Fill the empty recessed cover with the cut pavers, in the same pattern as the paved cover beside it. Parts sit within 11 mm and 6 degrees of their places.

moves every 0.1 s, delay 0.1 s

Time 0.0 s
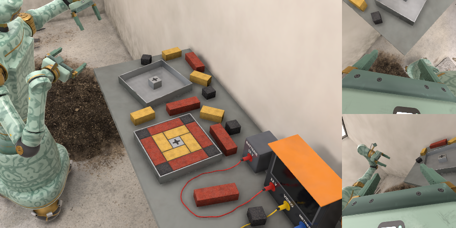C541 R397692563538507592584539463110e354754495 L398704659537590479438507422110e356699723

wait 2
B502500498
R499499500 B505501495
L500500500 B507502492
R501500500 B509502489
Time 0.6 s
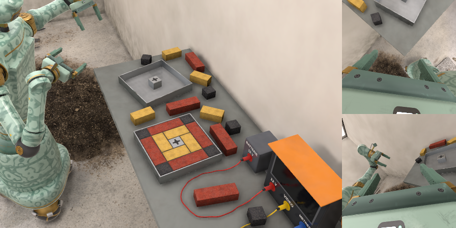C541 R398691562538507592584539462110e354754495 L400704658537590478437507422110e358699723

L499499500 B511502487
B514502485
B516502483
B517503480
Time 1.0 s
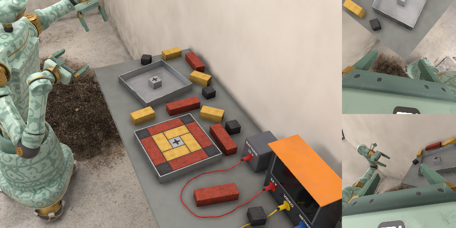C541 R402691559542507590582539459110e355754493 L408704654536590477434507425110e367699721

B519503478
B522507471
B523513463
B523518456
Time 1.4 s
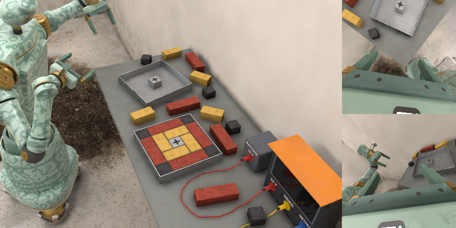C541 R409692552545507589581540456110e359754488 L418704647535590476432507427110e379698716

B524520452
B525512463
B525502472
B525492481
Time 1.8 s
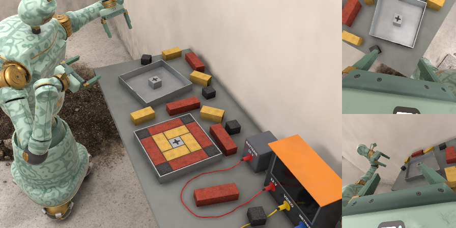C541 R415692546558508581573540444110e356754488 L438705639531591471422507438110e404697713

B526482491
B528474501
B531489480
B533503469
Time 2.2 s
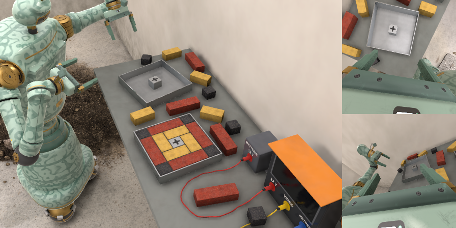C541 R419692533563507578570540440110e357754482 L447704624529591469418507443110e423698702

B530510466
B528518458
B526516462
B526508471
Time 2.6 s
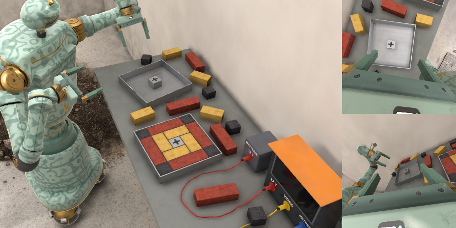C541 R425692523570507571564539434110e359754476 L462704611526590466413507451110e444698688

B524504474
B523502475
B522501477
B521501478
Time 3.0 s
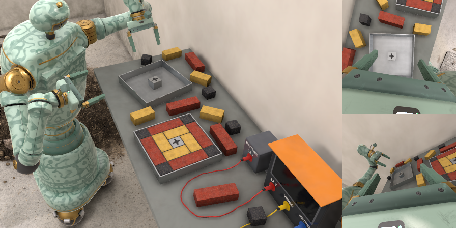C541 R429692515575507565558539429110e360754474 L473704599524590464409507458110e463699677

B519502480
B516502482
B515502483
B513502485
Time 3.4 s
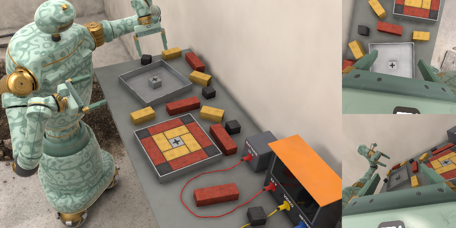C541 R431692507579507561554539426110e360754470 L480704589521590463407507464110e475699667

B511502488
B508502491
B506501493
B504501495
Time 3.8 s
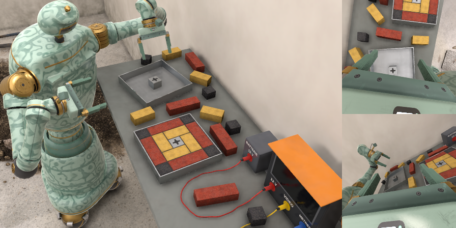C541 R433692503581507558551539424110e360754468 L484704583520590462406507467110e483699661

hold
hold
hold
hold
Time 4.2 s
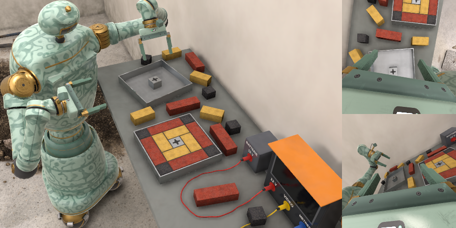C541 R433692503581507558551539423110e360754468 L485704582520590462406507467110e484699659

hold
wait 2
R499498500 L499498500
R499495501e493493497 L499495501e498493503
R499490501e487485496 L499490501e495486505
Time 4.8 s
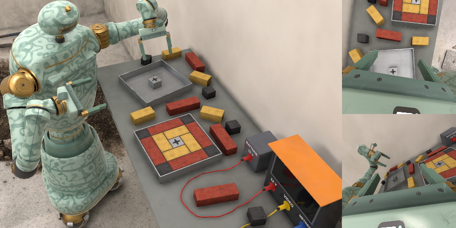C541 R433691502581507558551539423110e360754468 L485704582520590462406507467110e484698659

R498485501e485479497 L498484501e494480506
R497481501e485475498 L498480501e493477505
R499477501e487471497 L499476501e493474504
R499473501e489468496 L499473501499500499500e493472503
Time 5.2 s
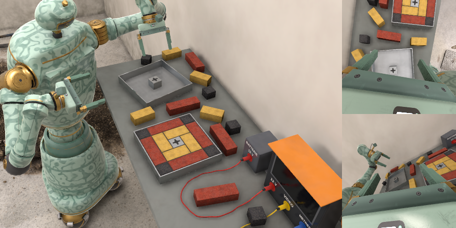C541 R432685503581507558551539423110e354746466 L484698583520590462406507467110e482690661

R499472500500500499500e491468497 L499472500e493472502
R499476500e491471499 L499475500e494474502
R500480500e492476501 L500480500e494478502
R500480500e493476501 L500481500e495478502
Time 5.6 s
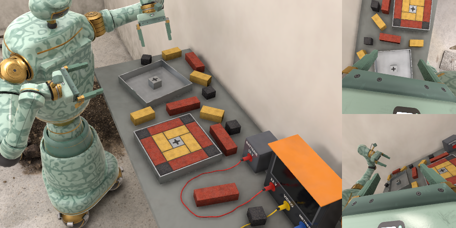C541 R432674503581506558551539424110e350732465 L484686583521590461406508467110e479679662

R499480500e493476501 L500480501e495478502
R499481500e493477501 L499480501e495479502
R499481501e493477501 L500481500e495479501
R500480501e494475501 L500480500e495478501
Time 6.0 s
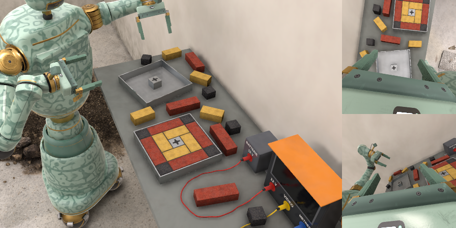C541 R432666503581506558551539424110e347722465 L484678583520590461406507467110e477670663

R500480500e494475501 L500480500e495478501
R500478500e495474500 L500478500e495476501
R499480500e495476500 L500480500e496478501
R500481500e495477501 L500480501e496479501
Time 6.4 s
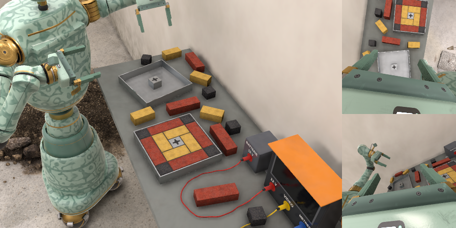C541 R432657503581506558551539424110e345712466 L484670583520590461406507467110e475660664

R500482500e495477502 L500481501e496479501
R500481500e495476501 L499481500e496478501
R500480500e495475500 L499480500e497478500
R500480500e495475500 L500480500e497478500
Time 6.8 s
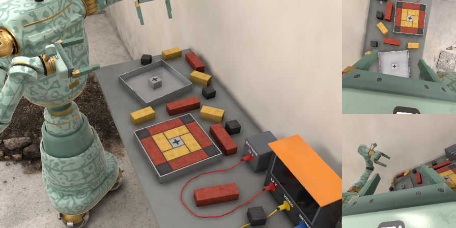C541 R432649503581506558551539424110e342702466 L485661583520590461406507467110e473651665

R499480500e495476500 L500480500e497478500
R500481500e495477501 L500481500500500500500e497479500
R500480500e495475500 L500480500e497478500
R500481500500500501500e495475499 L500480500e497478501
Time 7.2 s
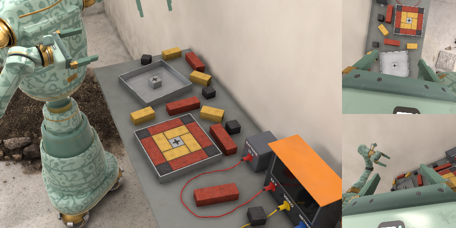C541 R432640503581506558551539424110e340692466 L485653583520590462406507467110e472642665

R500482499e494475499 L500481500500500500500e497478501
R500484499e493477501 L500485500e497480502
R500489500e492482501 L500490500e498485502
Re493489499 L500495501e499492501
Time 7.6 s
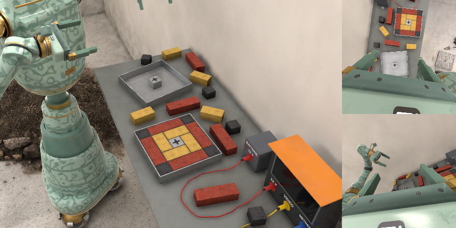C541 R432633502581507558551539424110e338681466 L485645582520590462406507468110e470633665

hold
L500499500500500500500
hold
hold
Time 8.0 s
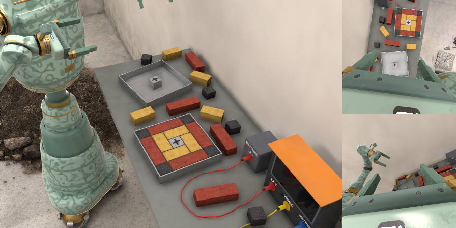C541 R433632502581507558551539424110e336679466 L485645582520590462406507467110e470631666

L500500500500500500478
L505509501499499500500
L512520502497498499500
L520533504495497498500
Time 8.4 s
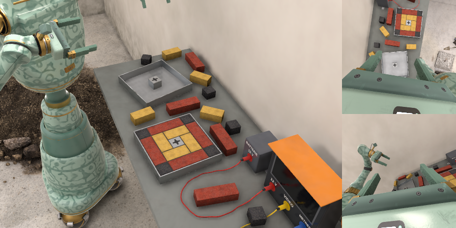C541 R432632502581507558551539424110e336678466 L486646582520590462406507467088e470632666

L525542506493496498500
L527547506493496497500
L527546505493496497500
L527546505493496497500
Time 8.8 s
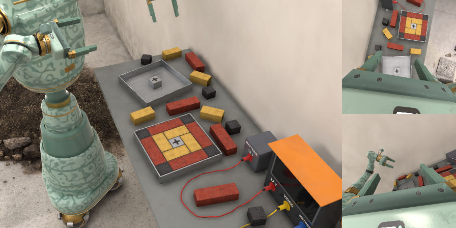C541 R433632503581507558551539424110e336678466 L496663584525586455408507462088e467643674

L528547506492496497500
L528547506492496497500
L528546506493495497500
L528546505493495497500
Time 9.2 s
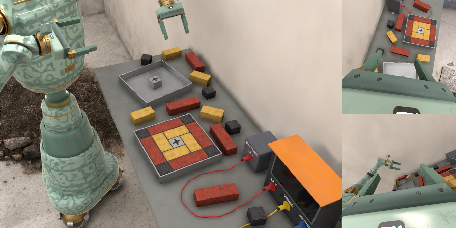C541 R433632502581507558551539424110e336678466 L507683586531580448410506456088e463652681

L528546505492496497500
L527546505492496497500
L527546506493496497500
L528547506493496496500
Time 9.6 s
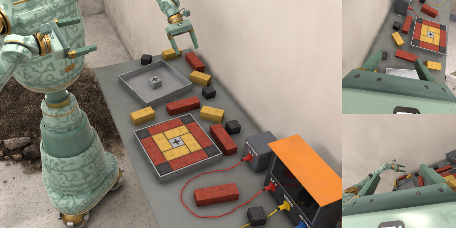C541 R433632502581507558551539423110e336678466 L519703588537572442413504450088e460660682

L528546505493496496500e500521489
L528547505492496497500
L528545506492496497500
L525541505494496497500
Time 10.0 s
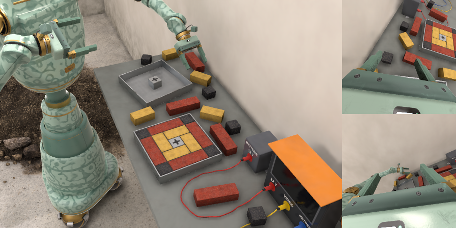C541 R433632502581507558551539423110e336678466 L531723590543564436416502445088e460669677

L521535504495497497500
L515525503496498498500
L511517502497498498500
L506508501
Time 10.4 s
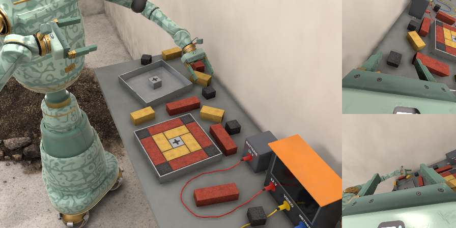C541 R433632502581507558551539423110e336678466 L539738592547557433418500442088e459680669

hold
hold
hold
hold
hold
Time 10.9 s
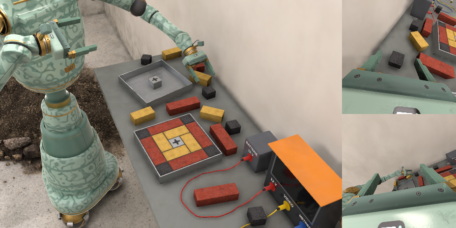C541 R433632502581507558551539424110e336678466 L541740592549556433419500441088e458683667

L497493509496501498507
L494486519492501495500
L490478531488502492500
L487473539486503490500
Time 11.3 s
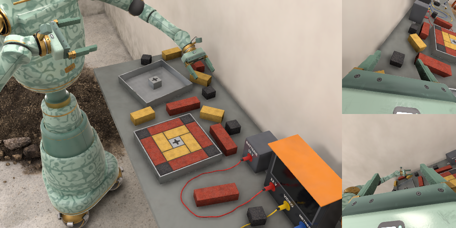C541 R433632502581507558551539424110e336678466 L539737597550549429418499442095e455684671

L487474544486503490500
L487478546488502492500
L486486545492502495500
L486493545496503497500
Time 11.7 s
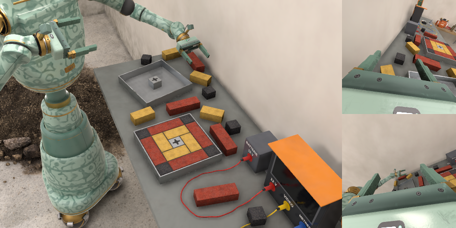C541 R433632502581507558551539424110e336678466 L534727616552529420416499445095e442689683

L486501546501503500500
L485508546506503503500
L485516547510503506500
L485522546513503508500
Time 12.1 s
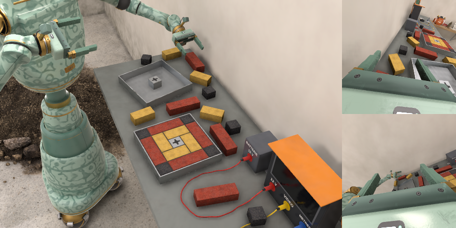C541 R433632503581507558551539424110e336678466 L528728636548533419414500449095e435686692

L486523542514503509500
L488522537514502509500
L491517527511501507500
L494511517508501504500
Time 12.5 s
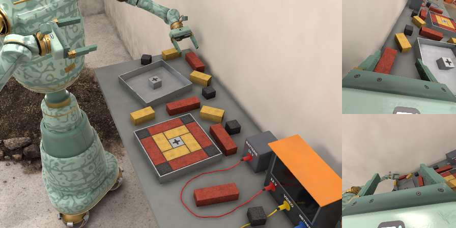C541 R433632503581507558551539424110e336678466 L522738652541554426413499452095e435677697

L497506509
hold
hold
hold
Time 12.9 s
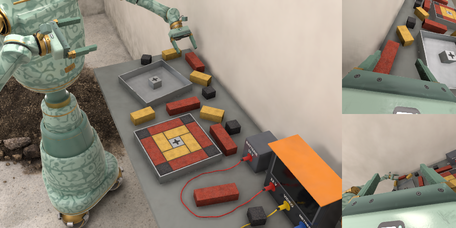C541 R433632503581507558551539424110e336678466 L521740656539558428412499452095e436675698

L498499501500496501493
L496499503500491501500
L493500506501486500500
L491500507501482500500
L490499508500481500500
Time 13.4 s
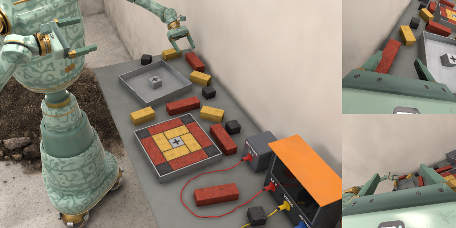C541 R433632503581507558551539424110e336678466 L520740657546559434418499442088e432672702

L491499508500481500500
L490500508500480500500
L490499508500480500500
L490499509501480500500
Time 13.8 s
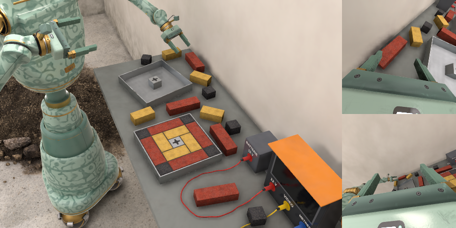C541 R433632503581507558551539424110e336678466 L516740660563559450438499421088e425666707

L490499509501480500500
L490500509500480500500
L489500509500480500500e496498502
L488500510501480500500e488507503
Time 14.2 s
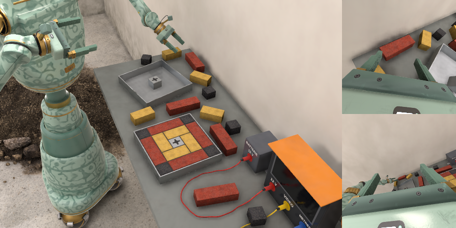C541 R433632502581507558551539424110e336678466 L511740664574560471464499407088e426657709

L488500511501481500500e483516502
L488500510501481500500e482520501
L487500509500480501500e485520499
L487500508500480501500
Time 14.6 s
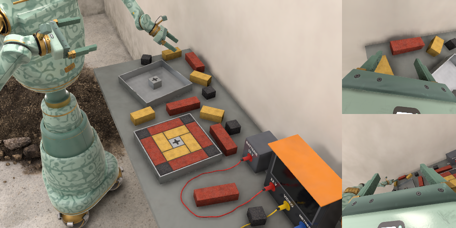C541 R432632503581507558551539424110e336678466 L506740668580560494493500400088e420663710

L487499509500480500500
L487500509500480500500
L487500509500481501500
L488499508501483501500
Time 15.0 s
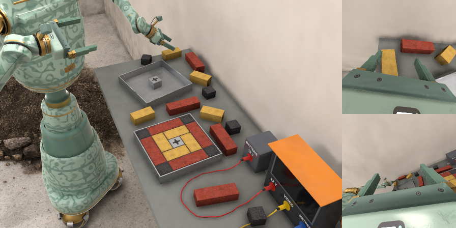C541 R433632503581507558551539424110e336678466 L501740672577561517522500403088e415672708

L489499507501485500500
L493500505500489500500
L495500503500493500500
L497500502500496500500
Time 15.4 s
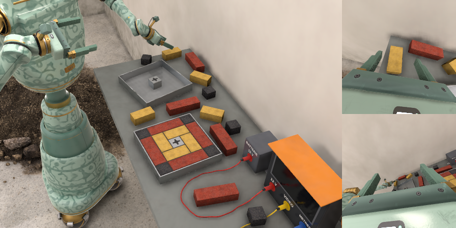C541 R433632502581507558551539424110e336678466 L496740674571561534542500409088e411680705

hold
hold
L507510503500500500490
L513521507
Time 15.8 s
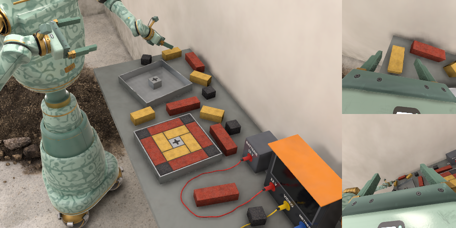C541 R433632502581507558551539424110e336678466 L496740675570561536546500411088e410682704

L515525509501500499500
L513524508
L508516505
L502508501
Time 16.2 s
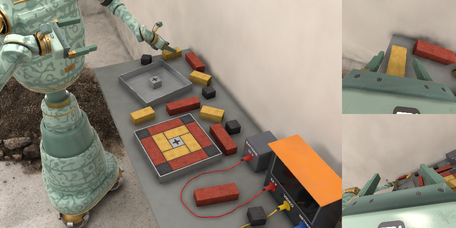C541 R433632503581507558551539423110e336678466 L501750678571560537546501411078e414686701

L499503500
hold
L500500500
L500500500500500500460
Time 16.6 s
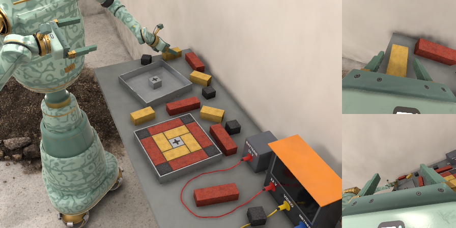C541 R433632502581507558551539424110e336678466 L502752678571561537546501411078e414686700

L500500500500500500460
L500500500500500500460
L500500500500500500460
L500498500500500500490
L500492500500500500490
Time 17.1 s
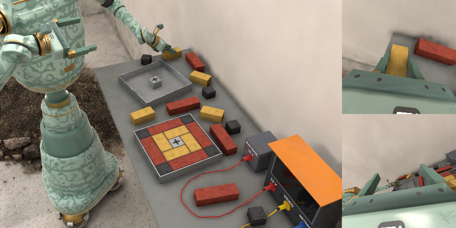C541 R432632503581507558551539424110e336678466 L502752678571560537546501411050e414687700

L499483499500500500490
L498473496
L496466491500499499500
L493467483
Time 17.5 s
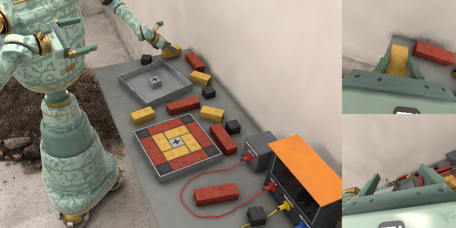C541 R433632503581507558551539424110e336678466 L502746678570561536546501411050e414684702

L489474474500498499500
L485484464500497499500
L482493457500497500500
L481498454500497500500
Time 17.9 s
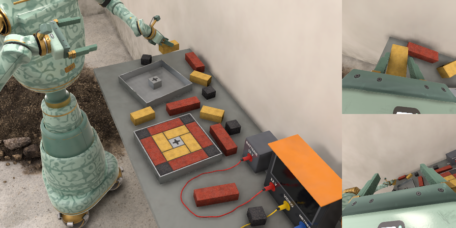C541 R433632503581507558551539424110e336678466 L497736667569561539549500413050e413688700

L481499454
L481499454500498499500
L481499455500497499500
L480499454500497500500
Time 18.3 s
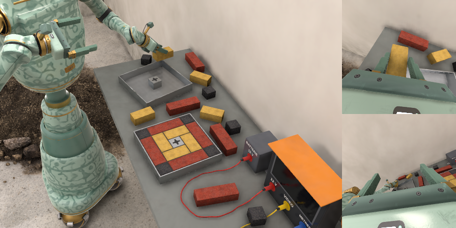C541 R433632503581507558551539423110e336678466 L489735648568561542552501415050e410704684

L481499455500497500500
L483502460
L485505467499498499500
L489505476
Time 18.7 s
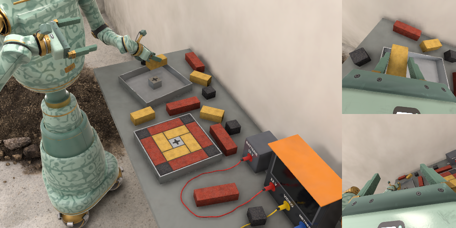C541 R433632502581507558551539423110e336678466 L481736630566560545556501417050e406716665

L493504484500499500500
L496502493
hold
hold
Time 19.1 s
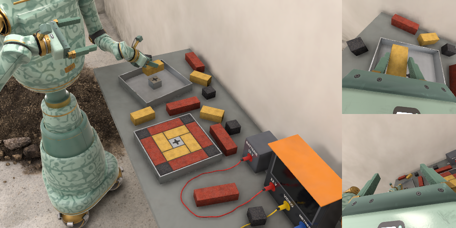C541 R433632502581507558551539424110e336678466 L478738622565560546557500418050e404718657

hold
hold
L499506500
L499514500
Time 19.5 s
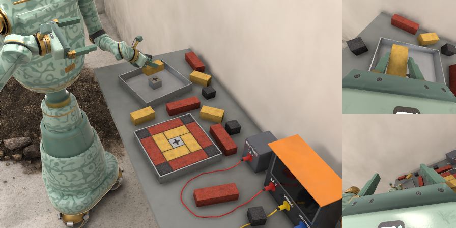C541 R433632502581507558551539424110e336678466 L478738622565560546557500418050e404718657

L500517500
L500516500
L499515499
L499513499
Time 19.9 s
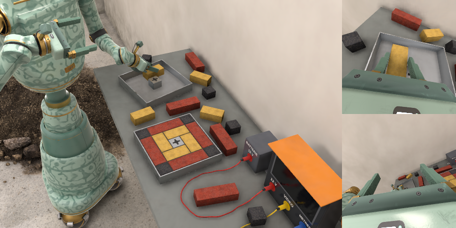C541 R433632503581507558551539424110e336678466 L478746622565560546557500418050e405718659

L500509499
L500504500
hold
L499500500500500500510
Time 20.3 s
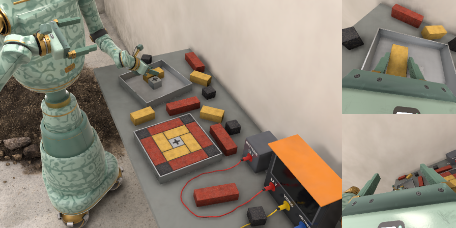C541 R433632502581507558551539424110e336678466 L478750622565560546557500418050e405718659

L500499500500500500509
hold
L500500500
L499499500
L499491501500499500500
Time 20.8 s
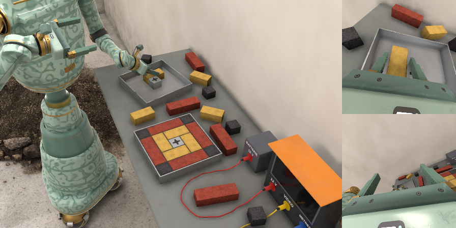C541 R433632502581507558551539424110e336678466 L478749622565560546557500418059e406718659

L498481504500498500529
L496476509500494500500
L494477516500490500500
L492482523499486501500
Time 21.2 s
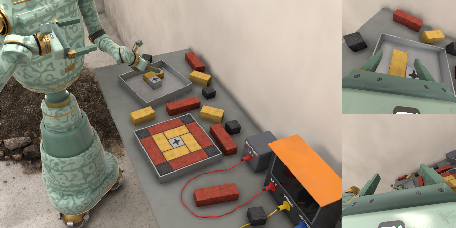C541 R433632502581507558551539424110e336678466 L477743624563561548560500420088e403718657

L490488528499483501500
L489495530499482500500
L488500529500482500500
L488502529500482501500e490501490
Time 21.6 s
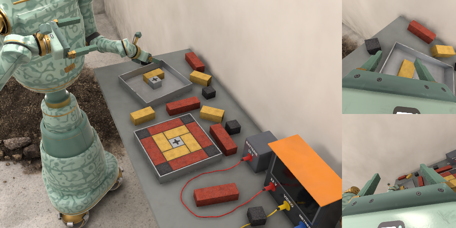C541 R433632502581507558551539424110e336678466 L474737635550562560577499436088e397720652

L488502529499482501500
L488503529499482501500
L488503528499482500500
L490502524500484500500
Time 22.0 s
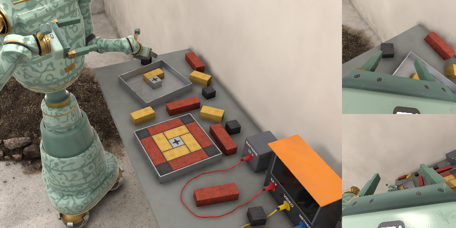C541 R433632502581507558551539424110e336678466 L469739647532564570591500459088e392720647

L491501520500487500500
L493501515499490500500
L495500510499493500500
L498500505
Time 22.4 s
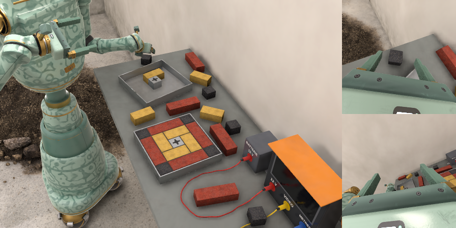C541 R433632502581507558551539424110e336678466 L465739656517564574597499478088e391720643

hold
hold
hold
L501510506501500500490
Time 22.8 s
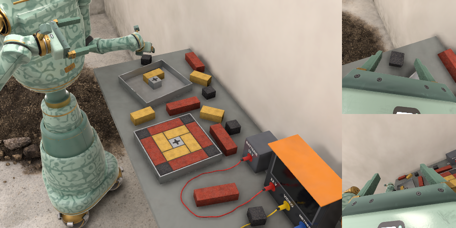C541 R433632502581507558551539424110e336678466 L464740658515565575598499480088e391720643

L502521512
L503526515500500501500
L503525514
L501517509
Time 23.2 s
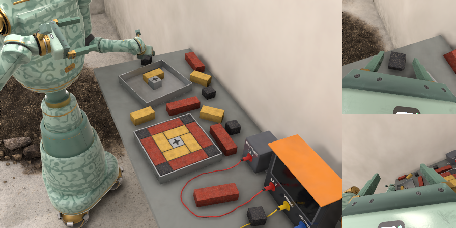C541 R433632503581507558551539424110e336678466 L466748662515564575598500481078e391720648

L500509503
hold
hold
L500500500500500500460
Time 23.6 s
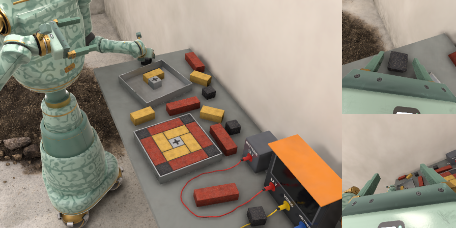C541 R432632502581507558551539424110e336678466 L466752664515564575598500480078e391719650

L500500500500500500460
L500500500500500500460
L500499500500500500490
L500498500500500500490
L500492500500500500490
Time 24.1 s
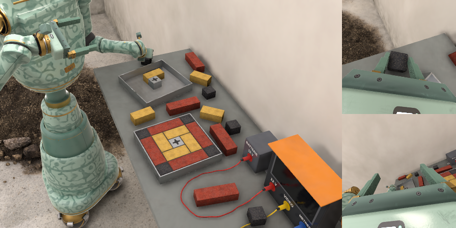C541 R433632502581507558551539424110e336678466 L466752664515564575598501481050e391719650

L500483500
L501474499500501500500
L503468497500503500500e503501497
L506469494501507500500
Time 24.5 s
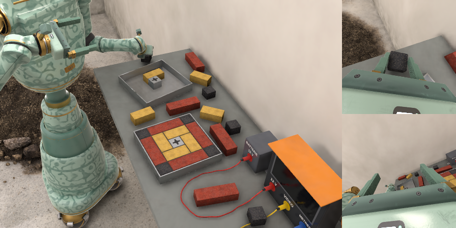C541 R433632503581507558551539424110e336678466 L466746664515565575598501480050e391720649

L510474492501510500500
L514485489500513500500
L516495486500516499500
L517499485500518499500
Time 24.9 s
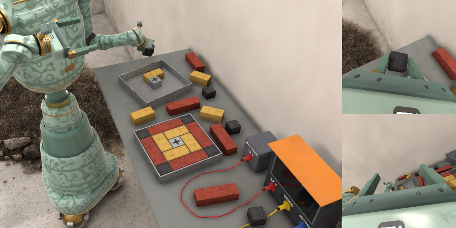C541 R433632502581507558551539424110e336678466 L470735660525565572594501467050e394720650

L517500485500518500500
L516500484500517500500
L516500483500518500500
L516499484500518500500
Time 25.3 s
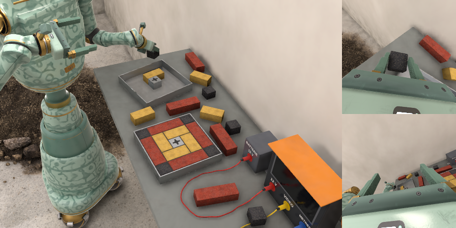C541 R433632503581507558551539424110e336678466 L477736653543564563583500444050e397718660

L516500485500517500500
L514502486500515500500
L511505488500513500500
L508505491500510500500
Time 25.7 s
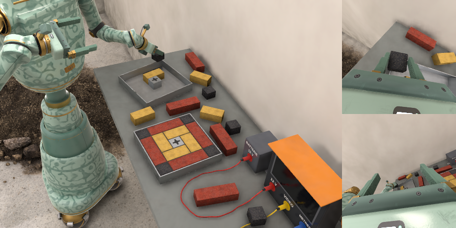C541 R433632503581507558551539424110e336678466 L484736646557564551566501425050e403714670

L505504494500506500500
L502502497500503500500
hold
hold
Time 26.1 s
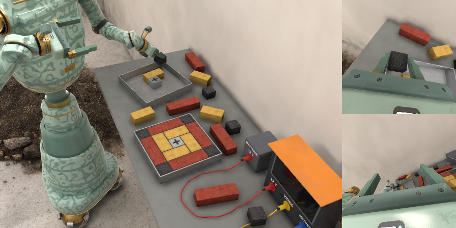C541 R433632503581507558551539424110e336678466 L486738644562564545558501418050e406711674

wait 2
L500506500499500500500
L500513500499500499500e503496507
L500516501
L500517501
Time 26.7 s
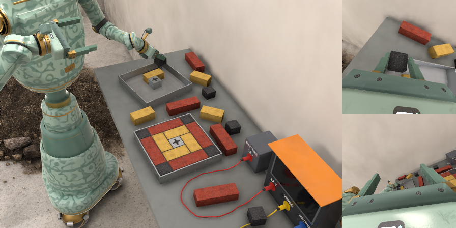C541 R433632502581507558551539424110e336678466 L487741643563564544558500418050e407711675

L499516501
L499513502
L500509502
L500505501
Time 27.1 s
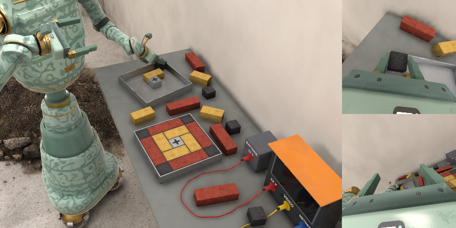C541 R433632502581507558551539424110e336678466 L487748644563564544558500418050e407710677

hold
L499500500500500500510
L499500500500500500509
hold
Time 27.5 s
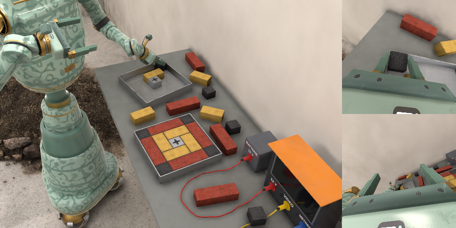C541 R433632502581507558551539424110e336678466 L487750644563564544558500418057e408710677

hold
L500498500
L501490499500501500500
L503481499500502500530
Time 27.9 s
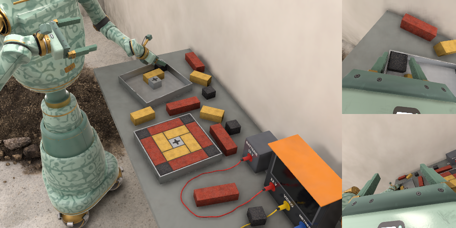C541 R433632502581507558551539424110e336678466 L487749644563564544558500418059e408710677

L508477497500506500500
L514476494500509499500
L521481491501513499500
L525487488501517499500
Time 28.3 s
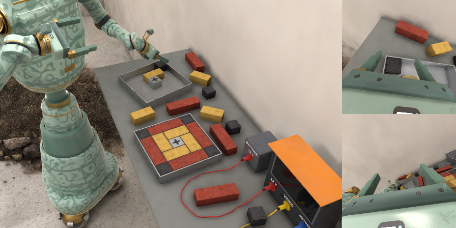C541 R432632502581507558551539424110e336678466 L490741643566564539551499414089e410708679

L527494487500518499500
L526499487500518499500
L526501487500518498500
L526501487500519498500
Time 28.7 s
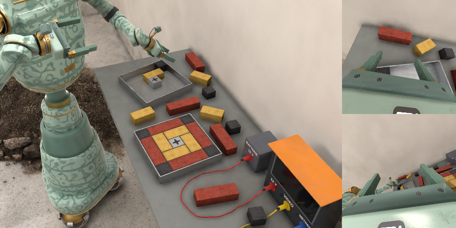C541 R433632503581507558551539424110e336678466 L501737637575563522528500404089e421699686

L526501486500519499500
L525501486500518499500
L524501487499518499500
L524502487499519499500
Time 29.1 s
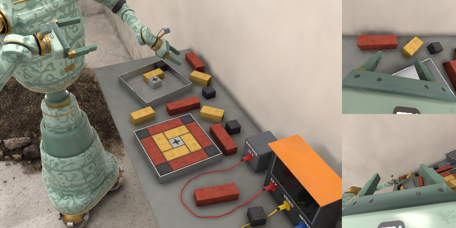C541 R433632503581507558551539424110e336678466 L512738631579561502502500400089e431690691

L524502487499519499500
L524501486499519498500
L524501486499518498500
L523501487500518499500
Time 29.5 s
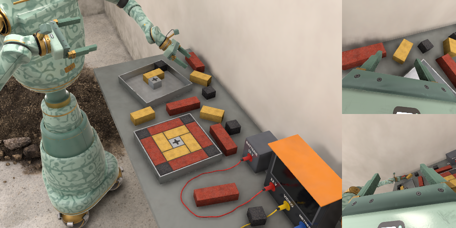C541 R433632503581507558551539423110e336678466 L522739626578559479475500403089e438683691

L520501489500516499500
L517500491499514499500
L512500493499510499500
L508500496499507500500
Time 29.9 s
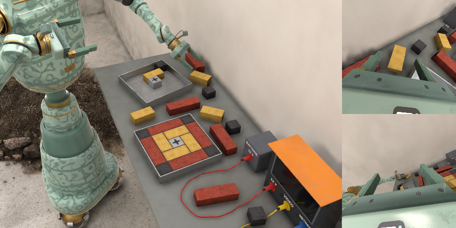C541 R433632502581507558551539423110e336678466 L531740621572558462453500412089e445678689

L503500497
L501499500500501500500
hold
L500499500
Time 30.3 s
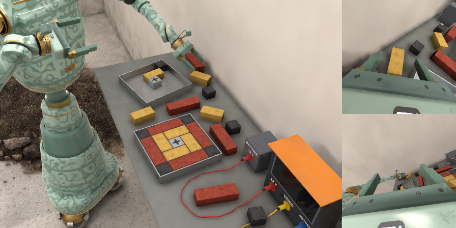C541 R433632502581507558551539424110e336678466 L533740620569558457448499415089e447676688

hold
L501502499500500500490
L505511497
L509520494
L511525492500500499500
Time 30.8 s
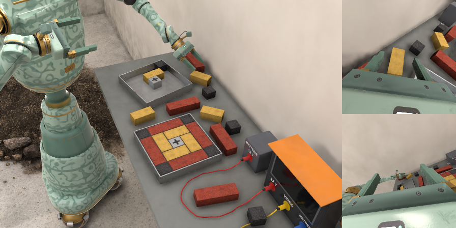C541 R432632503581507558551539424110e336678466 L534742619569557457447499415079e448678686

L511525492
L506518495
L501509499
hold
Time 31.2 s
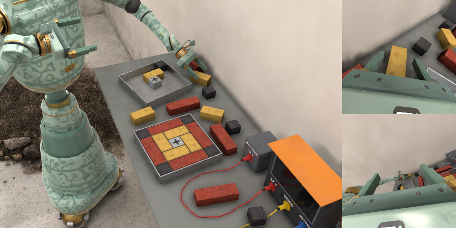C541 R433632502581507558551539424110e336678466 L538752616570557457447500415079e450685678

hold
L500500500
L500500500501500500460
L500500500500500500460
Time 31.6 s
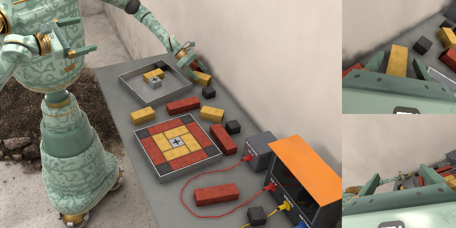C541 R433632502581507558551539424110e336678466 L538752616570557457447500415079e449685678

L500499500500500500460
L500499500500500500490
L500498500500500500490
L500492500500500500490
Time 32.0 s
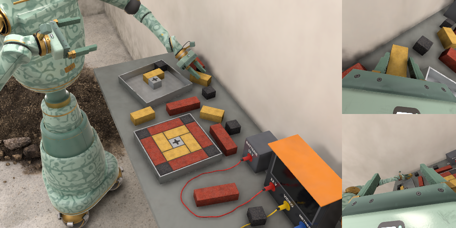C541 R433632503581507558551539424110e336678466 L538752616570557457447500415050e450685678

L499483500
L495472499500501500500
L489466498500503500500
L479467496500506499500
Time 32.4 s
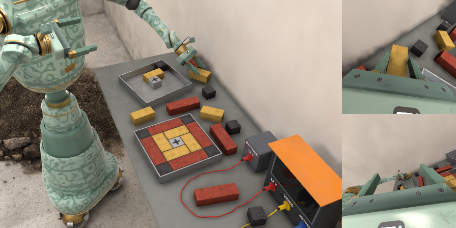C541 R433632503581507558551539424110e336678466 L537744616569558457447500415050e450681681

L469474494499508499500
L458485491499511500500
L450493489499514500500
L446498488500515500500e484492518
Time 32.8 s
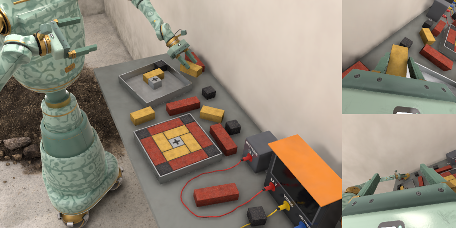C541 R433632503581507558551539424110e336678466 L523736613563558448436500423050e448672690

L446499489500515500500e484494516
L453502491499513499500e488495512
L459505492499511499500e490498508
L470505493500508500500e493500505
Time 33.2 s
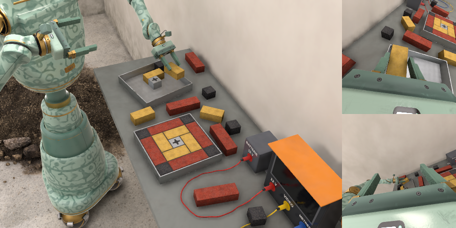C541 R433632503581507558551539424110e336678466 L502737609552557436422500437050e442669697

L479504496500505500500
L489502498500503500500
hold
hold
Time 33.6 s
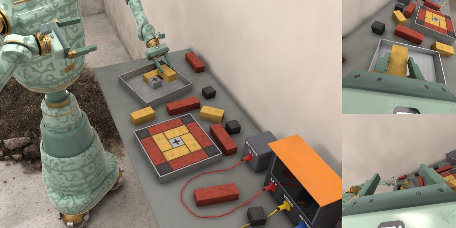C541 R433632503581507558551539424110e336678466 L494738607547557433418500443050e439669699

hold
L500505500499500500500
L500512500
L500516501
L499517501
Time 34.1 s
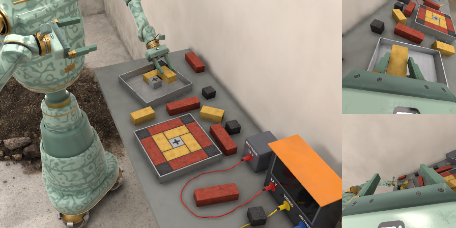C541 R433632502581507558551539424110e336678466 L494741607547557432418499443050e439671698

L498516501
L497513500
L498508500
L499504501
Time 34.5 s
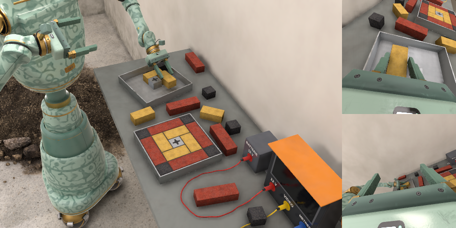C541 R433632503581507558551539424110e336678466 L494748607547557432418499443050e437677696

hold
L500500500500500500510
L500500500500500500509
hold
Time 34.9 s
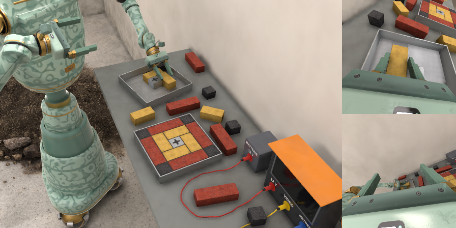C541 R433632503581507558551539424110e336678466 L494749607547557432418499443059e437678696

hold
L500498501
L500490502
L502481505500500500536
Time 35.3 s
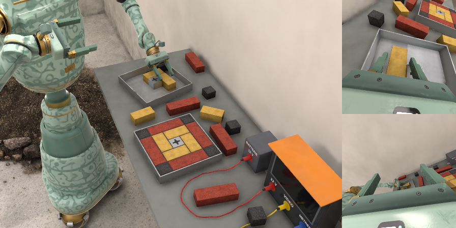C541 R433632503581507558551539424110e336678466 L494749607547557432418499443059e437678696

L508477515500501500500
L515477526
L521482537500502500500
L526488544500503500500
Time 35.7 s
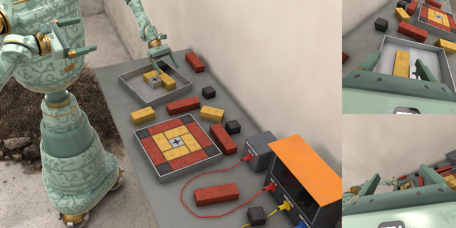C541 R433632502581507558551539424110e336678466 L497741614546557432418499443095e438668700

L528496548500504500500
L528500549500504500500
L528502549500503500500
L527503548501503500500
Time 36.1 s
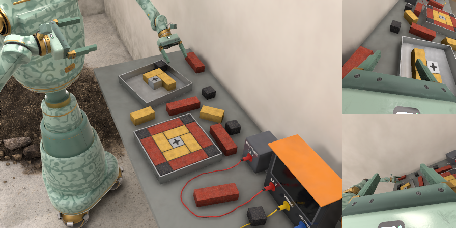C541 R433632502581507558551539424110e336678466 L509738633542557430415499448095e440659702

L524503542500503500500
L520502535500502500500
L515502526
L510501517501501500500
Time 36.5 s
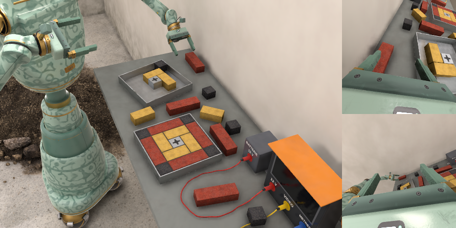C541 R433632503581507558551539424110e336678466 L519739651539557428412499452095e441664699

L505500508
L502499503500500500500
hold
hold
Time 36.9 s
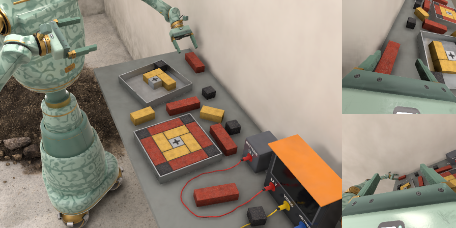C541 R433632502581507558551539424110e336678466 L522740656538558428412499453095e442666698

L507511496500500500490
L516522493
L520527491
L518525492501499499500
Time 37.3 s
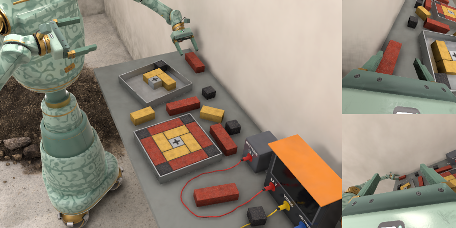C541 R432632503581507558551539423110e336678466 L525744655538558428412499453085e444673693

L510518494
L503510498
hold
hold
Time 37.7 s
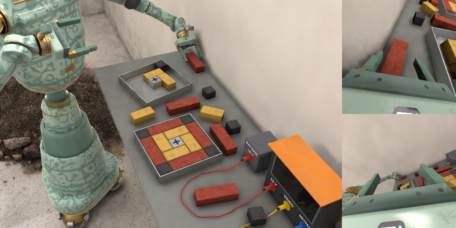C541 R433632502581507558551539423110e336678466 L530752652539558428412500452085e448681683

L501499500500500500460
L500499500500500500460
L500500500500500500460
L498501500500500500460
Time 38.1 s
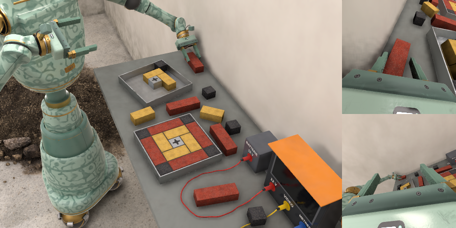C541 R433632502581507558551539423110e336678466 L531752653539558428412500452052e449681683

L499500500500500500490
L498494500500500500490
L496485499501500500490
L494472496
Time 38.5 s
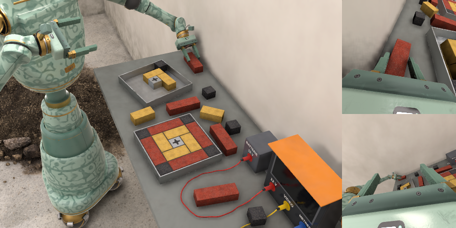C541 R433632503581507558551539424110e336678466 L530752653539558428412500452051e448681684

L489467491500499500460e492466529
L489474489
L493489493
L498498498
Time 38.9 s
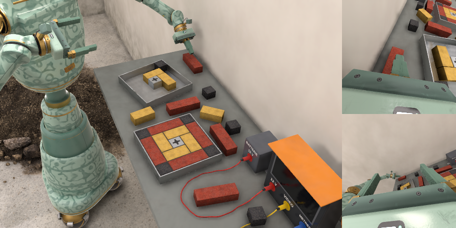C541 R432632503581507558551539424110e336678466 L527740650540559429413500451000e445668695

hold
hold
L498500502504500502540
L497501503508501505540
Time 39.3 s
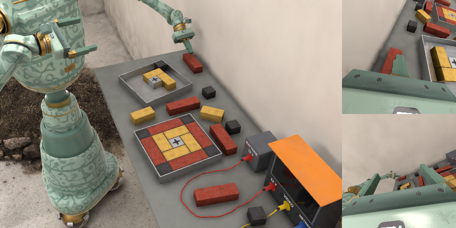C541 R433632503581507558551539424110e336678466 L526740649540558429413500451000e444668695

L497502505512502507540
L495503506515502508540
L495503507515502508540
L495502508513502507521
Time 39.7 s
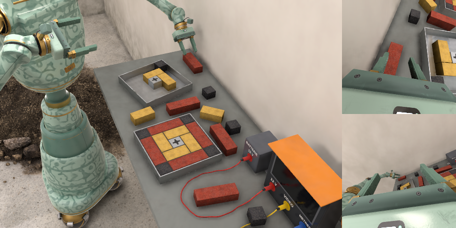C541 R433632503581507558551539423110e336678466 L525741651532573439412500453067e447662695

L495502507510503506500
L495501507508503504500
L496500505504502502500
L497499504501502500500
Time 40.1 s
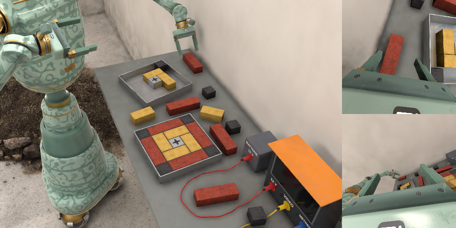C541 R433632503581507558551539424110e336678466 L523742654524584450410500456088e448660695

L496500503497502499500
L496499503493502497500
L497498502490502495500
L498497502488502495500
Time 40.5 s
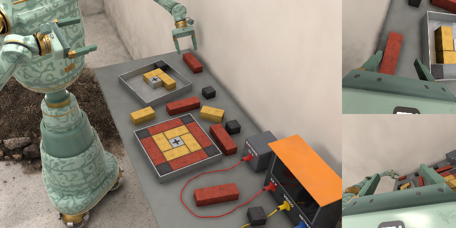C541 R433632502581507558551539424110e336678466 L521742655524581447409500459088e448659696

L499497501487502495500
L499498500488502495500
L499498501491501496500
L499498501494501497500
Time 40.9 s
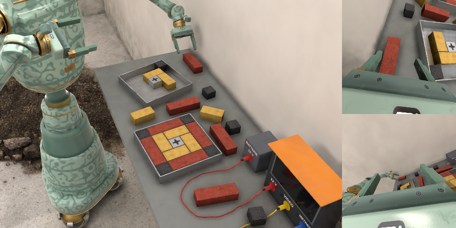C541 R433632503581507558551539424110e336678466 L521741656527569433408499462088e446662696

L499498500497501498500
hold
hold
L508511497500500500490
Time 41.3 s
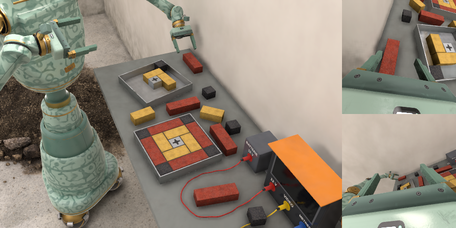C541 R433632503581507558551539424110e336678466 L520740656529564429407500463088e445664696

L516522493
L520527490
L519525491
L511517494500499501500
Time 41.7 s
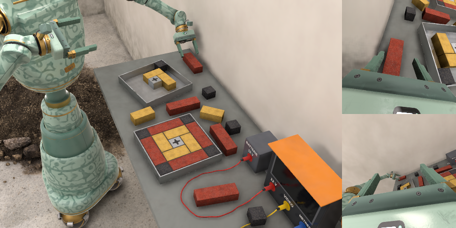C541 R433632503581507558551539423110e336678466 L526748654528564428407500463078e449674687

L503509497
L500504500500500500500
hold
hold
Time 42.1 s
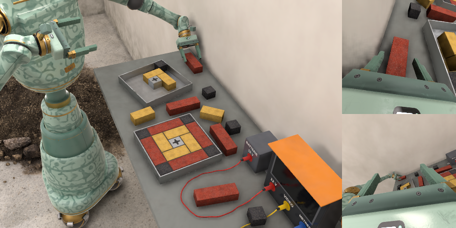C541 R432632503581507558551539423110e336678466 L529753652528564428407499463078e453680678

L500499500500500500460
L499499501500500500460
L499499501500500500460
L499500500500500500490
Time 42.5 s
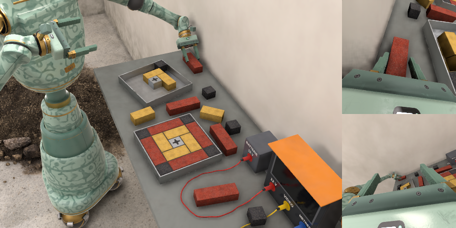C541 R433632502581507558551539424110e336678466 L529753652528564428407499463050e453680678

L499499500500500500490
L498492500500500500490
L496483499
L494471496500499499500
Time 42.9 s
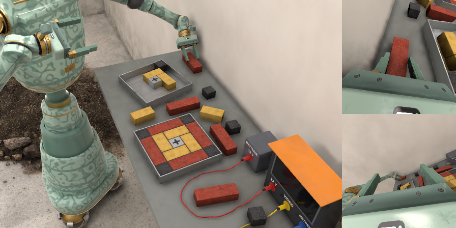C541 R433632503581507558551539424110e336678466 L528752652528564429407499463050e453679680

L490464492500498499500
L484464485499497499500
L479471477499496500500
L473483468499495500500
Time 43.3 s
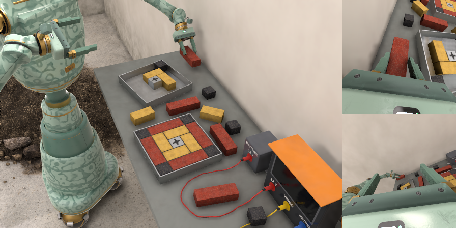C541 R433632503581507558551539424110e336678466 L524739648532564430409500459050e447666694

L469492463499494500500
L466497461499493501500
L467497462499493500500
L470500466499494500500
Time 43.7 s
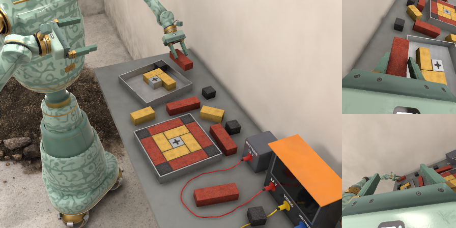C541 R433632503581507558551539424110e336678466 L511736632539564434414499449050e444655700

L476503472499495500500
L483503478499496500500
L488503485
L493501492500500500500
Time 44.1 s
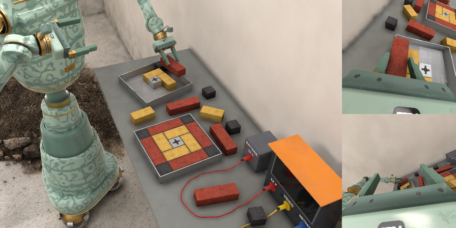C541 R433632503581507558551539424110e336678466 L502738622544564437418499443050e444655700

hold
L500497500
hold
hold
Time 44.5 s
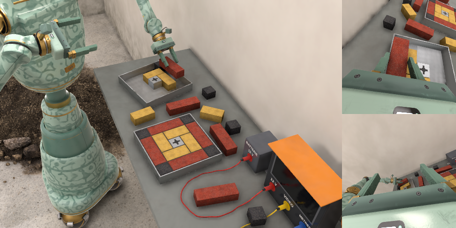C541 R433632503581507558551539424110e336678466 L500739621543564437418499443050e445655699

hold
L499497499
hold
L500497499
hold
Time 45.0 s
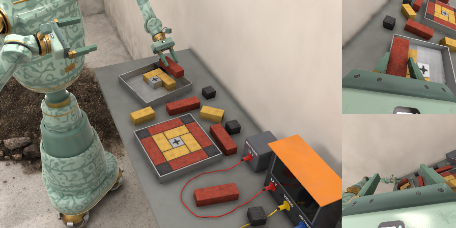C541 R433632503581507558551539424110e336678466 L500739620543564437418499443050e445655699

hold
hold
L500500499499499499500
L500504499
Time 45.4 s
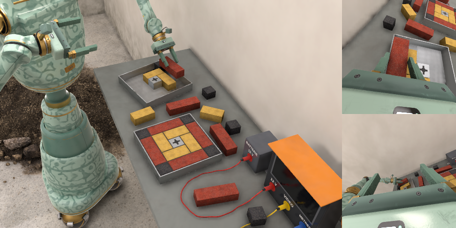C541 R433632503581507558551539424110e336678466 L501739620544564437418499443050e445655699

L499507500
L500508500
L500512500
L499514500
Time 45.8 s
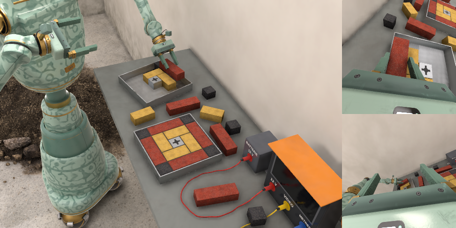C541 R433632503581507558551539424110e336678466 L501743620544563437418499442050e444659699

L499514500
L499512501
L499507501
L499503501
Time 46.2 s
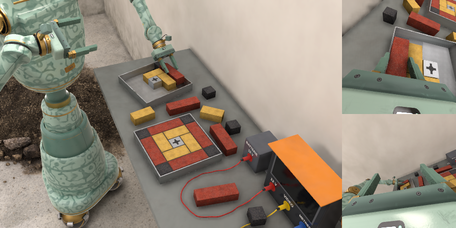C541 R433632503581507558551539424110e336678466 L501749620544563437418499442050e443665698

hold
L499500500500500500510
L499499500500500500509
hold
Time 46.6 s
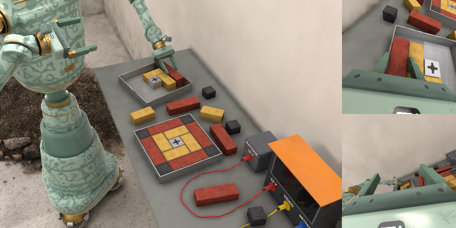C541 R433632503581507558551539424110e336678466 L501750620544563437418500442060e442667697

hold
L500499499
L501490497500499500500
L502480494500498499529
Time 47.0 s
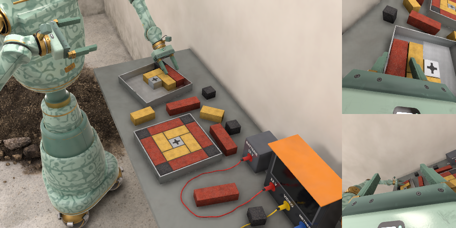C541 R433632503581507558551539424110e336678466 L501749620544563437419499442059e442666697

L505474486499494499500
L508473477499491499500
L512477467499487499500
L513483459499484499500
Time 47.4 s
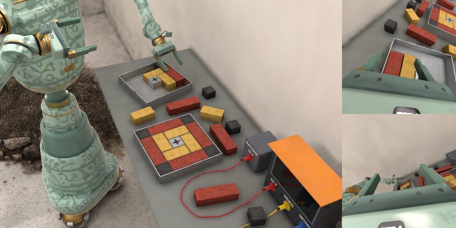C541 R433632503581507558551539423110e336678466 L504739613552562441425500434088e447660696

L514490455499482499500
L514493454499482499500
L515495455499482499500e512542458
L515496456499482498500e509542452
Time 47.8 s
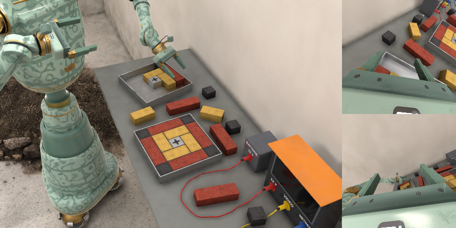C541 R433632503581507558551539423110e336678466 L510735594566560455444500417088e453672684

L514497457499481498500
L514495456499481498500
L512496461499484498500
L510497468500487498500
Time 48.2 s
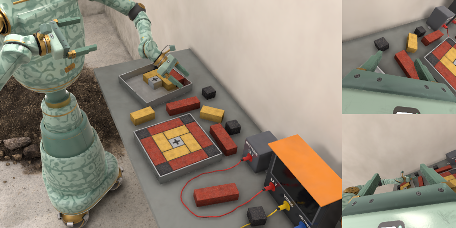C541 R433632502581507558551539423110e336678466 L516733575577558473467500405088e457688662

L507498477500490498500
L505498485500493498500
L503499493499496499500
hold
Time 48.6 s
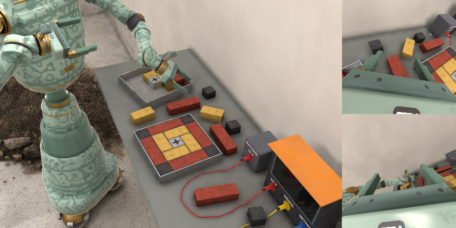C541 R433632502581507558551539423110e336678466 L519732566581557484480501402088e457693645

hold
hold
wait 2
L499500501
hold
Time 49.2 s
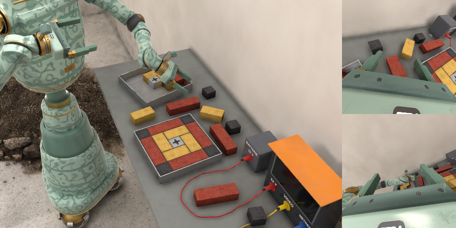C541 R433632502581507558551539424110e336678466 L519732566581556484480500402088e456694644

hold
hold
B501499500
B502497502
B504495504
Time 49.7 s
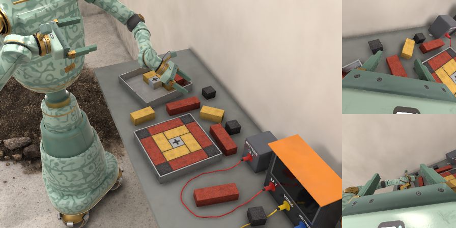C541 R433632502581507558551539424110e336678466 L519732566581556484480500402088e456694644

L500500500 B507492506
B510488508
B512485510
B514483512
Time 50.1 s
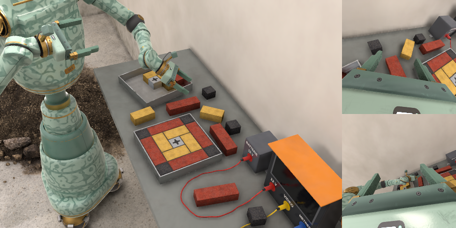C541 R435632500580507559552539424110e339678461 L520732564581556485482500402088e456694642

B516481514
B518478516
B520475517
B522473519
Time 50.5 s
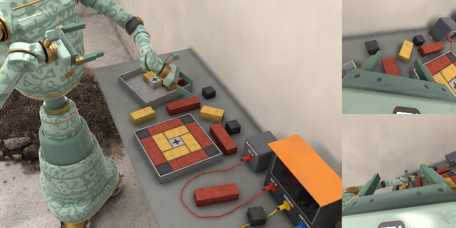C541 R440632492578507562555539427110e345678450 L522733561582556488486500401088e455694635

B524471520
B526469521
B527467523
B528466524
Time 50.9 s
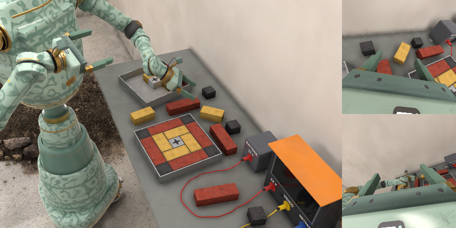C541 R447632482574507567560539430110e356678434 L526732554582556493492500400088e455694625

B529466524
B531464525
B532463527
B532462527
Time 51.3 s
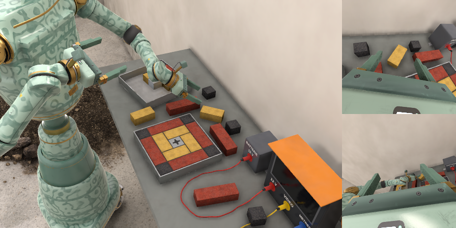C541 R458632469569507572565539434110e370678415 L531732548583556499499500400088e455694613

B532461527
B532461527
B532462527
B532463527
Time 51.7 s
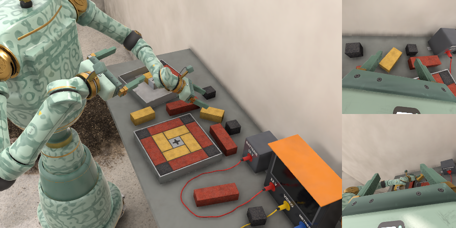C541 R471632456563507577570539440110e388678395 L537732540582556506507500400088e456694599

B532463527
B531463526
B530464525
B529465525
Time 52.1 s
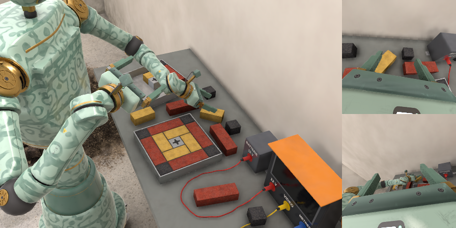C541 R485632445557507582574539446110e406678378 L544733534582556512515500401088e459694587

B528467523
B526468522
B525469521
B523472520
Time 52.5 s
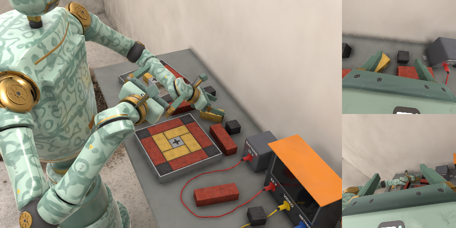C541 R498632436551507586578539451110e424678363 L551733529581556518522500402088e461694575

B522474518
B520476517
B518479515
B516481513
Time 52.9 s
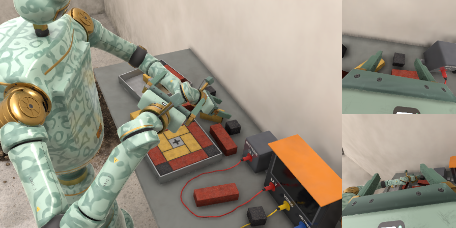C541 R508632429546507589580539455110e439678353 L556733525579556523528500404088e464694566

B513483511
B511486510
B509489508
B507492505
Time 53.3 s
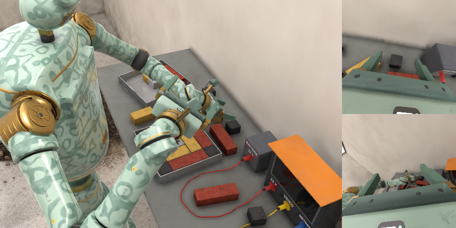C541 R515632425543507590582539458110e449678346 L559733523579556526531500405088e466694561

B504496503
hold
hold
hold
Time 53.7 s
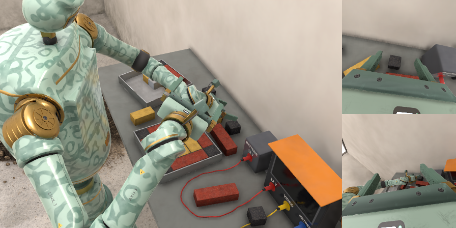C541 R518632424542507591582539459110e452678344 L561733522578556526532500405088e467694559

hold
hold
L505511502500500500490
L509523504
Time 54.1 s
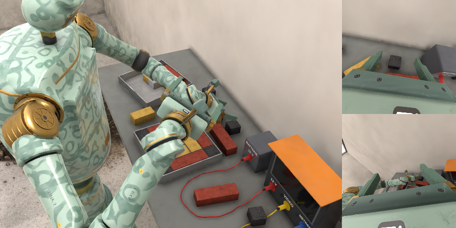C541 R517632424542507591582539459110e452678344 L560733522578556526532500405088e467694559

L511528505
L511527505
L511526505
L510525505500501500500
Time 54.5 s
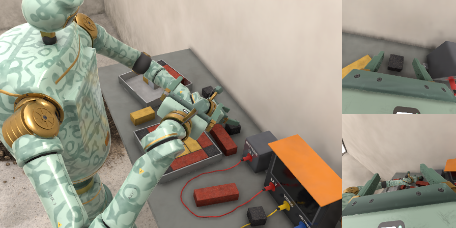C541 R517632424542507591582539459110e452678344 L565744524578556526532500405078e469695555

L506519503
L502512501
L499506499
hold
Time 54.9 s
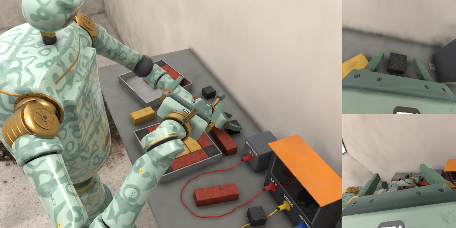C541 R517632424542507591582539459110e452678344 L568752526578556526531500405078e470696551

hold
L500499501500500500460
L500499501500500500460
L500499500500500500460
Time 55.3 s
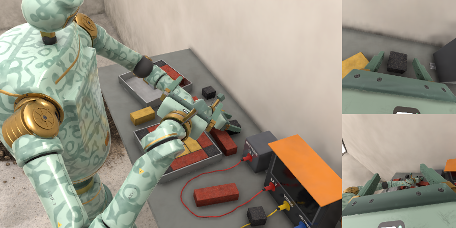C541 R517632424542507591582539459110e452678344 L568753525578557526531500405073e470696551

L499499500500500500460
L499498500500500500490
L500492500500500500490
L500483500500500500490
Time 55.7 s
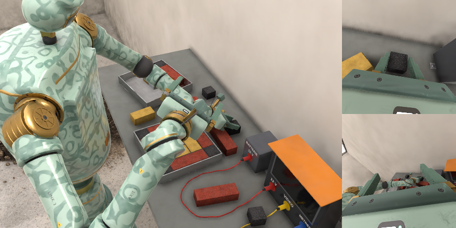C541 R517632424542507591582539459110e452678344 L568752526578557526531500405050e470696551

L497473504500499500500
L493467508
L488469518500498500500
L482474527500497500500
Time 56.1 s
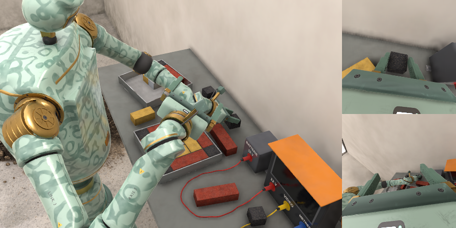C541 R517632424542507591582539459110e452678344 L567743527578557526532500405050e469694557

L476485536500496500500
L472494543500495499500
L469499546501495499500
L468499547501494500500
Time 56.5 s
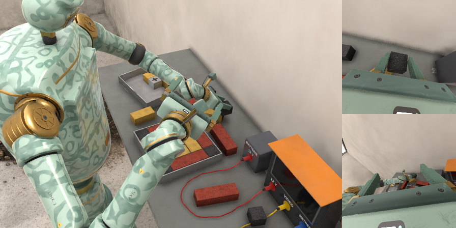C541 R517632424542507591582539459110e452678345 L557736541576557530537500407050e461691570

L469499546500494500500
L469499546500495500500
L469500547500495500500
L469500546500495500500
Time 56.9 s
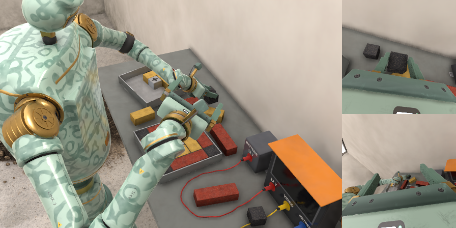C541 R517632424542507591582539459110e452678344 L544736561574557536544500410050e448684584

L469499545501494500500
L469499545501494500500
L469499545500495500500
L469500545500495500500
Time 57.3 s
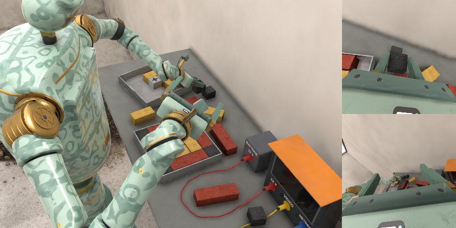C541 R517632424542507591582539459110e452678344 L531736580571557542551500414050e438674594

L472502540500495500500
L477504533500496500500
L483505524501497500500
L488504517
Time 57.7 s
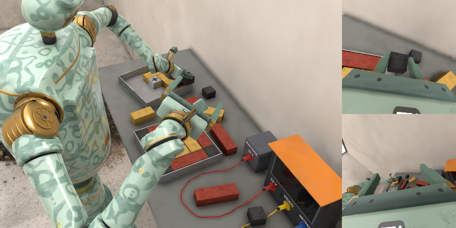C541 R517632425542507591582539459110e452678344 L519737597568557546556499417050e431662599

L494502508
hold
L500500500500499500500
hold
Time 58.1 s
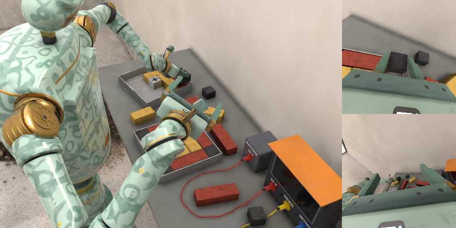C541 R517632425542507591582539459110e452678344 L516738601567557547557500418050e430660600

L500499500500500500500
hold
hold
L499506499
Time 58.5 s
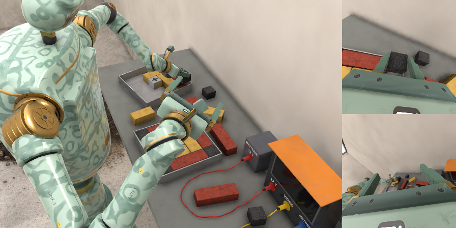C541 R517632425542507591582539459110e452678344 L516738601567557547558500418050e430660600

L499513499
L499517500
L499517500
L499516500
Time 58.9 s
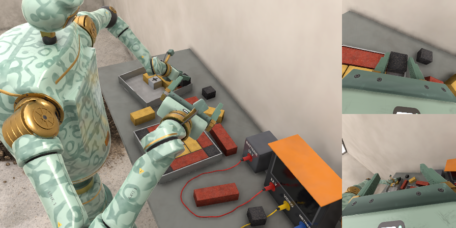C541 R517632425542507591582539459110e452678344 L516744601567557547558500418050e430664599

L500513500
L500508500
L500504500
hold
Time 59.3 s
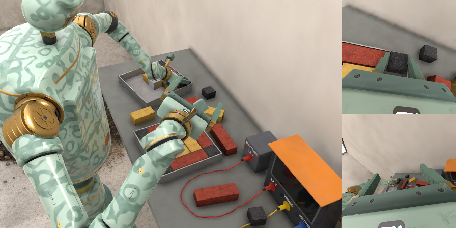C541 R517632424542507591582539459110e452678344 L516749601567557547557500418050e431669597

L500500500500500500510
L500499500500500500509
hold
hold
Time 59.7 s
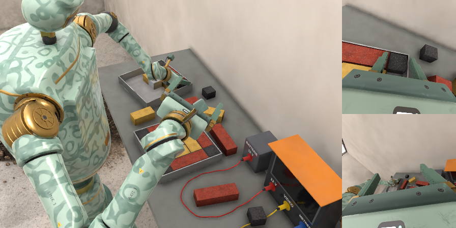C541 R517632424542507591582539459110e452678344 L516750601567557547557500418059e431669597

L500499500
L502491498
L507482494500501500530
L520478486500504500500
L534479477500506500500e514504496
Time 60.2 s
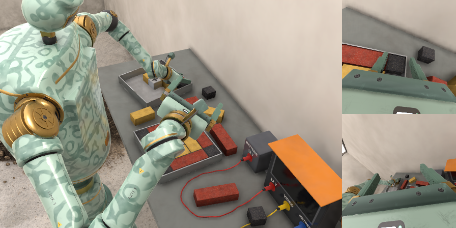C541 R517632425542507591582539459110e452678344 L518746600567557547557500418070e431667598

L542485470500507500500e520513491
L544491469500508500500
L536497474500507501500
L524500483499504500500
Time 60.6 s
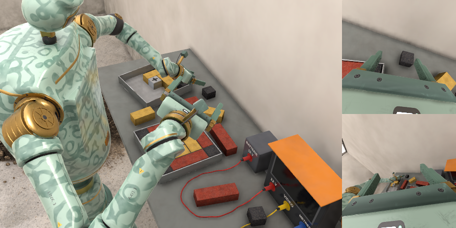C541 R517632424542507591582539459110e452678345 L534740589572557540549500413089e439672594

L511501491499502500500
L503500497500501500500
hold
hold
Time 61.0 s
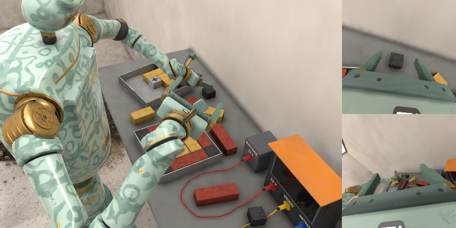C541 R517632424542507591582539459110e452678345 L541740584573558537545500411089e443675591

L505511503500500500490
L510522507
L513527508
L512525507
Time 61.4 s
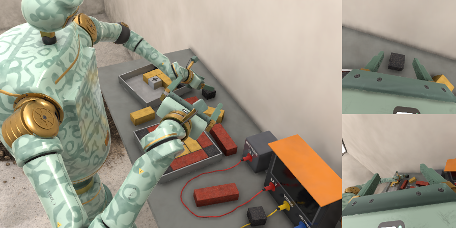C541 R517632424542507591582539459110e452678344 L544746586573558537545500411079e444678589

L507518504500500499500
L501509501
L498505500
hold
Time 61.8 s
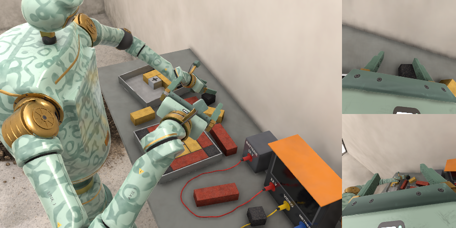C541 R517632424542507591582539459110e452678344 L547751588574556537545499411079e447683585

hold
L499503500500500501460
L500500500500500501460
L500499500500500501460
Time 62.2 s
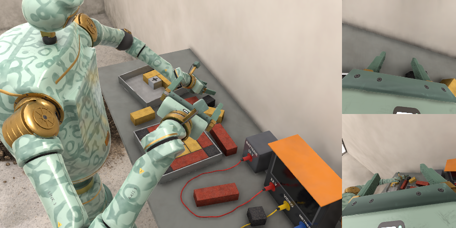C541 R517632424542507591582539459110e452678345 L547753588573557537545500411055e447683585

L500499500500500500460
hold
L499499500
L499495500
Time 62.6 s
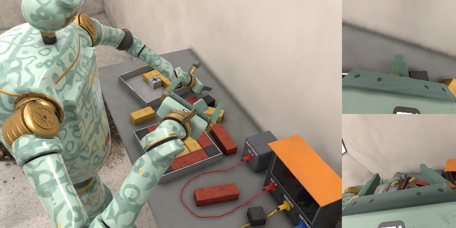C541 R517632424542507591582539459110e452678344 L547753588573557537545500411000e447683585

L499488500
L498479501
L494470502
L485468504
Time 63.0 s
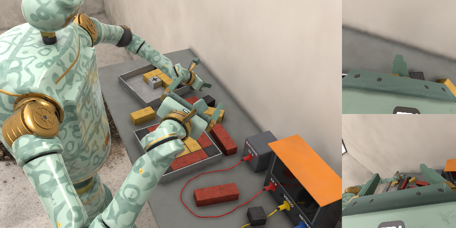C541 R517632424542507591582539459110e452678345 L546746588573557537545500411000e446681587

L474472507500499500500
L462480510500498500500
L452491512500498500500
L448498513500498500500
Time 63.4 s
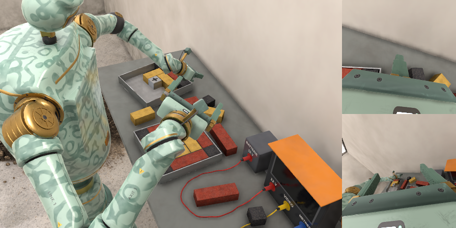C541 R517632424542507591582539459110e452678345 L533736591573557538547500412000e438669595

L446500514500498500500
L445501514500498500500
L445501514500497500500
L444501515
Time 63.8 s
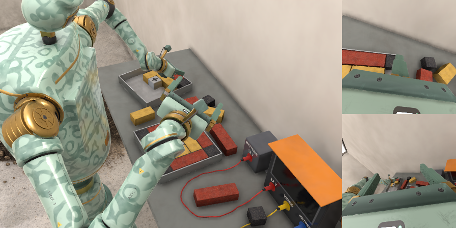C541 R517632424542507591582539459110e452678345 L511736597571557540549500413000e429655601

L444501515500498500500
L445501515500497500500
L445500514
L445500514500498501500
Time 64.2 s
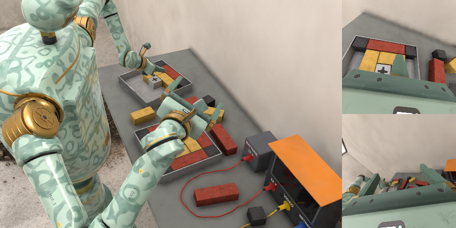C541 R517632424542507591582539459110e452678345 L487736603570557543552500415000e426641602

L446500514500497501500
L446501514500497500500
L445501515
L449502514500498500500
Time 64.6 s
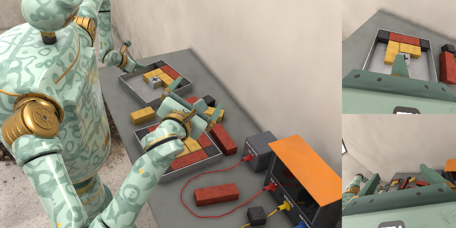C541 R517632424542507591582539459110e452678345 L464736608568558545555500417000e425634602

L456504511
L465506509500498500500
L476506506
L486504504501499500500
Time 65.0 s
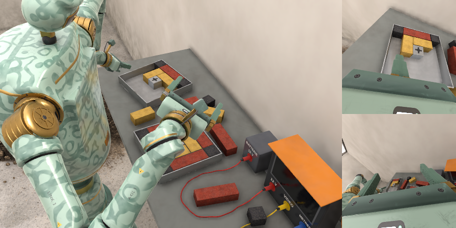C541 R517632424542507591582539459110e452678345 L447737613567558546557499418000e424636602

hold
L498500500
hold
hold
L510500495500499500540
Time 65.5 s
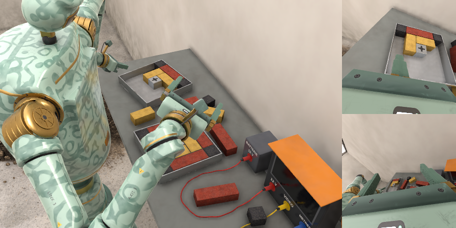C541 R517632424542507591582539459110e452678344 L444738614567557547558500418000e423637602

L521500490500499500540
L533501483500499501540
L542501479500499501540
L546500476499498500540
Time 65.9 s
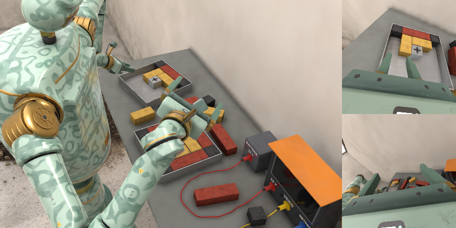C541 R517632424542507591582539459110e452678345 L453738610566558548559500419040e424637602

L547500476499498500521
L547500476
L546501476500499500500
L545500476
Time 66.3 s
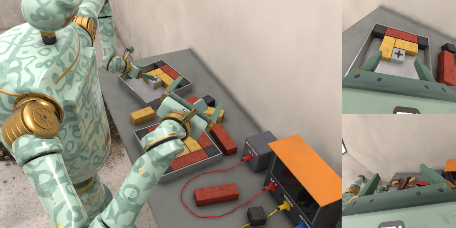C541 R517632424542507591582539459110e452678344 L472739600565558549561500420088e424642602

L546500476500498500500
L546500476
L546501477500499500500
L546501477499499500500e517535490
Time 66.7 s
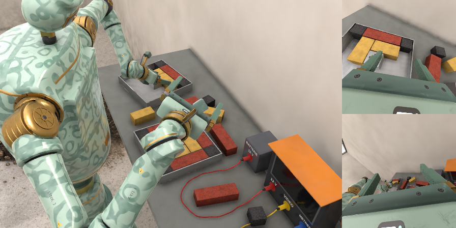C541 R517632424542507591582539459110e452678344 L492739589563558551562500422088e427655601

L546500476499498500500e521535487
L545500476e523534484
L545500477500499500500
L545500477500499500500
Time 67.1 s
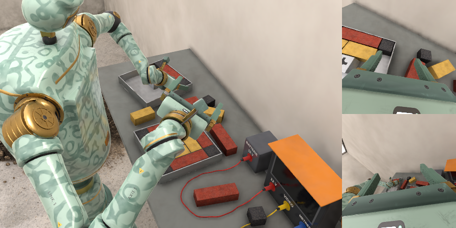C541 R517632424542507591582539459110e452678344 L512740579562559552564500423088e435670596

L544500477500498500500
L541500478
L533500482
L524500488
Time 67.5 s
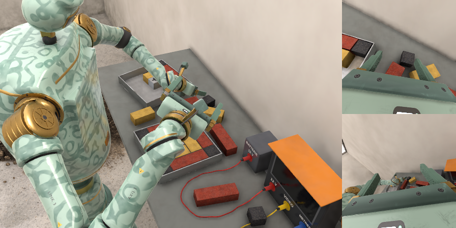C541 R517632424542507591582539459110e452678344 L531740570560559554566501425088e447683585

L515500492500499499500
L507500496
L502499499
hold
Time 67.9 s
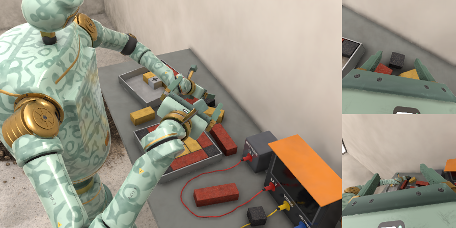C541 R517632424542507591582539459110e452678344 L539740566560559554567500426088e453687580

hold
hold
hold
L504510504500502500490
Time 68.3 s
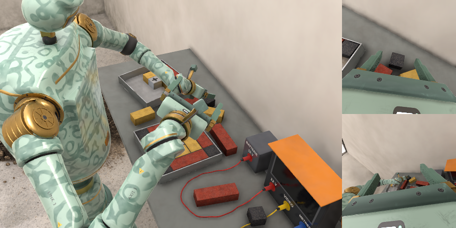C541 R517632424542507591582539459110e452678344 L539740566560559554567500426088e453686580

L509521507500504500500
L511526509500505500500
L510524508500505500500
L506516504
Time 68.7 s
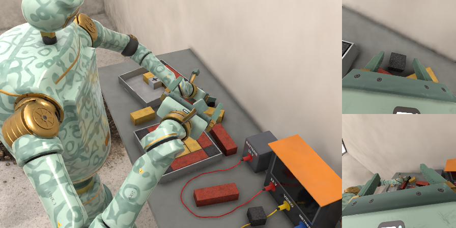C541 R517632424542507591582539459110e452678344 L543749569563559551563500422078e454687579

L502509501
hold
L499501500
L499500500500500500460
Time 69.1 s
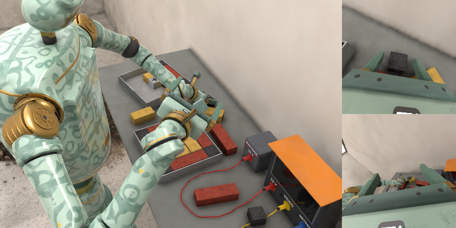C541 R517632424542507591582539459110e452678344 L544752569564559550561500421078e454688577

L499500500500500500460
L500499500500500500460
L500499500500500500490
L500498500500500500490
L500491500500500500490
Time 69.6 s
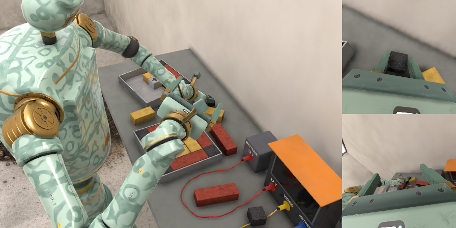C541 R517632424542507591582539459110e452678344 L544753570564559550561500421050e454688577

L500483500
L500474500
L499467501
L493468502
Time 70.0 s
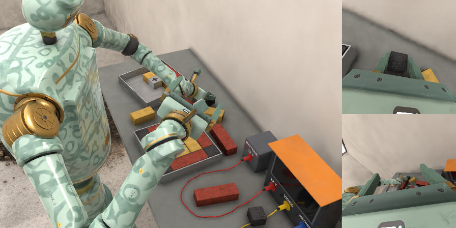C541 R517632424542507591582539459110e452678345 L544747570564559550561500421050e454686580

L486475506e491483517
L475485511500501500500
L465494516
L456499520
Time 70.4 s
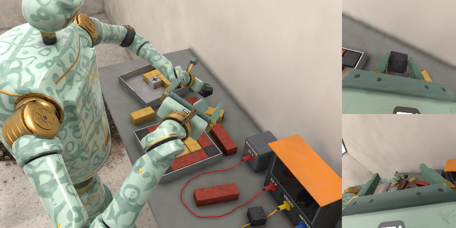C541 R517632424542507591582539459110e452678344 L538736572564559549561500421050e449679587

L451500522
L449500523500500500500
L448500523
L448500523500501500500
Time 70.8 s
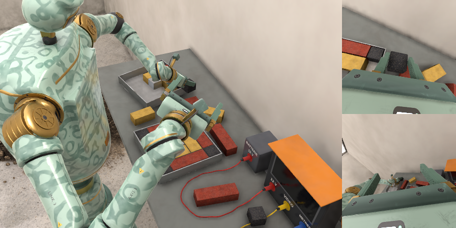C541 R517632424542507591583539459110e452678344 L518736581564559549560500420050e436668596

L448500523
L448500524
L448500524
L448500524501501500500
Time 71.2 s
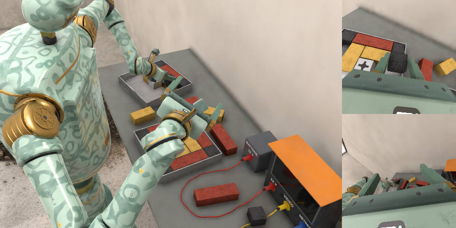C541 R517632424542507591582539459110e452678344 L496736590565559548559500420050e427651602

L448500523
L448499523
L449499522
L449500523500500501500
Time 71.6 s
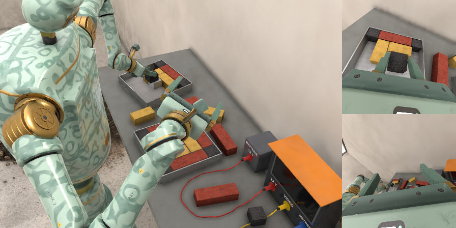C541 R517632425542507591582539459110e452678344 L474736600565559547559500419050e424638602

L449500523
L455502520500501500500
L462505517
L472506512
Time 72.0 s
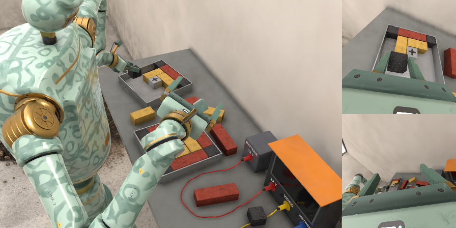C541 R517632424542507591582539459110e452678344 L453736610566559546558500418050e423633602

L481504508
L491502504
L497501501
hold
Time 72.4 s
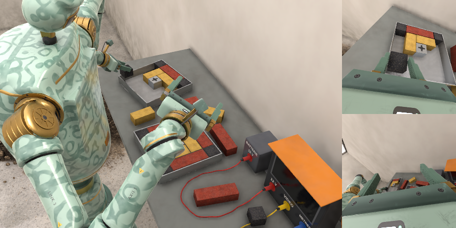C541 R517632425542507591582539459110e452678344 L445738614566560546558500418050e423636602

hold
hold
hold
L500506500
L499513500501500499500
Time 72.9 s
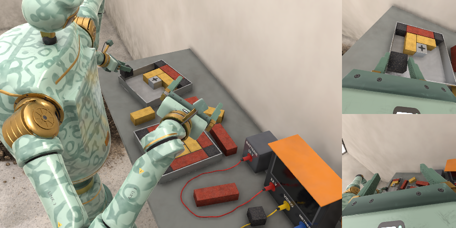C541 R517632424542507591582539459110e452678344 L445738613565560547558500418050e423636602

L499517500
L498517500
L497516500
L497513500
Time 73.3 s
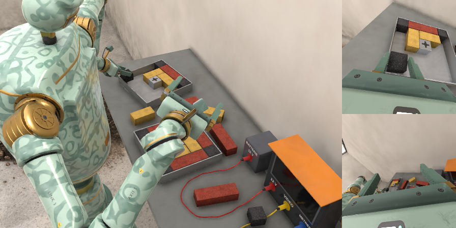C541 R517632425542507591582539459110e452678344 L444746614566559547558500418050e422643603

L497509500
L498504500
L499501500
L500500500500500500510
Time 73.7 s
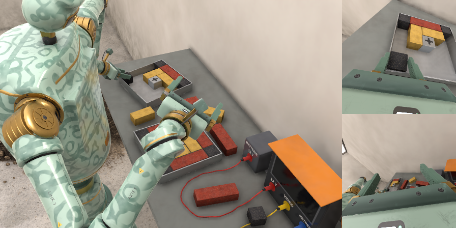C541 R517632425542507591582539459110e452678344 L443749614566559547558500418050e421648602

L500500500500500500509
hold
hold
L500498499
L501490498
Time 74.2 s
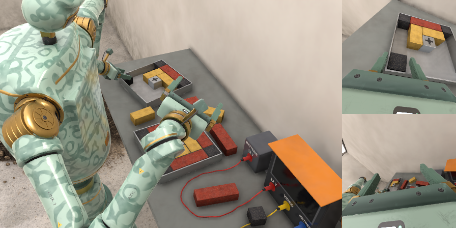C541 R517632424542507591582539459110e452678344 L443750614566559547558500418059e421648602

L505481496500502500530
L513476488500506500500
L522476480500510500500
L532481471500515500500
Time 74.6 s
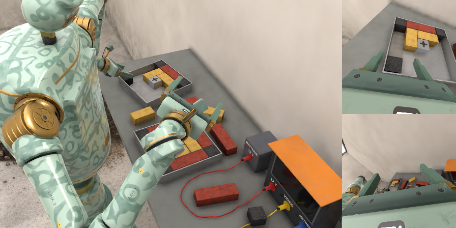C541 R517632424542507591582539459110e452678344 L446743611567559545555501416089e422641602

L540487465500518500500
L543493462500520500500
L543498462499520499500
L542501461499520499500
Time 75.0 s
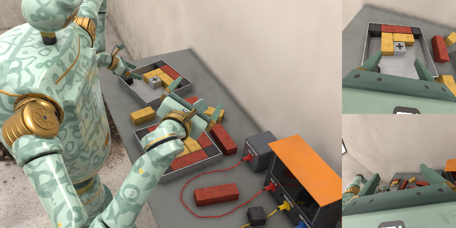C541 R517632424542507591582539459110e452678344 L462737598576559527533501406089e424635602

L541501460500520500500
L541501461500520500500
L541501461499520500500
L541501461499520500500
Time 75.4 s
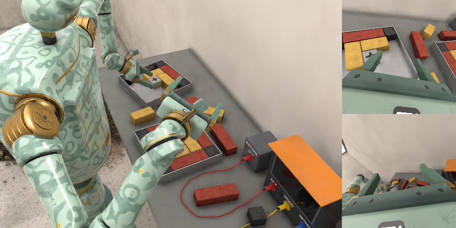C541 R517632424542507591582539459110e452678344 L479738581581559504505500400089e425638602

L540501462500519500500
L539501462500519500500
L540500461500520500500
L539501461500520500500
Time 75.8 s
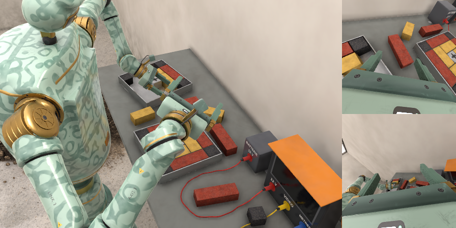C541 R517632424542507591582539459110e452678344 L497738565579558481476500403089e426645602

L539501462500519500500
L539501463499519501500
L538501462499519501500
L539500460499520500500
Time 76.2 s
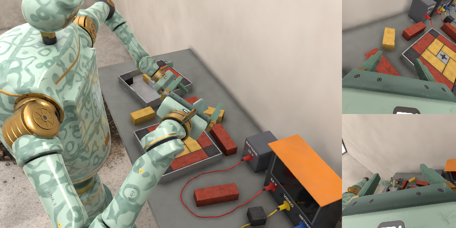C541 R517632424542507591582539459110e452678344 L513739549570559459450500414089e430658600

L539499461500520499500
L538500463500520500500
L537501464500519500500
L537501463500519500500
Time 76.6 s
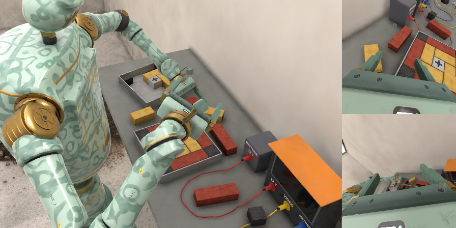C541 R517632424542507591582539459110e452678344 L530739532555558440427499432089e446667594

L536501464501519500500
L532500469501516500500
L526500474500513500500
L519499481500510500500
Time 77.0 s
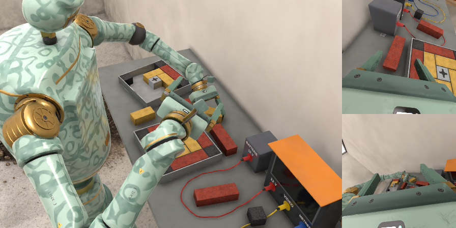C541 R517632424542507591582539459110e452678344 L545740517537558428411500454089e464676580

L512499488500507500500
L506500494
hold
hold
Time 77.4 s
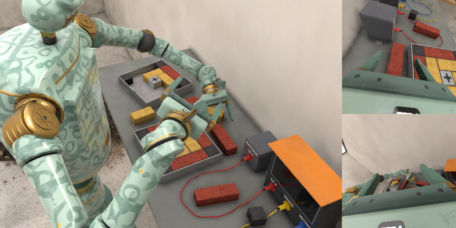C541 R517632424542507591582539459110e452678344 L551740511528558424406499465089e472678571

hold
L502510495500500500490
L504521489
L505527486
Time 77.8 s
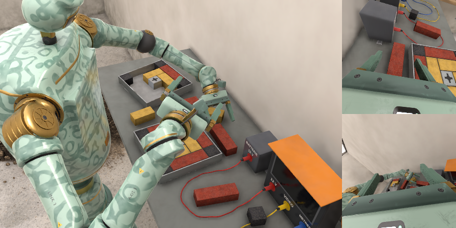C541 R517632425542507591582539459110e452678344 L551741511529558424406500465084e473678569

L504525488
L502518492
L500510497
hold
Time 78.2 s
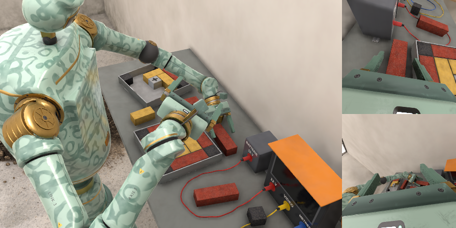C541 R517632424542507591582539459110e452678344 L553752506528558423406499465079e475684560

L500500501
L500499500500499500460
L500499500500499500460
L500500500500500500460
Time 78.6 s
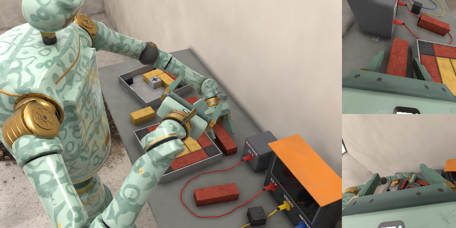C541 R517632424542507591582539459110e452678344 L553753506529558424407500464074e475685559

L499500500500500500460
L499499500501500500490
L499492500501500500490
L499483501500500500490
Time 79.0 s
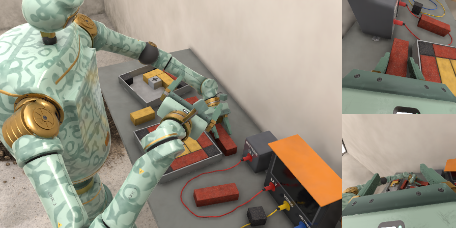C541 R517632424542507591582539459110e452678344 L553752505529558424407499464050e475685560

L498471504499499499500
L494465509499497499500
L488466517500493500500
L482472525499489500500
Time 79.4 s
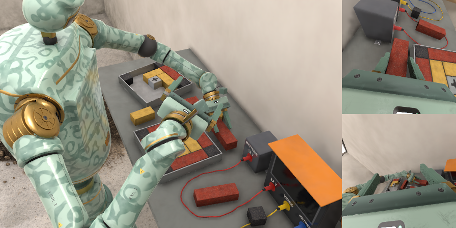C541 R518632424542507591582539459110e452678344 L552743507531559425408500461050e473679568

L475484534499486500500
L471493540499483500500
L469497543499482500500
L469498542499482500500
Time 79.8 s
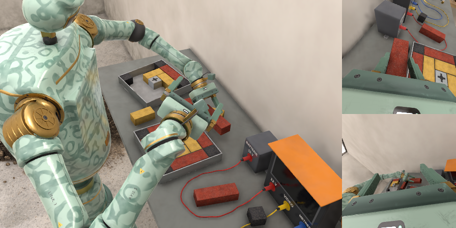C541 R517632424542507591582539459110e452678344 L543736521546559434418500443050e459671586

L469498543500482500500
L469498543500482500500
L469498544500481500500
L469499544500481500500
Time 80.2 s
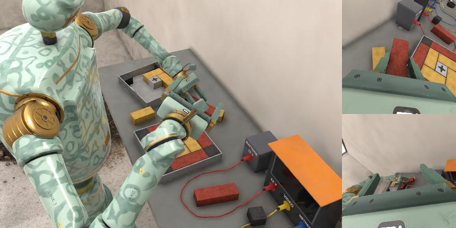C541 R517632424542507591582539459110e452678344 L530736540563559448437499423050e443662596

L469498543500482500500
L468499544500481500500
L468498544500481500500
L468498544500482500500
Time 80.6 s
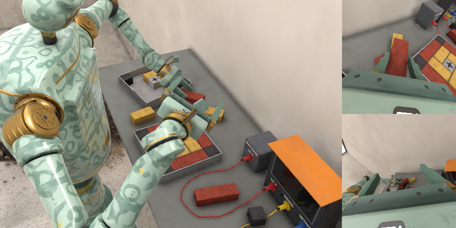C541 R517632425542507591582539459110e452678344 L517736559575559468461499408050e431652601

L468498545500482499500
L467499545500481499500
L467499545500481500500
L466499545500481500500
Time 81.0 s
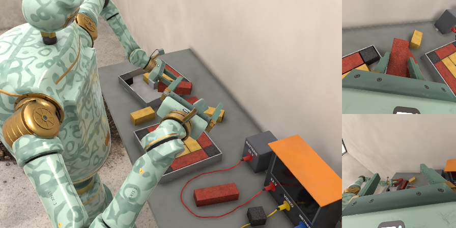C541 R517632425542507591582539459110e452678344 L503736578581558490488499401050e423644602

L466499545500481500500
L466499545501481500500
L466499545501482500500
L466498545500482500500
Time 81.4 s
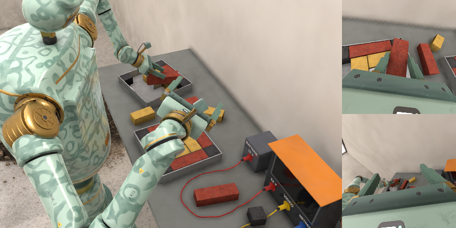C541 R517632425542507591582539459110e452678344 L489736598580559513517500401050e418637602

L465498545500481500500
L465499544501481500500
L469502539501483500500
L473504533500486500500
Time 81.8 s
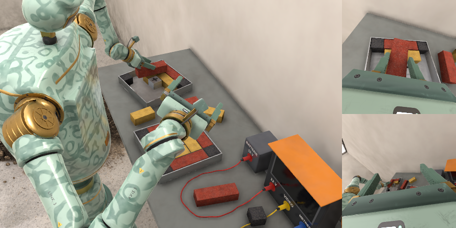C541 R517632425542507591582539459110e452678344 L474736617573559535543500410050e415634602

L480504524500490500500
L487503515500493500500
L494501507
hold
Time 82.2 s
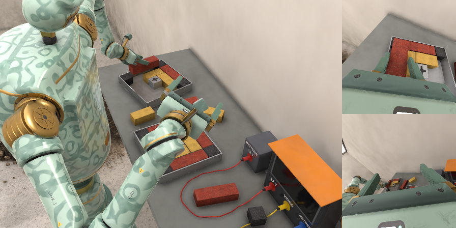C541 R517632425542507591582539459110e452678344 L465738628566559546557500418050e415634602

hold
L499498499
L499499499501500499500
L500501499
L501504498
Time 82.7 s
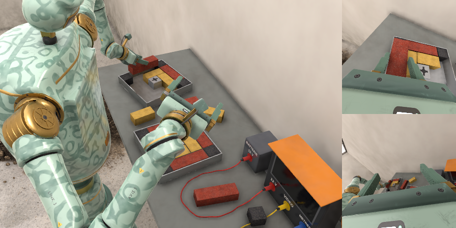C541 R517632425542507591582539459110e452678344 L465738629566559547558500418050e415635602

L500506498500499500500
L499508499
L499511500
L499514500
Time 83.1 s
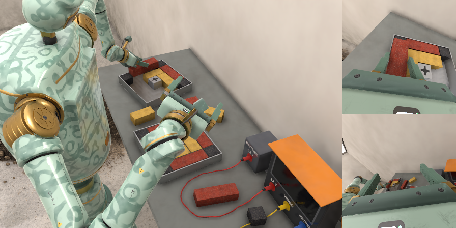C541 R517632425542507591582539459110e452678344 L465742628566559547559500419050e417638602

L499515500
L499512500
L499507500
L498503500
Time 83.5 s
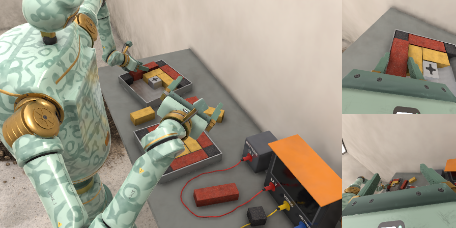C541 R517632425542507591582539459110e452678344 L465749629566559547559500419050e420644603

hold
L499500499501500500510
L500500499500500500509
L500500499
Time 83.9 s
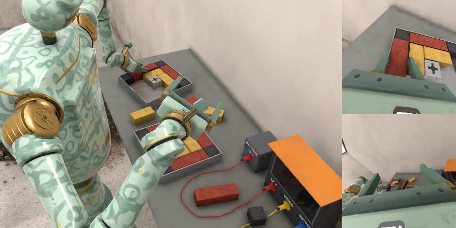C541 R517632425542507591582539459110e452678344 L465750629565558548559501419060e421646602

hold
L500498500
L501490498
L503481494500501500529
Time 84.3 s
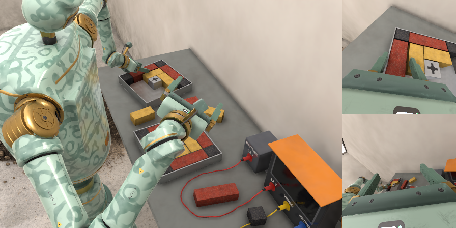C541 R517632425542507591582539459110e452678344 L465750629565559547559500419059e421645602

L508475486
L515474477500502499500
L523479467500503499500
L528485460500503500500
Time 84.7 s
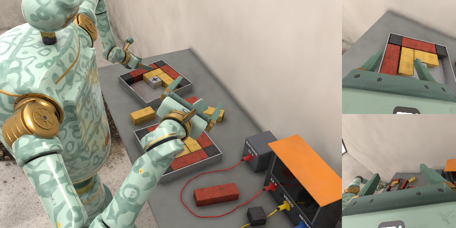C541 R517632424542507591582539459110e452678344 L468740623566559547557500418088e417638602

L530491456500503500500
L530496455500503500500
L530498455500503499500
L530498457500503499500
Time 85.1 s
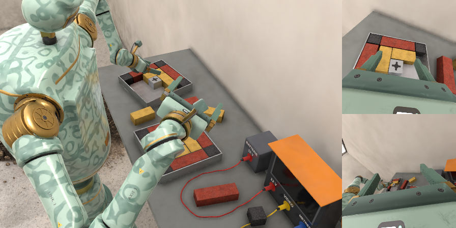C541 R517632424542507591582539459110e452678344 L481736605568559544554500416088e419639602

L529498457500504500500
L530498456500504500500
L530498455500503500500
L529498456500503500500
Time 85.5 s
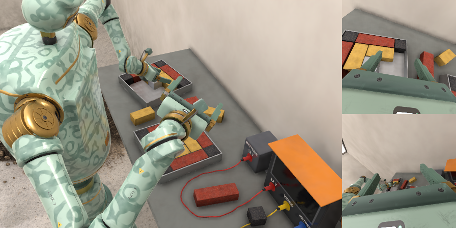C541 R517632424542507591582539459110e452678344 L494735586571558540550500413088e426649602

L529499456500503499500
L530499456500503499500
L529498457500503500500e532524486
L529498457500503500500
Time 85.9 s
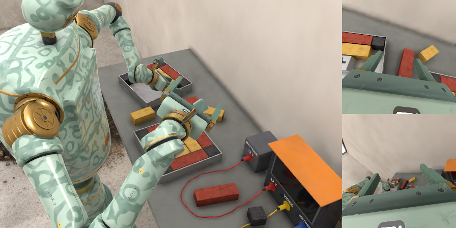C541 R517632424542507591582539459110e452678344 L506735567572558538546500411088e437661598

L530497455500504500500
L528498456500504500500
L529498456500503499500
L529498457500503499500
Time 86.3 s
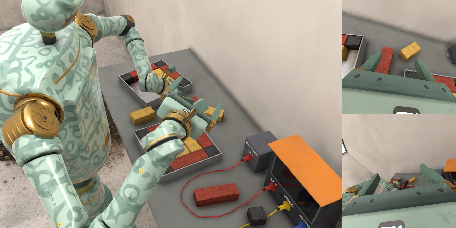C541 R517632424542507591582539459110e452678344 L519734549574558534541501409088e451671590

L529498456500503500500
L529497456499503500500
L529497456499504500500e529510467
L528498456500504500500e528508466
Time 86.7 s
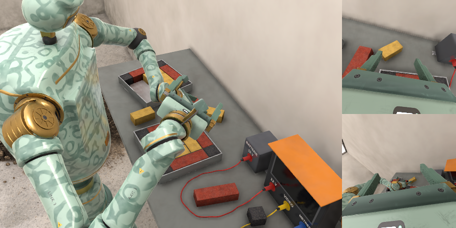C541 R517632424542507591582539459110e452678344 L532734530576558531538501407088e464680577

L529498456500503500500e527507463
L528498457500503499500
L525498462500503499500
L521498467499503500500
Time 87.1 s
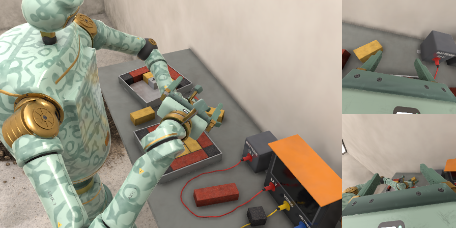C541 R517632424542507591582539459110e452678344 L544733511577557528533501406088e475683561

L515498476499502500500
L510499485
L504499493500501500500
hold
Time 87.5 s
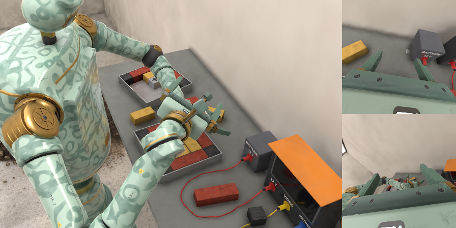C541 R517632424542507591582539459110e452678344 L551733501578557526531500405088e480684551

L499500500
hold
L500500500
B502494498
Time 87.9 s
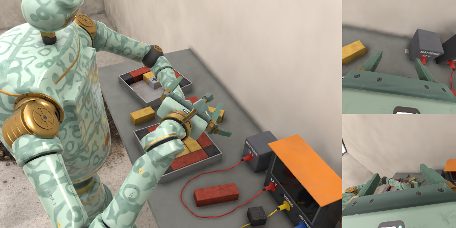C541 R517632424542507591582539459110e452678344 L552733500578557525530500405088e481684551

B505483494
B508470490
B511459486
B514450482
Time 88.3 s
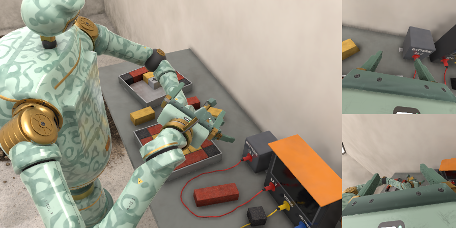C541 R518632414544507590582539457110e452678337 L555733489579558523528500404088e484684543

B516444480
B517440479
B517440479
B516441479
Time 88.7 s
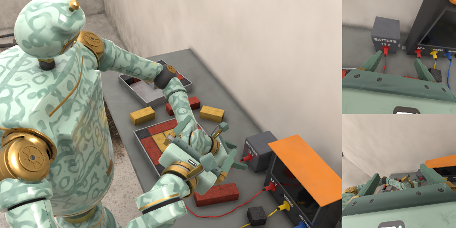C541 R521632382549507587579539453110e450678311 L561733455580558519522500403088e493684515

B515445481
B513452483
B511463487
B508473490
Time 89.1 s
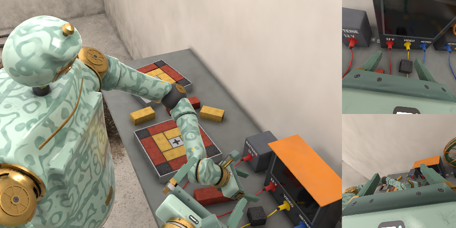C541 R521632353553507584576539449110e446678286 L566733423581557514517501401088e501684486

B504485495
hold
hold
hold
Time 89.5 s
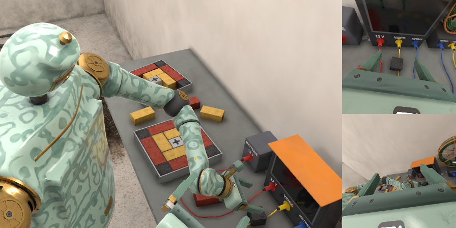C541 R521632346554507584576539448110e445678277 L566733416581557513516501401088e503684477

hold
hold
hold
hold
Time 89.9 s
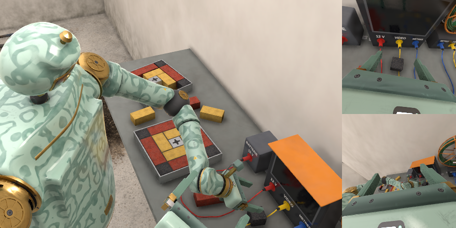C541 R521632347555507584576539448110e445678278 L566733416581557513516501401088e503684477

hold
hold
hold
L504511499500500500490
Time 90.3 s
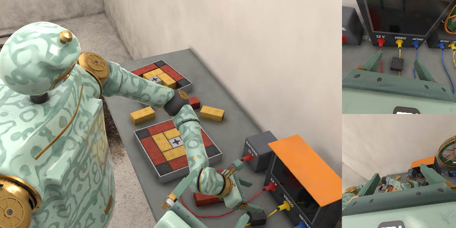C541 R521632347555507584576539448110e445678278 L566733417581557513516500401088e503684477

L508523499
L509528499500501500500
L509527498
L509527498
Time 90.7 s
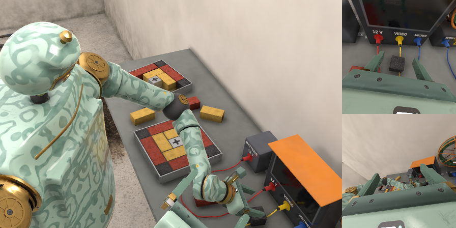C541 R521632347555507584576539447110e445678278 L570742416581557513515501401078e503685474

L508526498499501500500
L505519500
L501512500
hold
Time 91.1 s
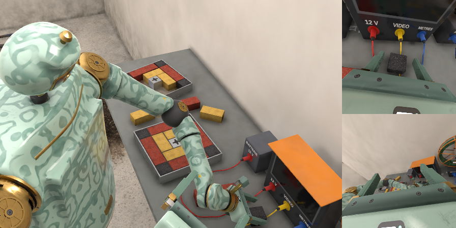C541 R521632347555507584576539447110e445678278 L573752416581557512515500401078e502688469

L499501500
hold
L500499500500500501460
L500499500500500500460
L500499500500500500460
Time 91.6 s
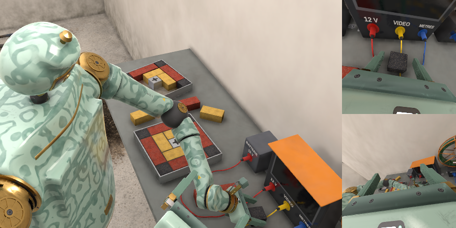C541 R521632347555507584576539447110e445678278 L573753415581558512514500401064e502688468

L499500500500500500490
L499496500500500500490
L500488500500500500490
L499478503
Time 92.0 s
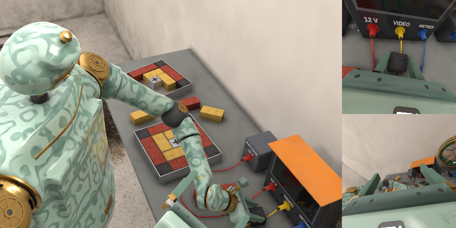C541 R521632347555507584576539448110e445678278 L572752415581558512514500401050e502688469

L496470507
L491467514500499500500e503488524
L485470524500497500500
L479479534500497499500
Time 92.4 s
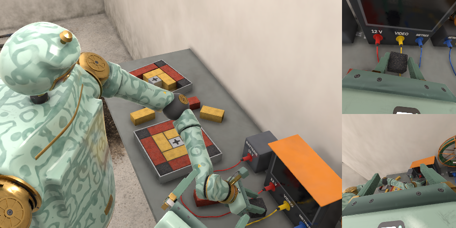C541 R521632347554507584576539448110e445678278 L571741418580558512515500401050e503685476

L473490544500496499500
L470498549501495500500
L469500551501495500500
L469500550500495500500
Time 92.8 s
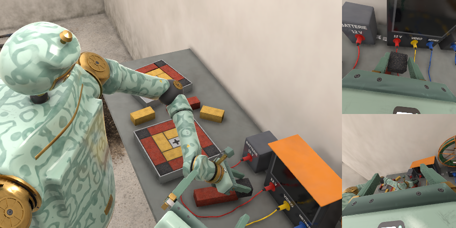C541 R521632347554507584576539448110e445678278 L560736435580558516520500402050e497683493

L469500550500495500500
L468499551500495499500e475485539
L469499551500496499500e475481537
L468500551501496500500
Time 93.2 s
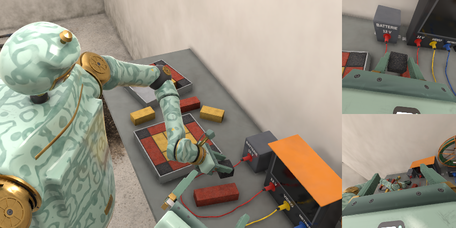C541 R521632347554507584576539448110e445678278 L547736456579558521526500404050e487679510

L468500551501495500500
L468500550500495500500
L468500551500495500500
L469499550500495500500
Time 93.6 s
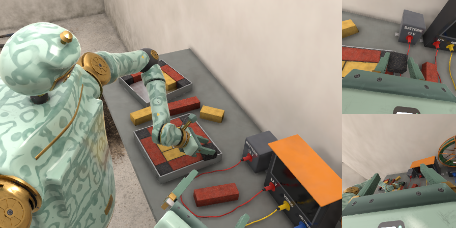C541 R521632347554507584576539448110e445678278 L534736478577558526532500405050e475669525

L469499550501496500500
L468499550501496500500
L468500549500495500500
L468500550500495500500
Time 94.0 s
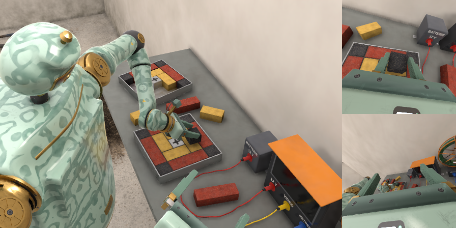C541 R521632347554507584576539448110e445678278 L520736499575558531538500407050e462656534

L469500549501496500500
L469499549501496500500
L469499549500495500500
L468499550500495500500
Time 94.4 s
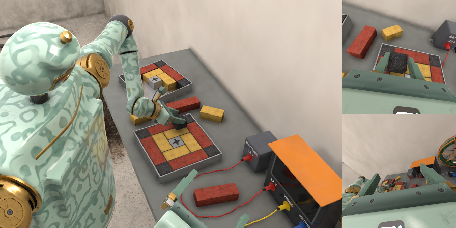C541 R521632347554507584576539448110e445678278 L507736520573558536544500410050e453643537

L468499550501495500500
L469499548501495501500e488484500
L468499549500495501500
L469499549500496500500
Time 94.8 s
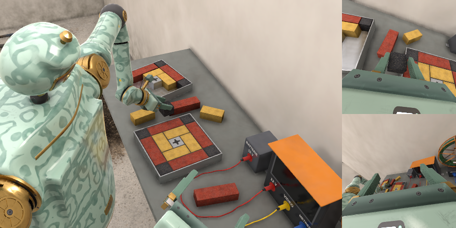C541 R521632347554507584576539448110e445678278 L494736541570558541550500413050e447634538

L468499550501496500500
L471500546501496500500
L475503539500496500500
L479505531500496500500
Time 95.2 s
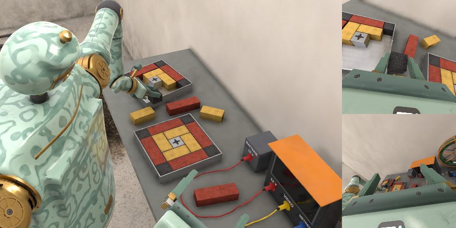C541 R521632347554507584576539448110e445678278 L481736562568558545555500416050e445631537

L485505522
L492503512
L497501504
L499499501
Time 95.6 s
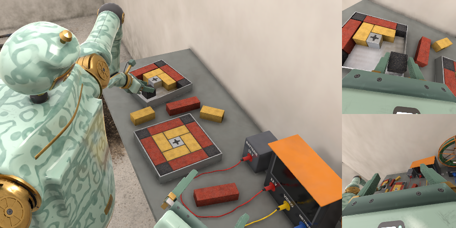C541 R521632347554507584576539447110e445678278 L474738572566558547558500418050e447635538

hold
hold
L500506500
L500514500500499499500
L500517499
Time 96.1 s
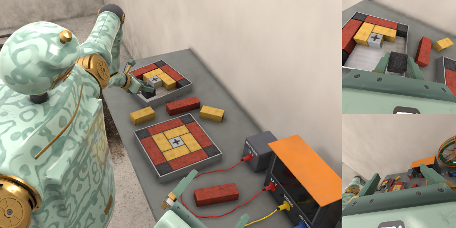C541 R521632347555507584576539447110e445678278 L474739572566558547558500418050e447636538

L500517499
L499516497
L499514497
L499509498
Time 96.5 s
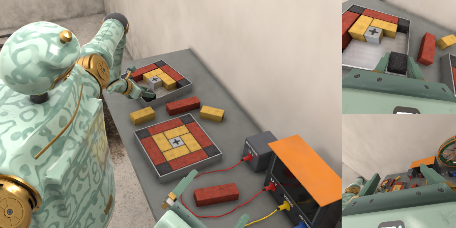C541 R521632347554507584576539447110e445678278 L474747572566558548558500419050e450644538

L499504498
L499501499
L500500499500501500510
L500500500500501500509
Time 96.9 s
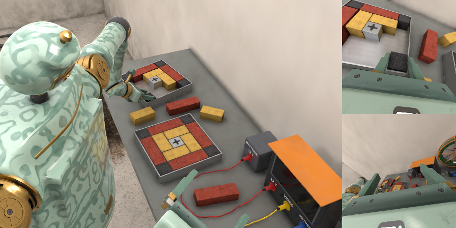C541 R521632347555507584576539447110e445678278 L474750571566558548559500419050e451647537

L500499500500500500500
hold
L500498500
L502491499
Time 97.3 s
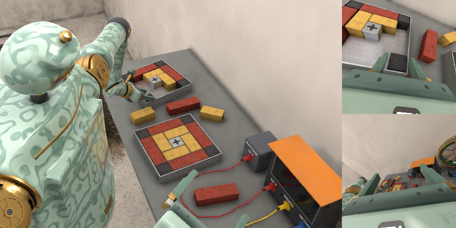C541 R521632347555507584576539447110e445678278 L474749571566558547558500419059e451647537

L505482498500501500530
L513476496500503500500
L523477492500505500500
L533483489499506501500
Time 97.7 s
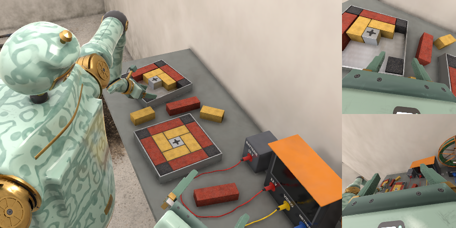C541 R521632347555507584576539448110e445678278 L477743570567558546557500418087e449640538

L540490487499508501500
L544496486500509500500
L542501487500509500500
L537503488499508500500
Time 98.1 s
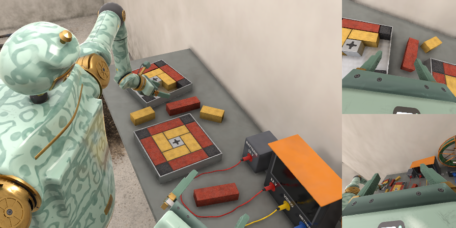C541 R521632347555507584576539447110e445678278 L493738565571559539547500412089e448634538

L532502490499506500500
L524501492500505500500
L516501494500503500500
L507500497
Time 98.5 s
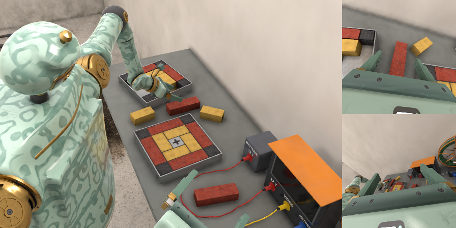C541 R521632347555507584576539447110e445678278 L507740561574559531539500408089e450637538

hold
hold
hold
L505511502500501500490
L511522505
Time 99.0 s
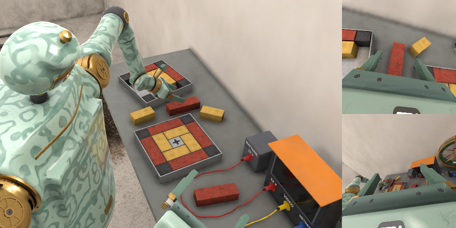C541 R521632347555507584576539447110e445678278 L509740560575559530538500407089e450637538

L514527506
L513525505
L507517503
L502508501501500501500
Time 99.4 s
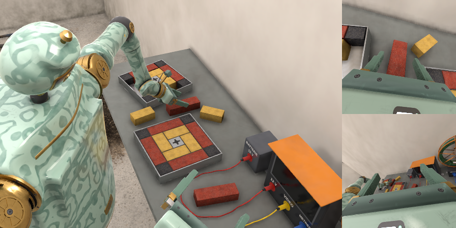C541 R521632347555507584576539447110e445678278 L514750562575559529537500407079e455648537

L499503500
L500501499500500500500
L500500500
L500499500500500500460
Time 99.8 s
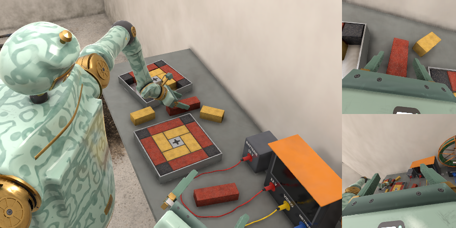C541 R521632347555507584576539447110e445678278 L514753562575560530536500407079e455650536

L499499500500500500460
L499499500500500500460
L500499500500500500490
L500498500500500500490
L500492500500500500490
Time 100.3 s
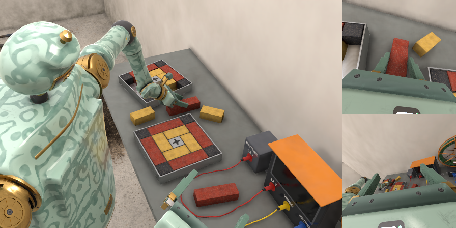C541 R521632347555507584576539447110e445678278 L514752562575560529536500407050e455650536

L499483501
L496471505500498499500
L490464511501497499500
L480466523501494499500
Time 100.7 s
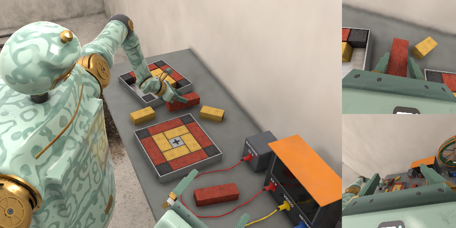C541 R521632347555507584576539447110e445678278 L513745564574560531538500408050e453644537

L472474534500491499500e485478501
L467487541500489500500
L467498541501488500500
L473504532501490500500
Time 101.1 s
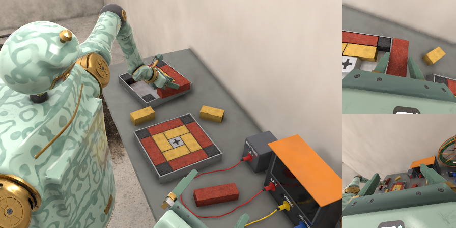C541 R521632347554507584576539448110e444678278 L501737578569560540550500414050e448635538

L481503521500493499500
L490501511
L496499503501499500500
hold
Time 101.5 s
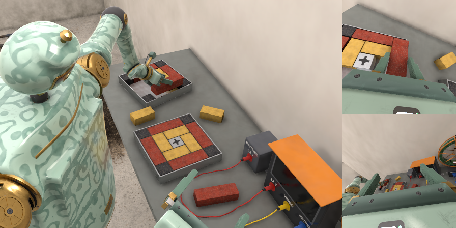C541 R521632347554507584576539447110e444678278 L495738587566560546557500418050e449638538

hold
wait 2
L499504499
L500512499500500499500
L500516499
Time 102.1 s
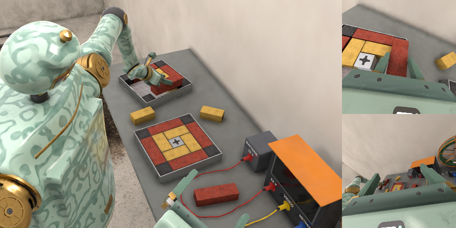C541 R521632347555507584576539447110e444678278 L495739586565560546557501418050e449638538

L500515499
L499514499
L499512499
L499507499
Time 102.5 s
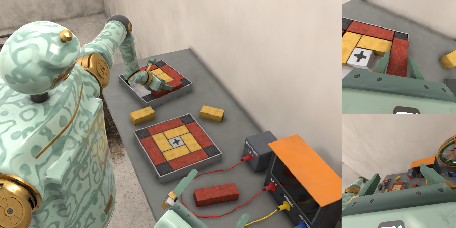C541 R521632347554507584576539447110e444678278 L495747586566559546558500418050e452646537

L499503499
hold
L499500499500500500510
L500499499500500500509
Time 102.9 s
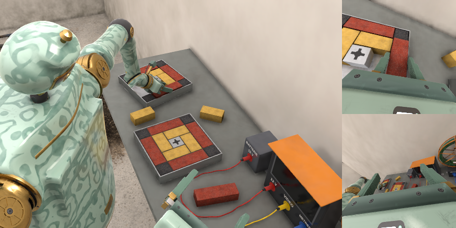C541 R521632347555507584576539447110e444678278 L495750586566560546558500418050e453649537

hold
hold
L500499500
L500491497
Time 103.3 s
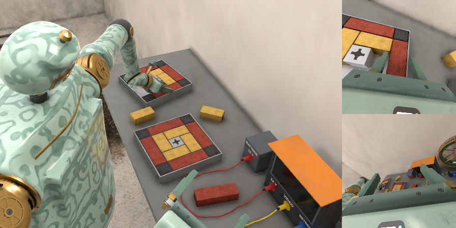C541 R521632347555507584576539447110e444678278 L495750586566560546558500418059e453649537

L501481493500500500529
L504476483500501500500
L507476472500503500500
L511481459500504500500
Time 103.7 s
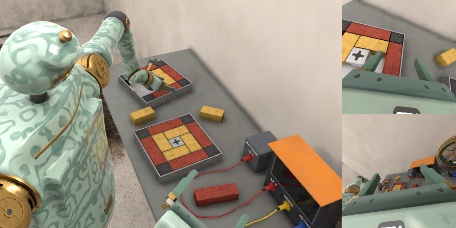C541 R521632347555507584576539448110e444678278 L496742581566560546557500418088e450641538

L514486449500504500500
L515494445499505500500
L515499445499505500500
L515501445500505500500
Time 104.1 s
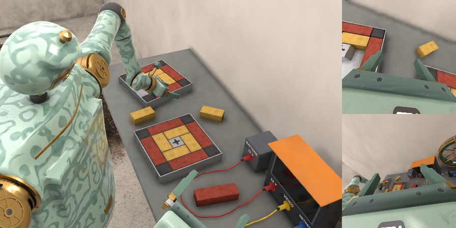C541 R521632347555507584576539448110e444678278 L502737560568560541552500414088e447634538

L515502444500505500500
L515501444499505500500
L515501445499505500500
L514501445500505500500
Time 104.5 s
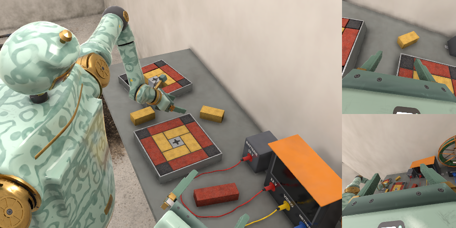C541 R521632347555507584576539447110e444678278 L508738536571561537546500411088e450637538

L515501444500505500500
L515501445499504500500
L514501444499504500500
L514501446500505500500
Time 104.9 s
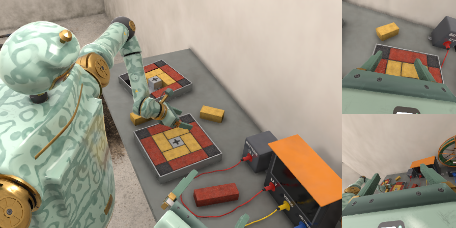C541 R521632347555507584576539447110e444678278 L515738512573561532540500408088e455647537

L514501446500505500500
L514501445500504500500e525533486
L514501445499504500500
L515500445499505500500
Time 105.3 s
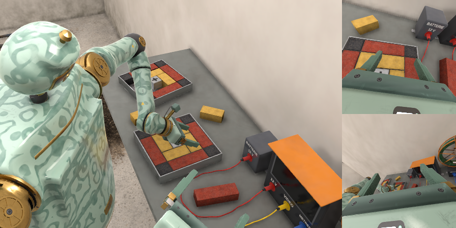C541 R521632347555507584576539447110e444678278 L521739489575561527534500406088e464661532

L514501445500505501500
L514501445500505500500
L514501445500504500500
L514501445500504500500e525529465
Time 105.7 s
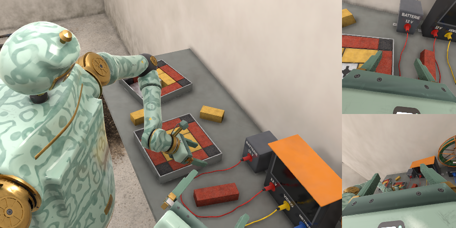C541 R521632347555507584576539447110e445678278 L527739465576562521527500404088e475675521

L513500446499505500500
L511500452499504500500
L510500460500503500500
L507500471500503500500
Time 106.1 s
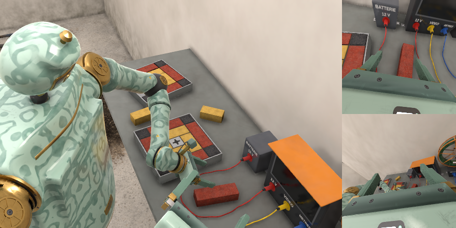C541 R521632347555507584576539447110e445678278 L532740444577562517522500402088e484687506

L504500481
L502500491499501500500
hold
hold
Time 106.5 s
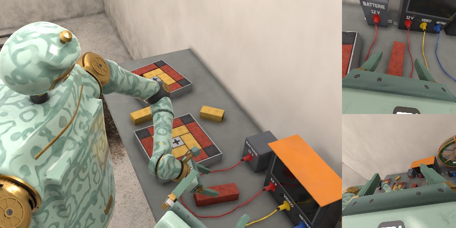C541 R521632347555507584576539447110e445678278 L534740436577562515519500402088e487690499

hold
L506511501500500500490
L512522502
L514526503
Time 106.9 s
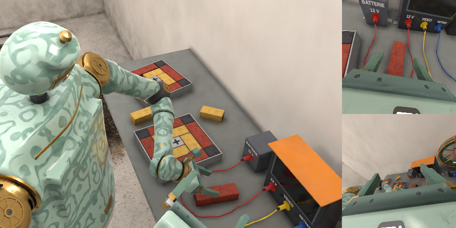C541 R521632347555507584576539447110e445678278 L536743437577562515519500402078e488690499

L513524503500501501500
L507517502
L502509501500500500500
L499504500
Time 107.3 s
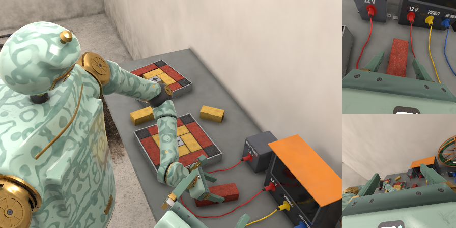C541 R521632347555507584576539447110e445678278 L541752438577562515519500402078e489691496

hold
hold
L499499500500500500460
L499499500500500500460
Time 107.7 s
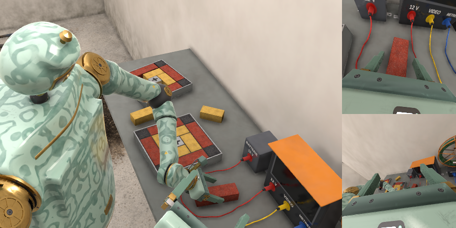C541 R521632347555507584576539447110e445678278 L540753438577562515519500402076e489691496

L500500500500500500460e503497500
L500500500500500500490
L500499500500500500490
L500492500500500500490
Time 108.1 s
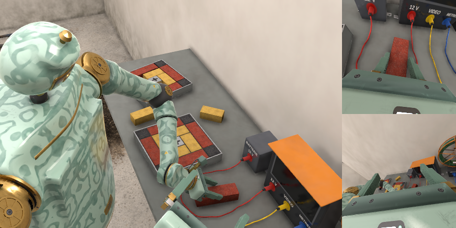C541 R521632347555507584576539448110e445678278 L540752438577562515519500402050e489691496

L500483501
L499472505500498499500
L495465510500496499500
L489466521500493499500
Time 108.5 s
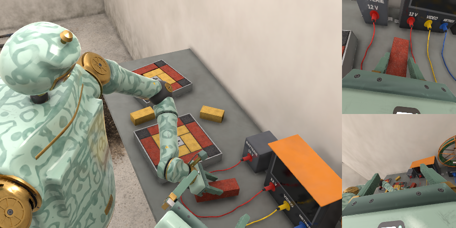C541 R521632347554507584576539448110e445678278 L540745439576563516521500402050e489689498

L485473532500489499500
L479484544500485499500
L475493552500482499500e479495524
L473497555501480499500
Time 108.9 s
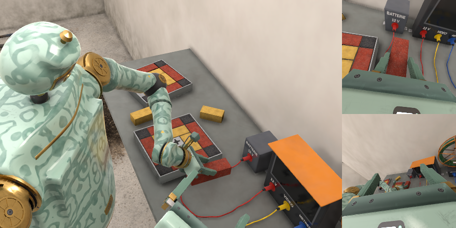C541 R521632347554507584576539448110e445678278 L533736454572563529537500407050e484687507

L473498556501480499500
L472499556501480499500
L472499556500480499500
L472498555500480500500
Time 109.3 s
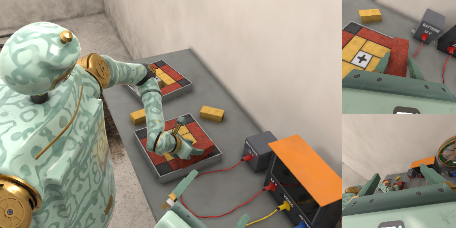C541 R521632347554507584576539448110e445678278 L521736477561563549562500422050e474683517

L471498556501480500500
L471498555501480499500
L471498554501480499500
L470498554501480500500
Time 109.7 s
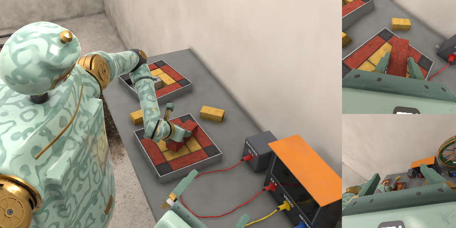C541 R521632347554507584576539448110e445678278 L509736500544563564582500443050e465674527

L470498555501480500500
L470498554501480500500
L470497554501480500500
L470497553501481499500
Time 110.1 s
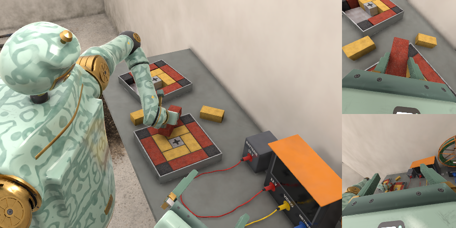C541 R521632347554507584576539448110e445678278 L497736523524563574595501469050e460659534

L470497553501481499500
L470497552501480500500
L471497550501480500500
L471497550501481500500
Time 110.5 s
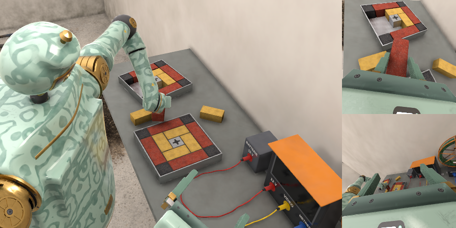C541 R521632347554507584576539448110e445678278 L485736546502563578600501497050e457645536

L470497551501481500500
L470497550501481500500
L470497549501481500500e496492500
L470497549501481500500e494497501
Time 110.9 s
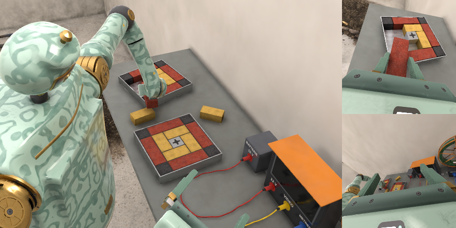C541 R521632347554507584576539447110e445678278 L472736568479562575597501526050e455636537

L472497547500481500500e497501501
L475499542500483500500
L479502536501486500500
L485503526501490501500
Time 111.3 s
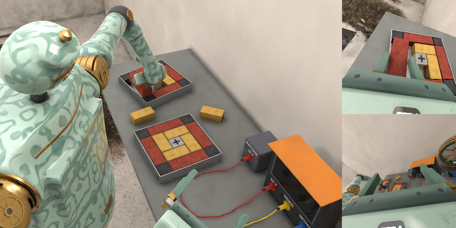C541 R521632347554507584576539447110e444678278 L461736587460563567586501550050e454636537

L489503516501493501500
L494501507
hold
hold
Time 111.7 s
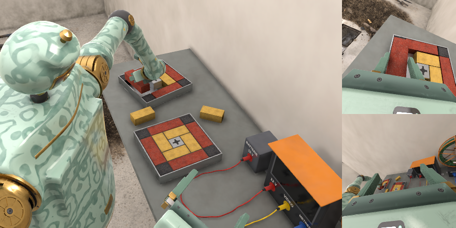C541 R521632347554507584576539447110e444678278 L457738594454562564582501558050e455640537

hold
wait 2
L500505499
L500512499
L500516499
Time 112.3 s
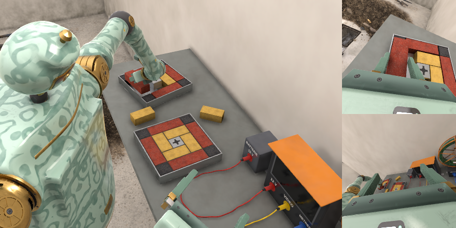C541 R521632347555507584576539447110e444678278 L457740593454562564582501558050e455641537

L499516499
L498515498
L498512498
L499507498
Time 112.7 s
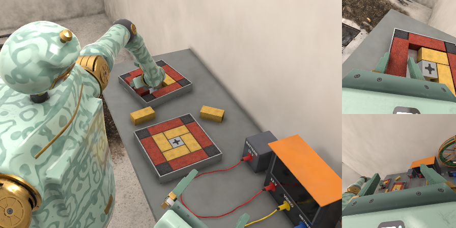C541 R521632347554507584576539447110e444678278 L457748593454562564582501558050e456649536

L500503498
hold
L499499500500499500510
L499499500500499500509
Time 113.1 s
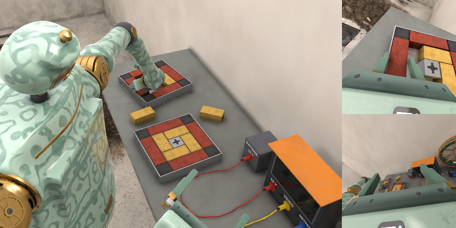C541 R521632347555507584576539447110e444678278 L457750593454562564582501558050e456651536

hold
hold
L500499499
L502491498500501500500
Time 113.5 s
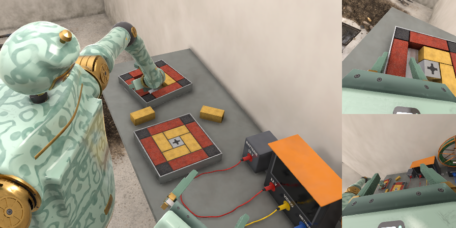C541 R521632347555507584576539447110e444678278 L456749593454562564581501558059e456651536

L505481497500502500540
L514476492500505500540
L524476486500508500540
L535481481500511501500
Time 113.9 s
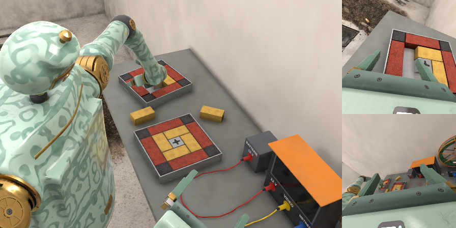C541 R521632347555507584576539447110e444678278 L461742591458562566584501554109e455645537

L543487477501514501500
L546495475501515500500
L547500474501515500500
L546502474501515500500
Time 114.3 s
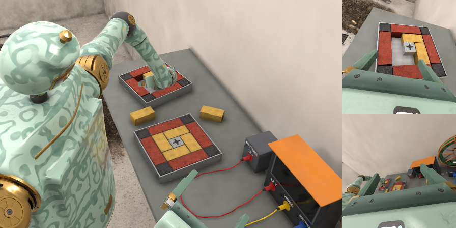C541 R521632347555507584576539447110e444678278 L479737581471561574593501536110e456642537

L548502473501515500500
L547502473501515500500
L547502473501516500500
L547501473501516500500
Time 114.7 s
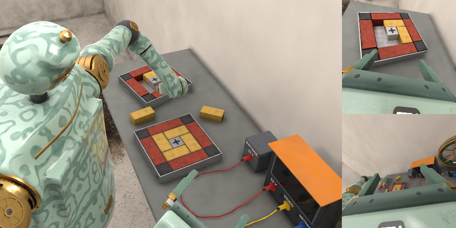C541 R521632347555507584576539447110e444678278 L499738569488560579599501514110e459649536

L548501473501515500500
L548501473501515500500
L547502472501516499500
L546502473501516499500
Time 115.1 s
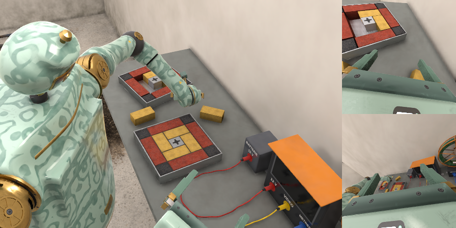C541 R521632347555507584576539447110e444678278 L520739557506559580600501491110e463659533

L545501473501515499500
L541501475501513500500
L534501480501511500500
L525501485500509499500
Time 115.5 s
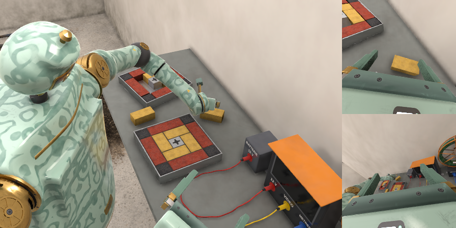C541 R521632347555507584576539447110e444678278 L538740546522558578596501472110e469668528

L516500490500506499500
L507500495
hold
L500500500
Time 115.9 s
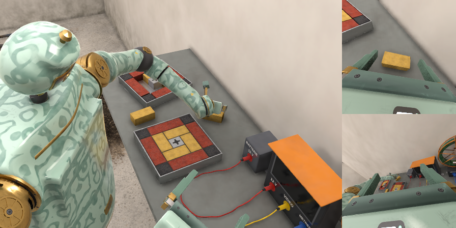C541 R521632347555507584576539447110e444678278 L544740543528558577594501465110e472671525

hold
L500501501
L502511506500501500500
L504521511e504506495
L504526514
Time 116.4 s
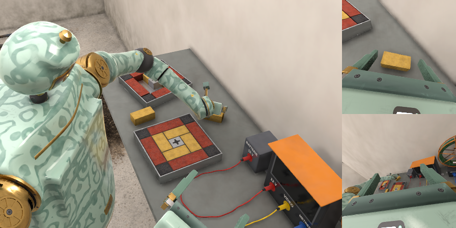C541 R521632347555507584576539448110e444678278 L545743544529558577593501464110e472672525

L504524512
L502517507
L500509502
L499503500
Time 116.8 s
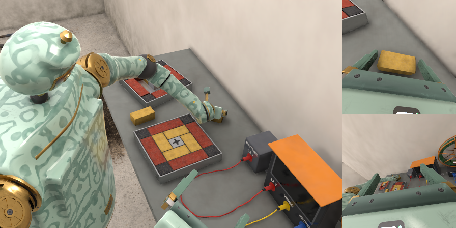C541 R521632347555507584576539447110e445678278 L546752549529557577593501464110e474676521

hold
hold
L500500500499500500460
L500500500499500500460
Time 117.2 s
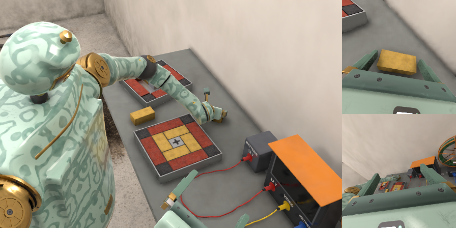C541 R521632347555507584576539447110e445678278 L546753549529558576593501464110e475677521

L500499500500500500460
L500499500500500500490
L500498501500500500490
L500491500500500500490
L499482501
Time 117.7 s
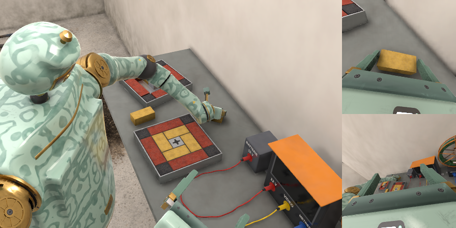C541 R521632347555507584576539447110e445678278 L546752549529558576593501464102e474677521

L496473502501501499500
L491466506501502499500
L483467512500503500500
L475474518500505500500
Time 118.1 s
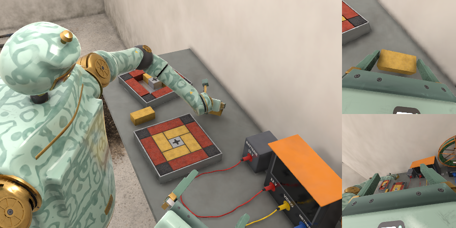C541 R521632347554507584576539448110e445678278 L544741550531558575592500462102e471669526

L466484524501507500500
L460494529501508500500
L457498531500509500500
L457498530500509500500
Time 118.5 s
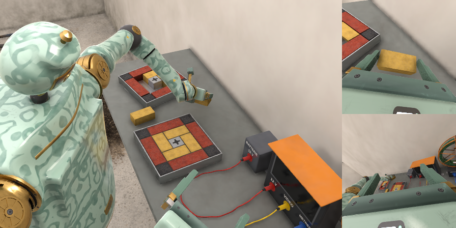C541 R521632347554507584576539448110e445678278 L529736561539558571588500452102e461654535

L456498530501508501500
L456498530501508501500
L456498530500508500500
L457498530500508500500
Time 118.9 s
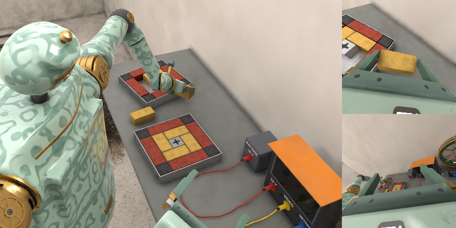C541 R521632347554507584576539448110e445678278 L511736574548558566581500441102e455639537

L457499530501509501500
L457499530501509501500
L457498529501508500500
L457498530501508500500
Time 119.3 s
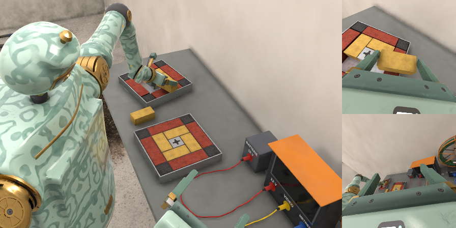C541 R521632347554507584576539448110e445678278 L492736587556559559572501431102e452634537

L457498529501508500500
L458499528501508500500
L462501525500507500500
L469504521500506500500
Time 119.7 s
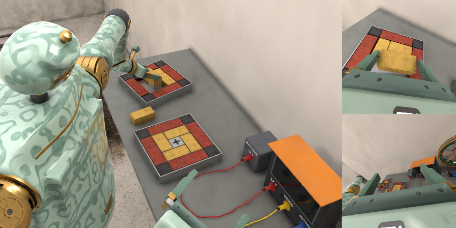C541 R521632347554507584576539448110e445678278 L475736599563558552563501422102e451639537

L477505515500504500500
L485504510501502500500
L492501505501501500500
L497499501
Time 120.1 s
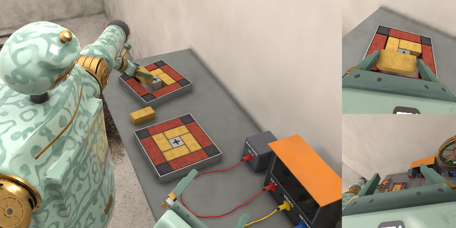C541 R521632347554507584576539447110e445678278 L466738605565559547558501419102e450650537

L499498500500500499500
hold
hold
L500506499
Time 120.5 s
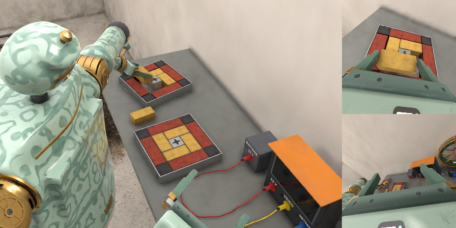C541 R521632347555507584576539447110e445678278 L465738606566558547558501418102e450651537

L500513498
L500517498
L499516500
L499515501
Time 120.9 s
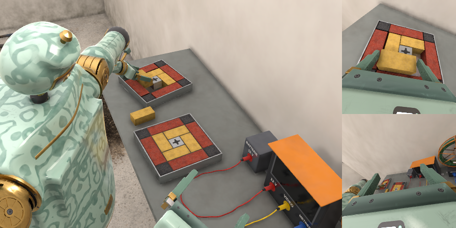C541 R521632347554507584576539447110e445678278 L466744605566558547558500418102e450656537

L498512501
L499508500
L499503500
hold
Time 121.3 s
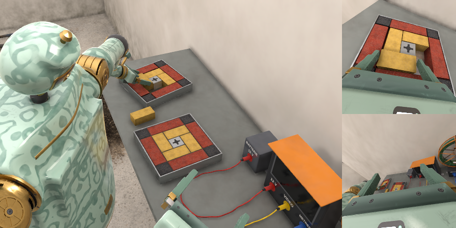C541 R521632347554507584576539447110e445678278 L465749606566558547558501418102e448663535

L500500500500500500510
L500500499
hold
hold
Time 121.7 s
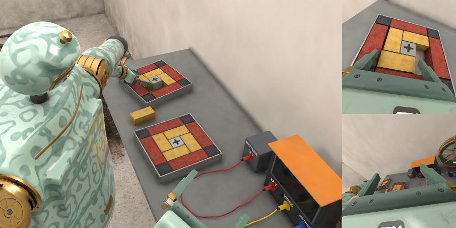C541 R521632347555507584576539447110e445678278 L465750606566558547558501418110e448664535

L500498500
L499490498
L499481494500500500478
L499477484499501500500
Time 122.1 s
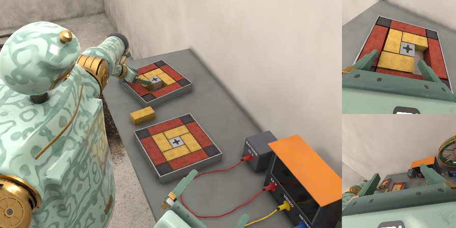C541 R521632347555507584576539447110e445678278 L465747605566558547558501419108e449662535

L499476473
L499481460499502501500
L499488451499503501500
L498495447499503501500
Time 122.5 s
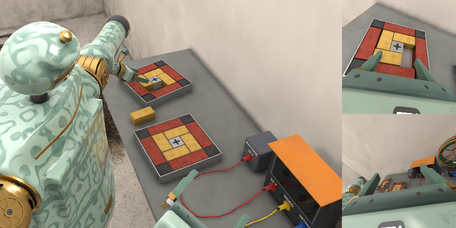C541 R521632347555507584576539447110e445678278 L465738592566559546557500418088e451645538

L498500447499503501500e497484500
L499503448498503501500
L499504446498503501500
L498503447499503501500
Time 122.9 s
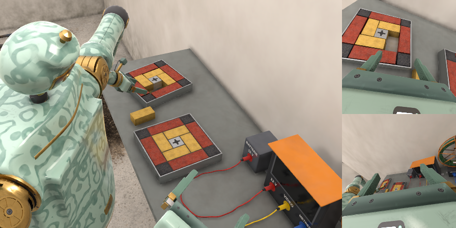C541 R521632347555507584576539447110e444678278 L464738570567561543554500416088e450637537

L498503447499503501500
L498503453499503501500
L498502461499503501500
L499502471
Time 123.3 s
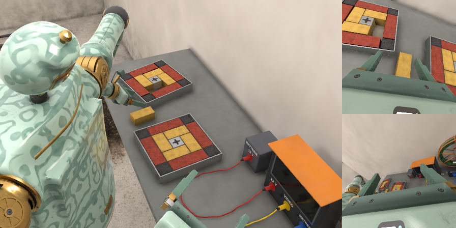C541 R521632347555507584576539447110e444678278 L463739549567563540551500414088e450637537

L500501481499501500500
L500501490499501500500
hold
hold
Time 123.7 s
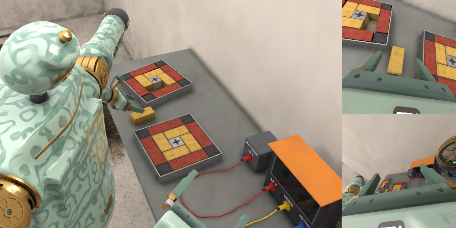C541 R521632347555507584576539448110e444678278 L463740542567563538549500413088e451639538

hold
L505510503500500500490
L510521506
L512526508
L511525508500500501500
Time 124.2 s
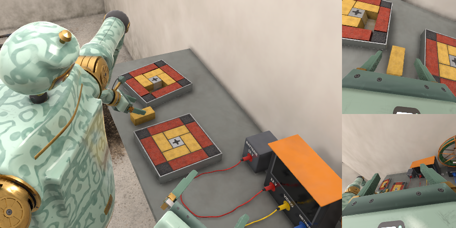C541 R521632347555507584576539448110e444678278 L465744543567563538549500413088e451642538

L507517504
L502509501
hold
hold
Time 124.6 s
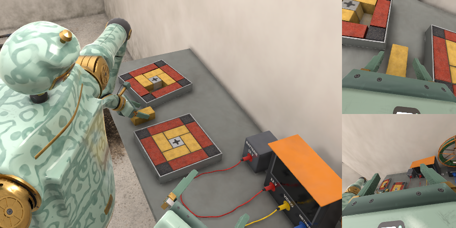C541 R521632347555507584576539447110e444678278 L468752545567564538549500413078e452648537

L499500500500500500460
L499500500500500500460
L499499500500500500460
L499499500500500500490
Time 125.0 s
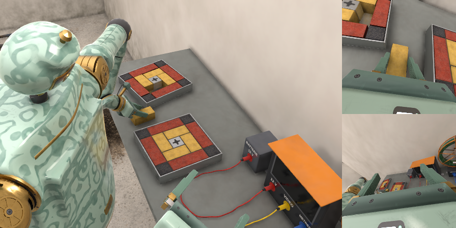C541 R521632347555507584576539447110e444678278 L468752545567564538549500413050e452649537

L500498500500500500490
L500492500500500500490
L500483501
L501473504
L502466508
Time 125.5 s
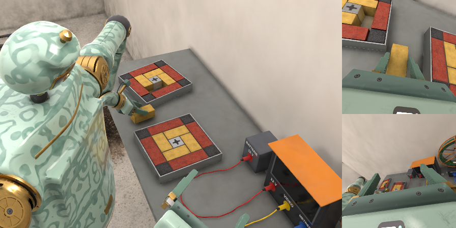C541 R521632347555507584576539447110e444678278 L468748546567564538549500413050e451645537

L505467517500499499500
L507474527500498499500
L510485537501497500500
L512494544501497500500
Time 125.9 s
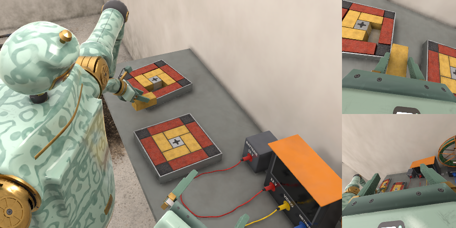C541 R521632347555507584576539448110e444678278 L471736554566564539551500414050e451631537

L513498546501497500500
L513498546500497499500
L513498546500497499500
L513499545501497500500
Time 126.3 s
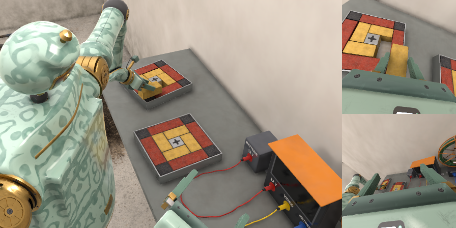C541 R521632347554507584576539448110e444678278 L477736574565564541554500416050e451630537

L511501540501497500500
L509503534500497500500
L506504524
L504504515501499500500
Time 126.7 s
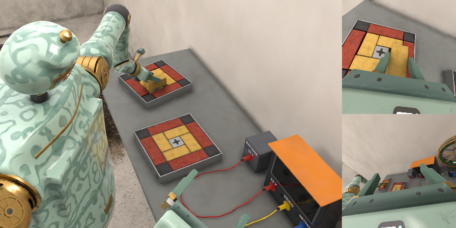C541 R521632347554507584576539447110e444678278 L481737591563564544557500418050e452635537

L501501508
hold
hold
hold
L500506499
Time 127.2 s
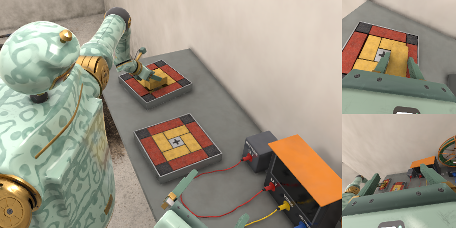C541 R521632347555507584576539447110e444678278 L482738594563564545558501418050e452638537

L500514499500499499500
L500517499
L500516499
L499515499
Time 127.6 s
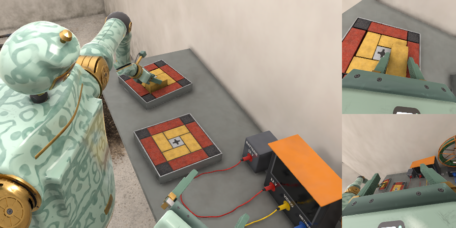C541 R521632347554507584576539447110e444678278 L482743594563563545558500419050e452643537

L499513499
L499508499
L499503499
L500500499
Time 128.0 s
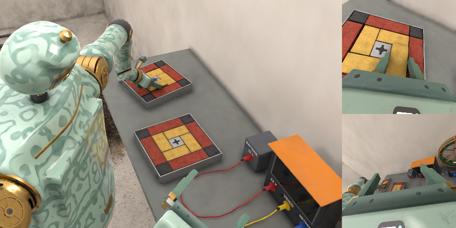C541 R521632347554507584576539447110e444678278 L482749593563564545558500419050e452649537

L500500500500500500510
L500500500500500500509
hold
hold
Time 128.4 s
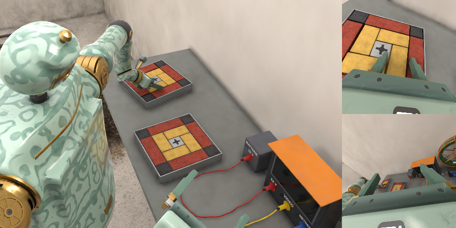C541 R521632347555507584576539448110e444678278 L482750593563564545558500419059e452650537

L499498499
L498488499
L495477500500500500540
L488467500500501499540
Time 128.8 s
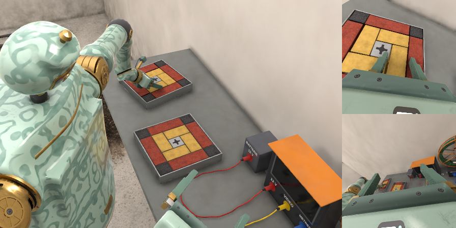C541 R521632347555507584576539447110e444678278 L482748593562564545559500419059e452648537

L479460499500501499540
L470457499501500499500e493462498
L464459499501500499500
L465467499
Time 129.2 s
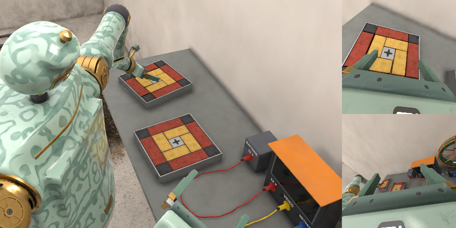C541 R521632347555507584576539448110e445678278 L474732593563563546558501419110e451633537

L470474500500500499500
L479484500
L485489500501500499500
L493494501
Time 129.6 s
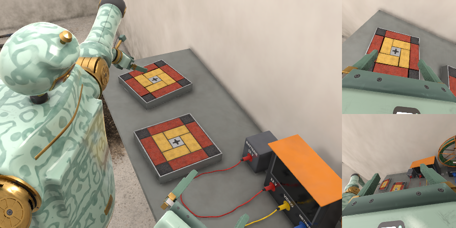C541 R521632347555507584576539447110e445678278 L461721593564562546559500419110e449626536

hold
L500500500
hold
hold
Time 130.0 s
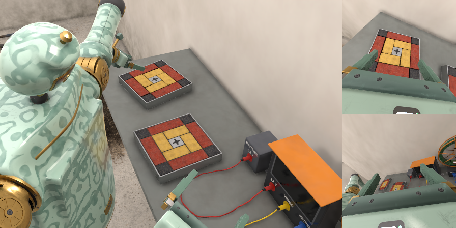C541 R521632347555507584576539447110e445678278 L459719593564561547559500419110e448625536

hold
hold
hold
hold
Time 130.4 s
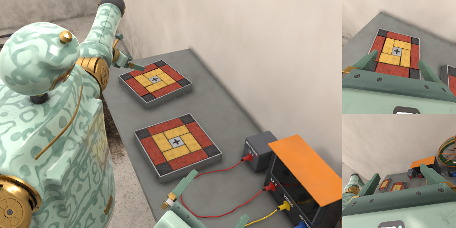C541 R521632347555507584576539447110e445678278 L459719593564561547559500419110e448625536

hold
hold
hold
hold
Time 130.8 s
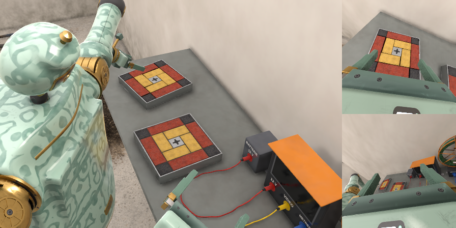C541 R521632347555507584576539447110e445678278 L459719593564561547559500419110e448625536

done
